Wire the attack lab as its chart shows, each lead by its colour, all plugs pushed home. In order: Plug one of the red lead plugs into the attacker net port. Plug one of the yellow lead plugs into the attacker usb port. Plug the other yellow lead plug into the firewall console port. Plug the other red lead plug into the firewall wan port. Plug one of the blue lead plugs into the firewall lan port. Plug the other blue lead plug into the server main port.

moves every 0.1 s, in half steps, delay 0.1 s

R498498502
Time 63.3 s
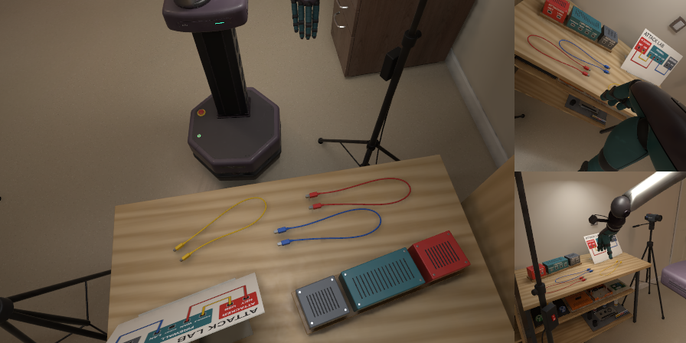C563 R519682461500600500499500400096t515488623i521606624m504606625r487607622l472604602e444585516

B503498501
B510492503
B519483507
R493500495 B529475510
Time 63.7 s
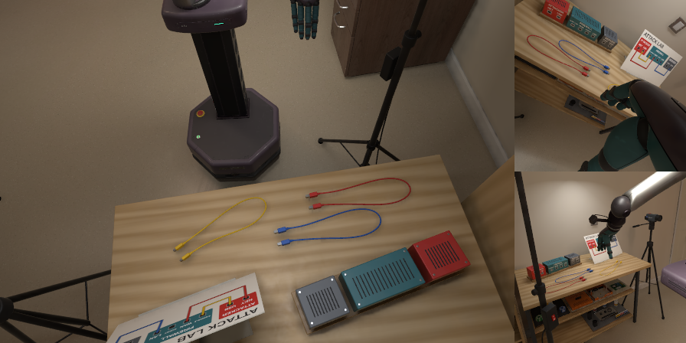C563 R517682459499600500500500400096t515488623i521606624m504606625r487607622l472604602e441585512

B537468513
B544463515
B548459517
B550458518
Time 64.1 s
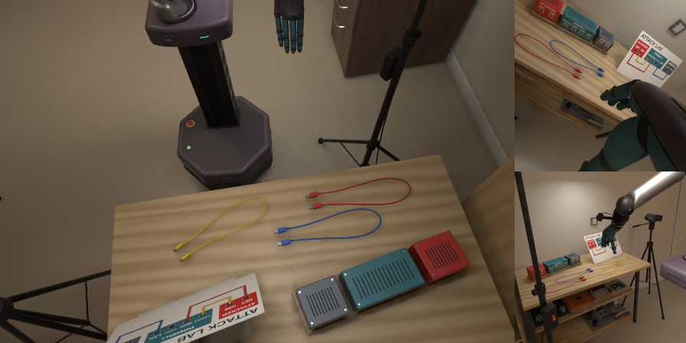C563 R504682445500600500505500400096t515488623i521606624m504606625r487607622l472604602e427585495

B550458518
B549459517
B545462515
B539467514
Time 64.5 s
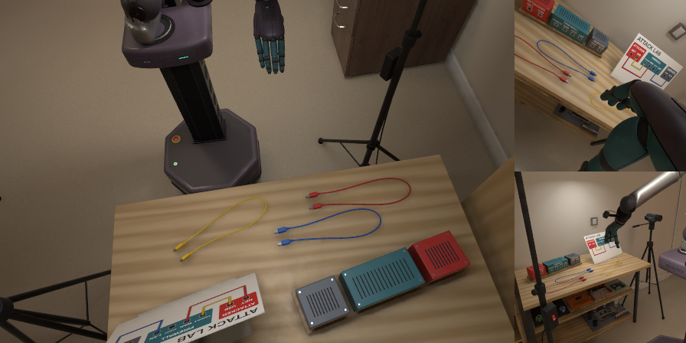C563 R491682428500600500510500400096t515488623i521606624m504606625r487607622l472604602e412585475

B531474511
B522481508
B512490504
B505498502
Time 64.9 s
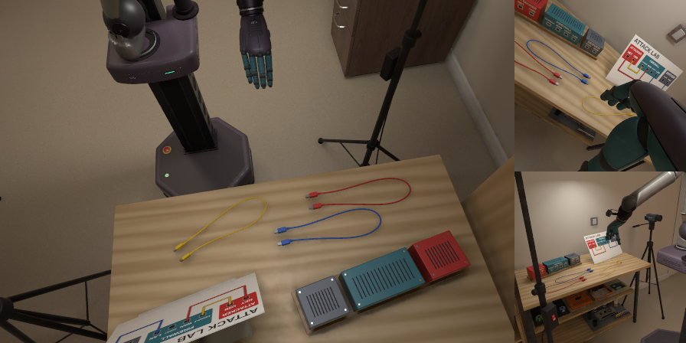C563 R485682420500600500512500401096t515488623i521606624m504606625r487607622l472604602e405585465

B507507500
B516515500
B527524500
B536531500
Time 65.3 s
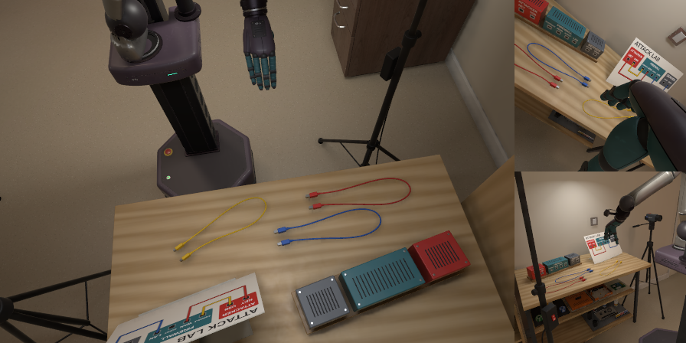C563 R491681416500600500512500401096t515488623i521606624m504606625r487607622l472604602e411585459

B543537499
B547540499
B549543500
B549543500
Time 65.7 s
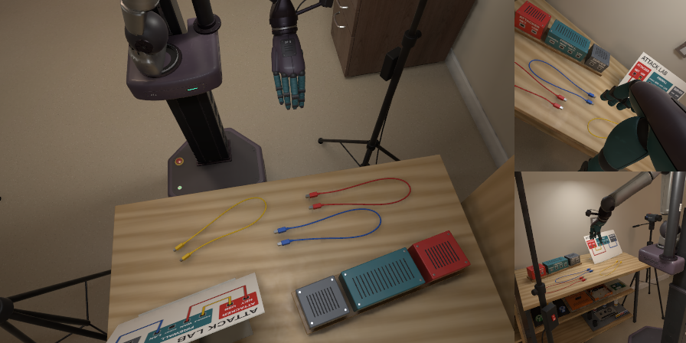C563 R511682398500600500512500401096t515488623i521606624m504606625r487607622l472604602e430585442

B548542500
B544539500
B539535500
B532528500
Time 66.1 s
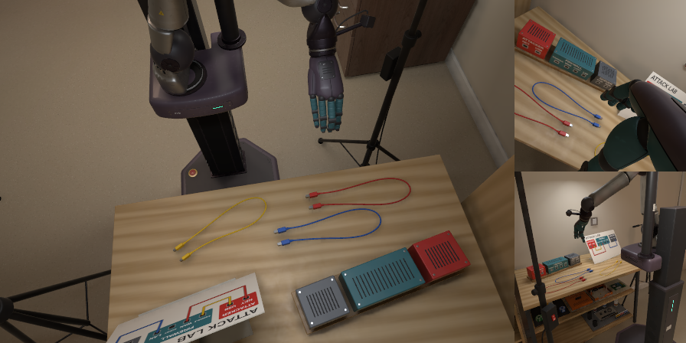C563 R530682381500600500512500401096t515488623i521606624m504606625r487607622l472604602e449585426

B524521500
B514512500
hold
hold
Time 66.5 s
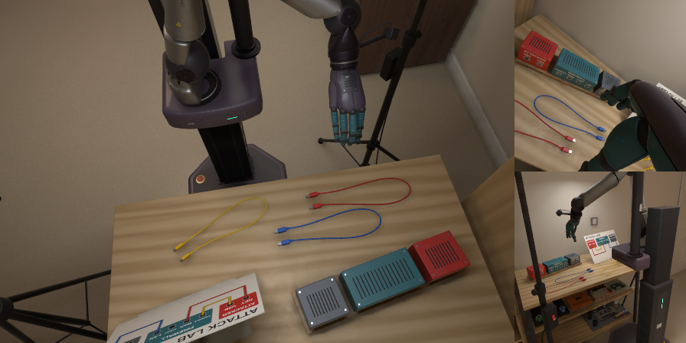C563 R536682374500600500512500401096t515488623i521606624m504606625r487607622l472604602e455585419

hold
hold
hold
hold
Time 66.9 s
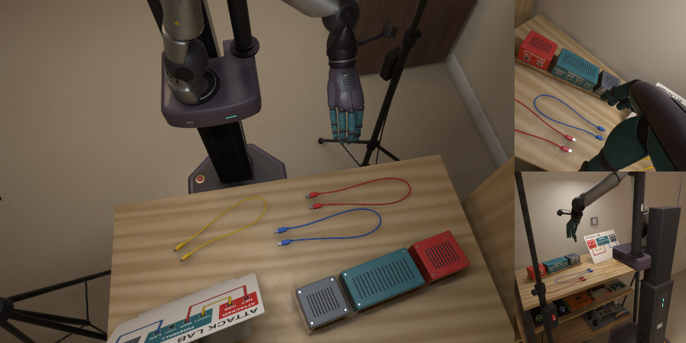C563 R536682375500600500512500401096t515488623i521606624m504606625r487607622l472604602e455585420

hold
hold
Rm500497500
Ri498500500m500480498r500487501l500497502
Ri496500500m501453483r500460494l502476507
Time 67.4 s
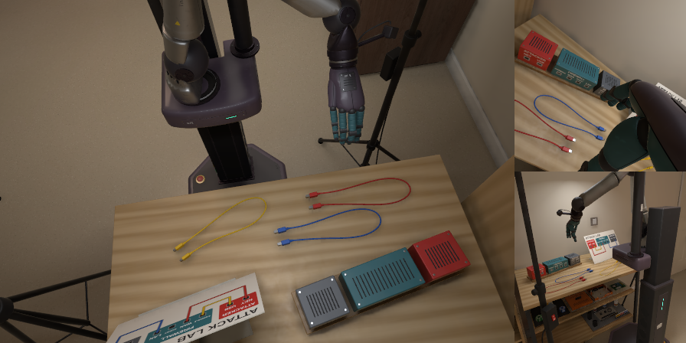C563 R536682375500600500512500401096t515488623i521606624m504600625r487604622l472604603e455585420

Ri495500500m502444459r502439468l506444494
Rm502460454r503449451l507439465
Ri498500500m501484467r502475453l504462454
Rr501495474l501490464
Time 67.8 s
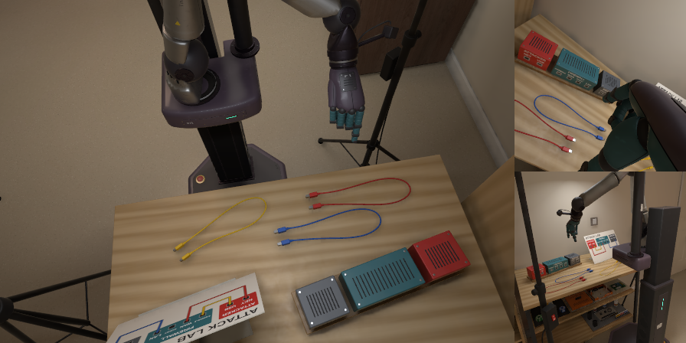C563 R536682375500600500512500401071t515488623i516604624m506544579r490540576l479538575e455585420

Rm500500496l500500488
Rl501500498
Rr500500499l501500498
R498502501499498504500l501500498
R499506502500494508500
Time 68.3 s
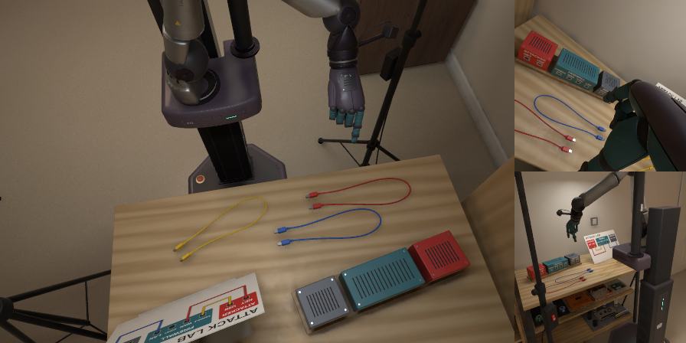C563 R536682375499600500512500401072t515488623i516605624m506544575r490540566l479538561e456585420

R501512502500488515500l500501499
R501516502498482522500
R501522504498478529500
R500528506498472535500e543514487
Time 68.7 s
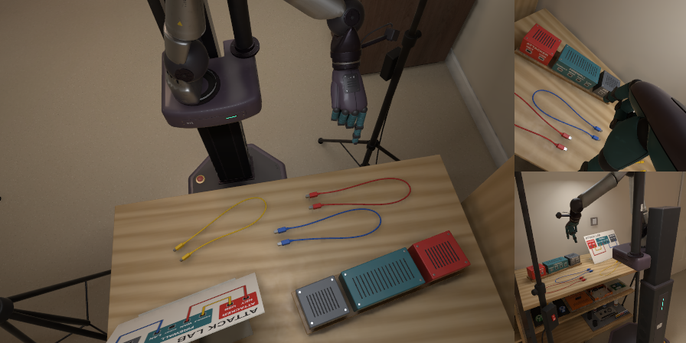C563 R536684375489599499520501402072t515488623i516605624m506544575r490540566l479539560e459586419

R500534506501468542500e551516481
R500538506503462549500e557520475
R498544506508458554500e564526472
R498548508510454559500e567532469
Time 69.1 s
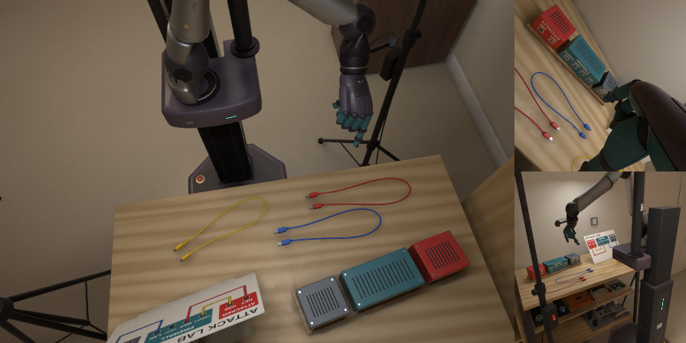C563 R535690376465593496538510408072t515488623i516605624m506544575r490540566l479539560e468589416

R497552510516450563500e570536464
R495554509521446566500e573542456
R493558509527442568500e575548448
R492558508532440569500e573554441
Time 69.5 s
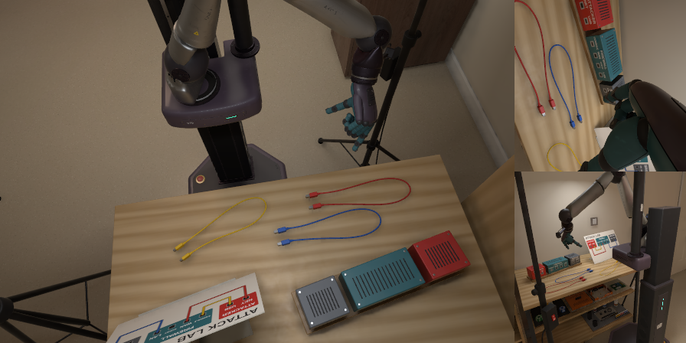C563 R534698377436576490554536424072t515488623i516605624m506544575r490540566l479539560e479595409

R490558507539438569500e570560435
R490558506547436569500e566566427
R491556504554436567500e562572422
R491554502561436563500e555578416
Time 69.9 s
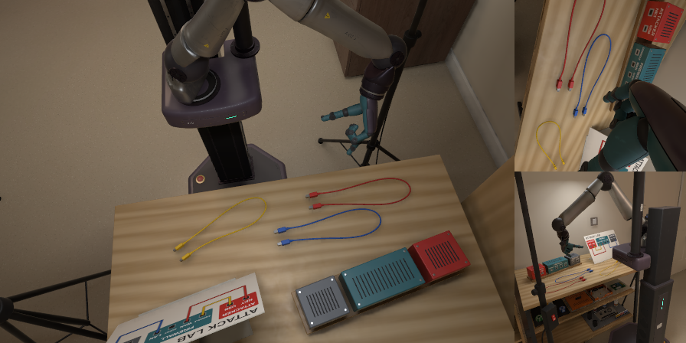C563 R532707378416551479554572457072t515488623i516606624m506544575r490540566l479539560e490605398

R492552500567436558500e547584414
R493550496572438554500e538588409
R491548493576438546500e530592409
R493546490582440540500e522594408
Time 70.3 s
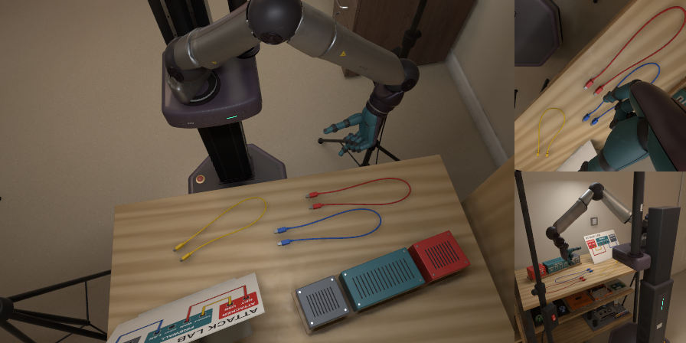C563 R531714377413535465535593506072t515488623i516606624m506544575r490540566l479539560e496618384

R494544486584444534500e512594412
R494542484586448526500e505596414
R495540482586450520500e498596418
R493538479586454512500e491592423
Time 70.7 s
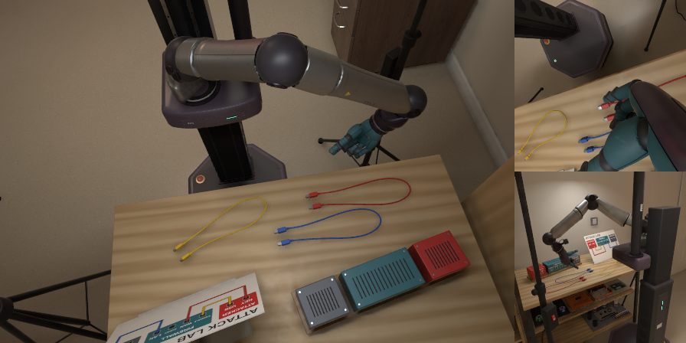C563 R531722374419540456511582556072t515488623i516606624m506544575r490540566l479539560e497633370

R492536477585458507500e485590429
R492534475581464502500e481588434
R492532477578468497500e479584442
R492528477571472493500e477580448
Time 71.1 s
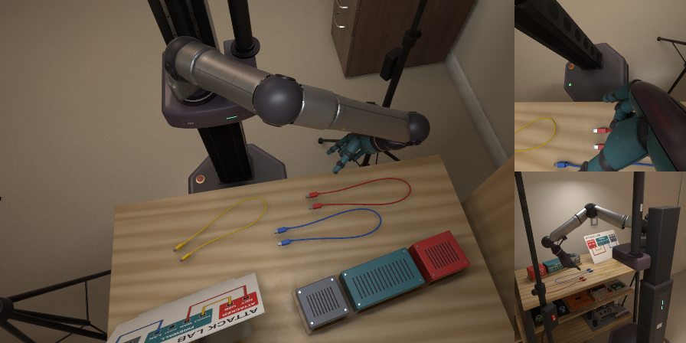C563 R530728370428558462493549587072t515488623i516606624m506544575r490540566l479539560e494646359

R491526479565476489500e475570456
R491522479557480489500e473566461
R491520481551484487500
R492516485543486489500
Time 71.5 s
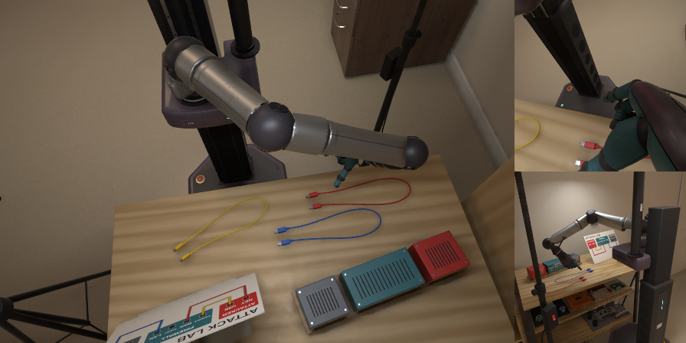C563 R530733367436573476484518597072t515488623i516606624m506544575r490540566l479539560e490657352

R491512489534490489500
R494510492526492491500
R493506494518494495500
hold
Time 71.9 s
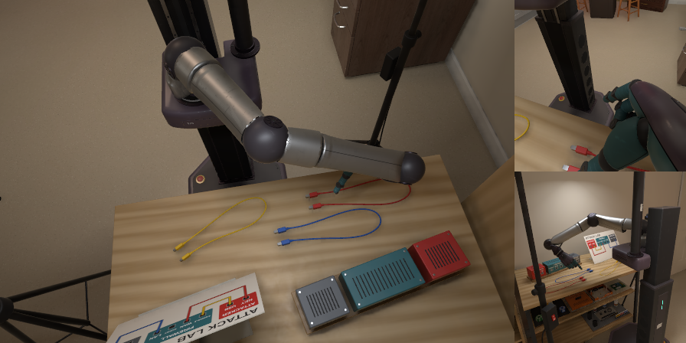C563 R529735366441579486480502598072t515488623i516606624m506544575r490540566l479539560e487661350

hold
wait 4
R497498503
hold
hold
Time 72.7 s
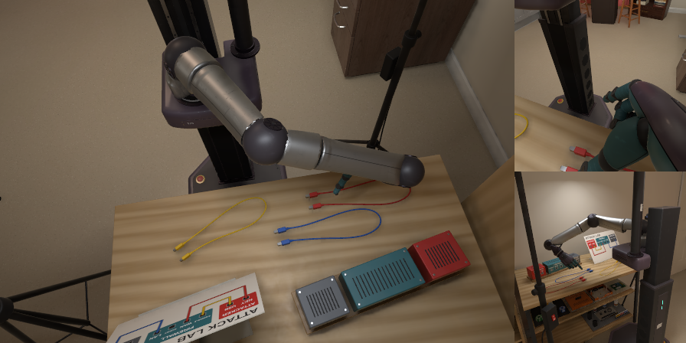C563 R529735366441580487479501598072t515488623i516606624m506544575r490540566l479539560e487662350

hold
R491528502t500508502i500493502
R485558502500502500500t500512501i500489501
R481584503t500511501i500488501e501556496
R479594502t500511500i500488500
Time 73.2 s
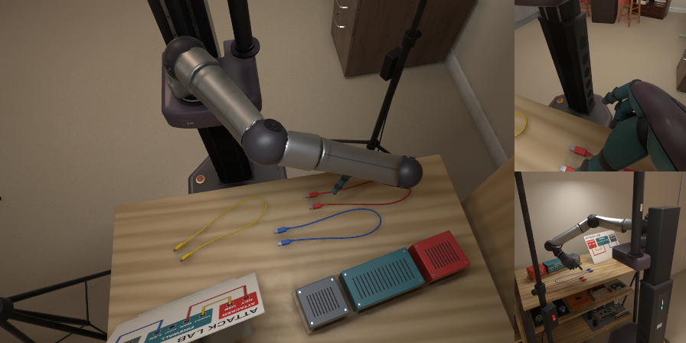C563 R528740366441580487479500598058t515497625i516596626m506544575r490540566l479539560e487665349

R481596503t500511500i500488500
R481594503499500502500t500512500i500488500
R485580502t500511500i500488500
R491566502t500510500i500489500
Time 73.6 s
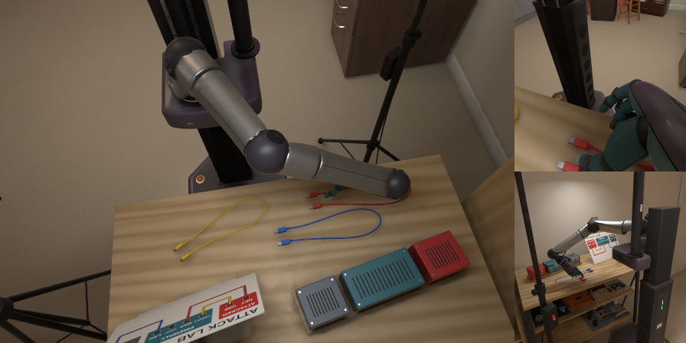C563 R525756366440579488480500598038t515510625i516582625m506544575r490540566l479539560e488675350

R496548501t500510500i500495500
R498536501t500499500
R500522494t500508499i500488498m500500498r500501499l500500499
R500512484t500503500i499498500m500500499r500501500
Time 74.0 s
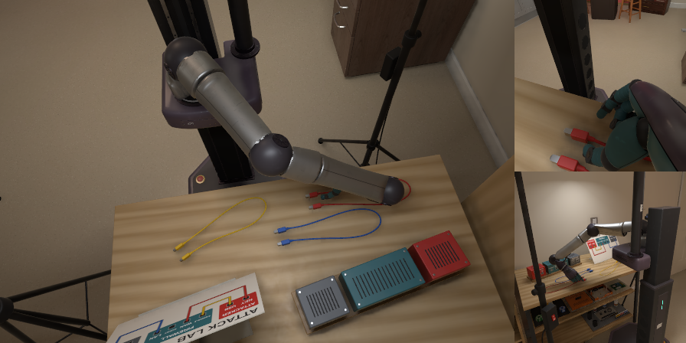C563 R524764366440579487480500598027t515517625i516574625m506544575r490540566l479539560e489680351

R502504478t501512498i501490498m500500499r500500499
R503500476t500499500i500504501m500500501r500500501l501500500
R500498484
R498498493
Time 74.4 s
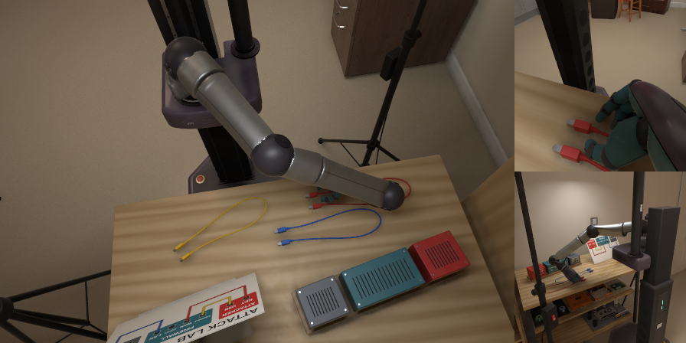C563 R525765362440579488480500598017t516524624i516568625m506544574r490540566l479539559e490681352

R491498510i499502500
R485498523
R476498525
R472498517
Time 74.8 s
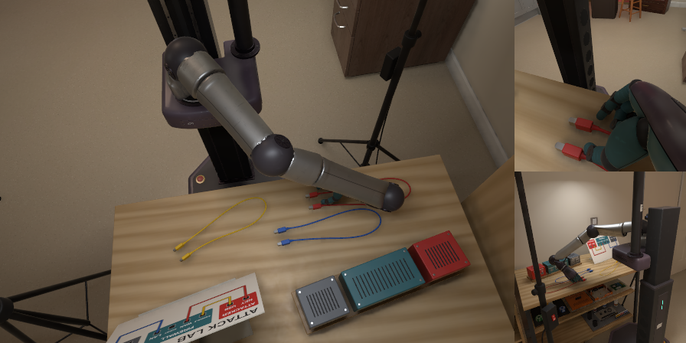C563 R524765363440579487480500598022t515521624i515572625m506544574r490540566l479539559e489680351

R473498507
R479498502
R487498501
hold
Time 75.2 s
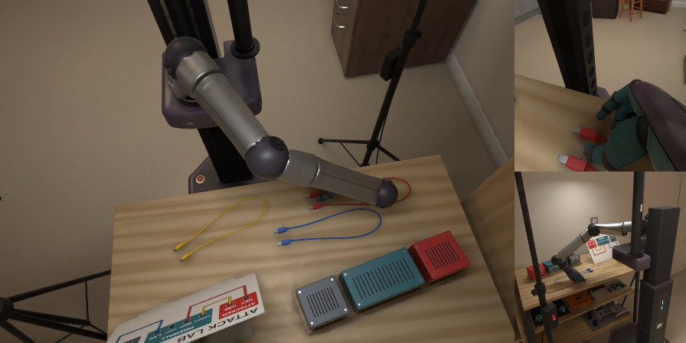C563 R520765365440579487480500598022t515521624i515572625m506544574r490540566l479539559e486678349

hold
hold
R498498499t500505500i500495500
R499498496
R500498494t500505500i500495500
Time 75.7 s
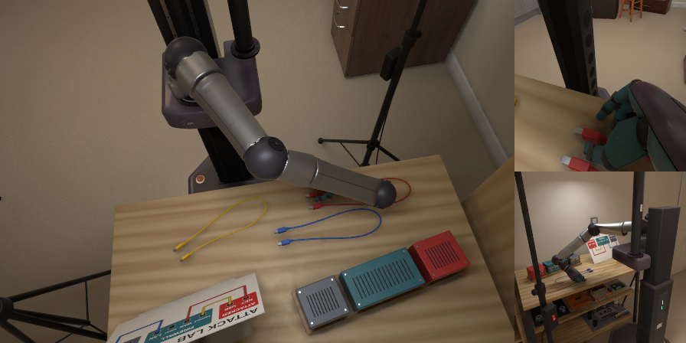C563 R520765364440579487480500598017t515524624i515569626m506544574r490540566l479539559e486678349

R500500494t500504500i500495500
R499500496t500504500i500495500
R499498496i500495500
R499498498t500504500i501494500
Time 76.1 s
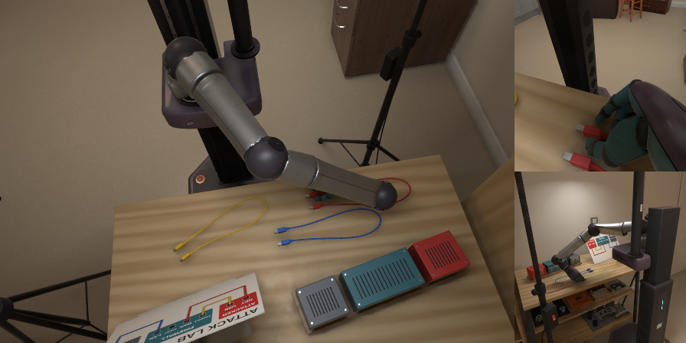C563 R520765363440579487480500598010t515529624i515563626m506544574r490540566l479539559e486678349

Rt500504500i501494500
Rt500504500i501494500
Rt499504500i500494500
Rt499504500i500494500
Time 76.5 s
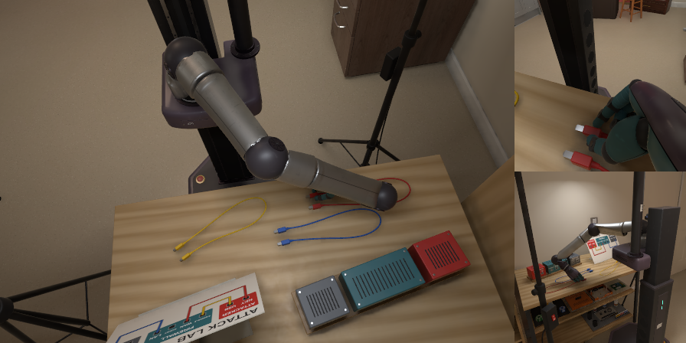C563 R520765363440579487480500598003t516532624i516558626m506544574r490540566l479539559e486678349

R498494501t500503499i500496498r500500499
R500474500t501508497i502490496m500500498r500500498l500500498e495494495
R504448499t502515495i503485493m500500497r500500497
R515420498501500498500t501513496i502488495m500500497r500500497l501500497
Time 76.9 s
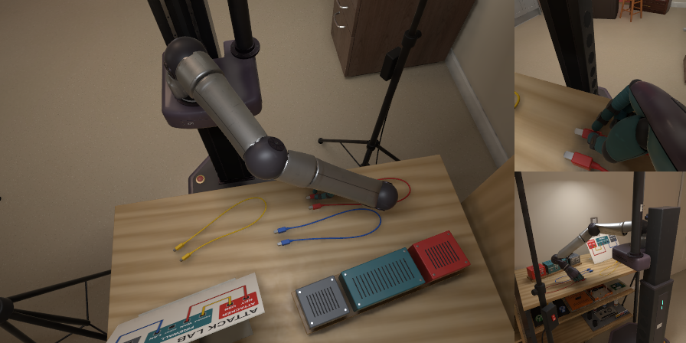C563 R521762363440579487480500598000t516538623i517549623m506544572r490540565l479539558e486677348

R528404497499498496500t501511496i502490496m500500497r500500497
R544400498497494481500t499499501i499502502m500500503r500500502l500500502
R556406501493490465500t499500502r500500503
R560420502491484452500i499501501
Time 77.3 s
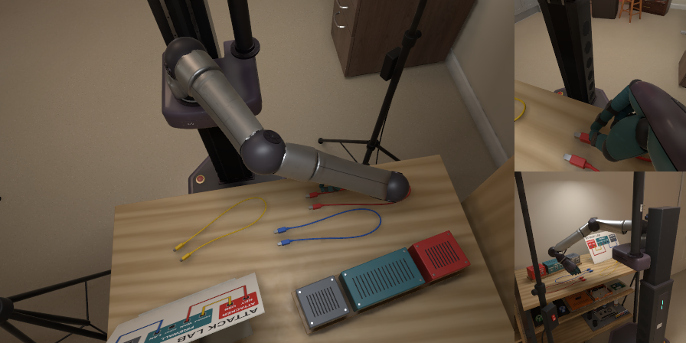C563 R527747362447584485477503597000t515538624i517551625m506543573r490540565l479539558e485666348

R562436501489480445500t500504500
R561454498487478444500t500503499i500498499e472442490
R544472500491484460500t501509497i502491497m500500498r500500499l500500499
R523486500494490476500t501512496i502488496m500500497r500500497l501500497
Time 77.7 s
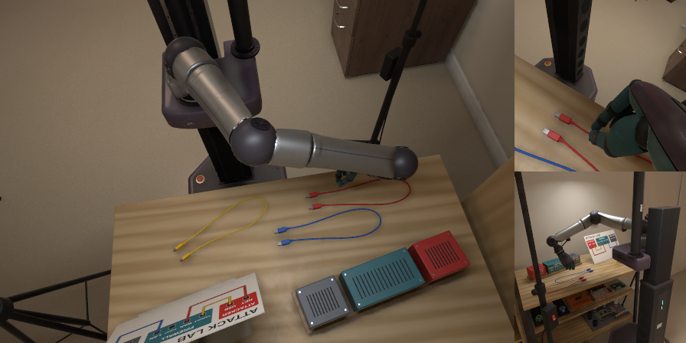C563 R538739361475593474470518594000t515540624i517551625m506544574r490540566l479539559e481656346

Rt501504499i501496499m500500497
Ri500496499m500500497r500500497
Rt501505499m500500497r500500497l500501498
Rt500505498i500498499r500501498
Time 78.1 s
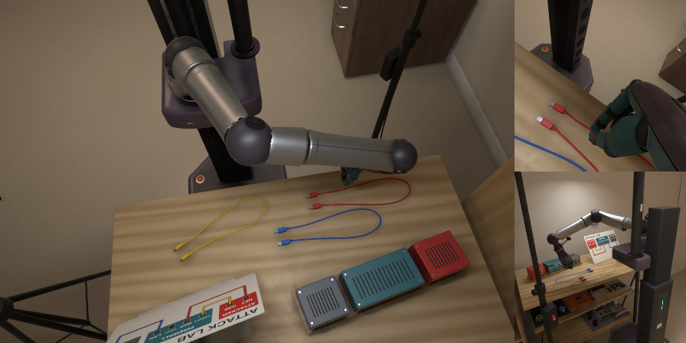C563 R539739361479594473469520593000t515539625i517550625m506544570r490540562l479539556e480655346

R497496503501502502500
R496490507501504511500t501499499i500503500m500500502r500500502l500500502
R495488509503506518500t501491500i499511501m500500504l500498503
R492494512504508524500t500487500i498515500m500500505
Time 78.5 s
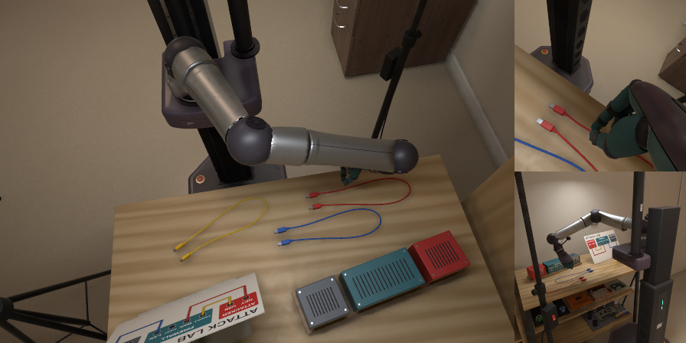C563 R539738362475593474470518594000t515538624i517554626m506544571r490540563l479540557e481655347

R490504514505510528500r500500502l500499502
R488516513506510531500
R486524513506510531500t500498500r500500502l500500501
R482534512506510531500i500501500r500500502l500501501
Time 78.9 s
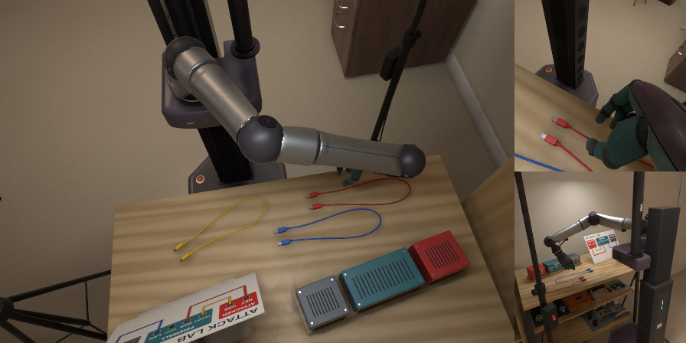C563 R537739364459589479473510596013t515527624i515566625m506544574r490540565l478538559e487660350

R478540511506510531500
R473550509504510528500
R467558505503510526500t500501500
R466560503503506518500
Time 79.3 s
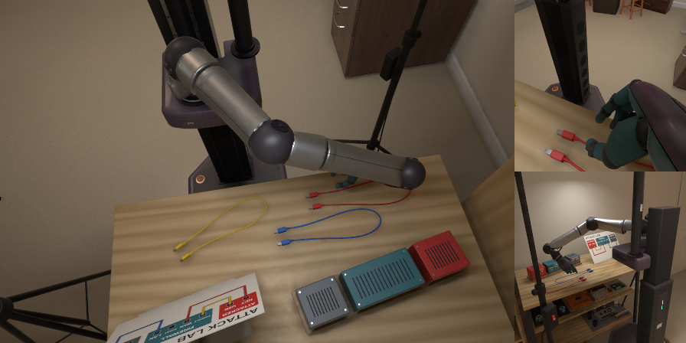C563 R533747365444582485477503597013t515527624i515566625m506544574r490540566l478539559e491669352

R466552501503504511500
R477534500
hold
hold
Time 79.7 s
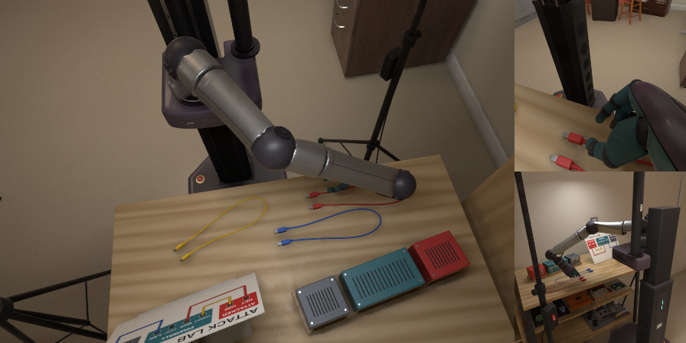C563 R529753365440579487479500598012t515528624i515566625m506544574r490540566l478539559e491674352

hold
hold
R484520498t500501500i500499500
R468540495498498499500t501509498i501490498m500500498r500500498l501500499e484520489
R457556492t501504499i501496499m500499500r499500500l501500500e479528486
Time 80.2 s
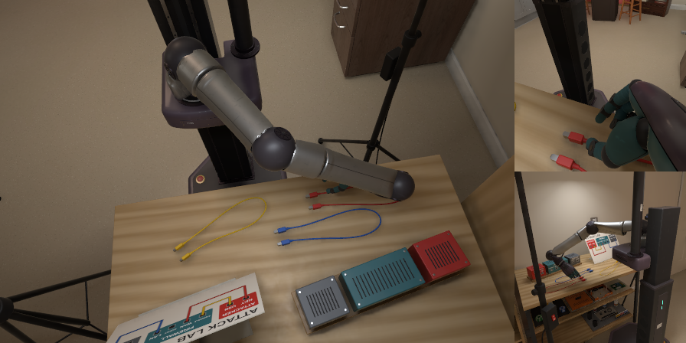C563 R527756365440579487479500598009t515530624i515564625m506544574r490540566l478539559e490675352

R457558492t501512497i502488496m500500498r500500498l500500498e479532486
R465550492t500500501i499500500m500500501r500500501l500500501
R474542497t500506498i500494498m500500498r500500498l500500499
R484528498t499492502i498509503m500500502r500500501l500500501
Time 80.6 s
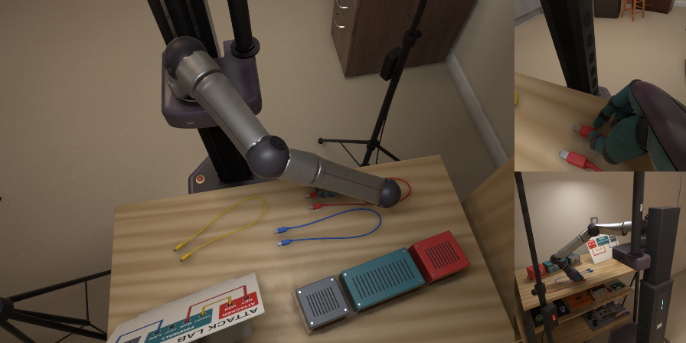C563 R521765363440579486478501598000t516536623i516557623m506543573r490540565l479539559e487679350

R490518499r500500501
Rt499492502i498510503
Rt500497501i500504501
Ri500502500
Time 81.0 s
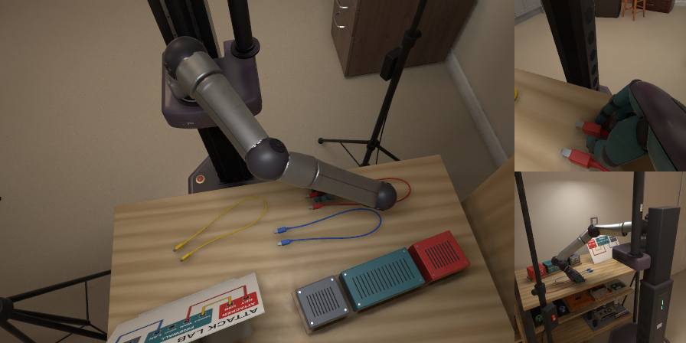C563 R520767363440579486478501598010t516529624i515564625m506544575r490540566l478539559e487680350

hold
Rt500501500
hold
Rt499505500i500497500
Ri500496500
R500500500t499505500i500495500
Rt499505500i500495500
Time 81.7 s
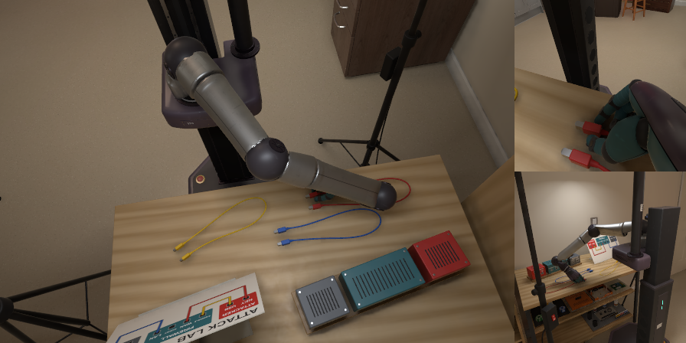C563 R520767363440579486478501598005t516533625i516561625m506544575r490540566l478539559e487680350

Rt499505500i500495500
Rt499505500i501494500
R498500501t499506498i501494498m500500499
Rt500512495i502488495m500500497r500500497l501500498
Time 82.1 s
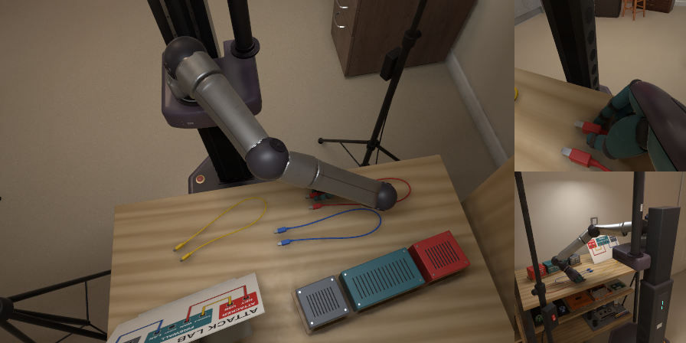C563 R520767363440579486478501598002t516535625i516559626m506544574r490540566l478539559e487680350

R498500501t501518493i503483493
Rm500500497r500500497l501500497
Rm500500497r500500497
Rt500515495i502486495m500500497r500500497l501500498
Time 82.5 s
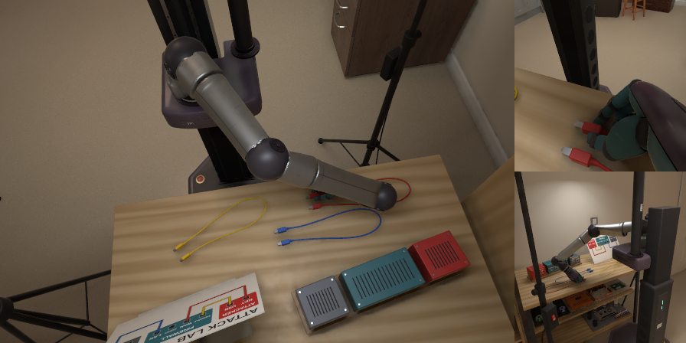C563 R520767363440579486478501598000t516536624i517558625m506544571r490540563l479539557e487680350

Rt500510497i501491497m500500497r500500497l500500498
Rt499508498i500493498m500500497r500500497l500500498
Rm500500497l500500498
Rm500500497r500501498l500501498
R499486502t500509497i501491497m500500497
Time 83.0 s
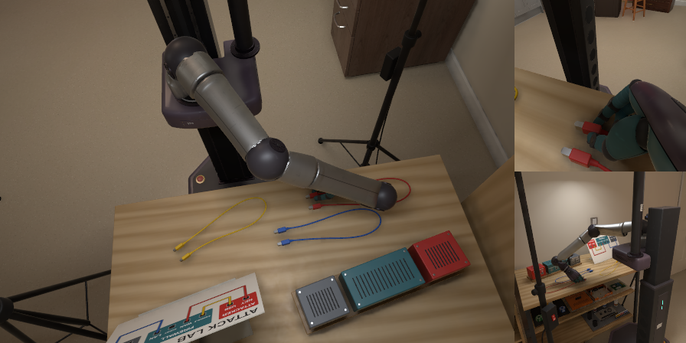C563 R520767363440579486478501598001t516535625i516559626m506544567r491540559l479540553e487680350

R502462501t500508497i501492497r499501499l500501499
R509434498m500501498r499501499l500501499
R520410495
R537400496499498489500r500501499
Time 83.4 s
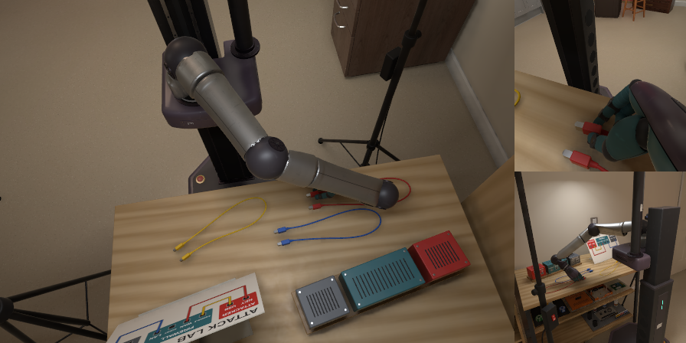C563 R521761363440579486478501598001t515535624i516559625m507545564r490541557l478541552e486675349

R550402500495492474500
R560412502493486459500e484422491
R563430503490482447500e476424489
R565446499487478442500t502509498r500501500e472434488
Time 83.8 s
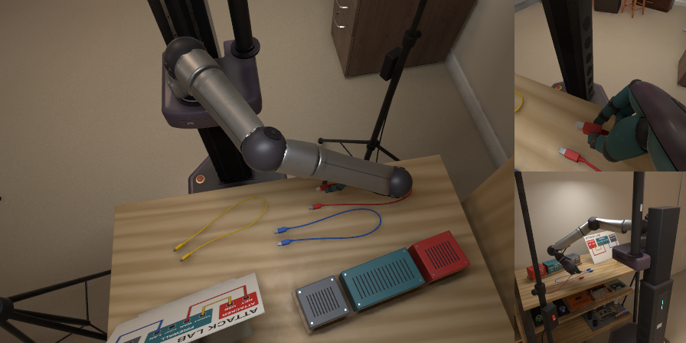C563 R530747362453586481474507596002t515535624i516559625m507545563r490542557l478541552e484663348

R566460496485476442500i501491498
R565470491485472442500t502511497i502490497r500501499
R566478487483470443500t501509497i501491497
R565486485481468443500t501511496i502489496
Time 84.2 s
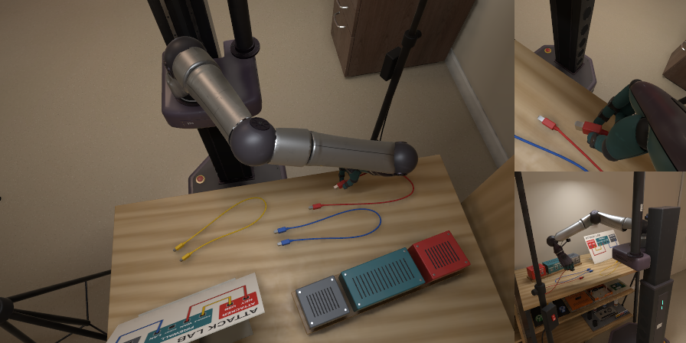C563 R542741360485594469466524591001t516536624i516559626m507545563r490543556l478541552e480654346

R565492483478468444500t501512496i502488496l500501499
R564496479478468446500t501514495i502486495
R565498477475466447500t502516495i503485495e474490489
R563502474475466449500t502517494i503483494m500500499e478494490
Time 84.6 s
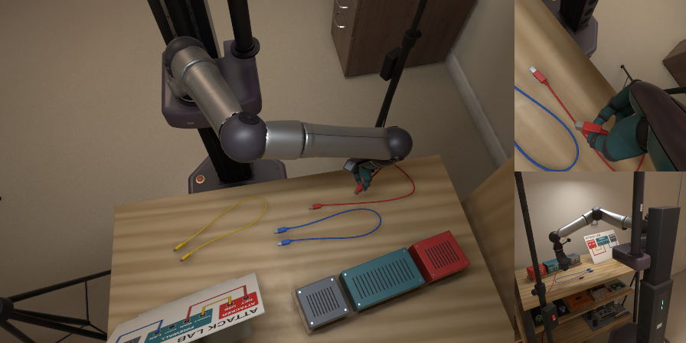C563 R554740356520589459462546580001t516536624i516559625m507545563r490543556l478542551e476649345

R562508472473464449500
R560512471470464450500i502483493
R561514469468464451500
R559516469465466453500
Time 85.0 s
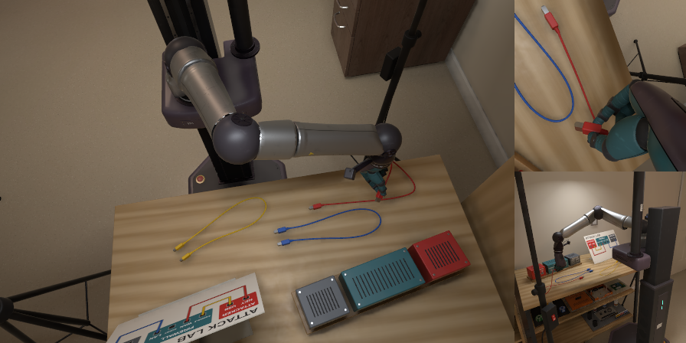C563 R566741351551572453463568564001t516536624i516558626m507545562r490543556l478542551e474649344

R557518468465466455500e499508498
R554522470464466457500e504512499
R550526468462466458500e509522498
R548528470461468460500e509532496
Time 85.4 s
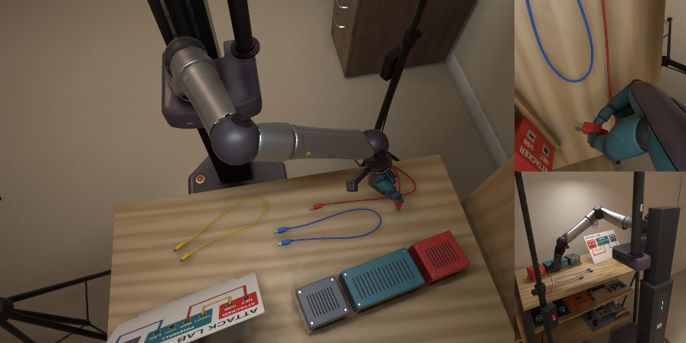C563 R576743345574547453472586542001t516536624i516558625m507545562r490543556l478542551e474650344

R545532471461470462500e505554491
R543534473463470463500e496580484
R539536472464472465500e482608476
R538538469466476467500e477622479
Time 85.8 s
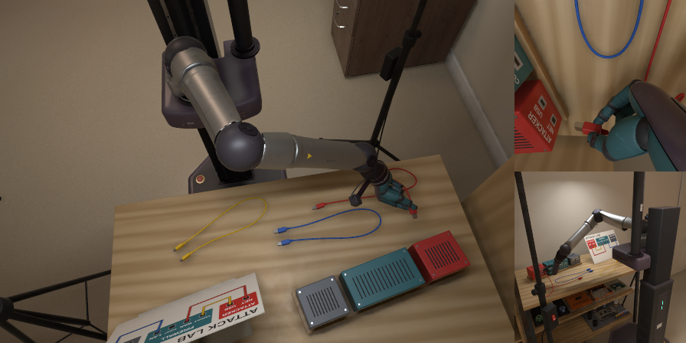C563 R585747341589521460486597519001t516536624i516558625m507545562r490543556l478542551e474661342

R537542465470480473500
R533548464476486481500t503517494
R529546463
R521538469
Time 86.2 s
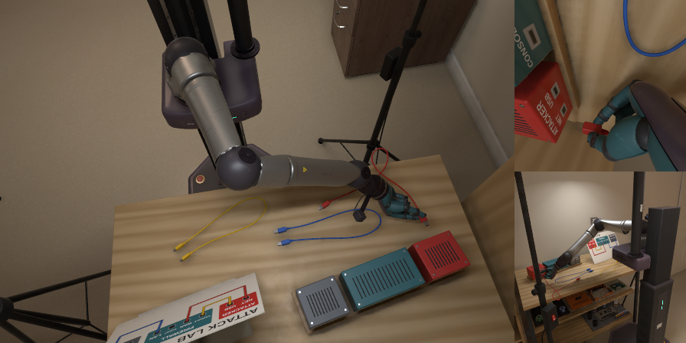C563 R591752336594504467497600504001t516536624i516558625m507545562r490543556l478542551e472674340

R510524480497500497500
R503512490t502512496i501488496
Rt502507498i500493498
Rm500500501
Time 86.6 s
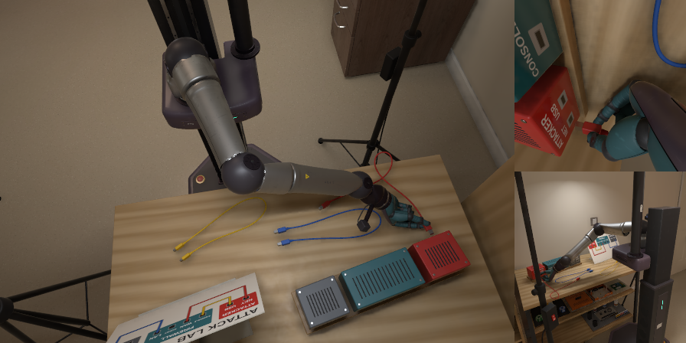C563 R594757332595500469500600500001t516536624i516559625m507545562r490543556l478542551e473681341

hold
Rl501499501
R498498501499500502500
R498498499496498507500
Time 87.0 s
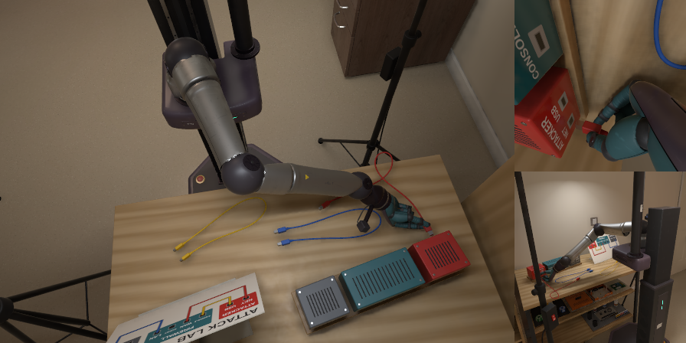C563 R594757332595500468500600500001t517536624i516559626m507545563r490543556l478542551e473681341

R499498498494494513500
R499500498491494516500
R501498496492494514500
R500498494
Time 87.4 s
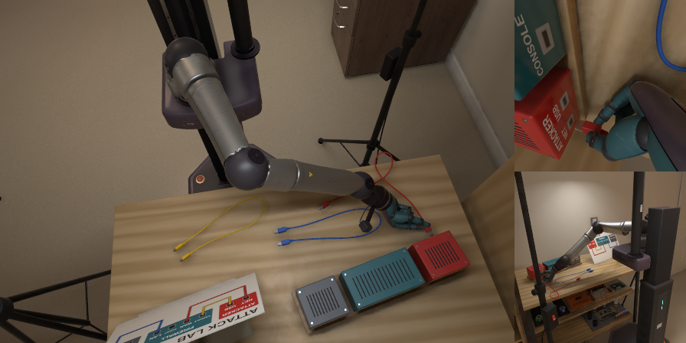C563 R594758332595505471493600497001t517536624i516559626m507545563r490543556l479541551e478674343

R500498492
R501498490499500502500
R502500492t500508498r500500501
R502498494
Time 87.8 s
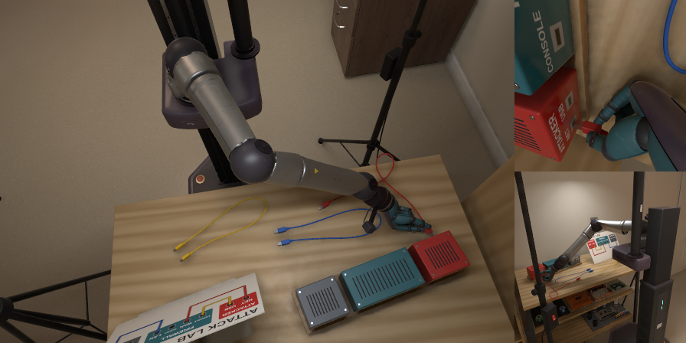C563 R594758330596508472490599495001t517536624i516559626m507545563r490543556l479541551e480671344

R502498494
R500496494
R500498494
hold
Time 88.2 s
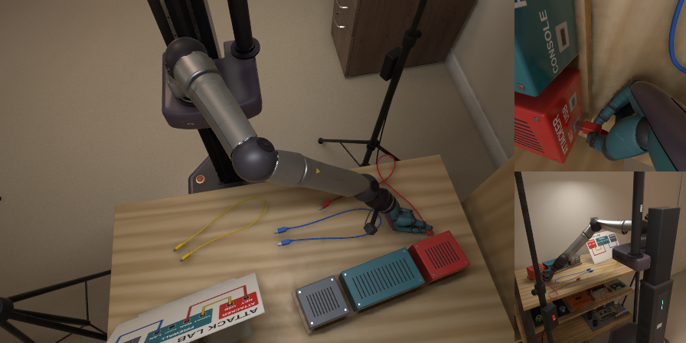C563 R595758329596508472490599495001t516536625i516559626m507545563r490543557l479541552e480671345

Rt501509497i502489496r500500499
Rt501511497i502488496
Rt502513496i503486495l500500499
Rt502514495i503485494
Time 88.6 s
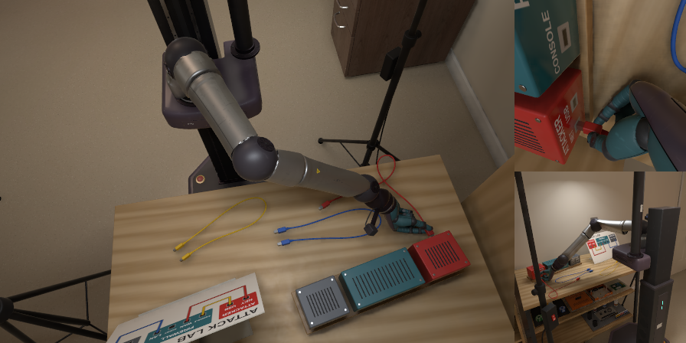C563 R595758329596508472490599496001t516536624i516559626m507545563r490543556l479541552e480671345

Rt502518493i503481492
R499496496505498497500t504527488i505472487
R500496494507496496500t504528487i506471486
R500496492508496494500
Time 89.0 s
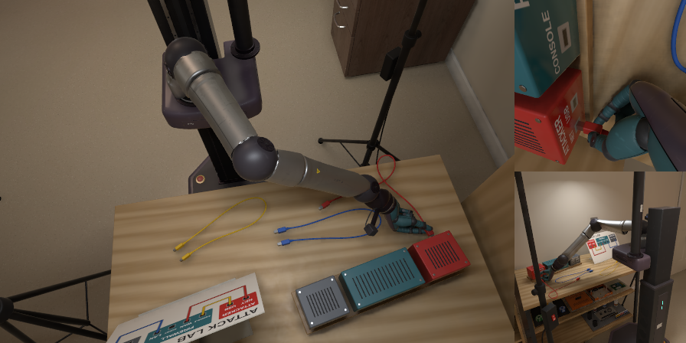C563 R595758329596508473491600497000t516537624i516558625m507545563r490543556l478541551e480671344

R500496492m500500499
R501496490502498499500
R501494488
R504494487500500500500
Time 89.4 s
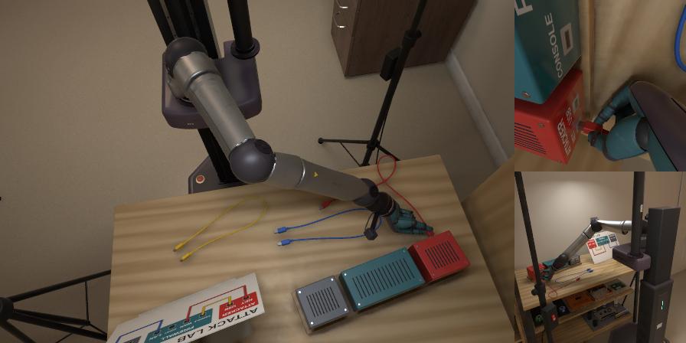C563 R595758328596507474493600500000t515537624i516559625m507545563r490543556l478541551e479672344

R504494487
R504492485
R505492483
R505490481
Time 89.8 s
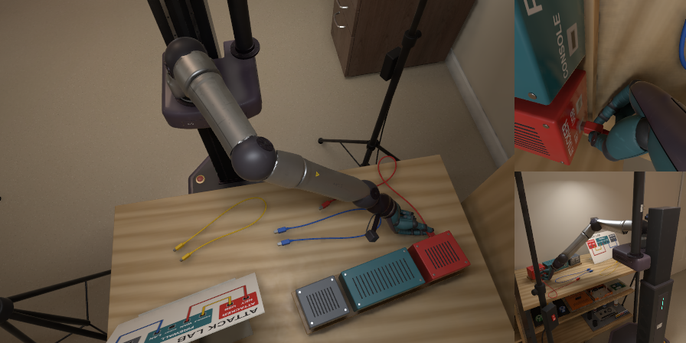C563 R596758327597507475492600500000t515538624i516559625m507545562r490543556l478541551e480670345

R506490479
R507490477
R507490475
Rt507525489
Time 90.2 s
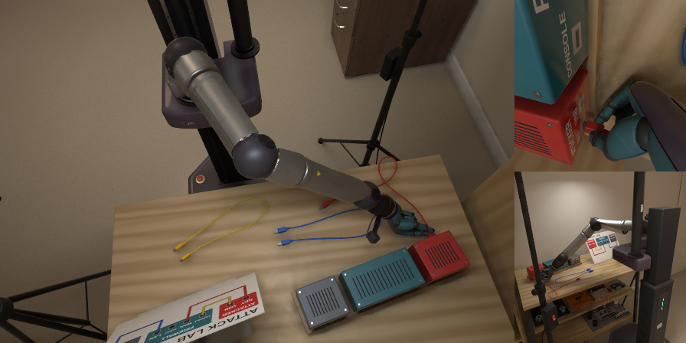C563 R596757327597508476492600501000t514538623i515560626m507545562r490543556l478541551e481669345

Rt505526488i506470486
hold
hold
hold
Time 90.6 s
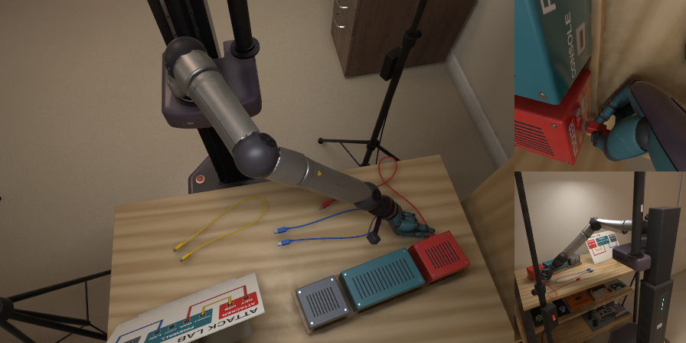C563 R596757326597508476492600501000t512539623i515561626m507545562r490543556l478541551e482669345

hold
R500490485
R501490482
R502490480
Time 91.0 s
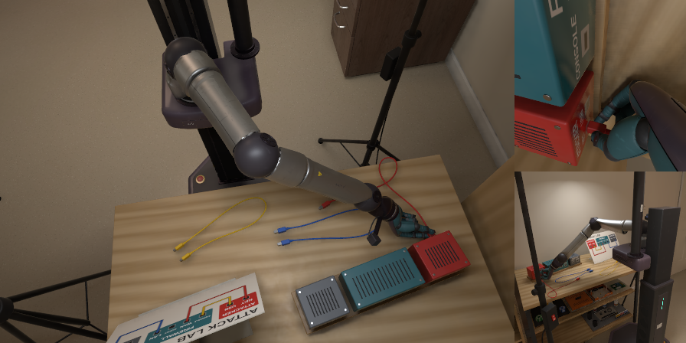C563 R596757325597508475492600501000t512539623i515561626m507545562r490543556l478541551e482669345

R502490480
R504490480
hold
hold
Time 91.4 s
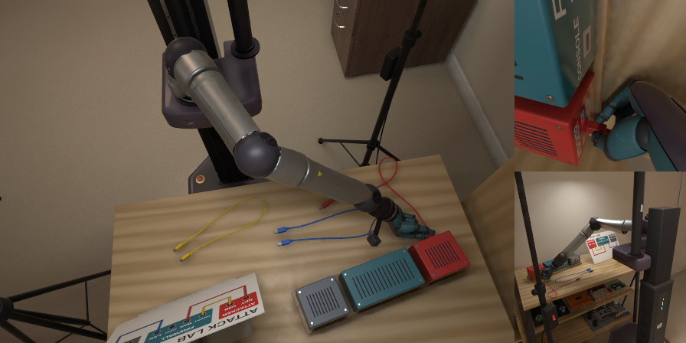C563 R596757325597508476492600501000t511540623i515561626m507545562r490543556l478541551e482668346

hold
R500494494498502499500t504513495i503483494
R497496503500500500500t501500500i500499500
R498498506t500498500i500502500
R496498505t500496500i499503500
R488498507t501492500i499506499m500500502r500499502l500499501
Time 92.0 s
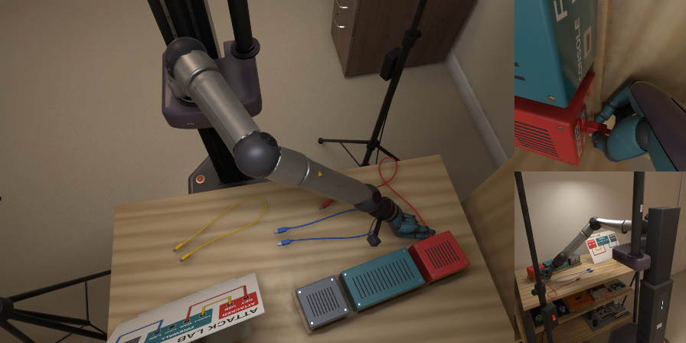C563 R596757325597508476492600501002t511537623i515563626m507545562r490543556l478541551e482668345

R476496510t503490501i500505499m500497504r500497503l500498505
R461490512t503493501i500502499m500500506r500498506l500499504
R451478513i500499500m500498506r500499504
R444450513t501499501i500498500m499500507r500500503l501500502
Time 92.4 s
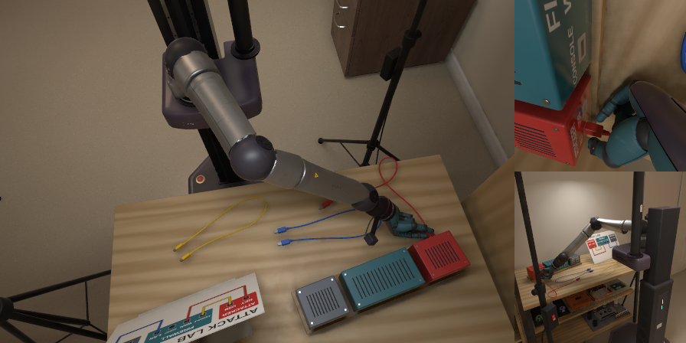C563 R592757326597508476492600501012t514528624i515568625m507544567r490540561l478540555e476668342

R439420512500502500500t501500501r500500502
R428400511499508504500m500501504r500500502l500500502e438406483
R413394513498516508500t501500500r500500502l500500502e441386494
R399398513496522513500r500500502e448374508
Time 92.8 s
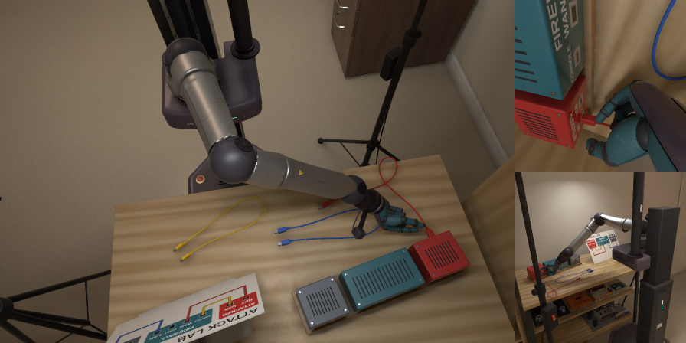C563 R582745328596509473491600501012t514528625i515567625m506543573r490540563l478540557e466655339

R386406514495528517500r500500502l500500502e452368522
R378416513494532521500e457366534
R370426513495534524500e460370545
R366434512496534528500l501499501e464374554
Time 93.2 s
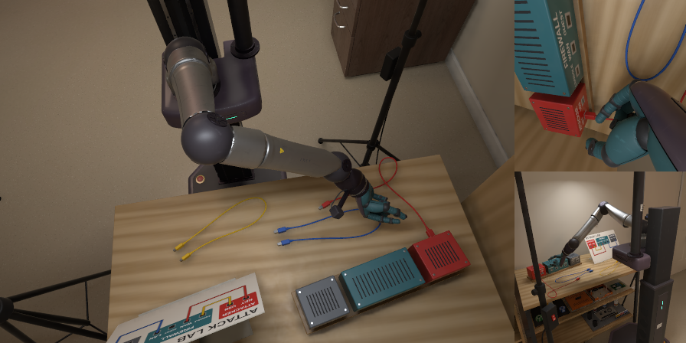C563 R565730330590517460482598501012t515528624i515566625m507543574r490540565l478540559e458634343

R361442513498536531500
R357450512497536532500
R357456512499536533500e469402566
R356464509500536535500e468416562
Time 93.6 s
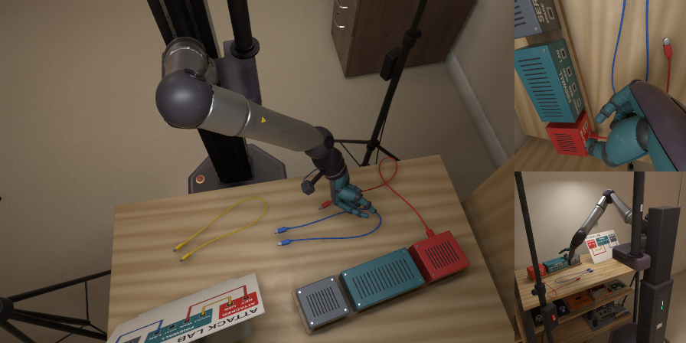C563 R543722331577530444467594504012t515528624i515566625m507543574r490540566l479539560e453616353

R356470509502536536500e467428557
R354478509504536538500e469440551
R354484509506536539500e469452545
R355490507508536540500e469464535
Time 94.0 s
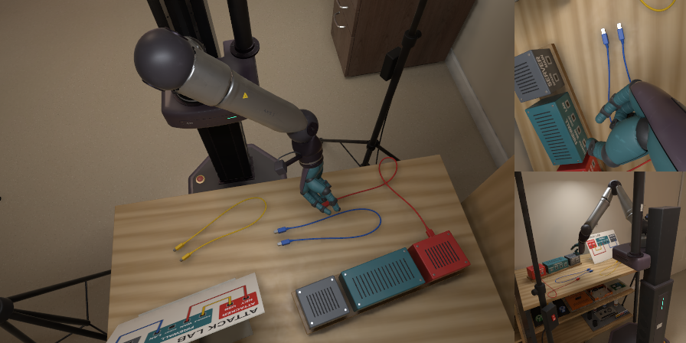C563 R519718332558544431450586513012t515528624i515566625m507543574r490540566l479539560e447605362

R357494507509536542500e472474527
R357500505511534543500e474482518
R357508505515534544500e477492508
R358514504517534542500e478500496
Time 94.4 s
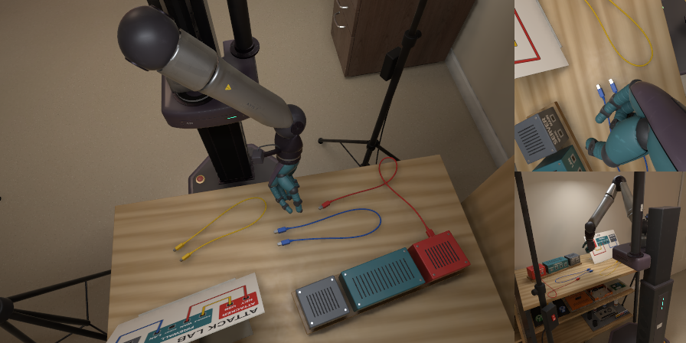C563 R495718333533558425436572528012t515528624i515566625m507543574r490540566l479539560e442601366

R358520502519534543500e481508486
R359526500520532541500e482516476
R361532498522532541500e483526466
R362538496524532540500
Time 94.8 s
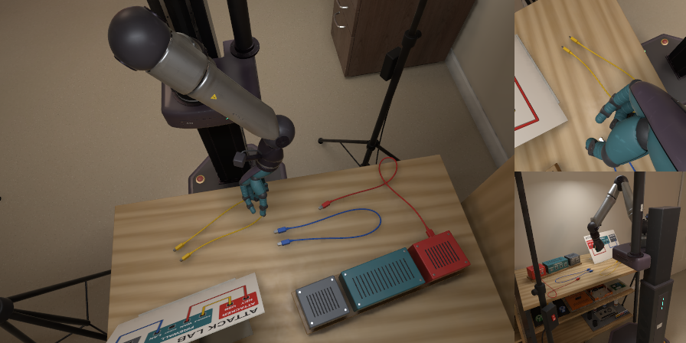C563 R472722333505570428428552546012t515528624i515566625m507543574r490540566l479539560e439603363

R364544495526532541500
R366552496527530539500
R371560495527530537500
R376566492528528535500
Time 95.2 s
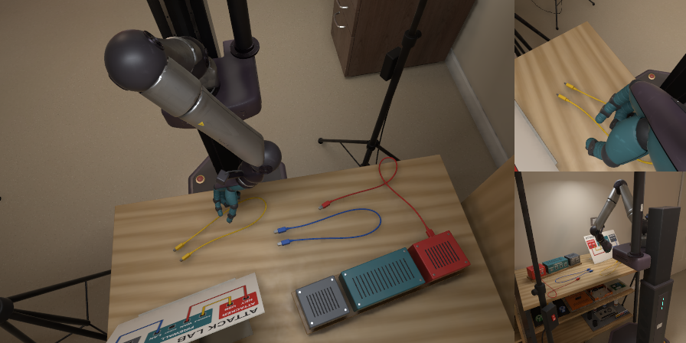C563 R449730333478577441429529564012t515528624i515566625m507543574r490540566l479539560e437611355

R382574490529526531500e478588431
R391580488526524526500
R402582487521520521500
R421580486515512515500
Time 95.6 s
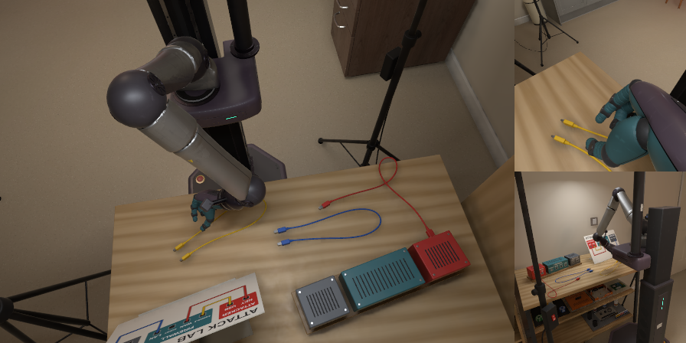C563 R430742332457580458436506577012t515528624i515566625m507543574r490540566l479539560e433625345

R439572487
R461552491
hold
hold
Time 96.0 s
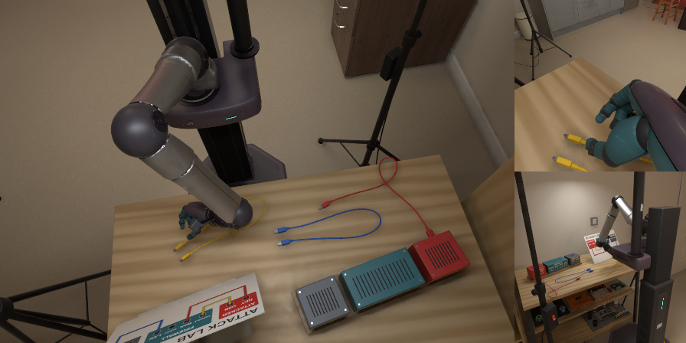C563 R420753330452580464439499579012t515528624i515566625m507543574r490540566l479539560e432634340

hold
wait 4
R502500501
hold
hold
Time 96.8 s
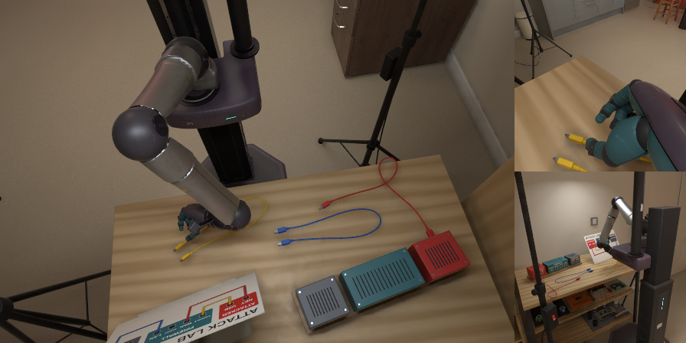C563 R420753329452580463439500579012t515528624i515566625m507543574r490540566l479539560e432634340

R499498502
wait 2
R488520492498502499500t500504499i500497499
R476542483t501510498i501491498m500500498r500500499l500501498
R467558476t500504499i500496499m499500500r499500500l500500499e485554479
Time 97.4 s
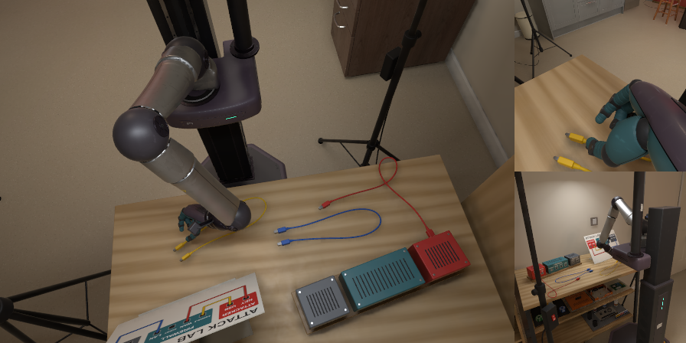C563 R419756328452579463439500580007t515531624i515563625m507543574r490540566l479539559e432636339

R468560474498502499500t501509498i502491498m500500498r500500498l500501498
R472552480t500496501i500503501m500500501r500500501l500500501
R479542486m500500501
R488528492
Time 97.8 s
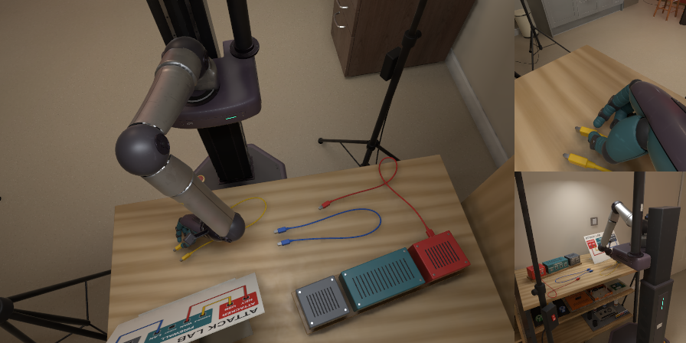C563 R415764325451579463440500580002t516535623i516560624m507543573r490540565l479539559e430643337

R494518498
R498508499
Ri499501500
hold
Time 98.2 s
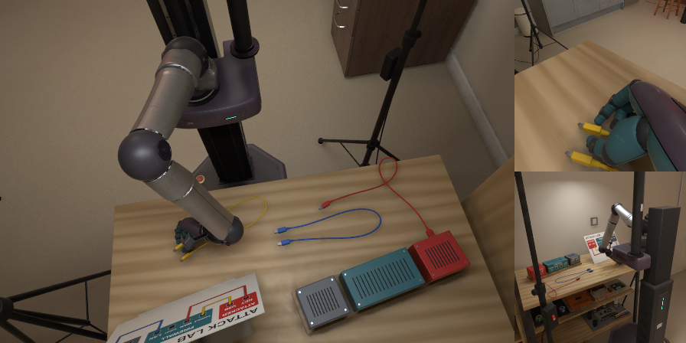C563 R414767324452579463440501580008t515530624i515563625m506544574r490540566l479539560e430646336

hold
Rt499504500i500497500
hold
Rt500504500i501497500
Rt500504500i500496500
Rt500504500
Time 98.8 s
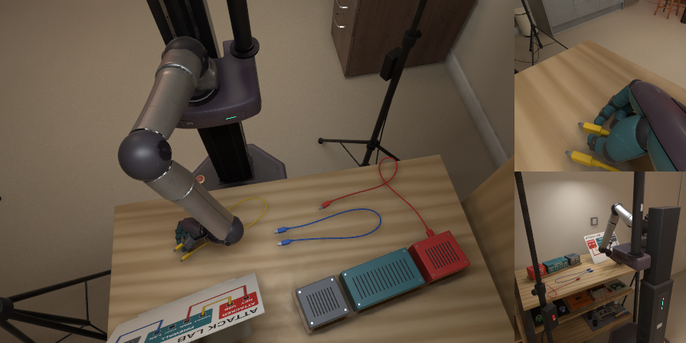C563 R414767324452579463440501580002t515534624i516560625m506543574r490540566l479539560e430646336

Rt500504500i500496500
Rt500501500i500501500
Rt500505498i501494498m500500499r500500499l500500499
Rt501511496i502488496m500500497r500500497l500500497
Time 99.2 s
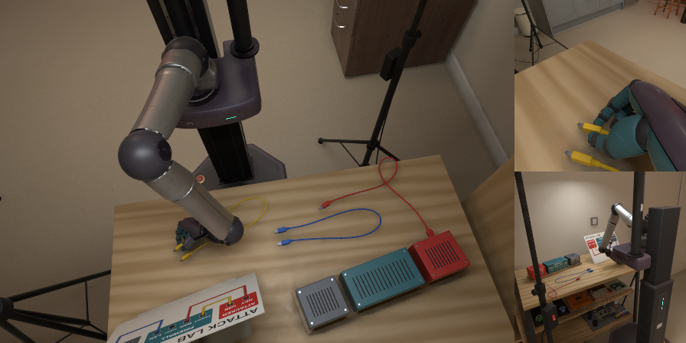C563 R414767324452579463440501580000t515537625i516559626m506543574r490540566l479539560e430646336

Rt502516494i503483494l501500497
Ri503485494m500500497r500500497
Rt502516494i503485494m500500497r500500497l501501498
Rm500500497l500500498
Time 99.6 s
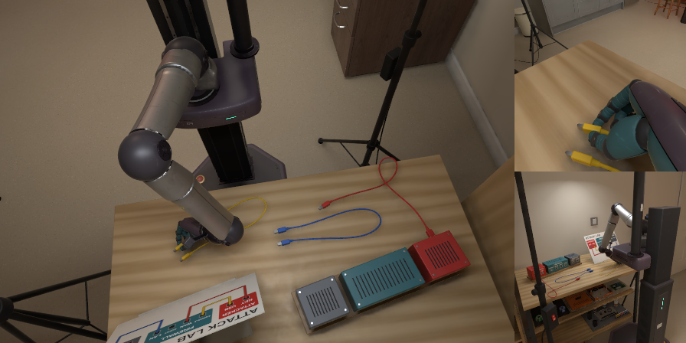C563 R414767324452579463440501580000t515538624i517556625m506544571r490540563l479539557e430646336

Rm500500497r500500497l500500498
Rm500500497r500500497l500500498
hold
R501486502m500500497r500501498l500501498
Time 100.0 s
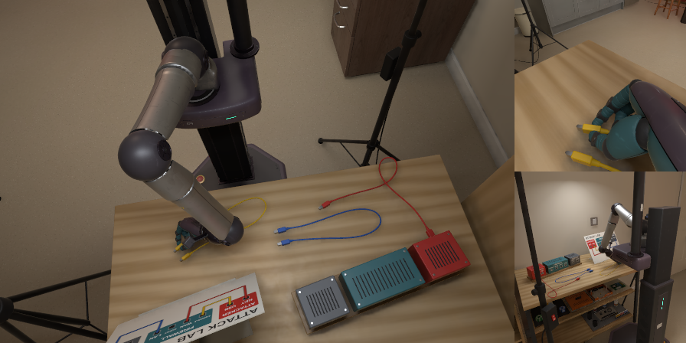C563 R414767324452579463440501580000t515538624i518556625m506544566r491540559l479540553e430646336

R508464502
R522438504
R542422506t503516494m500501498r499501498l500501499
R567416506499496498500e516434525
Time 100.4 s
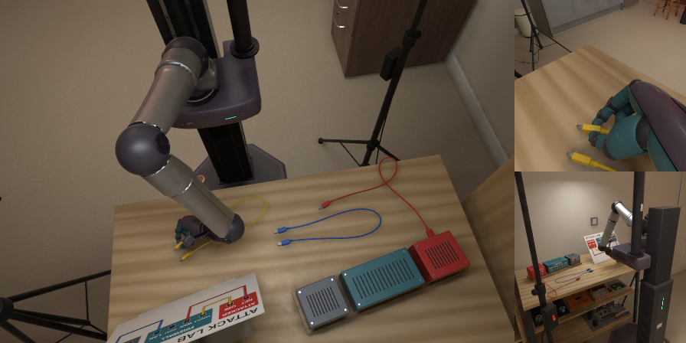C563 R417759324452579463440501580000t515538624i518556625m506544564r490541557l479541552e431640338

R589418502496488491500
R609428497495480482500i501485494r500502499l500501499
R621438490491472473500
R630450489489468466500
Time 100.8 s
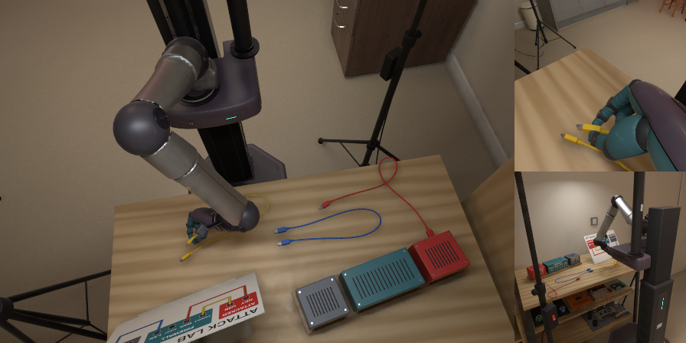C563 R433748324462582457434508574000t516538624i517556625m506545563r490543556l478542551e434629343

R636458490489466464500e515450529
R640468492488464461500e512462524
R641474494489466459500
R640480496489466459500
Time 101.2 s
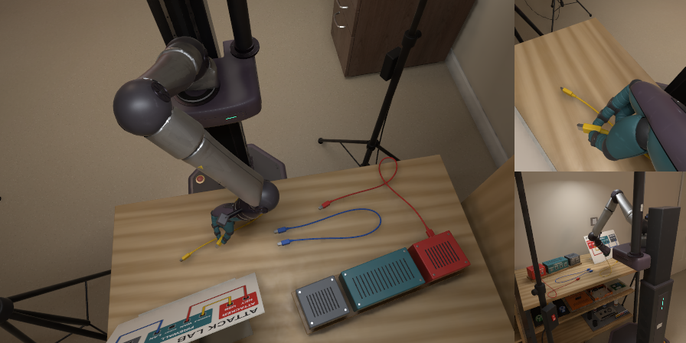C563 R456742321488584447424527560000t516538624i516556625m506545563r490543556l478542551e437621347

R641484500491466458500
R643486503491468458500e512490508
R642490507492468456500e512498501
R643494509490470456500e515504498
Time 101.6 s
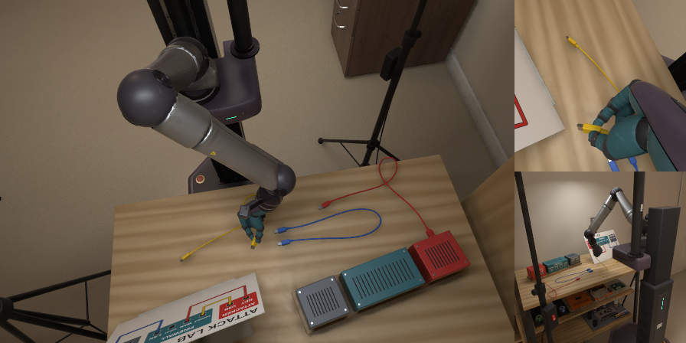C563 R480740320517580443424547544000t516538624i516556625m506545563r490543556l478542551e440619348

R642498513490470456500e520510495
R641500515492472456500e525516492
R643502517492472454500e528520489
R642506519492472454500e531526486
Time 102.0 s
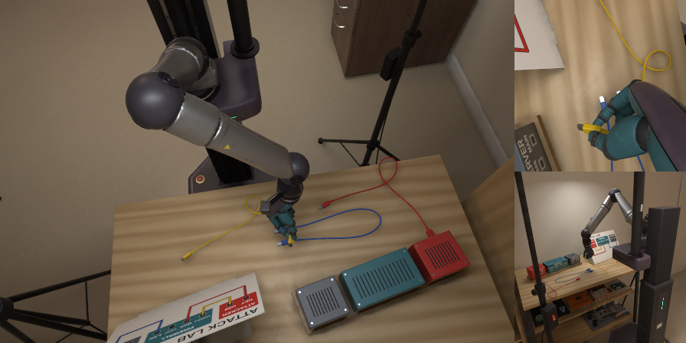C563 R505740322544570443432567529000t515538624i516556625m506545563r490543556l478542551e444621347

R642508521493472452500e536534483
R641512523493474452500e538542482
R641514523493474452500e539552478
R640518525493474452500e537570471
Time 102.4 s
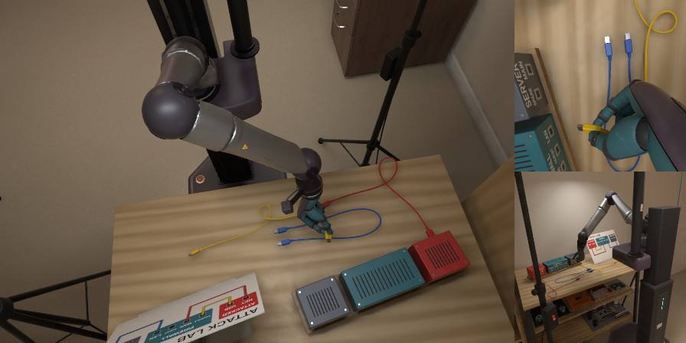C563 R529741325568553449448584517000t515538624i516556625m506545563r490543556l478542551e450627345

R640522525493474450500e531590463
R640526525493474450500e521616456
R639532524494476448500
R635538521492478448500
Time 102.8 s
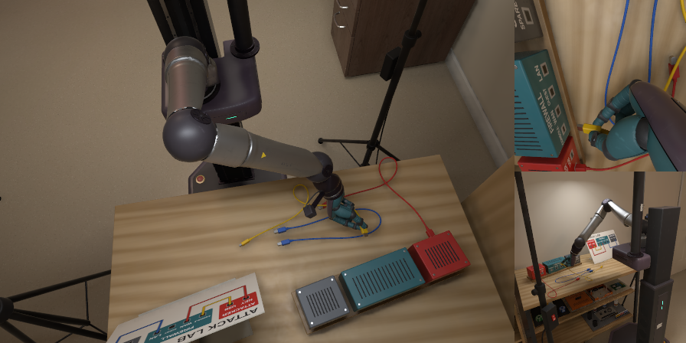C563 R550743328584533457467594508000t515538624i516557625m506545563r490543556l478542551e454638340

R631544516491478450500
R618548508492482454500
R604550498493486465500t502516494
R582552488494490476500e518636509
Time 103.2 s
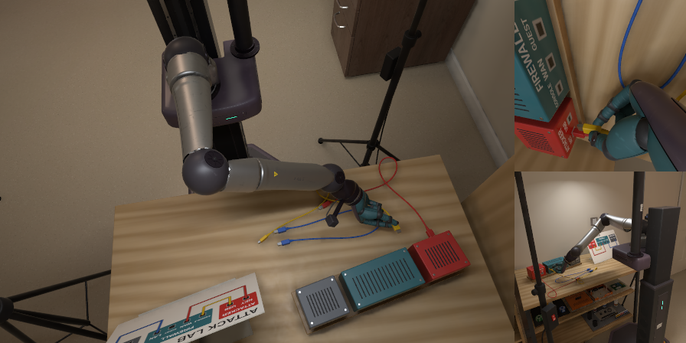C563 R574750330594506467494600501000t515538624i516557625m506545563r490543556l478542551e456671335

R562548480e521604514
R539540480e511580513
R519524485e510542509
R506512493
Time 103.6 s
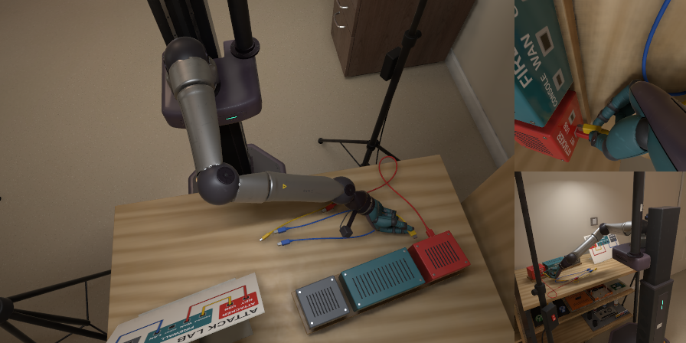C563 R582756328595500469500600500000t515538624i516557625m506545563r490543556l478542551e459684337

hold
hold
hold
R498500499506502502500
R499500498512502503500
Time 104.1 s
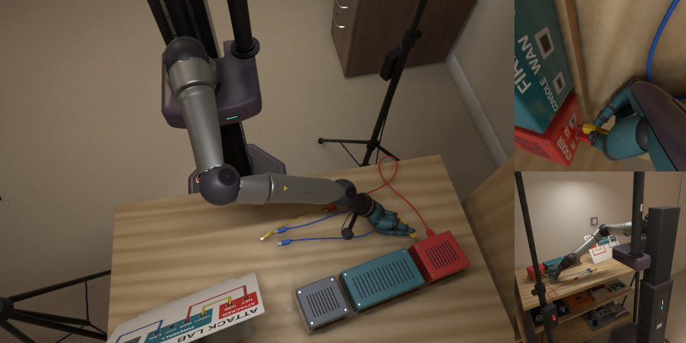C563 R583757327595500469500600500000t515538624i516557625m506545563r490543556l478542551e459685337

R499500496515502504500
R499500496515502504500
R500500494512502503500
R502500494
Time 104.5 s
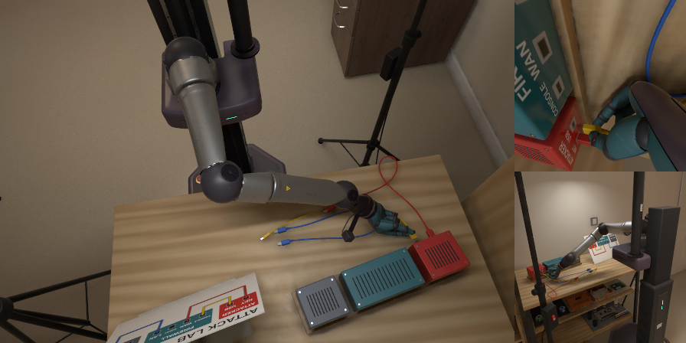C563 R583758326595505468498600508000t515538624i516557625m506545563r490543556l478542551e462679337

R502500494
R500500492
R500498492
hold
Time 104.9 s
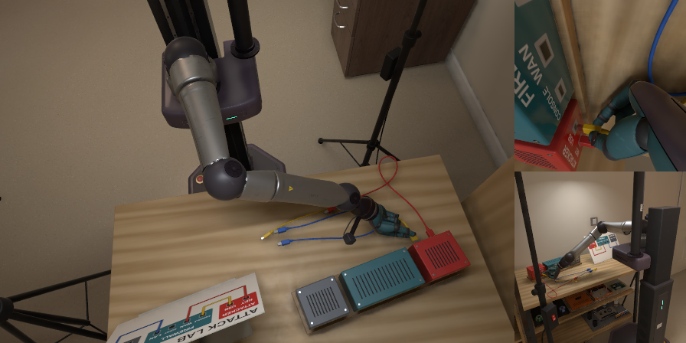C563 R583758325595506468497600510000t515538624i516557625m506545563r490543556l478542551e463678337

R501496496
R501498496
hold
hold
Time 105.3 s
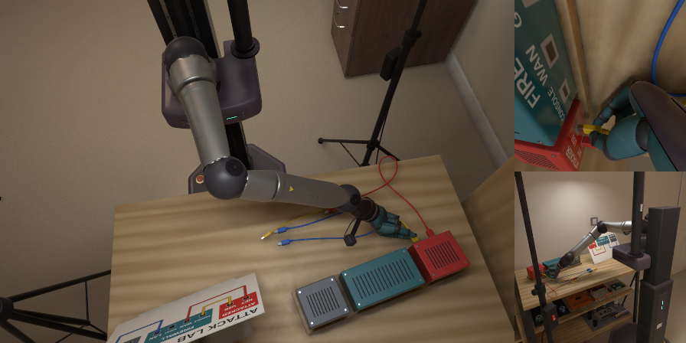C563 R584758324595506468497600510000t514538624i516557625m506545563r490543556l478542551e464678337

hold
R499496498506498500500t503519493i503481492
R499496496511498499500t504527488i505473487
R499494496511498499500t505528487i506472486
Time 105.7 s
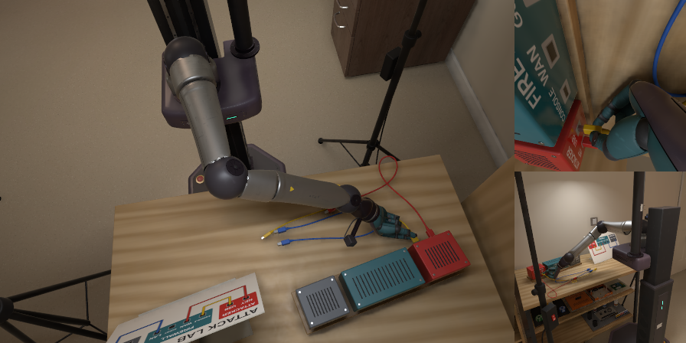C563 R584758324595506469497599511000t514539624i516557625m506545563r490543556l478542551e464676337

R499494496
R502494494t506528486i506471485
R503494490
R503492488
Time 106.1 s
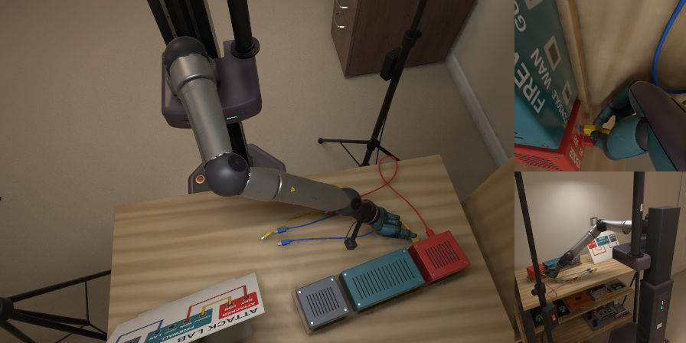C563 R584758324595507470497599515000t513540623i516557625m506545563r490543556l478542551e466674338

R504492487
R505490483
R505490481
R505488481
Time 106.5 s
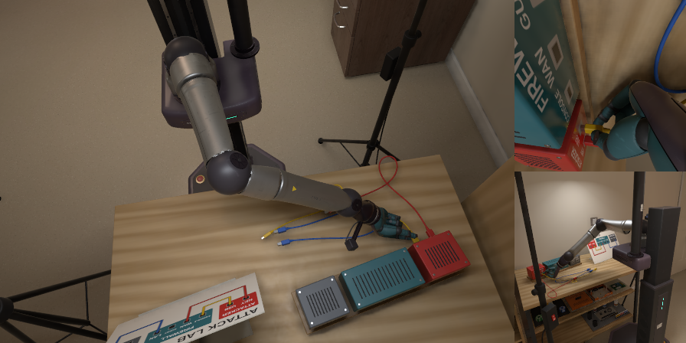C563 R584758323595507470497599515000t513540623i516557625m506545563r490543556l478542551e466673338

R506488479
R506488479
R507488477
hold
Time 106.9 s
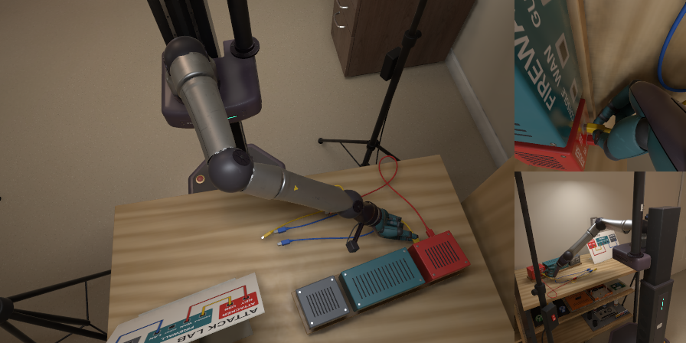C563 R584757322595508470497599516000t511542622i516559626m506545563r490543556l478542551e468671338

hold
hold
Rt507524488
hold
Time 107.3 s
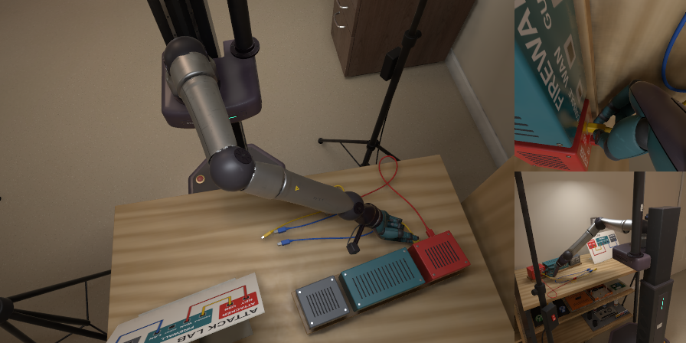C563 R585757321595508470497599516000t511543622i516559626m506545563r490543556l478542551e468670339

hold
R501494496498500499500t504513495i503483494
R497498503500500500500t501500500i500499500
Rt500498500i500502500
R496498505t500496500i499503499
R488498507t501490501i499507499m500500502r500499502l500499501
R476496510t504487502m500497504r500497503l501497503
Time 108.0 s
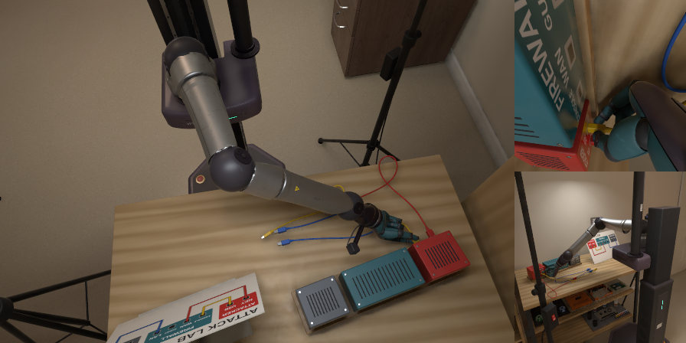C563 R584757321595508470497599516000t510539622i515562626m506545563r490543556l478542551e468670338

R461490512t504491502i500503500m500499507r500498506l501497504
R450478515500502500500m500500504r500499504l500499504
R442450515499504502500m500500503r500500503l500500503
R438424514500508508500t501499500i500499500m500500502r500500502
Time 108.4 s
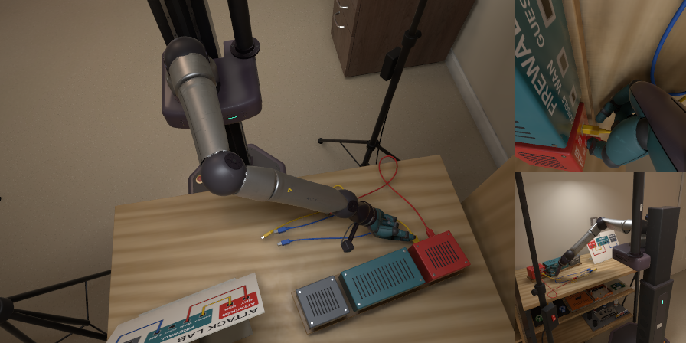C563 R579755323595508470497599516012t514529624i515567625m507543569r490541561l478540555e460670336

R432412504496516522500i500499500m500500502r500500502l501500502e492362512
R425420493494526536500m500500502r500500502e530324542
R417432485491532545500m500500502r500500502l500500502
R412444481492536552500m500500502r500500502l500500502
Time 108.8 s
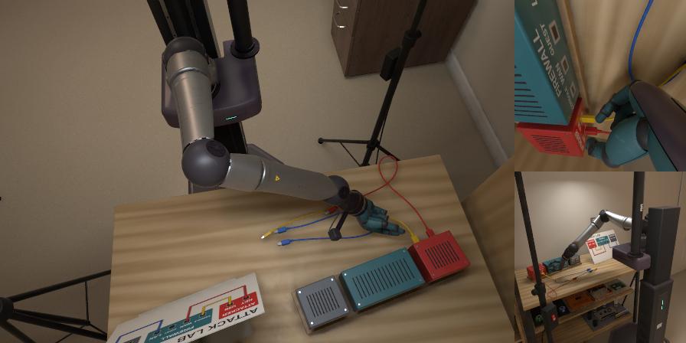C563 R568743323590519461486598515012t515528624i515567626m507543571r490541564l479540557e460646339

R408452480491538554500m500500502r500500502e553368577
R405460484493538556500m500500502e536406562
R404468487494536557500m500501502e523442544
R402476493496534559500e520464533
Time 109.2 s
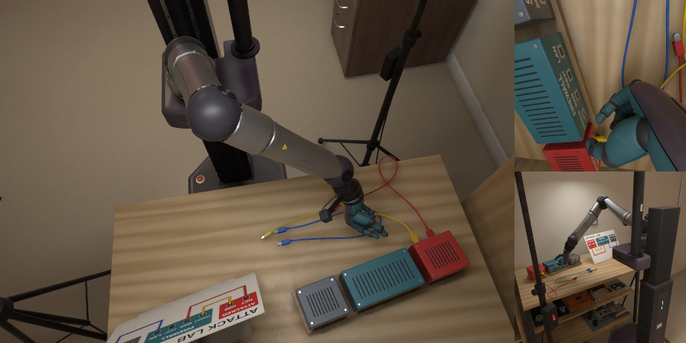C563 R555738320575538445465592515012t515528624i515566626m507543573r490541566l478540559e466630348

R401482497498534560500e520478524
R400484501500534560500e524490519
R401488503502534561500e527500514
R402492508504534559500e531510509
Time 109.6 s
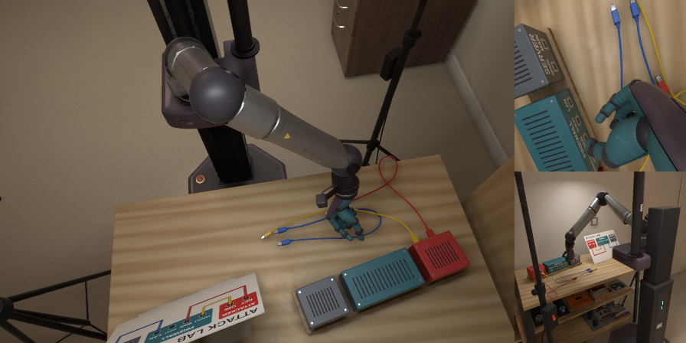C563 R536735318544559432438575524012t515528624i515566626m507544574r490541566l478540559e469624353

R403496512506534560500e532520505
R406500517508534558500
R409502522511534557500
R414506526513536556500
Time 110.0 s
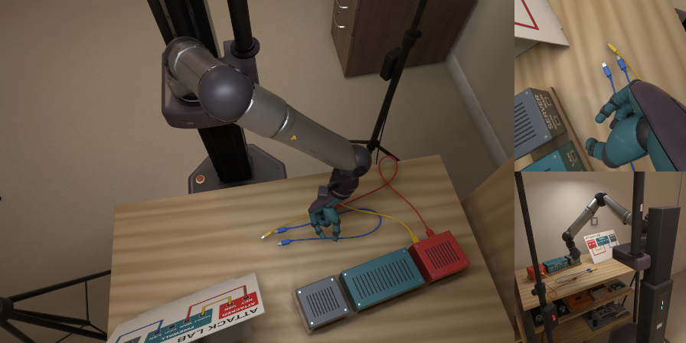C563 R520735320511570430423551539012t515528624i515566626m507544574r490541566l478540559e474627354

R419510531518536553500
R424514535523538552500
R431520539526538547500
R437524540529540544500
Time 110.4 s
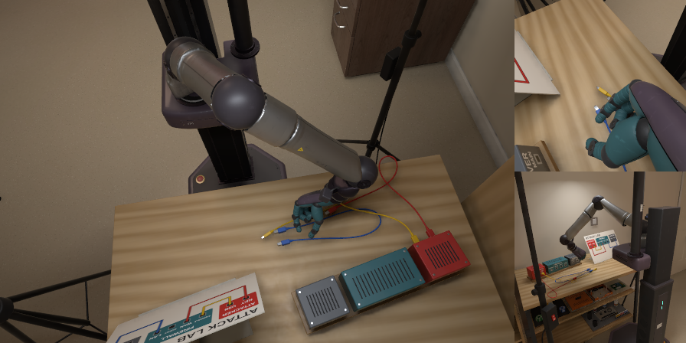C563 R505737325476576439422523558012t515528624i515566626m507544574r490541566l478540559e478635352

R445530541531538538500
R453534541534538534500
R460542539534538528500
R464548533533536522500
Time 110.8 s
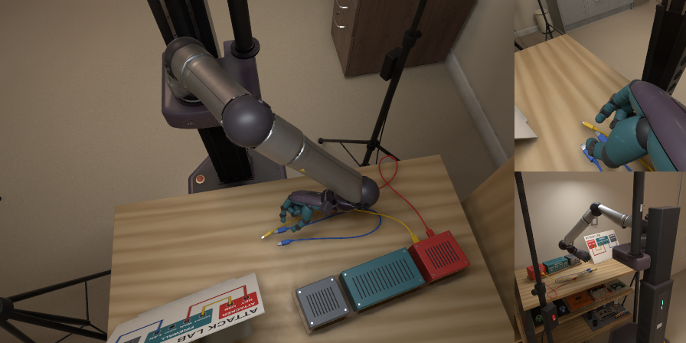C563 R496742332450577461434496575012t515528624i515566626m507544574r490541566l478540559e481647348

R461558520527526514500
R460560508519516507500
R468546501
R479526500504504501500
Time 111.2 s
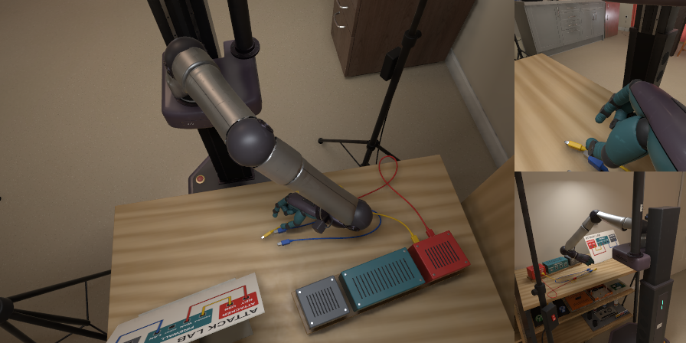C563 R490751336439577480447479582012t515528624i515566626m507544574r490541566l478540559e479658345

hold
hold
hold
hold
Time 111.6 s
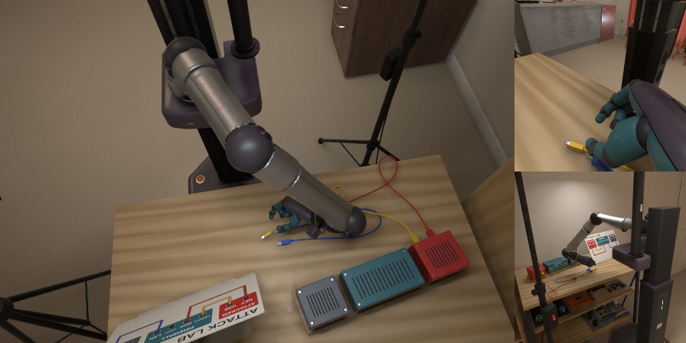C563 R488753336439577481448478582012t515528624i515566626m507544574r490541566l478540559e479659345

R488518492t500502500i500497499
R478540483t501510498i501489497m500500498r500500498l501500499
R467556476t500503499i500496499m499500500r500499500l501500500
R465558476t501510497i502490497m500500498r500500498l500500499
R472550482t500500501i500502501m500500501r500500501l500500501e488540492
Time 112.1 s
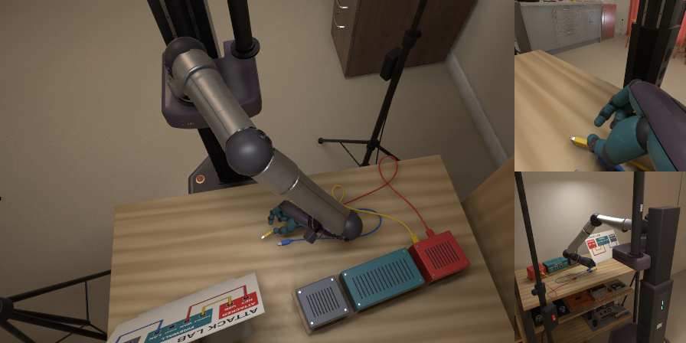C563 R485760333439577481448478582003t516533623i516559624m506544574r490540565l479540559e478665343

R479540488t501507499i501495499m500500498r500501498l500500499
R488528492t499494502i498507502m500500501r500500502l500500501
R493518496
Rt499492502i499507502
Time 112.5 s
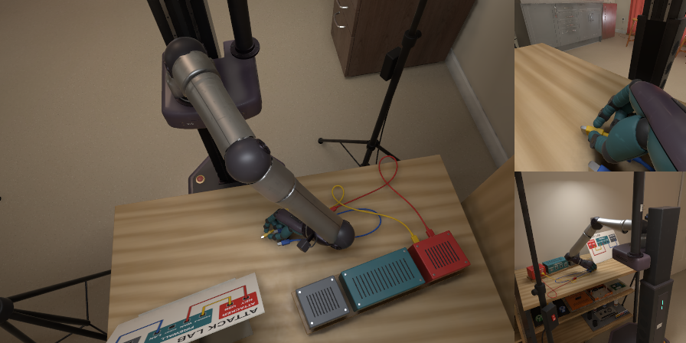C563 R482766331439577482448478582002t516535623i516560624m506544573r490540565l479539559e477669343

R498504501i500503501
hold
Rt498495501
Rt498494501
hold
Rt498501501i500495500
hold
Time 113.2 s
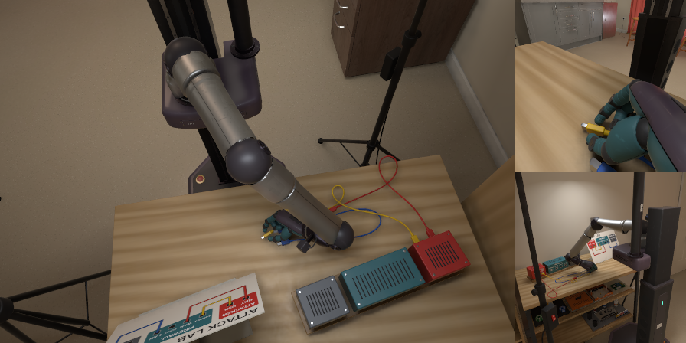C563 R482767331439577481448478582006t517533624i516564626m507544574r490540566l479540560e477670343

Rt498502501i500494500
Rt498503500i500494500
Rt498504500i501494500
Rt498503500i500499500
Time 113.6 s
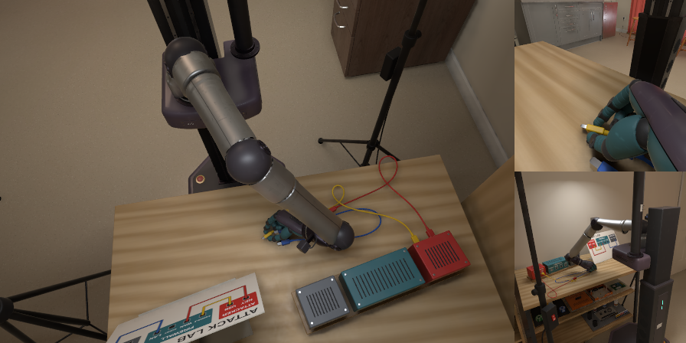C563 R482767331439577481448478582000t517536625i516558626m507544574r490540566l479540560e477670343

Rt498505498i501492497r500500499
Rt499511495i502486494m500500497r500500497l500500498
Rt500516493i504481492l501500497
Ri503483493m500500497r500500497
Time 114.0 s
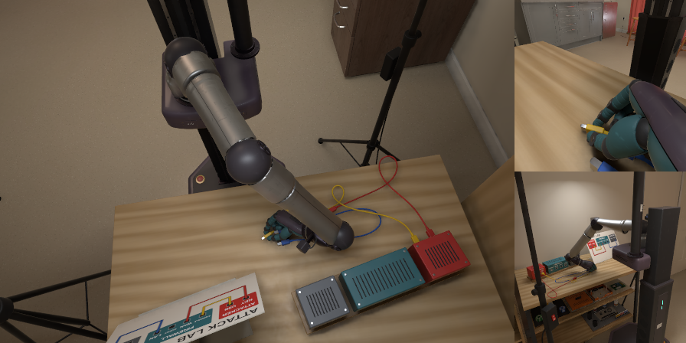C563 R482767331439577481448478582000t517537624i516556625m507544572r490540565l478540558e477670343

Rm500500497r500500497l501501498
Rt499510497i500489496m500500497r500500497l500500498
Rt499506499i501493498m500500497r500500497l500500498
Rt499506498m500500497r500500497l500500498
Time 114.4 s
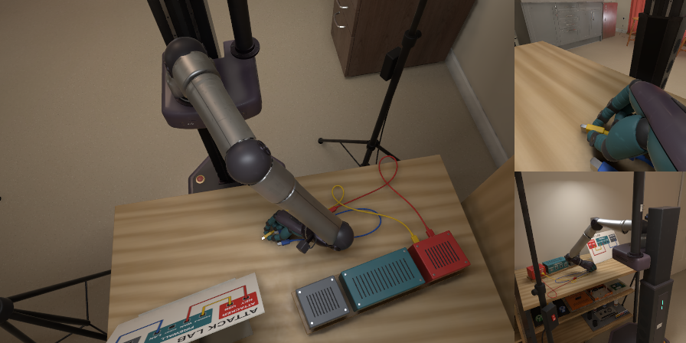C563 R482767331439577481448478582000t517537624i516556625m507544569r490540561l479540555e477670343

Rt499508498i502490497m500500497l500501498
Rt499510497i502488496m500500497r500501497l500501498
R499486502t499506498i501492497m500500497l500501498
R501464502t499508497i501490496l500501498
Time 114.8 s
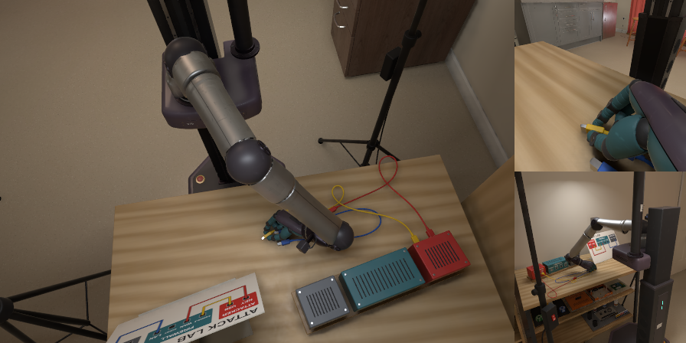C563 R482767331439577481448478582000t517537624i516556626m507544565r491541558l479541553e477670343

R510436501t499506498i501492497m500501498r499501499
R522412502t500507498
R536406504498492493500r499502500
R544412506496478484500
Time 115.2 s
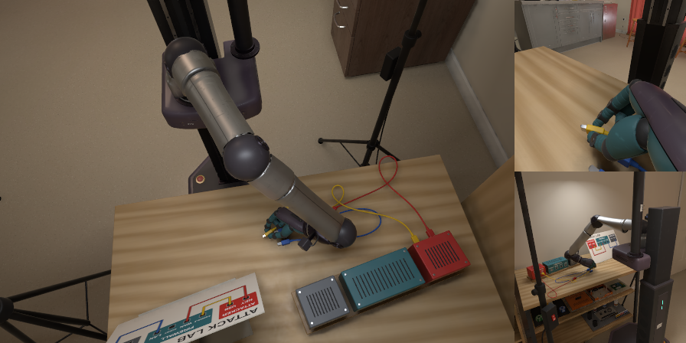C563 R484757331439577481447478582000t516536624i516556625m507545563r490542557l478542551e477661343

R548428507493464473500
R546442507493456467500
R546454507494450463500e482410518
R544464506494450463500t500509497i501491497r500500499e477420516
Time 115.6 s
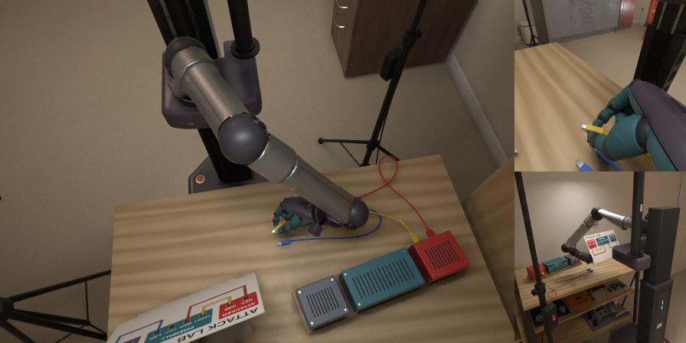C563 R493746331455583468431490571000t516536624i516556625m507545563r490543557l478542551e476645346

R544470506496448462500t500508498i501493498e470428512
R545476504497448460500e467432514
R547478503499448458500m500500501
R547482503502450457500i501491497
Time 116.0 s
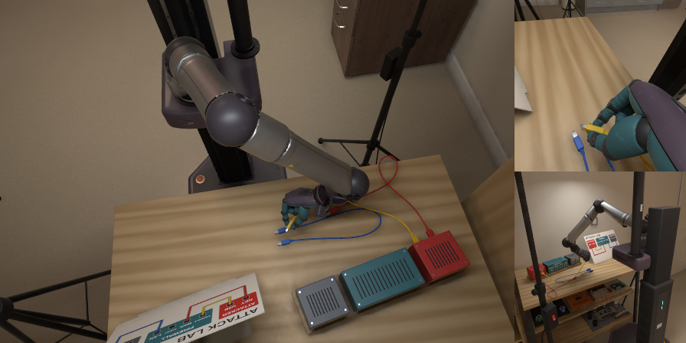C563 R501742331485589457413508549000t517537624i516557626m507545563r490543556l478542551e471634349

R549484501504452455500t500507498i501492497
R550488500505452454500
R552490498505454452500
R553494496508456450500
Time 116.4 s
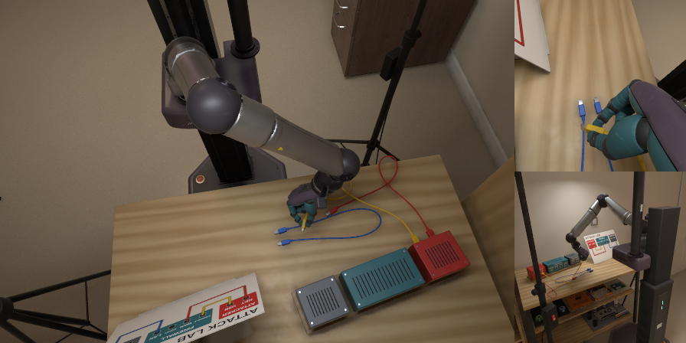C563 R511740331518589459408530525000t517537624i516557626m507545564r490543556l478542551e463626349

R555498497511460447500t501509497i502490497
R559500496511462445500t501510496i502489496m500500499e426504475
R564504495512468443500t501512495i502487495
R569508492512472441500t501513495i502485494
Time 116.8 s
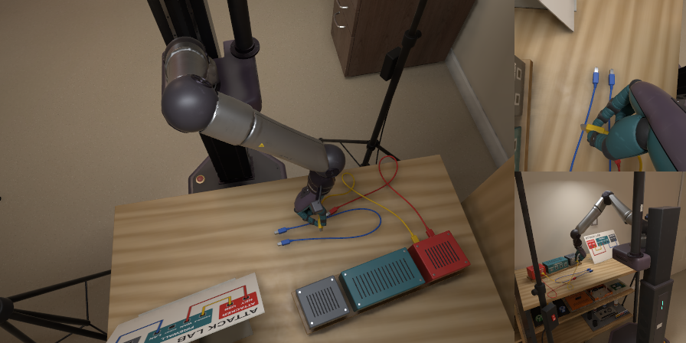C563 R521740330551581471417555507000t517537624i516556626m507545563r490543556l478542551e452625346

R571512493514480437500t502515495i503484494
R573516491512486435500t501516494
R576522490508494434500
R578526489506500433500i502483493e485560471
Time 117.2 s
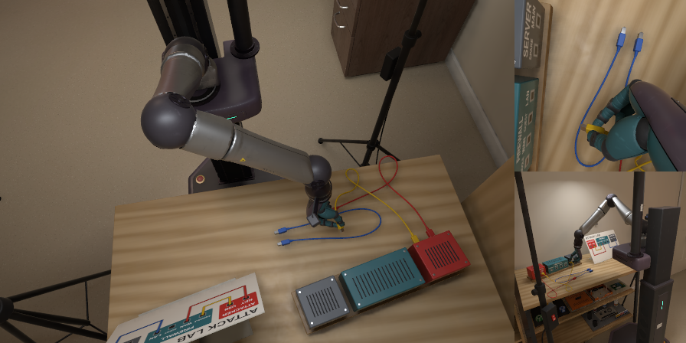C563 R534741329578560483439579503000t517538624i517556626m507545563r490543556l478542551e444633341

R574528490503506438500e501564473
R564532495503508445500e487592465
R556532499501510452500e454642456
R555534497498512454500e425702456
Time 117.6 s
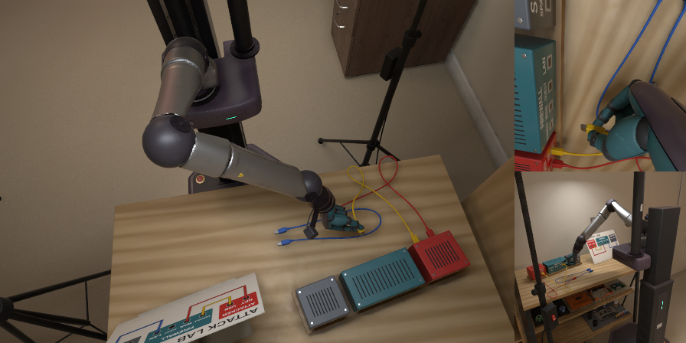C563 R547745327593532481468595505000t517538624i516556626m507545563r490543556l478542551e442646336

R560536488495516451500
R562538478493518452500
R560542471493518459500
R550548468494516471500
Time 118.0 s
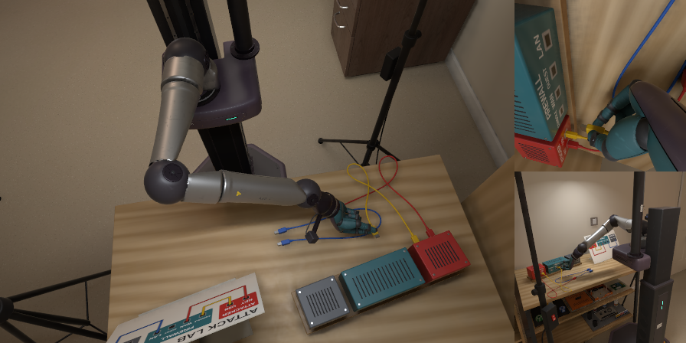C563 R557749325596508474493600504000t517538624i516556626m507545563r490543556l478542551e432682333

R538552467
R524542474
R513526483
R504512493t502513496i503486495
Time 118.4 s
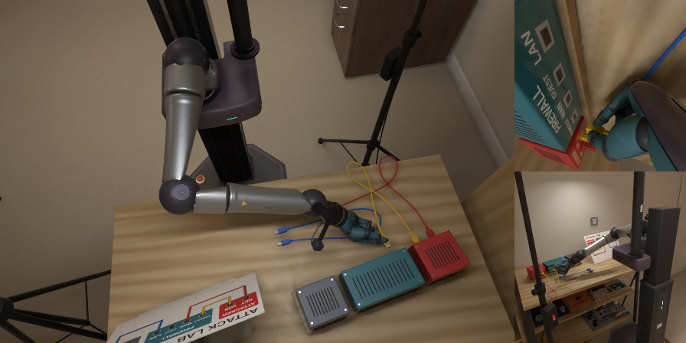C563 R564756320595498469503600502000t517538624i516556626m507545563r490543556l478542551e434696336

Rt502507498i502491497
Rt501506498i501493497
hold
hold
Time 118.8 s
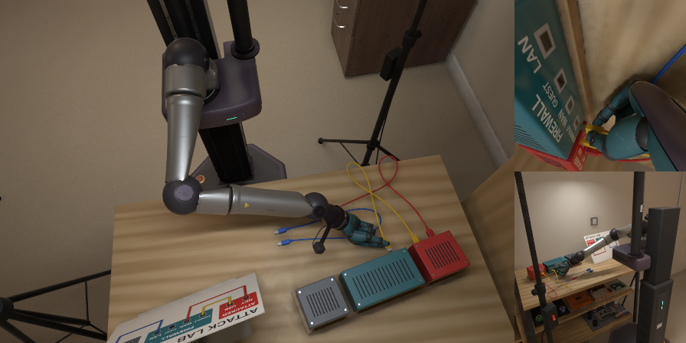C563 R564757319595498469503600502000t517537624i516556625m507545563r490543556l478542551e434696336

Rm500500501
hold
hold
hold
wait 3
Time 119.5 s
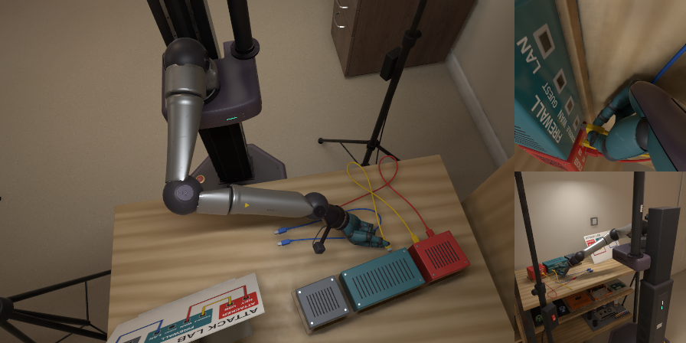C563 R564757319595498469503600502000t517537624i516557625m507545564r490543556l478542551e434696336

hold
R498500499501494504500
R499502496500488508500
R500500492500488508500
R500500492500494506500
R500498492
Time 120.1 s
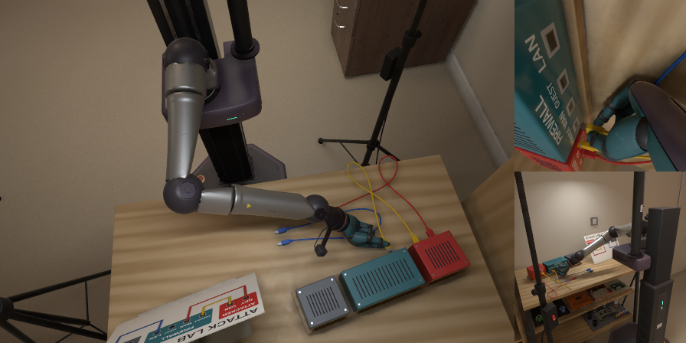C563 R564758318596501474499600502000t517537624i516557625m507545564r490543556l478542551e438688334

R502498494
R500498492
R500498494
R500498494
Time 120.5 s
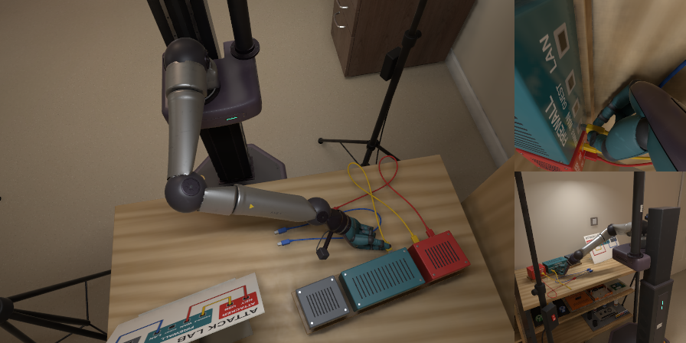C563 R565758317596502474498600502000t517537624i516557625m507545564r490543556l478542551e439686334

hold
R501498498
Rt502507498i501491498
Rt502509498i501490497m500500499
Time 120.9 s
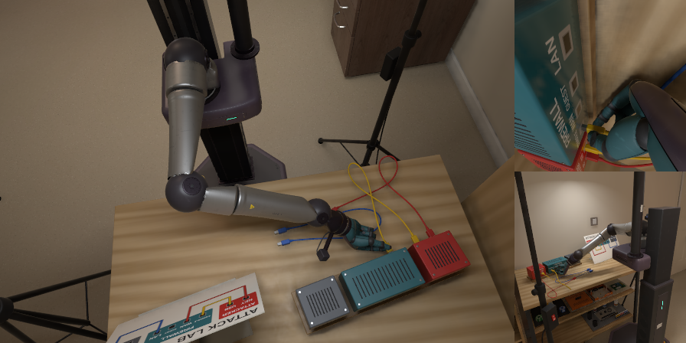C563 R565758316596503474498600502000t516537624i516557625m507545564r490543556l478542551e440686333

Rt503511497i502488496
Rt503512496i503486495
Rt503514495i503485494
R498498499500498500500t503522490i504476489
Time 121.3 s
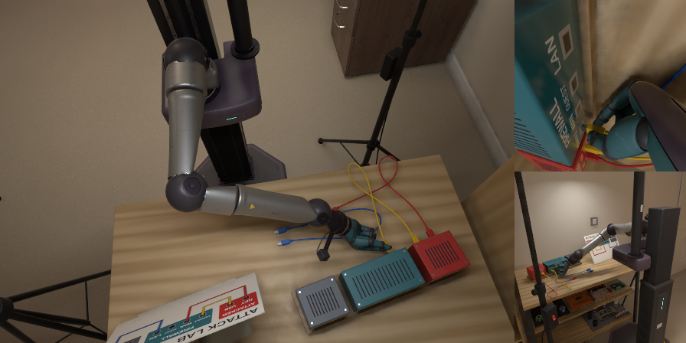C563 R565758316596503474498600502000t517538624i517557626m507545563r490543556l478542551e440686333

R499496498503498503500t504527487i505471485
Rt504528487
R499494496503498503500i505470484
R500496494
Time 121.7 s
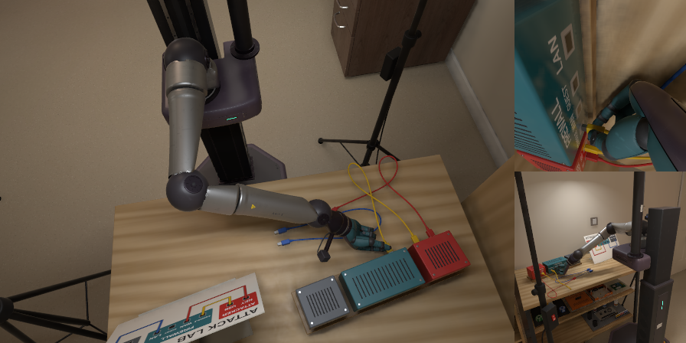C563 R565758316597504475497600503000t517539624i516556625m507545563r490543556l478542551e442682333

R502494492
R503494490
R503492488
R504492485
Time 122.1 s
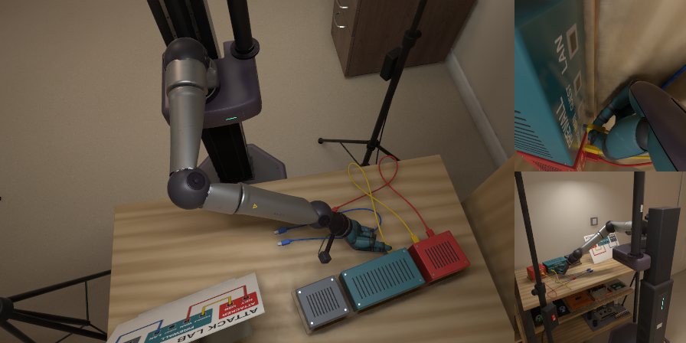C563 R565758316597505476496600504000t516539624i516556626m507545563r490543556l478542551e443680333

R505490483
R507490481
R505488481
R508488479
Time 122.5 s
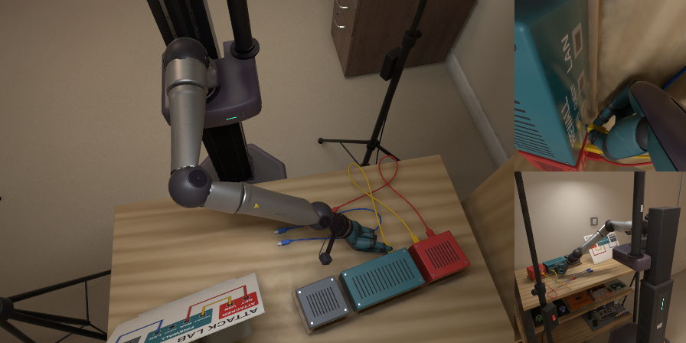C563 R565758315597505476496600505000t516539623i516557626m507545563r490543556l478542551e445677333

R508488477
R508490477t503526487
hold
hold
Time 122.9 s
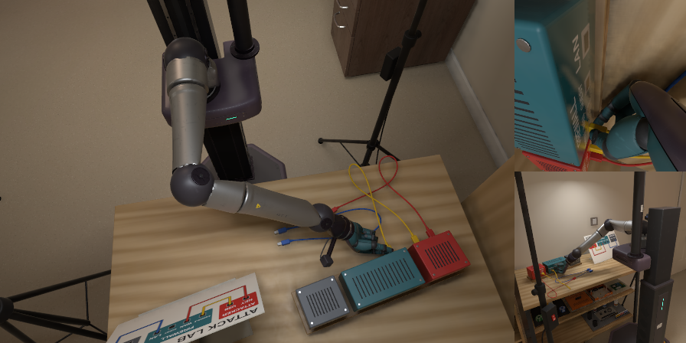C563 R566757314597505476496600505000t514541623i516558626m507545563r490543556l478542551e446676333

hold
hold
R501494496t503513495i503482493
R497498503498500499500t501500500i500499500
R496498505t500498500i500502500
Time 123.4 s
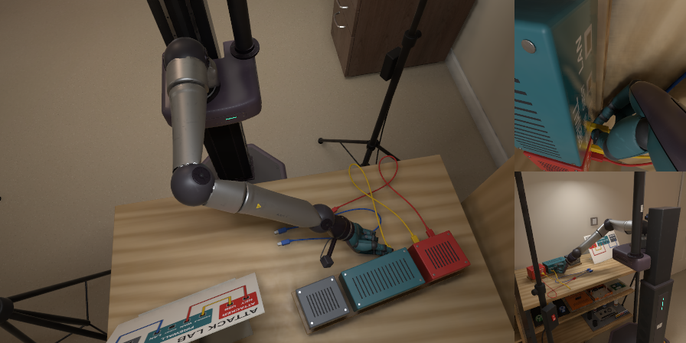C563 R566757313597505476496600505000t513542622i515559626m507545563r490543556l478542551e446676333

R496498505t500496500i499503500
R488498507t501491500i500507499m500500502r500499502l500499501
R477496508t502488501m500501504r500498504l500499503
R461490512t502491501i500504499m500499504r500499503l500499503
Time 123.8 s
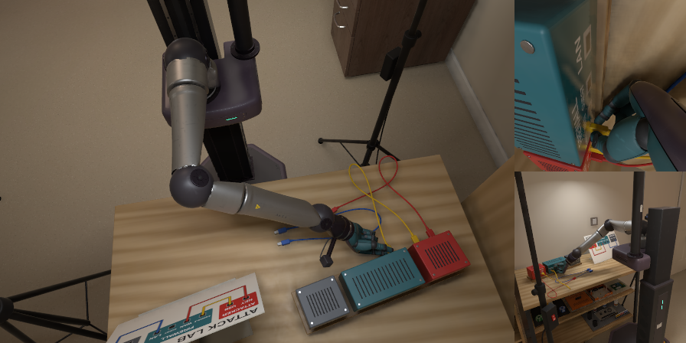C563 R565757314597505476496600504005t514535623i515565626m507545564r490542557l478541552e444677333

R451478513502500501500i499500500m499498507r500499506l501499506
R448452516503502503500t500499501i500499500r500499505
R450424515504508509500m499501504r500499505l501499504
R453414512504516522500m500500502r500500502e502360507
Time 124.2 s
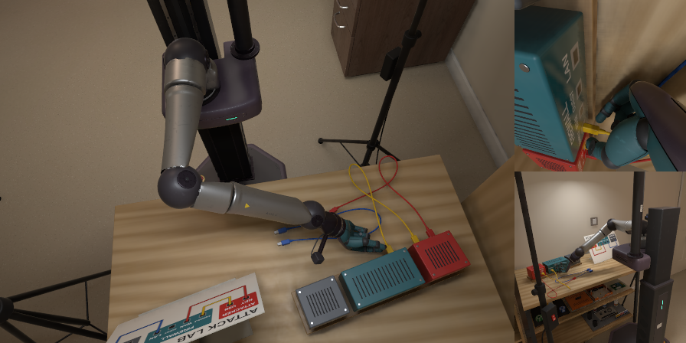C563 R558753316597506475495600505012t515528624i515567626m506543571r490540564l479540558e436671332

R456420510507524535500m500500502r500500502e546330521
R457432506506532545500m500500502l500500501
R457442505507536550500m500500502
R457450505506538552500
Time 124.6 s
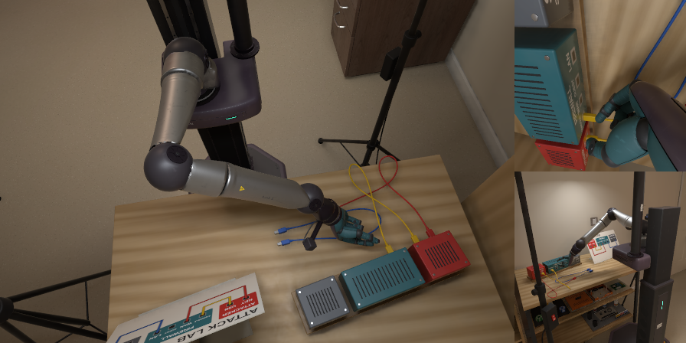C563 R551742317590524464478597510012t515528624i515567626m506544573r490540566l479539559e444645336

R457458506504538551500
R456464510504536553500
R455470512502536552500e553462532
R456474515502538552500
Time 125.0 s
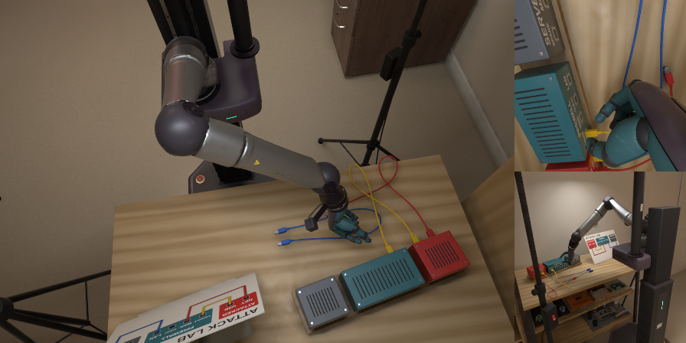C563 R543736317571548448455587520012t515528624i515567626m506543574r490540566l479539560e454631343

R458480517502538552500
R461482520500540552500
R464486525500540552500
R469490531500542552500
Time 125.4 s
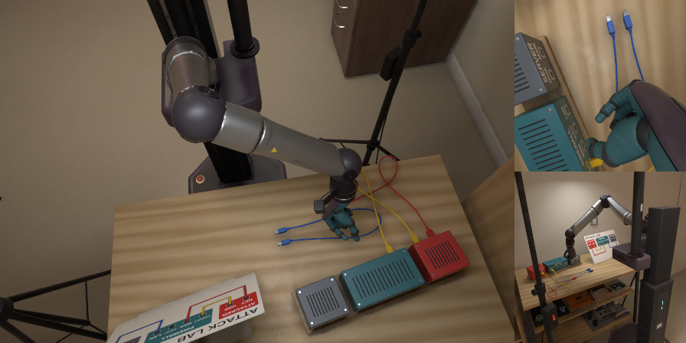C563 R535734319542565437437571532012t515528624i515567626m506543574r490540566l479539560e464630347

R473494536500542550500
R481500545501544548500
R489504553503544549500
R500512566506546545500e592574526
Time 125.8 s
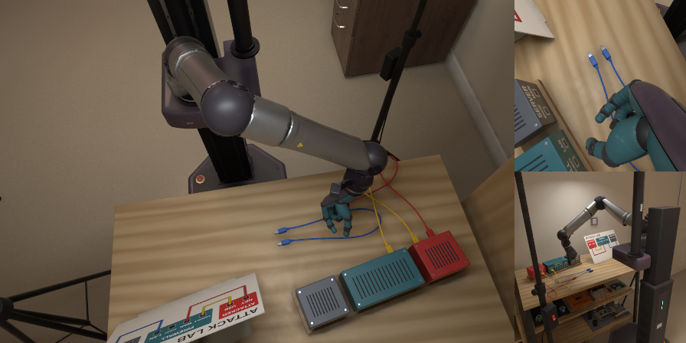C563 R530734324508573432430553548012t515528624i515567626m506543574r490540566l479539560e478635352

R511518578509546542500
R526530592514546537500
R536538602518542532500
R542548603522536525500
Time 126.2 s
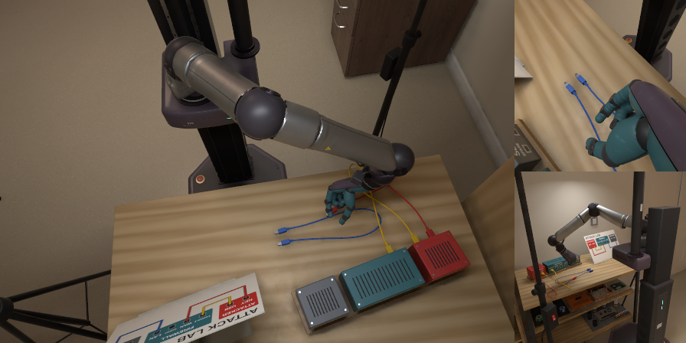C563 R531737337474575439434533568012t515528624i515567626m506543574r490540566l479539560e492649356

R538554594522528517500
R524564569518518509500
R509566542513510506500
R498550520
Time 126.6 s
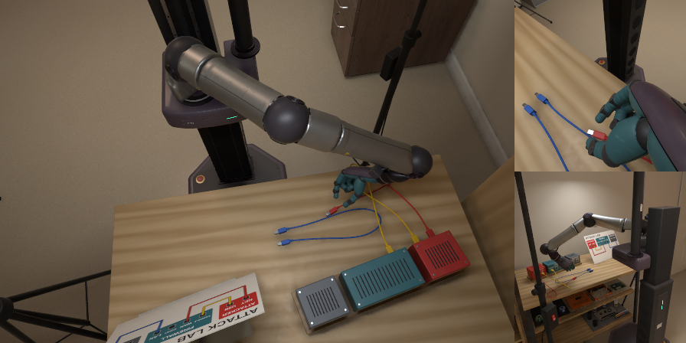C563 R537746351459578453443518580012t515528624i515567626m506543574r490540566l479539560e500662361

hold
hold
hold
hold
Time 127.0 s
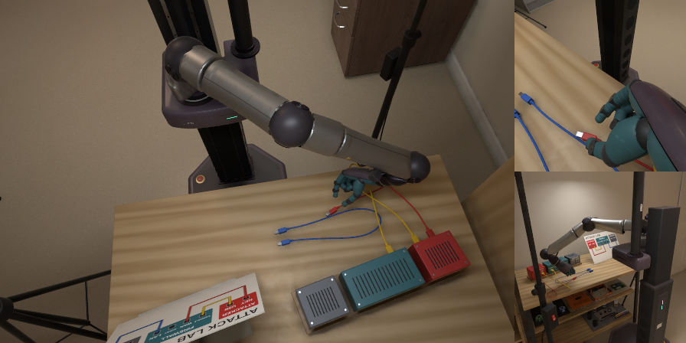C563 R537752352457578455444516581012t515528624i515567626m506543574r490540566l479539560e501665362

R494524498500502500500
R490546493499504502500
R486564490
R486566490
R488558492e503550505
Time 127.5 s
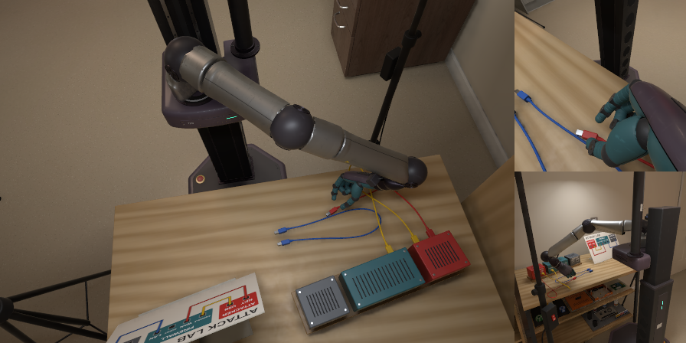C563 R535759351456578456445516582012t515528624i515567626m506543574r490540566l479539560e502672363

R489546495e501544502
R494532498
R496520501
hold
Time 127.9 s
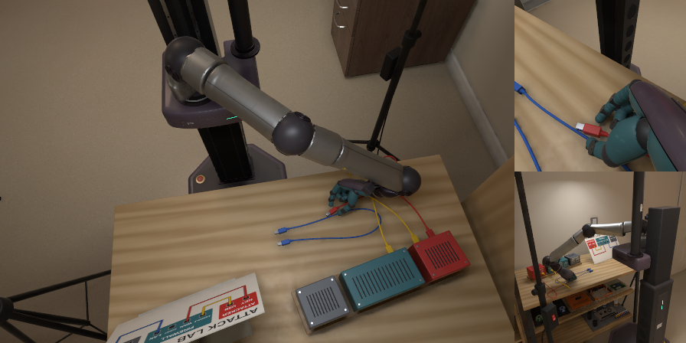C563 R534766350456578456445516582012t515528624i515567626m506543574r490540566l479539560e502677363

R498504501
hold
Ri499500500
hold
Ri498500500
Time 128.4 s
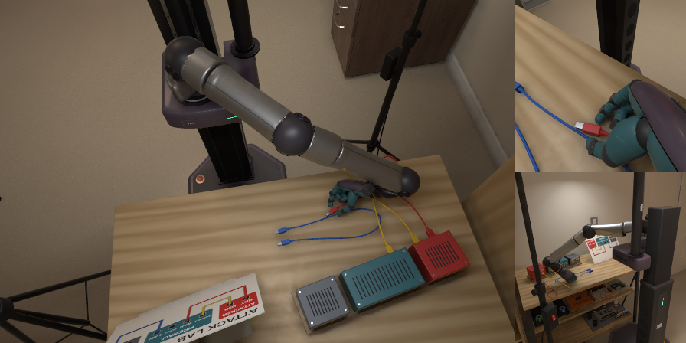C563 R534767350456578456445515582011t515528624i516566625m506543574r490540566l479539560e502677363

Rt500505500i499496500
R498502499
Rt500505500i500495500
Rt500504500i500495500
R496502499t500504500i500495500
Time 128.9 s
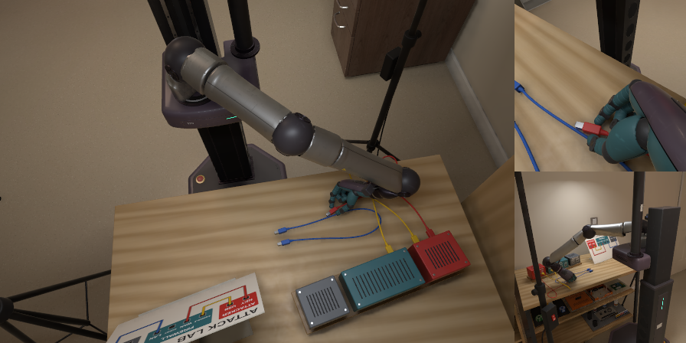C563 R534767350456578456445515582004t515534624i516561625m506543574r490540566l479539560e502677363

Rt500504500i500497500
Rt500504499i500496499
Rt501510496i502490496m500500497r500500497l500500498
R498488499t502516494i503484494l501500497
R498464499t502516494i503484494m500500497r500500497
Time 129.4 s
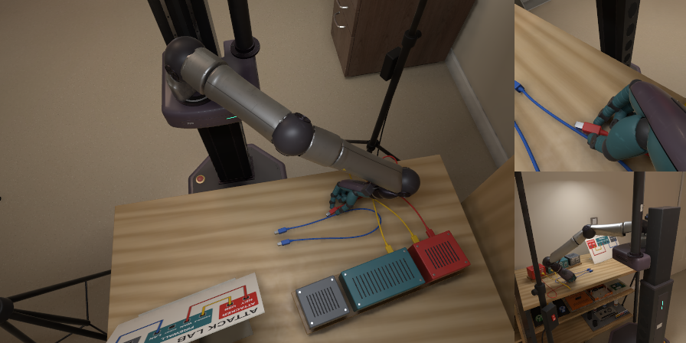C563 R534767350456578456445515582001t515535624i516559625m506544573r490540565l478539559e502677363

R501432498t501514495i502487495m500500497r500500497l501501497
R502406494499498498500t501508497i501492497m500500497r500500497
R503400490498490493500t500506498i500493498m500500497r500500497l500500498
R503412490496474484500t501506498m500500497r500500497l500500498
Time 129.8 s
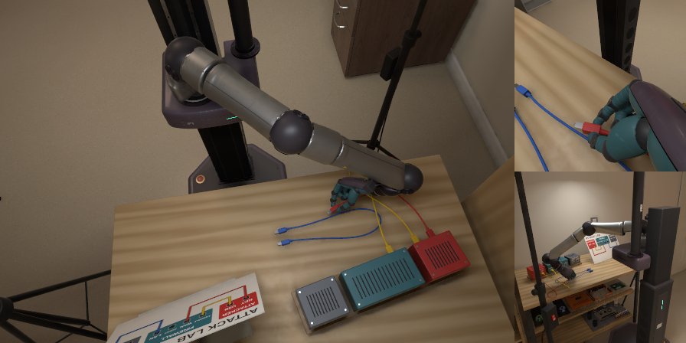C563 R535757349457578455445516582001t515536624i516559625m506544569r490540561l479540555e500667360

R502430492494460476500m500500497l500500498
R500446492494452471500m500500497r500501498l500501498
R498458491495448467500t501508498i501492497m500500497r500501498l500501498e452408478
R499466489497446466500m500501498e444418476
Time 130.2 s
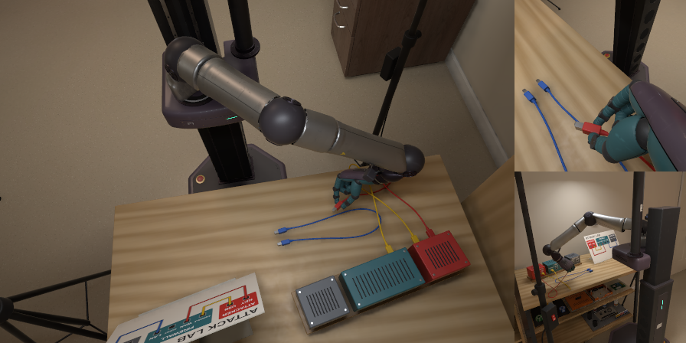C563 R536746347477581446432527568001t515535624i516559625m506544566r490540558l479541553e494651357

R497474487498446464500m500501498r500501499l500501499e439426474
R500478485500446465500t501507498i501493498e434432475
R498480485500446463500r500501499e430438474
R500484484503446461500t501509497i501491497r500501499
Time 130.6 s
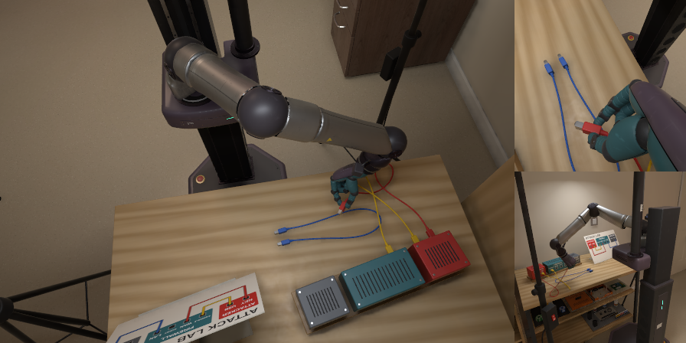C563 R538742344510581442421542545002t515535624i516559625m506545563r490541557l478542551e483639353

R501488482503448459500t501510497i502489497
R502490480506450458500t501509498i501491497r499501499
R502494480508452457500t501506499i501493498
R502496478509452455500t501508498i501491497
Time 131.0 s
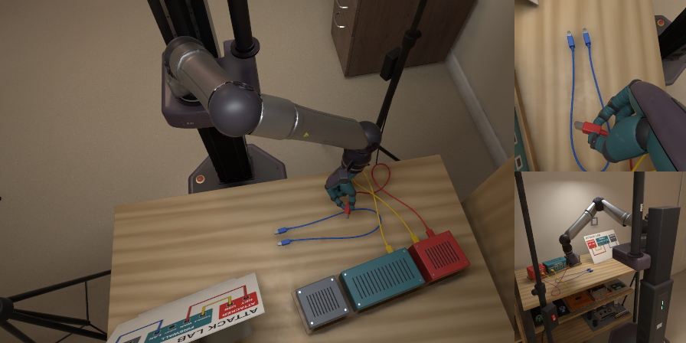C563 R540740341543576451423559523001t515535624i516559625m506545563r490542556l478542551e470632349

R503500474509456453500t501511496i502490496e395502458
R506504473510460449500t501513496i502488496e394516458
R506510471511466445500t501514495i502486495e394532456
R509514469512472441500t502515495i503484494e398546457
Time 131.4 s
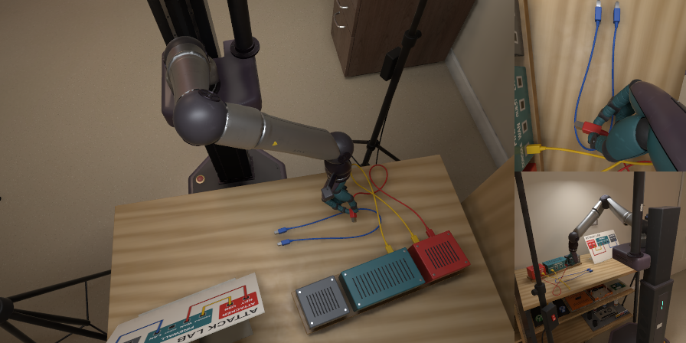C563 R542740337571563469437577510001t515536624i516559625m506545563r489543556l478542551e454633343

R512518466511480439500t502515495e406560459
R514524465509488438500e410582458
R514530466507496438500e400626455
R516536467505504439500e381684458
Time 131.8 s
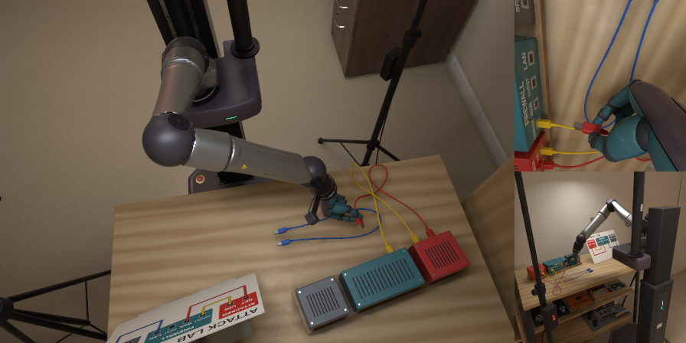C563 R545742332591537480464593508001t515536624i517559625m506545563r489543556l478542551e439645336

R517540468502510440500
R519542464498516441500
R520544458494520446500
R519550454492520456500
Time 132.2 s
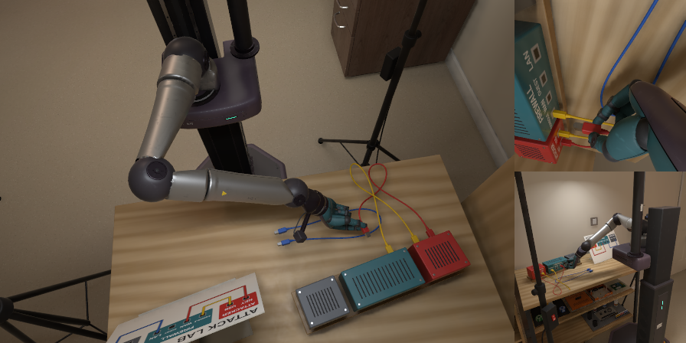C563 R548748327597506477496599510001t515536624i517559625m506545563r489543556l478542551e420682334

R517554453492516469500t503515495
R517556455495510482500
R512548464498506491500
Rt503513496i501486495
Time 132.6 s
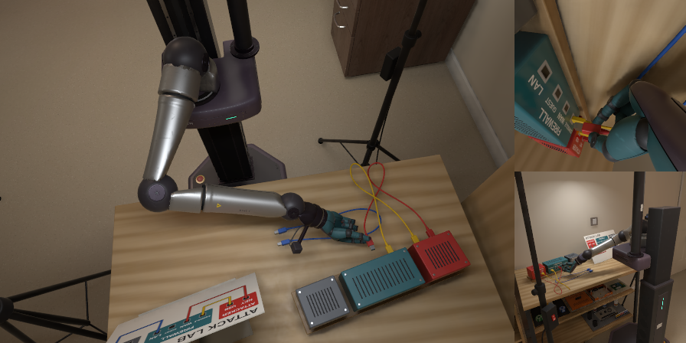C563 R551755319595489469514599506001t515536624i517559625m506545563r489543556l478542551e417705341

Rt503507498i500491497m500500499l500500499
R499504498t503506498i500493497
Rt502506498i500493498m500500501
Rm500500501r500500501l501500501
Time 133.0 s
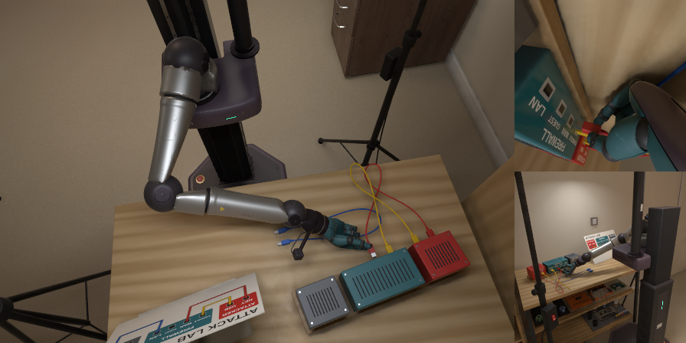C563 R552758317594488469515599506002t517535624i516559625m506545562r489543556l478542551e418706342

Rt499507498i501493498
R498498499497498503500
R499498498491494510500e510472486
R499498498487488515500e519454478
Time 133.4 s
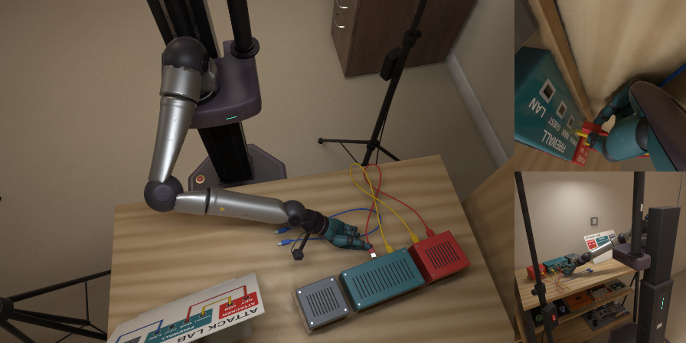C563 R552758317594489469514599505001t515535624i516559625m507545563r490543557l478542552e419704341

R499498498484486520500
R501498498487488517500
R501498496490492512500
R502500494
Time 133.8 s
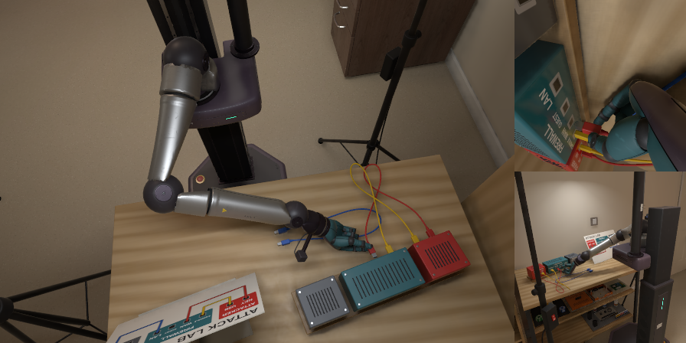C563 R552758316597496476504600498001t515535624i516559625m507545563r490543557l478542552e422696337

R502498492
R503498490
R502498492
R502498492
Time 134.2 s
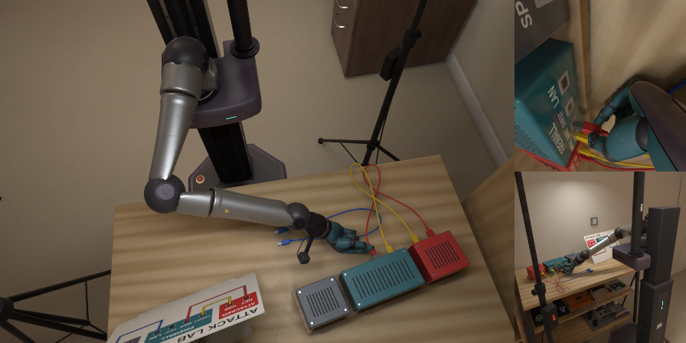C563 R553758315597497477502600497001t515535624i516559625m507545563r490543557l478542552e424694336

R500498494
R499498496
hold
Rt501509498i501490497
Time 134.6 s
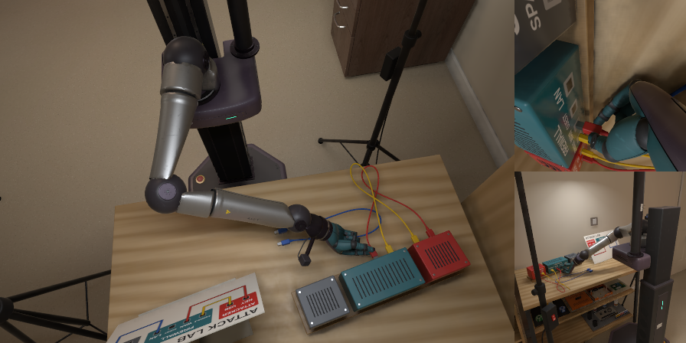C563 R553758314597497477502600497001t515536624i516559625m507545563r490543557l478542552e425693336

Rt502510497i502489496r500500499
Rt502512496i502487495l500500499
Rt502513496i502485495
Rt503518493i504481492
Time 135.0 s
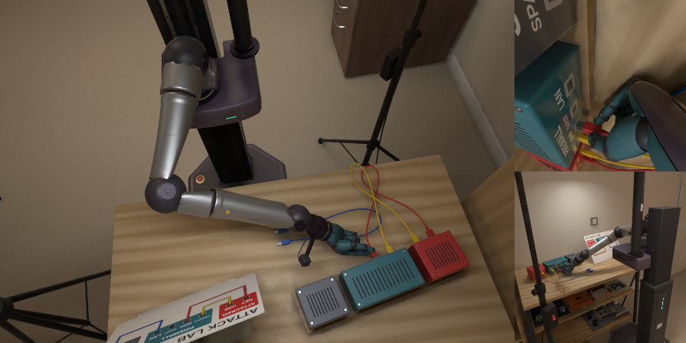C563 R553758314597497477502600497001t515536624i516559625m507545563r490543556l478542551e425693336

R501496498507500498500t504526489i505473488
R501496496514500496500t504527488i505472487
R500494492514500496500i504472486m500500499r500501500
R501494490
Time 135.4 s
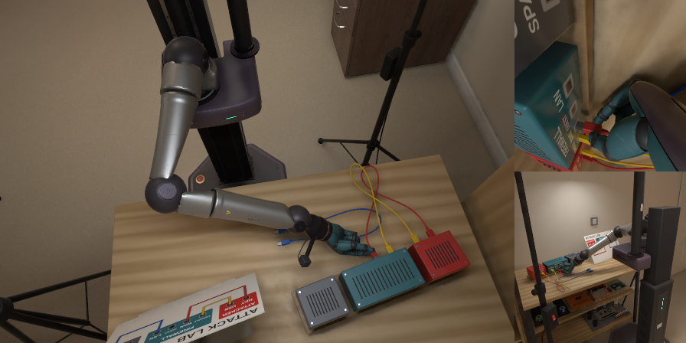C563 R553758314597497477503600501000t514537624i516559625m506545563r490542556l478542551e426690335

R501494490
R503492488
R504492487
R504492487
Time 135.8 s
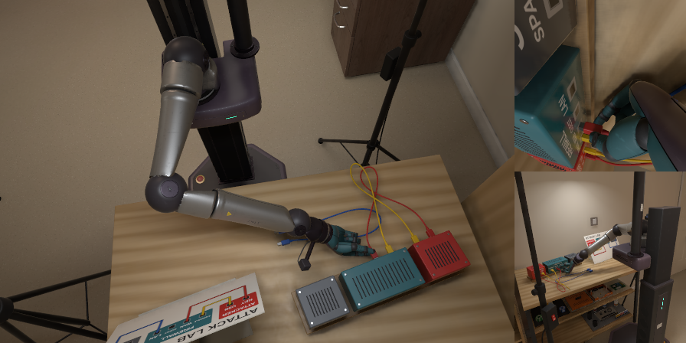C563 R554758313597497478504600504000t514537624i516559625m507545562r490543556l478542551e428687334

R504492485
R505492483
R505490481
R506490479
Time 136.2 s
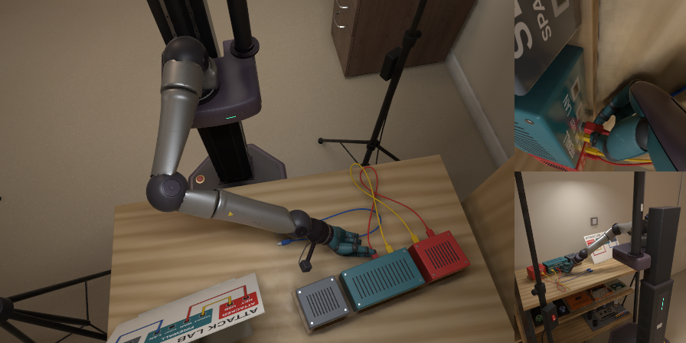C563 R554758312597497478504600505000t513538623i516559625m507545562r490543556l478542551e429685334

R506490479t508525489
R506490479
hold
hold
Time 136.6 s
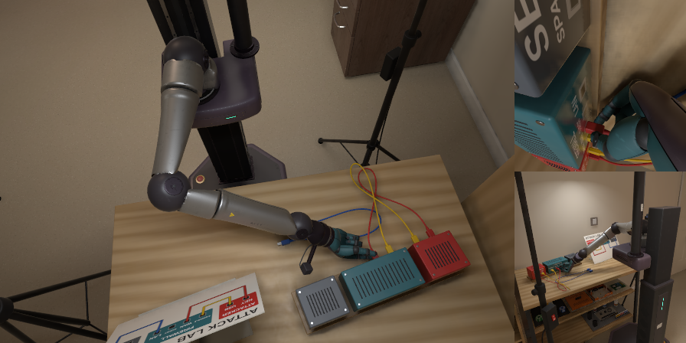C563 R554758311598497478504600505000t513538623i516560625m507545562r490543556l478542551e430684333

hold
R502494494500500500500t504513496i502485495
R497498503t501500500i500499500
Rt500498500i500502500
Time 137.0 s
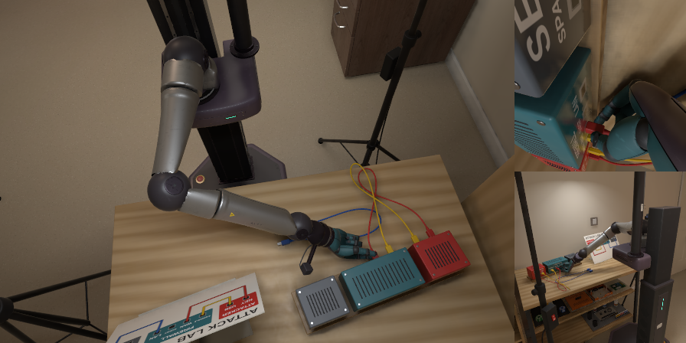C563 R554758311598498478503600505000t512538623i515561626m507545562r490543556l478542551e430683333

R496498505t500496500i500504500
R490498507t501493500i500505499m500500502r500499502l500499501
R479498509t502492501i499505500m500497504r500500504l501497503
R462494510t502494501i499502500m500499507r500499505l500499504
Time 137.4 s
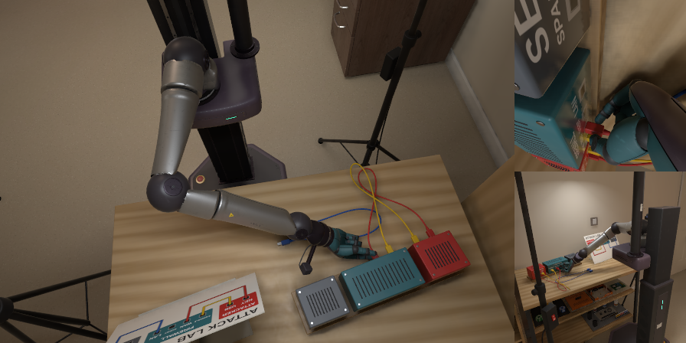C563 R553758311598498478504600505009t513531624i515566625m507544564r490543558l478540552e428684333

R449484513m500500504r500497505l501499503
R442454515503504505500t501499500i500499500m500500503r500497504l501500506
R441424517504508509500m500501504r500498503
R445410518511516522500r500500502
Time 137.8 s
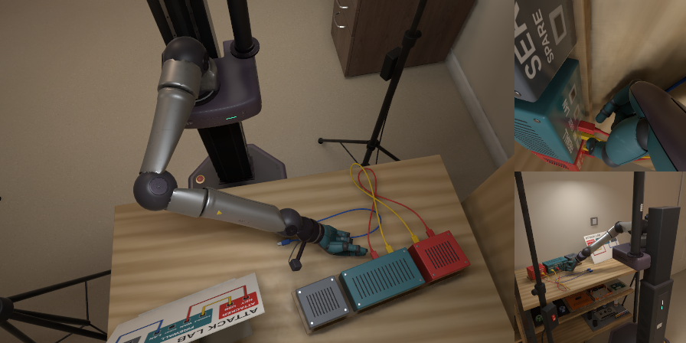C563 R545752313597500476502600506012t515528624i515567626m507543570r490540564l479539558e420679334

R447416520516526533500m499501504r500500502
R448428521519534543500i500499500
R450440523520538547500r500500501e562324522
R454450522519538549500m500500501e572344531
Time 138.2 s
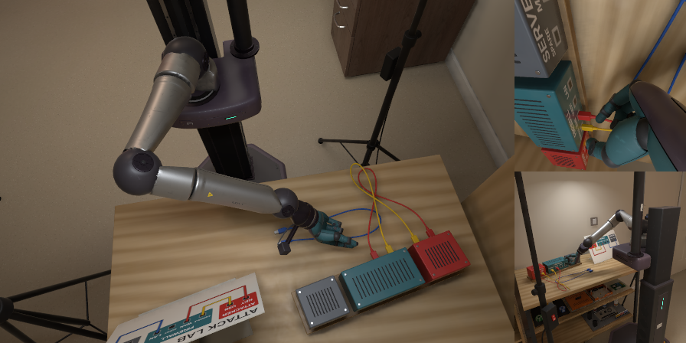C563 R537741316590521462484597516012t515528624i515566626m506544573r490540565l479539559e424652335

R455460520519540549500
R459466520521540550500
R461470520521540550500
R463474521523540550500
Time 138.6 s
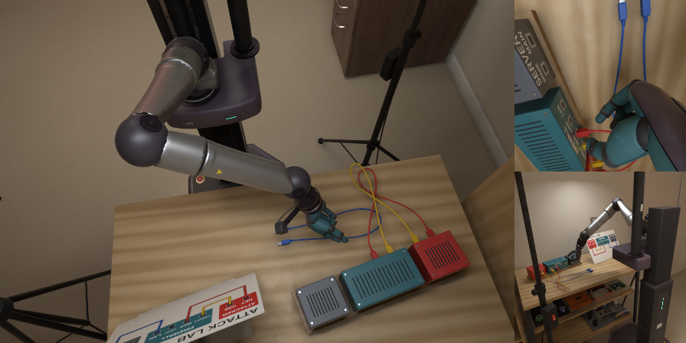C563 R529736318571548449464588532012t515528624i515566626m506544574r490540566l479540559e434635340

R465478519523540550500
R466484517521540550500
R468488518521540550500e562506503
R468492516521540550500e562514501
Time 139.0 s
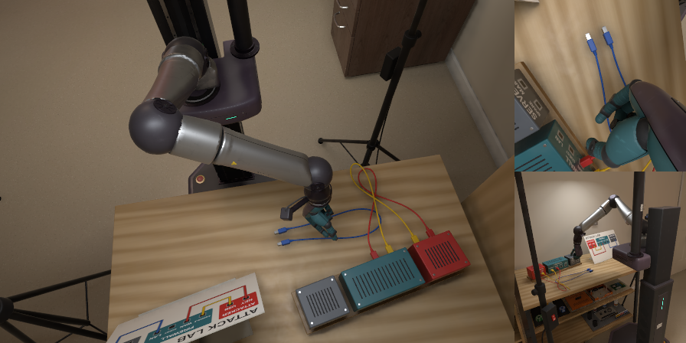C563 R522735320543570443452571551012t515528624i515566626m506544574r490540566l479540559e443631342

R468496516521540550500
R469500514522540548500
R469504514522540548500
R470506512522538548500
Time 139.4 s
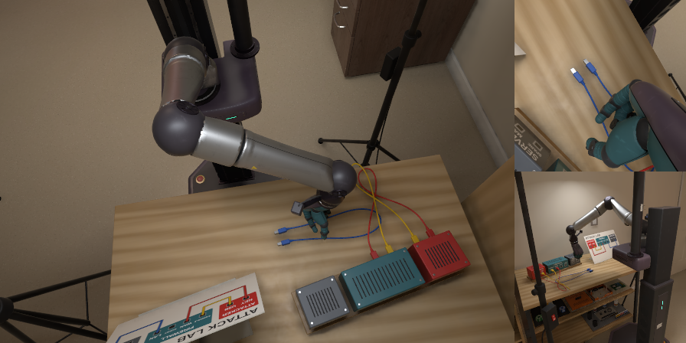C563 R516735323510584447449550570012t515528624i515566626m506544574r490540566l479540559e453635341

R468512510521538550500
R469516508520538547500
R469520508520536547500
R469526508519536545500
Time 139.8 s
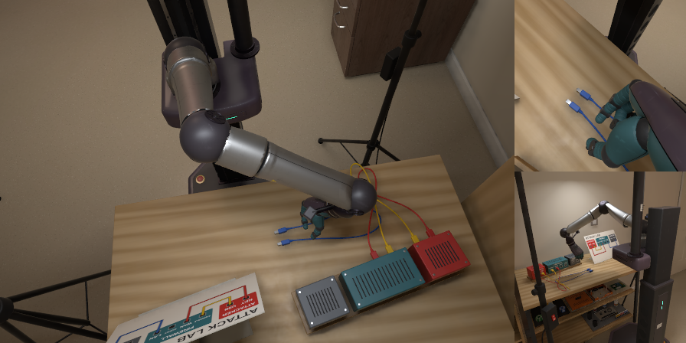C563 R510738324477588459455527585012t515528624i515566626m506544574r490540566l479540559e463643341

R469532506519534545500
R468538503517534544500
R468546503516532540500
R468558503512524530500
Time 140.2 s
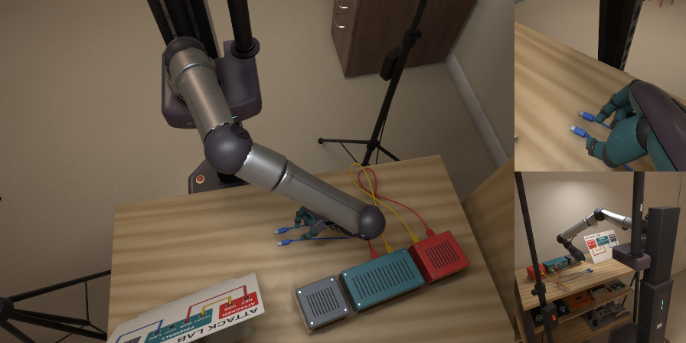C563 R504743325450583476468508594012t515528624i515566626m506544574r490540566l479540559e471656341

R470564502509516521500
R477550502
hold
hold
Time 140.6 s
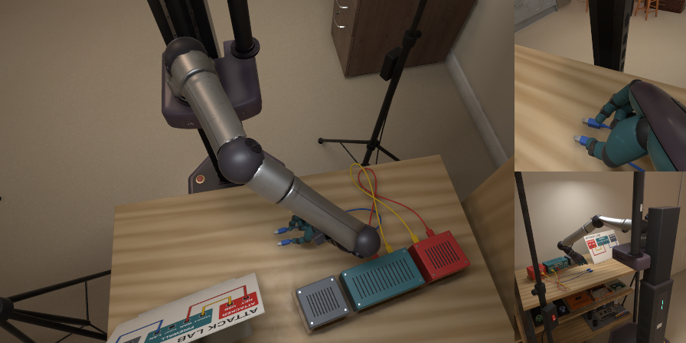C563 R500752326441579483474502597012t515528624i515566626m506544574r490540566l479540559e474666341

hold
hold
R492520498501502498500e495522496
R487542494502504494500
R483558493
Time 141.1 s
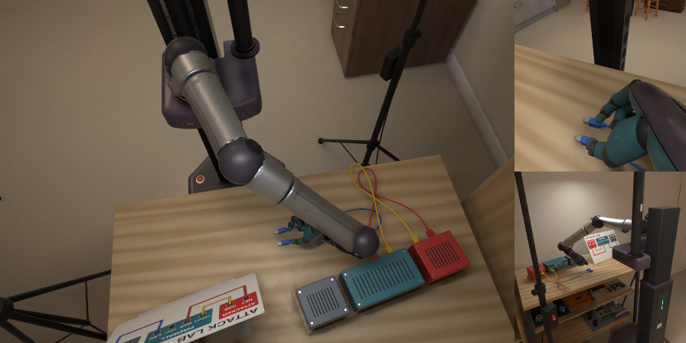C563 R500753326441579483474502597012t515528624i515566626m506544574r490540566l479540559e473668341

R483560493
R487554496
R490544499
R494530500
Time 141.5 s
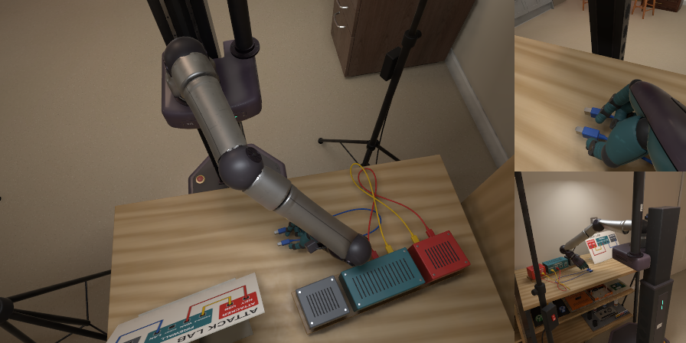C563 R498763325442580485476501597012t515528624i515566626m506544574r490540566l479540559e473675341

R496518501
hold
hold
R498500501
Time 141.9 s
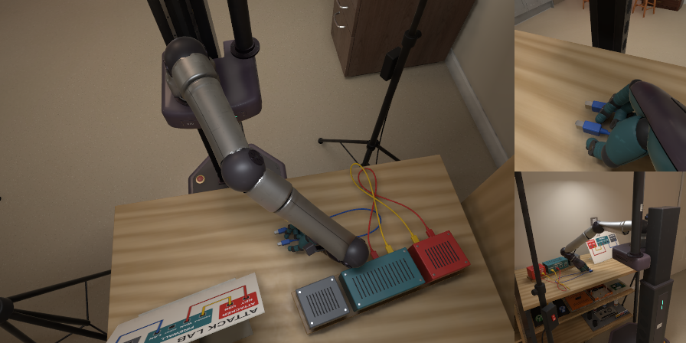C563 R497766324442580484476502597012t515528624i515566626m506544574r490540566l479540559e474676341

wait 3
R497498503t500504500i500494500
R496498505
Ri501494500
Rt500504500i501494500
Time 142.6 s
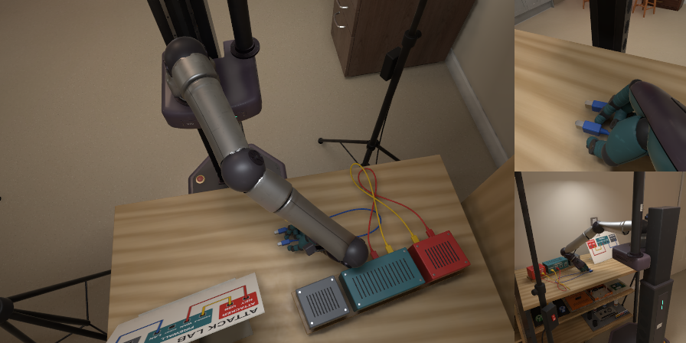C563 R497766325442580484476502597007t515531624i515562626m506544574r490540566l479540559e473676341

Ri501494500
Rt500504500i500494500
Rt501503499i501495498
R498494501t501510497i502489495m500500498r500501498l500500498
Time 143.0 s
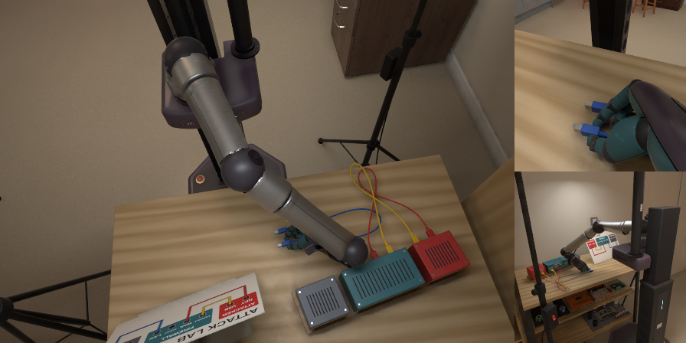C563 R497766325442580484476502597003t515533625i516558627m506544574r490540566l479540559e473676341

R498474501t502516494i503484492m500500497r500500497
R499448502t502517494i503484493m500500497l501500497
R506420502t502517494i503484494m500500497r500500497
R512404501499498498500m500500497r500500497l501500498
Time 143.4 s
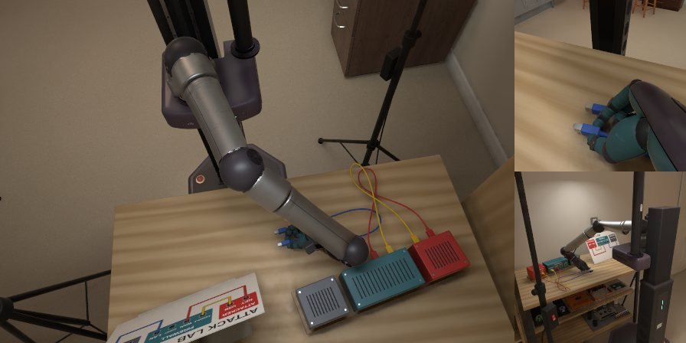C563 R497762325443580484476502597001t515534624i517556625m506544571r490540563l479540557e472671340

R516408502496484491500m500500497l500500498e487426496
R515422504492468483500m500500497r500500497l500500498e478416498
R513440506490454476500
R511452505489448472500i501483493m500500497r500501497l500501498
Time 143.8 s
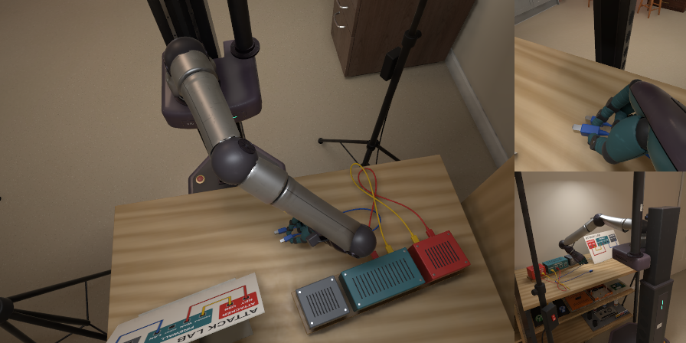C563 R500748325449583477466506594001t515534624i518557626m506544567r490540560l479540554e469658340

R513462506490446470500
R511470505490446470500m500500497l500501498
R512474503492446469500
R512478503493446467500m500501498r500501499
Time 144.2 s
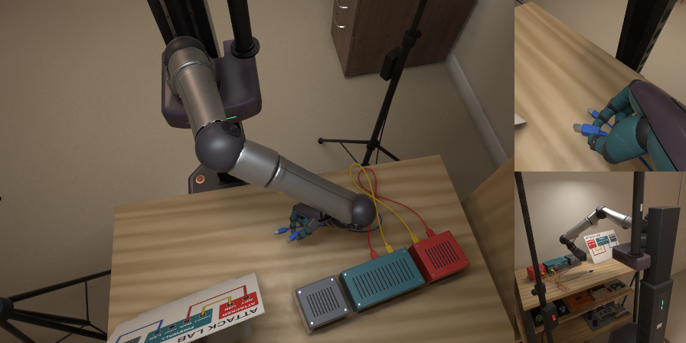C563 R503743324472587459442519579001t515534624i516556625m506544564r490541557l479541552e464645341

R510482501495446465500l500501499e444448501
R510484501496446463500e438454499
R511486499496446463500r499501499e432460499
R513488499496448462500
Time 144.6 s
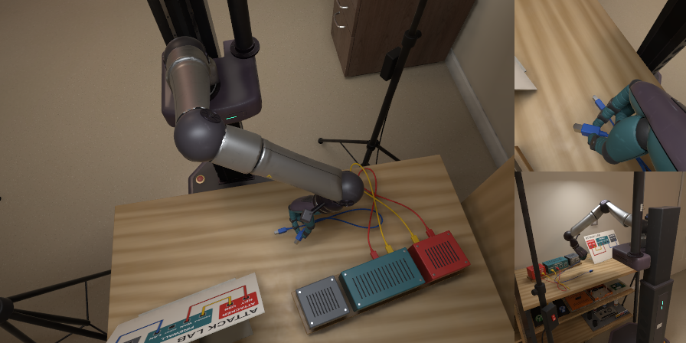C563 R506740324503588453426534559002t515534624i516556625m506545563r490541556l478542551e454637341

R513492497499448460500
R516494496499450458500
R516498494500452456500
R518500495501454452500
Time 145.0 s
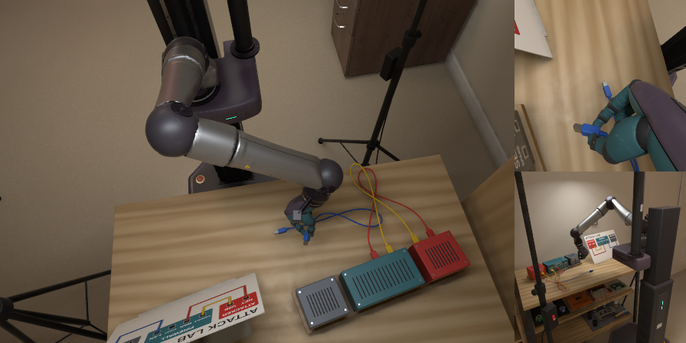C563 R510739323535583457422551536002t515534624i516556625m506545563r490542556l478542551e442633341

R519504493501458451500e401518489
R521508491502462449500
R524512490503468445500
R526516489502472442500
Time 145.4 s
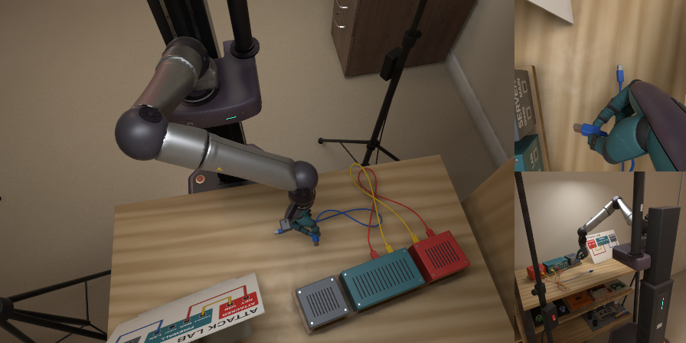C563 R515740322564570469432571520002t515534624i516556625m506545563r490542556l478542551e427636339

R529520487498480439500
R531524486496486439500e422582488
R532530484492494440500e437592488
R533536484490500441500e439616489
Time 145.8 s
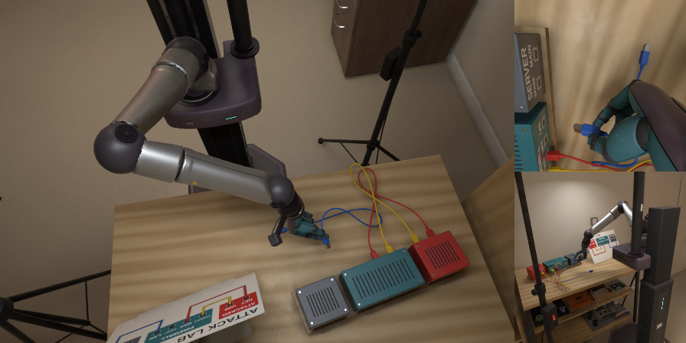C563 R521742320586545477457589512002t515534624i516556625m506545563r490542556l478542551e415648337

R533540484489504443500e430656497
R535546485488508447500
R533550478486510454500
R533552472486510463500
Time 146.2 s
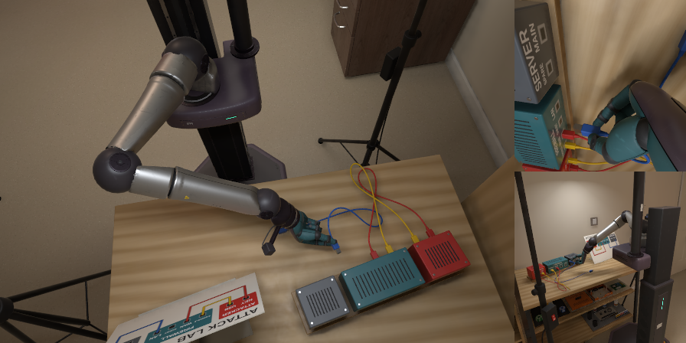C563 R527748317595516473486599506002t515534624i516556625m506545563r490542556l478542551e404675338

R528554466488508476500
R524552467
R515538477
hold
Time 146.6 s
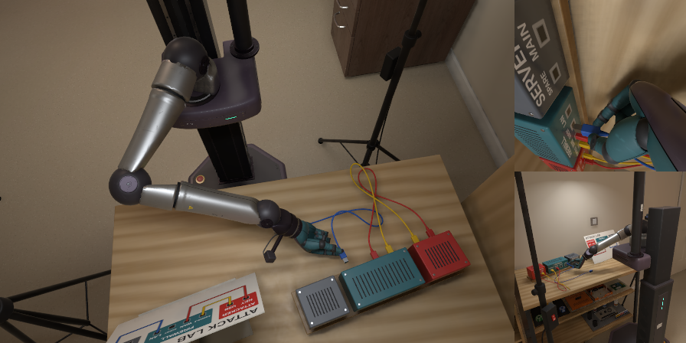C563 R532755311595501469499600501002t515534624i516556625m506545563r490542556l478542551e404693341

hold
hold
hold
hold
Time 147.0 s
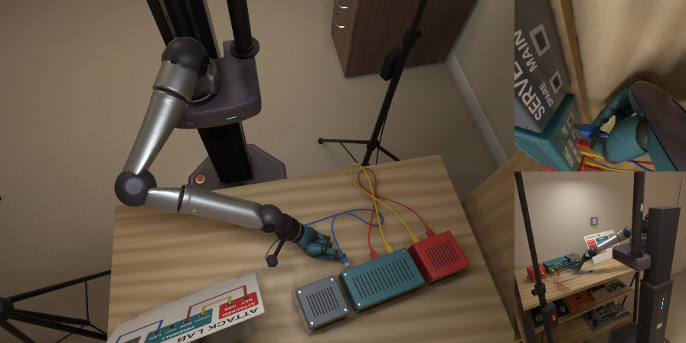C563 R532757310595501469499600500002t515534624i516556625m506545563r490542556l478542551e405694341

R498504499508502500500
R497508495513502499500
R498508493513502499500
R498506491
R500502492
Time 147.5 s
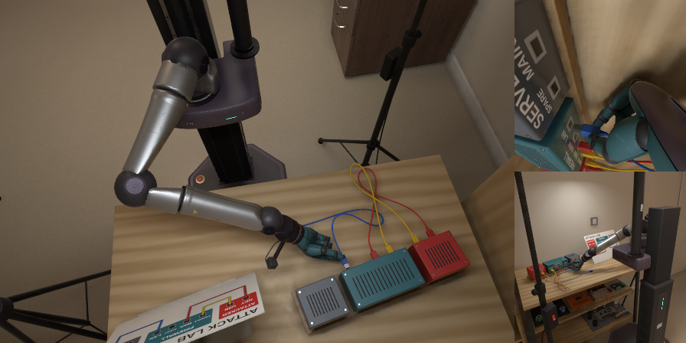C563 R532758309595502468500600506002t515534624i516556625m506545563r490542556l478542551e407689339

R503500490
R502498492
R502500492
R502498494
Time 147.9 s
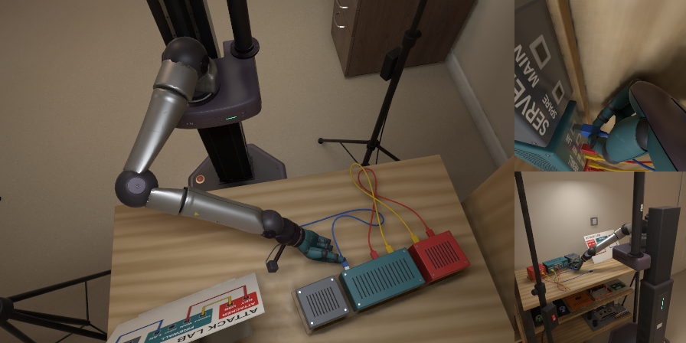C563 R532759308595503468500600507002t515534624i516556625m506545563r490542556l478542551e408688338

R502498494
hold
hold
hold
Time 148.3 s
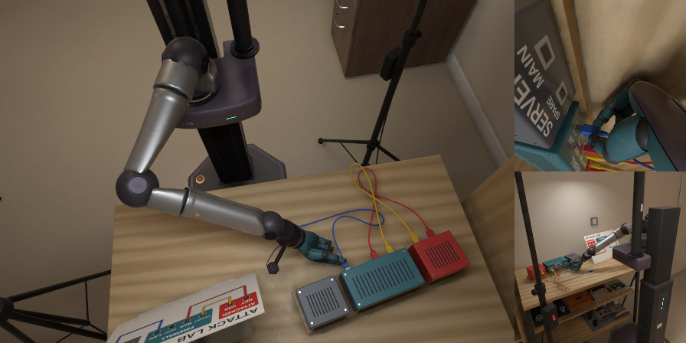C563 R533759307595503468500600507002t514534624i516557625m506545563r490542556l478542551e409687338

R501498498502502499500t504519493i504480492r500501500
R501496496504502499500t505526489i505473487
R502496494t505527488i506472486
R502496492502500499500t505528488i506471486
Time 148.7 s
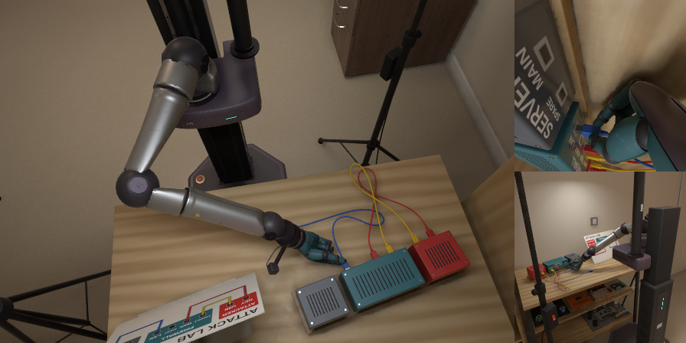C563 R533759307595503468500600509001t514535623i516557626m506545563r490543556l478542551e410685337

R503496490
R503494488
R503494488
R504492487
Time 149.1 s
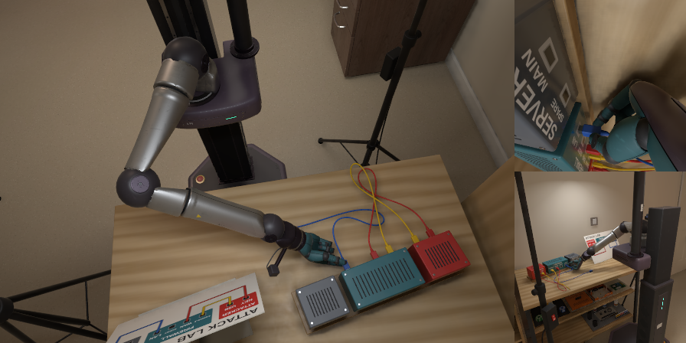C563 R533759306595503468500600510000t513536623i516557626m506545563r490543556l478542551e412683336

R506492485
R507492483
R507492481t507526489i506470485
R508490479
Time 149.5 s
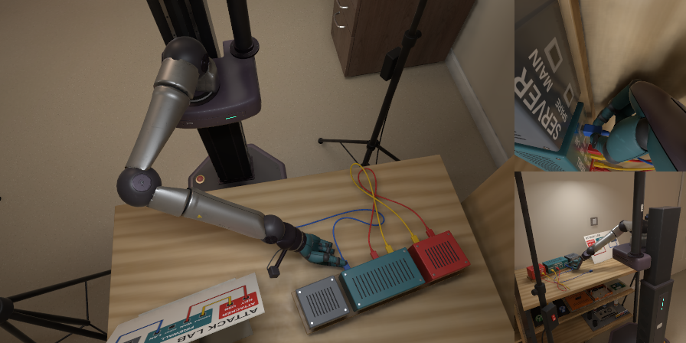C563 R533758305595503468500600510000t512536623i516557626m506545563r490543556l478542551e413681336

R508490479
R507492483
hold
Rt506526489
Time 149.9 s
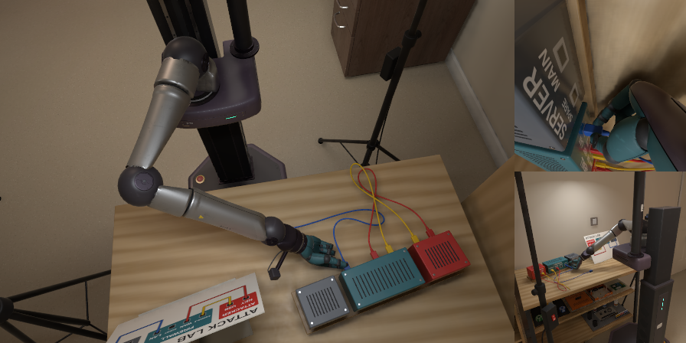C563 R534758304595503469500600510000t512537623i516558626m506545563r490543556l478542551e415679335

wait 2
R506492487
hold
R504494493t504513496i503483494
R500496500501500498500t501500500i500499500
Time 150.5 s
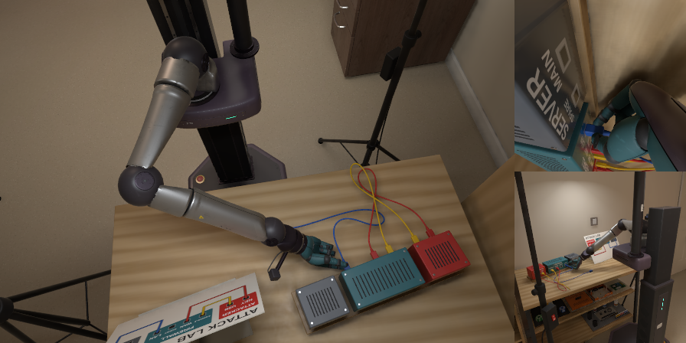C563 R534758304595503468500599510000t511537623i516558626m506545563r490543556l478542551e415678335

R499498504t500498500i500502500
R498500506t501496500i500503499
R493500509500500500500t502491501i500508499m500500502r500499502l500499501
R483498510t503490501i499508499m500501504r500497503l500500503
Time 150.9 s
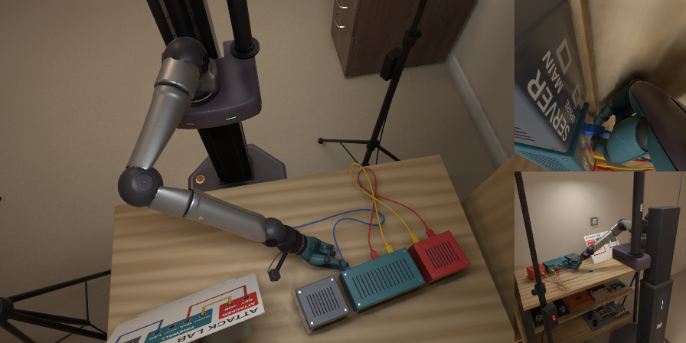C563 R534758304595503469501599510006t511532623i516562626m506545563r490542556l478542551e414679335

R470494512t503495501i499505500m500499504r500498506l500499503
R456488515i499500500m500498507r500499504l501498506
R450468517501502502500i500498500m500499506r500500503
R448436516502504507500t501501500m500501504r500500502l500500503
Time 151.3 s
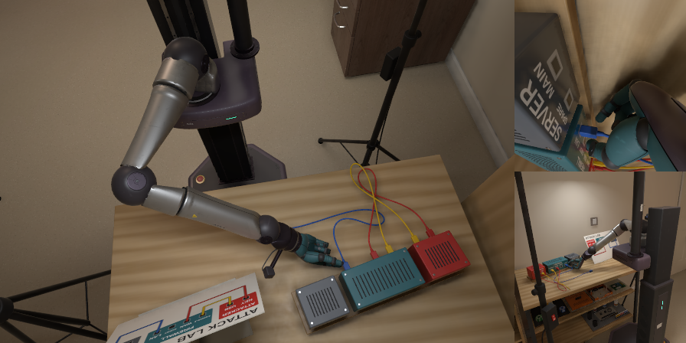C563 R528757306595503468500599511013t514527624i515567626m506543570r490540562l478539557e408678337

R451416511508512515500m500500502r500500502l500500502
R457414506515520527500m500500502r500500502e512350503
R460426503520528539500r500500502e548332505
R462438502520532545500m500500502r500500502e568334511
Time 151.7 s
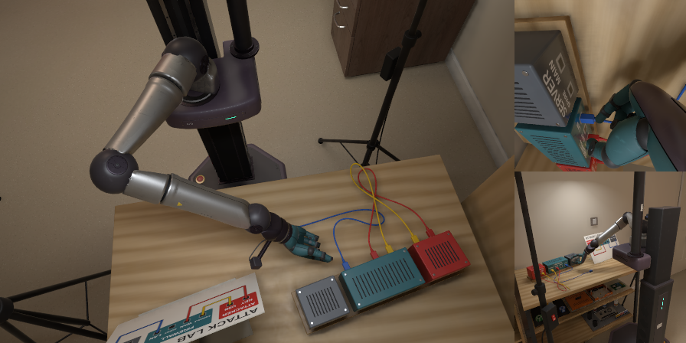C563 R520745307590517461490598518012t515527624i515566626m506544573r490540564l478539559e407658338

R462450502522536548500
R461456506522536548500
R460462508521536550500
R461466512521536550500
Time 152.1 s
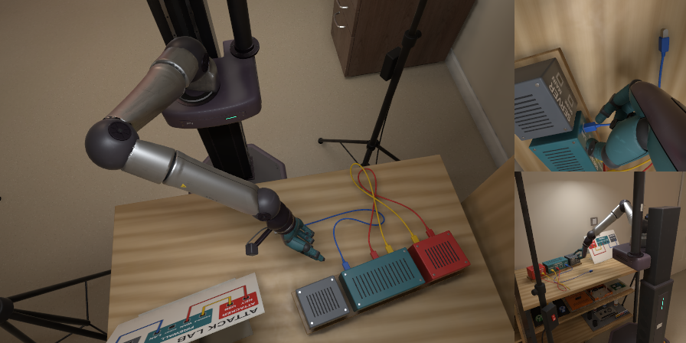C563 R513738306573544448470590533012t515528624i515566626m506544574r490540566l478539559e417637340

R461472514521538552500
R462476516519538551500
R463480521519538551500e569476505
R464482523517538550500e572486504
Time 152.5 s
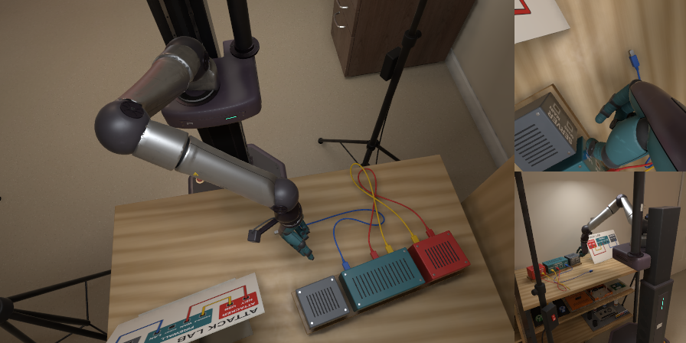C563 R506735308547567442456575550012t515528624i515566626m506544574r490540566l478539559e427630342

R466486526516538552500e575496500
R469490529516538552500
R474494532516540552500
R478498535516540552500
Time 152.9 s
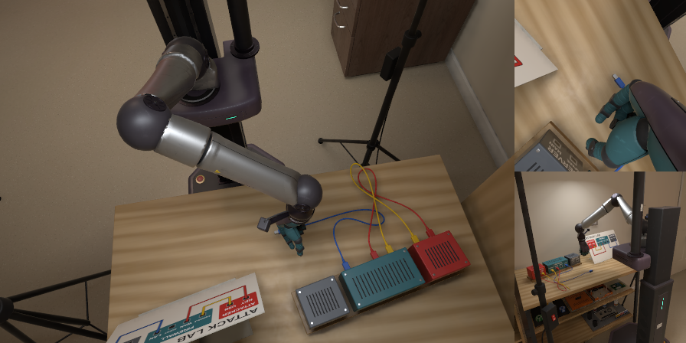C563 R500734312514581443449555566012t515528624i515566626m506544574r490540566l478539559e439629342

R483502539516538552500
R486506544515538550500
R493512548515536550500
R499516549515536550500
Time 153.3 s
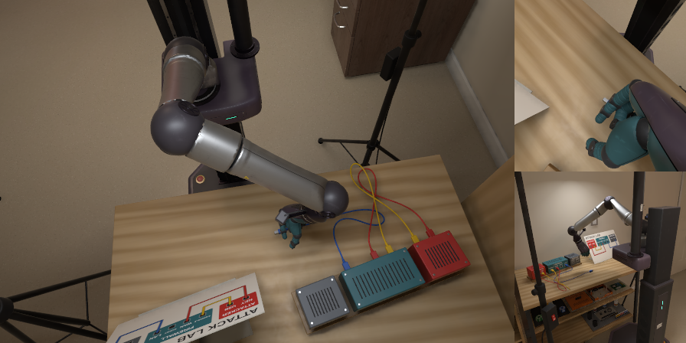C563 R496735319479585451452535581012t515528624i515566626m506544574r490540566l478539559e453635341

R506522554517534550500
R511530555517534549500
R515540556520532547500
R520550555520530545500
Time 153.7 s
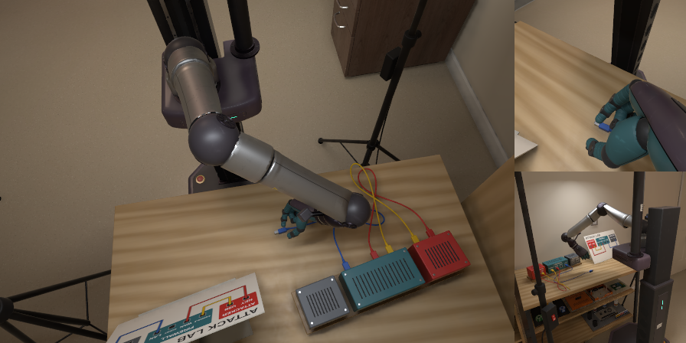C563 R497740328449579467462514592012t515528624i515566626m506544574r490540566l478539559e467648341

R515560550518524538500e582604519
R506570537511516526500e561586519
R498562522506508514500
R495542511
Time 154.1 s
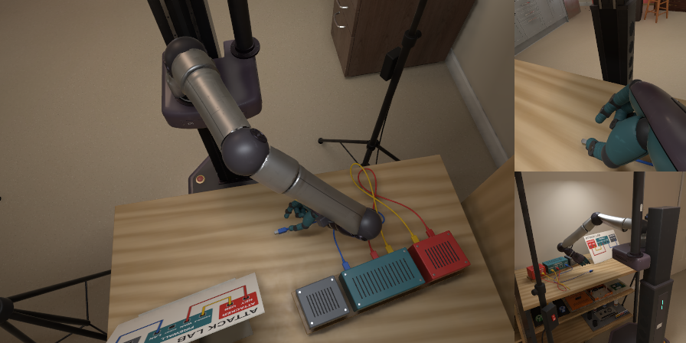C563 R498750335433571480471500596012t515528624i515566626m506544574r490540566l478539559e478662344

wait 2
R498500501
hold
R496502501
R492522500499500498500
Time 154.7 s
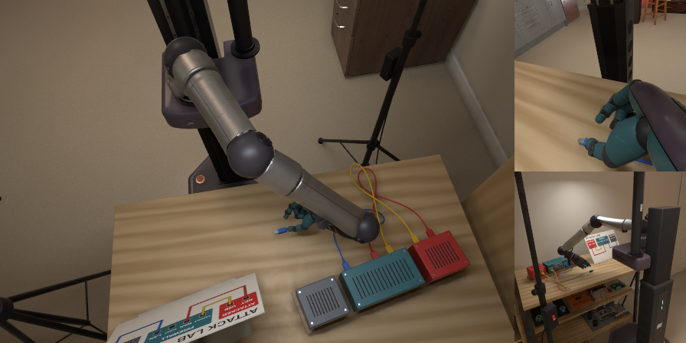C563 R498752335432571480472499596012t515528624i515566626m506544574r490540566l478539559e479665344

R486544498
R482560497499500498500
R483562495499500498500
R486554498
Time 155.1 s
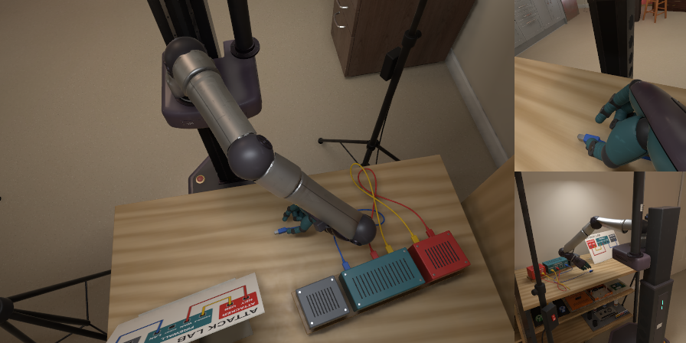C563 R496759335432571480472500596012t515528624i515566626m506544574r490540566l478539559e479669344

R488544499
R492530500
R496520501
hold
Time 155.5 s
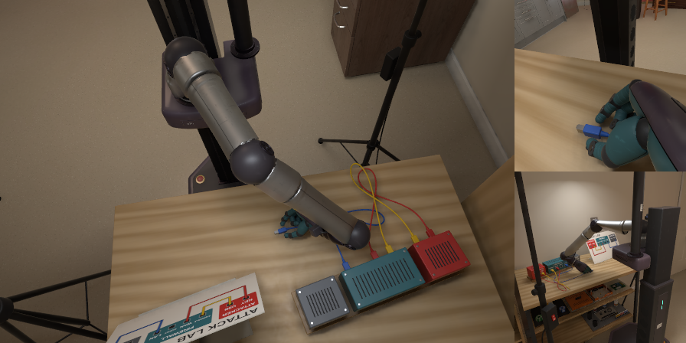C563 R495766334433571480472500596012t515528624i515566626m506544574r490540566l478539559e479674344

hold
R498500501
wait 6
Rt500504500i500494500
hold
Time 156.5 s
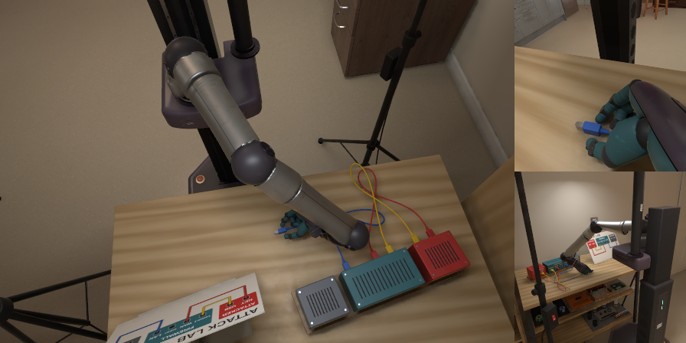C563 R495767334433571480472501596012t515528624i515566626m506544574r490540566l478539559e479674344

Rt500504500i500494500
Rt500503500i501494500
Rt500503500i501494500
Rt500503500i501493499
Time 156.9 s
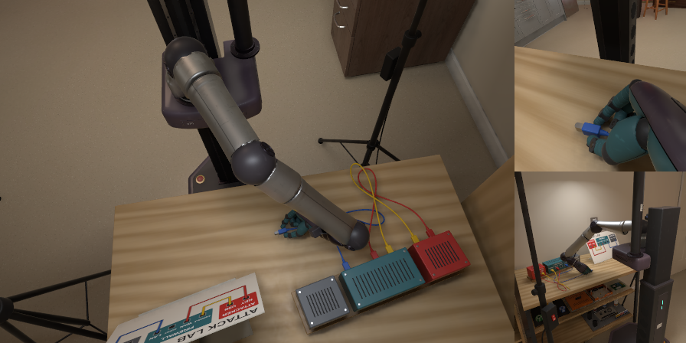C563 R495767334433571480472501596004t515532624i516559626m506544574r490540566l478539559e479674344

Ri500495498
Rt501509497i502490496m500500498r500500498l501500499
Rt502516495i503485494m500500497r500500497l501500497
Rt502518494i503484494m500500497
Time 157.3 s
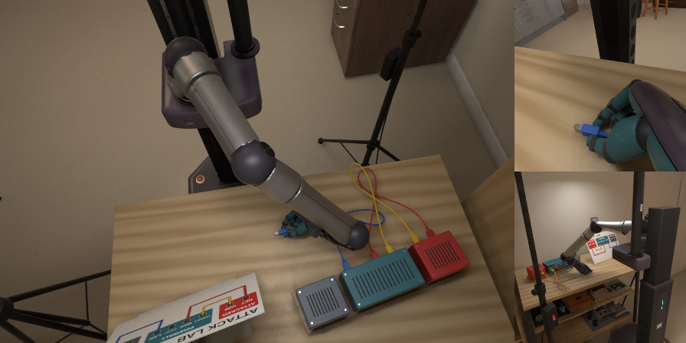C563 R495767334433571480472501596002t515532624i516556625m506544573r490540565l479539559e479674344

Rt501511496i501489496m500500497r500500497
Rt500506498i500493498m500500497r500500497l501500498
Rt501506498m500500497l501501498
Rm500500497r500500497l500501498
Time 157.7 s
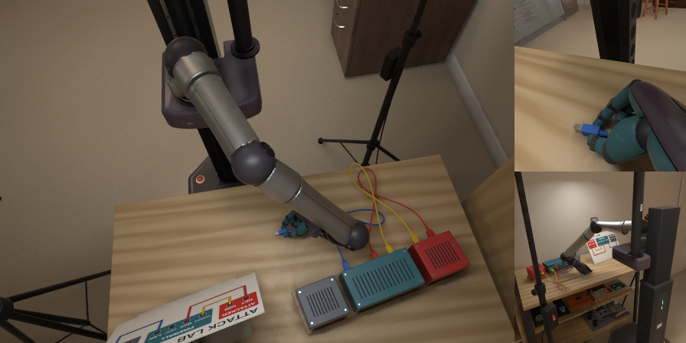C563 R495767334433571480472501596002t515533624i516556626m507544569r490540561l479540555e479674344

Rm500500497l500500498
hold
R498486501m500500497r500501498l500501498
R496462501
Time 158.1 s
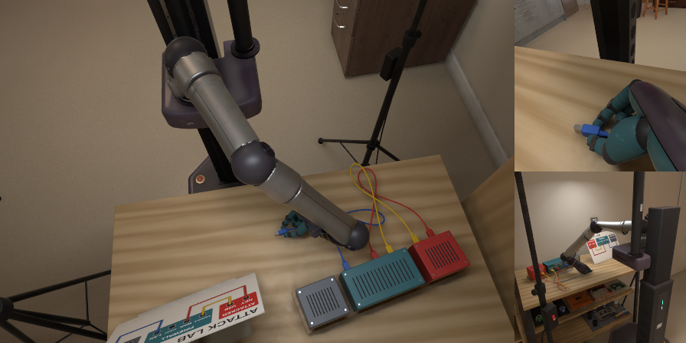C563 R495767334433571480472501596002t515533624i516556626m507544566r490540559l479540553e479674344

R497434497
R498408493498498499500m500501499r500502499
R500404492497490495500
R498412491494474486500e474404497
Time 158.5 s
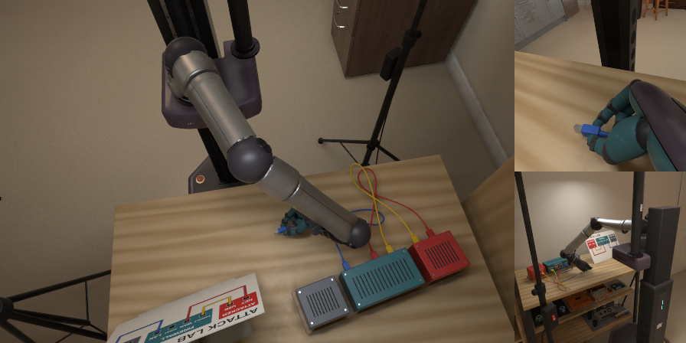C563 R495757333433572479471501596003t515533624i516556626m507545564r490542557l478541552e477664343

R496430493491460479500e469402500
R493446494491452473500
R493458494492448471500
R494466492492446471500
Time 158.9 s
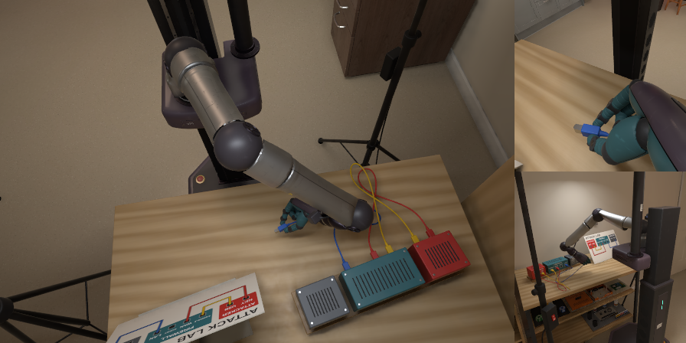C563 R495746331448577463452510587003t515533624i516556626m507545564r490542557l478541552e472648343

R494470490492446469500
R493474490493446467500
R493478490493446465500t501508498i501492497
R491482489495446465500t501507498i501493497
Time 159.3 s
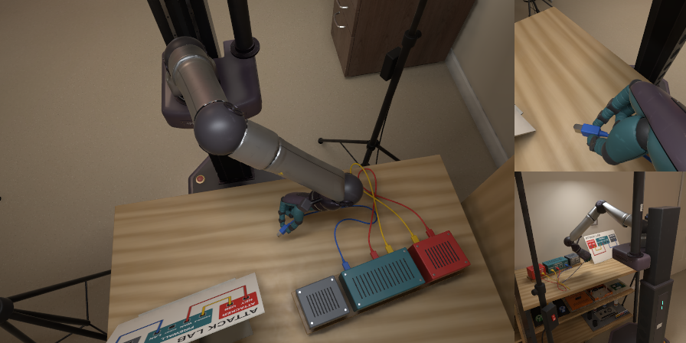C563 R495742329476582448432524569003t515533624i516556626m507545564r490542557l478541552e464634345

R491486487496448463500
R492488485498448462500e417448506
R492490483499448460500t501509497i501491497
R493492481501450459500t501511497i502490497m500500499r499501499l500501499
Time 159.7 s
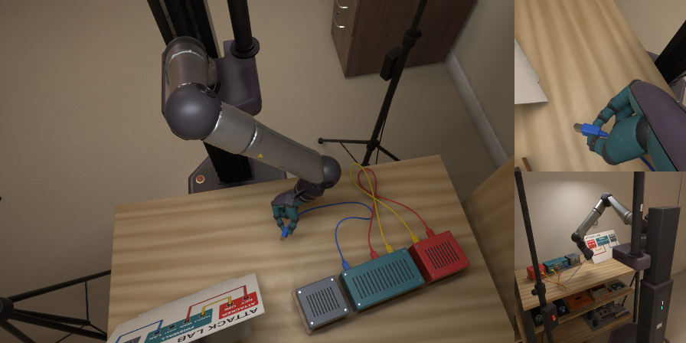C563 R496740326508582443421540546003t515533624i516556625m507545564r490542557l478541552e452625346

R493494479502452457500t501509498i501491498
R494498477502454455500t501507499i501493498
R494502476503456453500t501507498i501491497
R495504474504460449500t501509497i502490496e384504498
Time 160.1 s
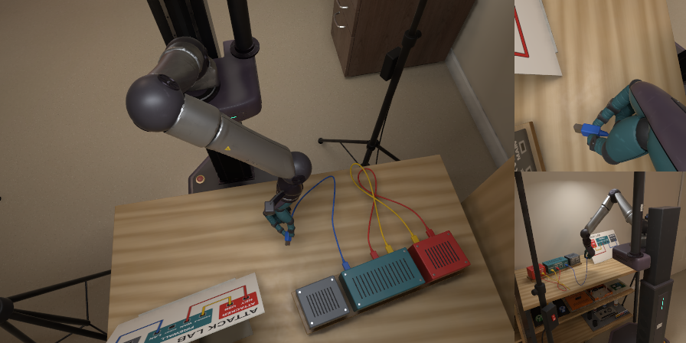C563 R496740323542576450423559526003t515533624i516557626m507545563r490543556l478542551e436621347

R496508472503464447500t501511496i502488495e379522495
R497512468504470443500t501513496i502487495
R497518466500478440500t502515495i503486494
R500522465498484439500t502517495i503484494
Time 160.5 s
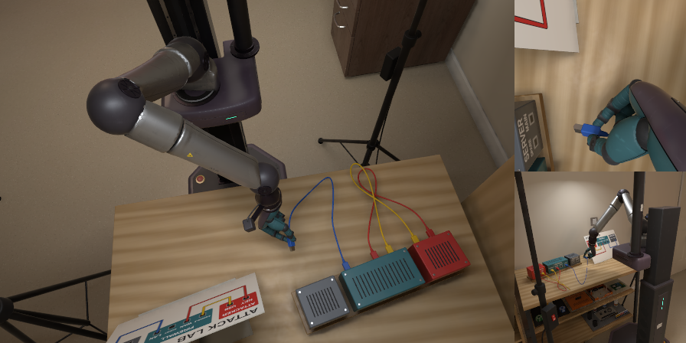C563 R497741318570560463440579513002t515533624i516556625m507545563r490543556l478542551e417625347

R502526465496492439500e388598485
R503532466494498440500e366644487
R504538464492504442500e346696500
R507542460489508443500
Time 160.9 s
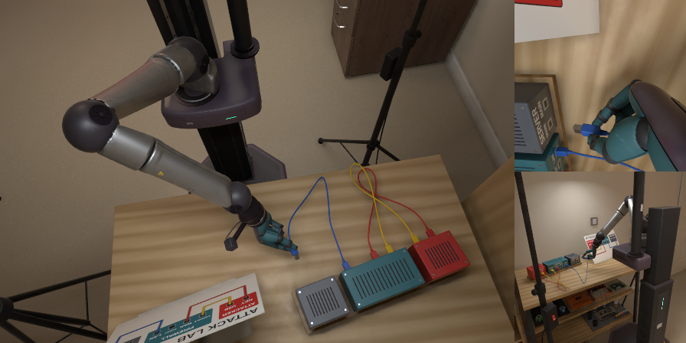C563 R498744313588533465468594509002t515534624i517556626m507545563r490543556l478542551e398644345

R508546457486512448500
R511550453485512456500
R513554454488510470500
R513554454492508483500
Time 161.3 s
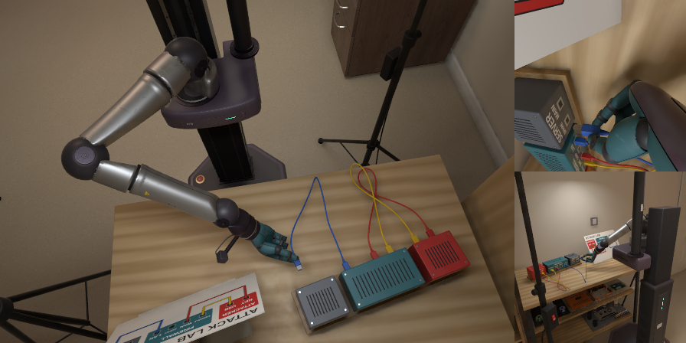C563 R500750305591505460495600502002t515534624i517556626m507545563r490543556l478542551e382678350

R512546464
Rt503515495
Rt503510497i501488496
R500504500t502506498i500493497
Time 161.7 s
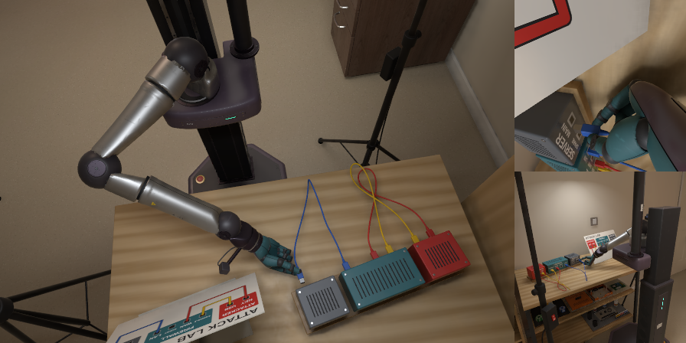C563 R502757300591500458500600500002t515534624i517556626m507545563r490543556l478542551e384686350

Rt502506498
hold
Ri501493498l500499500
hold
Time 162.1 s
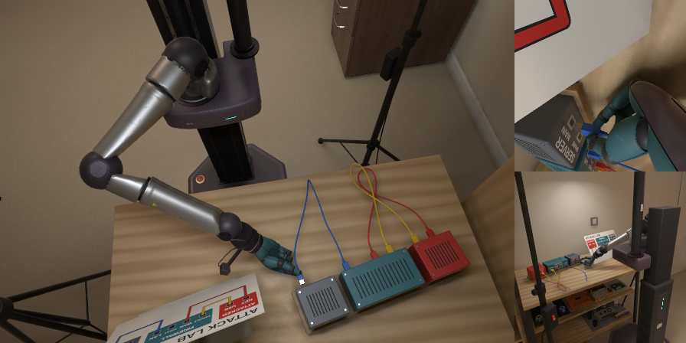C563 R502757300590500457500600500003t516533624i516557625m507545563r490543556l478542551e384687350

hold
R502498501
hold
hold
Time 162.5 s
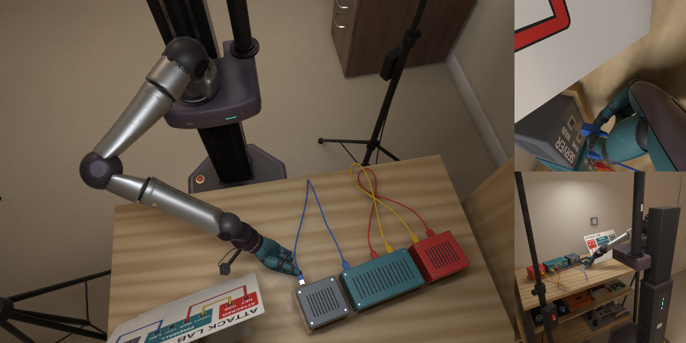C563 R502757299590500457500600500003t516533624i516557626m507545563r490543556l478541551e384687350

hold
hold
R499502502499494504500
R500504500498490508500
R501506498497486510500
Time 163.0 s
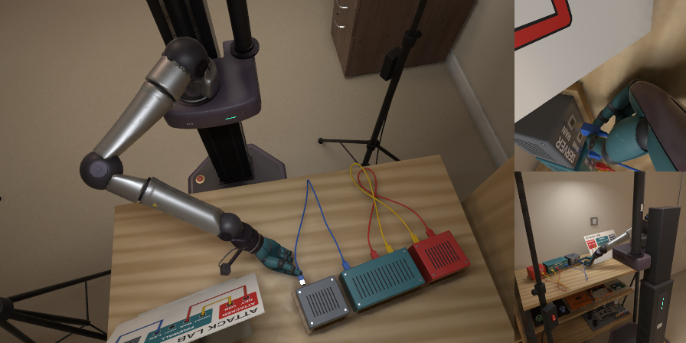C563 R502757299591501458499600500003t516533624i516557626m507545563r490543556l478541551e386684349

R501506496497486510500
R502504494496490507500
R502502494t500506498m500500501r500500501
R502502494
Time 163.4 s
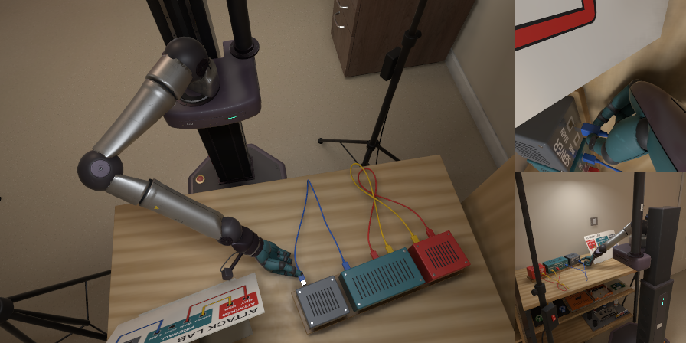C563 R502758299593505465494600498003t516533624i516557626m507545563r490543556l478541551e390676345

R504498493500498500500
R505498491
R503498490
R502500494
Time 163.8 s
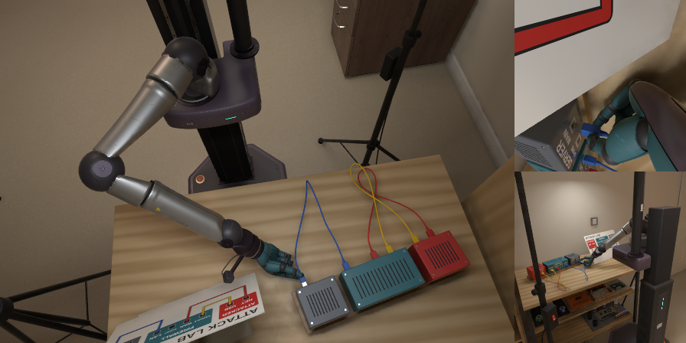C563 R503759297594505466494600498003t516533624i516557626m507545564r490543557l478541551e393674343

R501500496
hold
R501498498
Rt500507498i501491497
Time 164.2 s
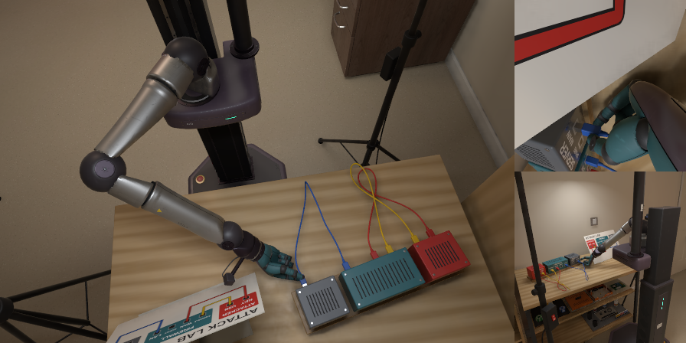C563 R503759297594505466494600498003t515533624i516557626m507545564r490543557l478541551e393674343

Rt501509498i502490497m500500499r500500499
Rt501511497i502488496
Rt502512497i503486495
Rt503520493i504479491
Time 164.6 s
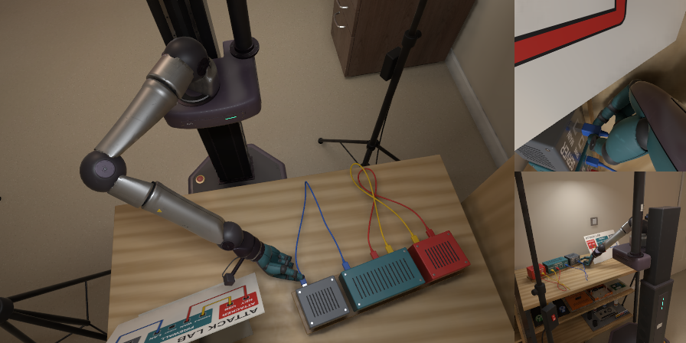C563 R503759296594505466494600498002t515534624i516557626m507545563r490543556l478541551e394674343

R501498498504498499500t503526489i505472486
R501498496t504527488
R502496492i506471485
R504496493
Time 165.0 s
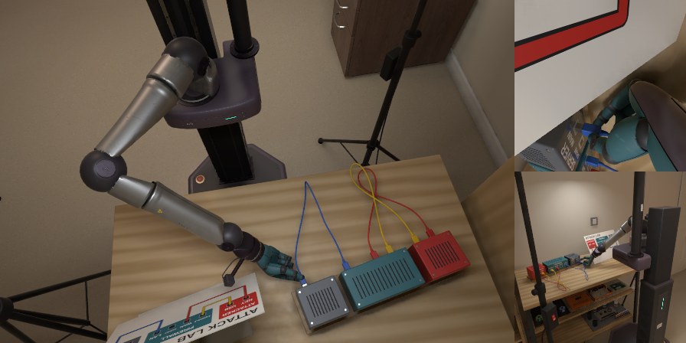C563 R503759296594505467494600499001t515535623i516556626m507545563r490543556l478541551e396671341

R505494491500502500500l501501500
R505494489
R505494489
R506494487
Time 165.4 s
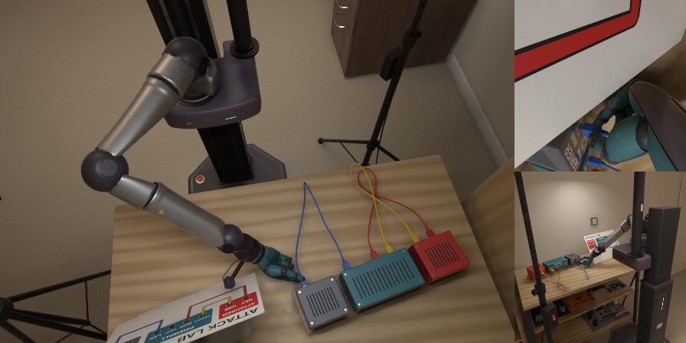C563 R504759295594506466494600500000t515535623i516557626m507545563r490543556l478542551e397670341

R506494485
R507492483498502499500
R507492483
R507490481
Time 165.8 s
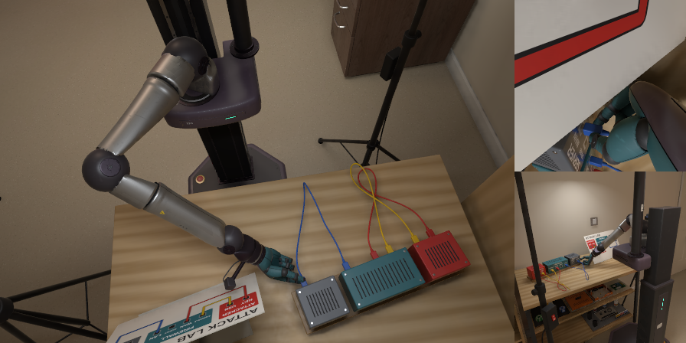C563 R504758294594506466494600500000t514536623i516557626m507545563r490543556l478542551e398669340

R509492484
R506492485
hold
hold
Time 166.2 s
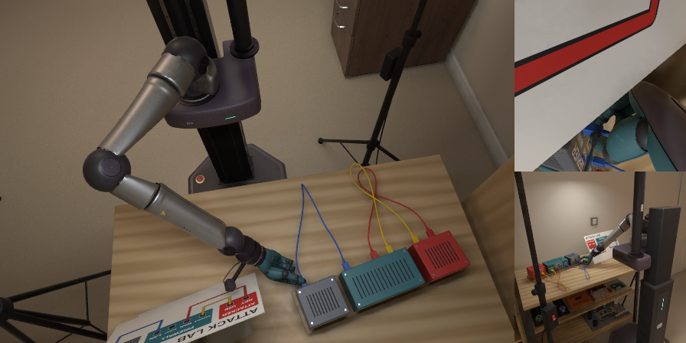C563 R504758293594506466494600500000t513536623i516558626m507545563r490543556l478542551e399668340

hold
R503496497t504519493i505476490
R501498504500500500500t501507498i501491497
R500500506t500499500i500501500
R498500506t500497500i500503500
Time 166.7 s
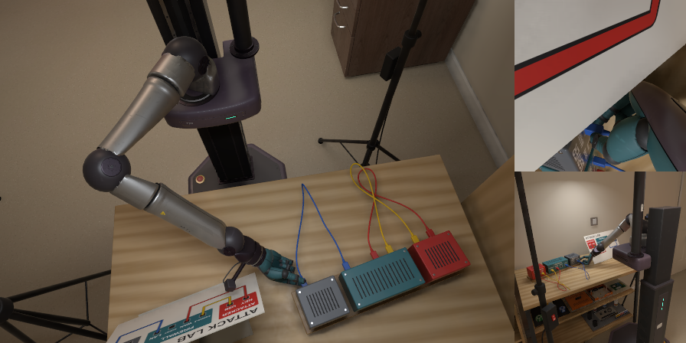C563 R504758293594506466494600500001t513536623i516559626m507545563r490543556l478542551e399668340

R492498508t500495500i499504500
R480496511t501488501i499512499m500498503r500498503l500498504
R465490515t502489501i499510499m500497505r500499503l500499503
R453482518t502494501i500506499m500499508r500498507l501498506
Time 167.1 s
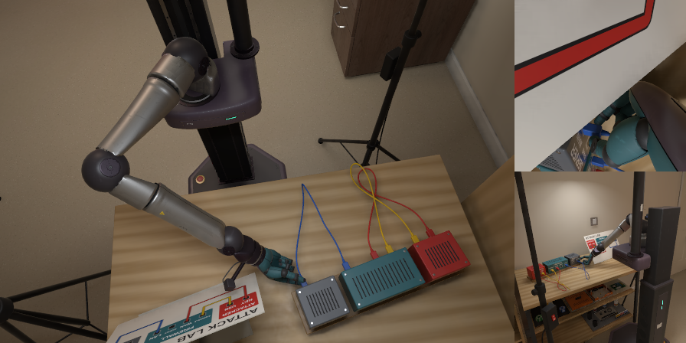C563 R503758294594506466494600500013t513527624i515567626m507544564r490542558l478541553e397668341

R453460518r500500504l500500503
R458436515m499501506r500500504l500500503
R465418515i500499500m499500502r500500502l500500502
R469412514m500500502r500500502
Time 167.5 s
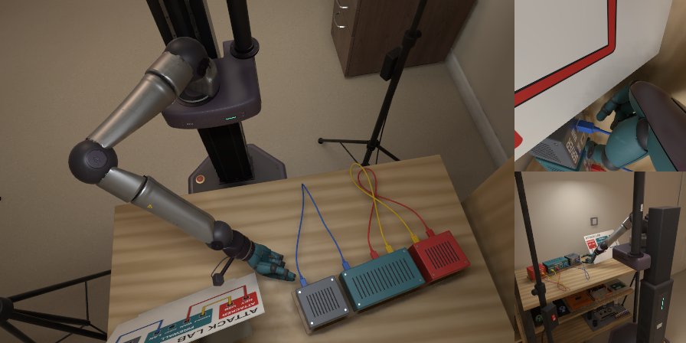C563 R496751297594506466494600500018t515524624i515570625m506543572r490541563l478540557e392658345

R469410514m500500502
R471414513r500499501l501500501
R478438511r500499501
Rm500501500
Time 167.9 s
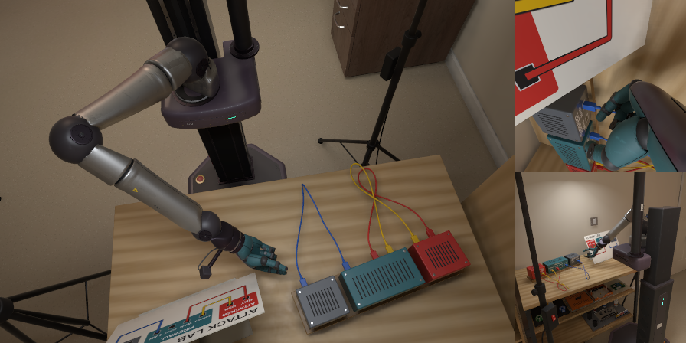C563 R491737299594506466494600500017t515524624i515570625m506543574r490541565l479540559e391642349

Rr500500501l500499501
hold
R499496502
hold
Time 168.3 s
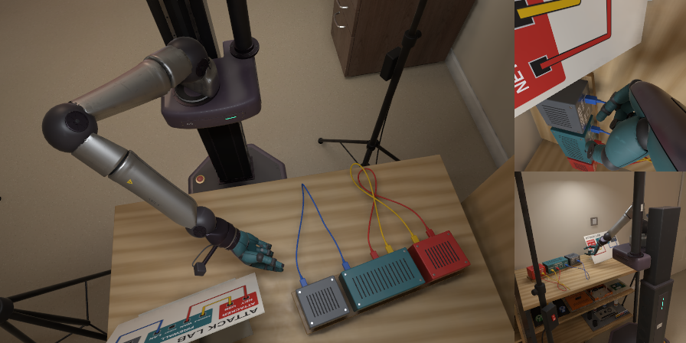C563 R490735299594506466494600501018t515524624i515570625m506544574r490540566l478539560e391640350

hold
hold
hold
hold
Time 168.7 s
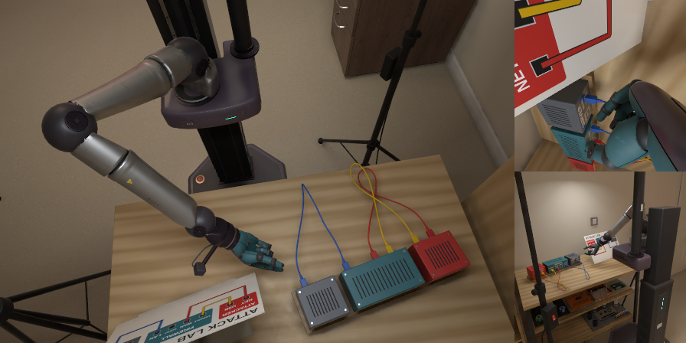C563 R490735299594506466494600500018t515524624i515570625m506544574r490541566l478539560e391640350

hold
hold
hold
hold
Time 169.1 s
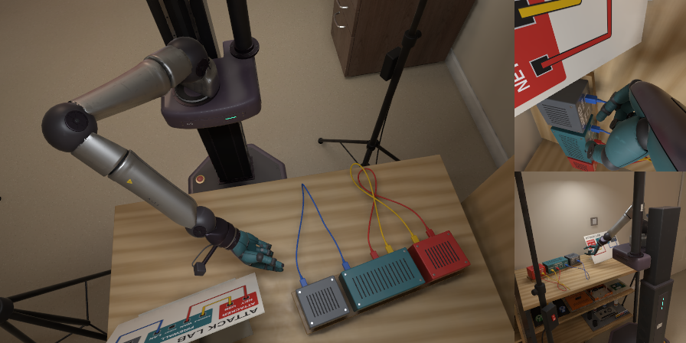C563 R490735299594506466494600500018t515524624i515570625m506544574r490541566l478539560e391640350

hold
hold
hold
hold
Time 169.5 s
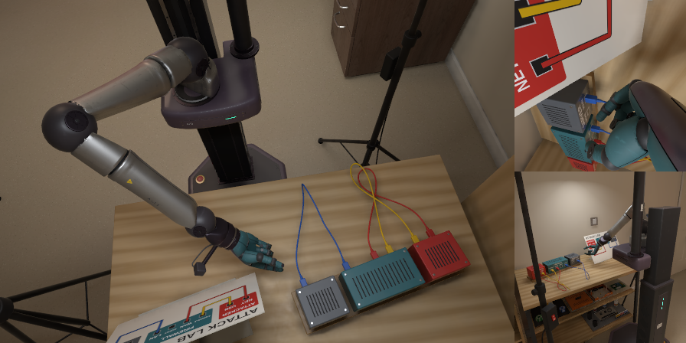C563 R490735299594506466494600500018t515524624i515570625m506544574r490541566l478539560e391640350

done
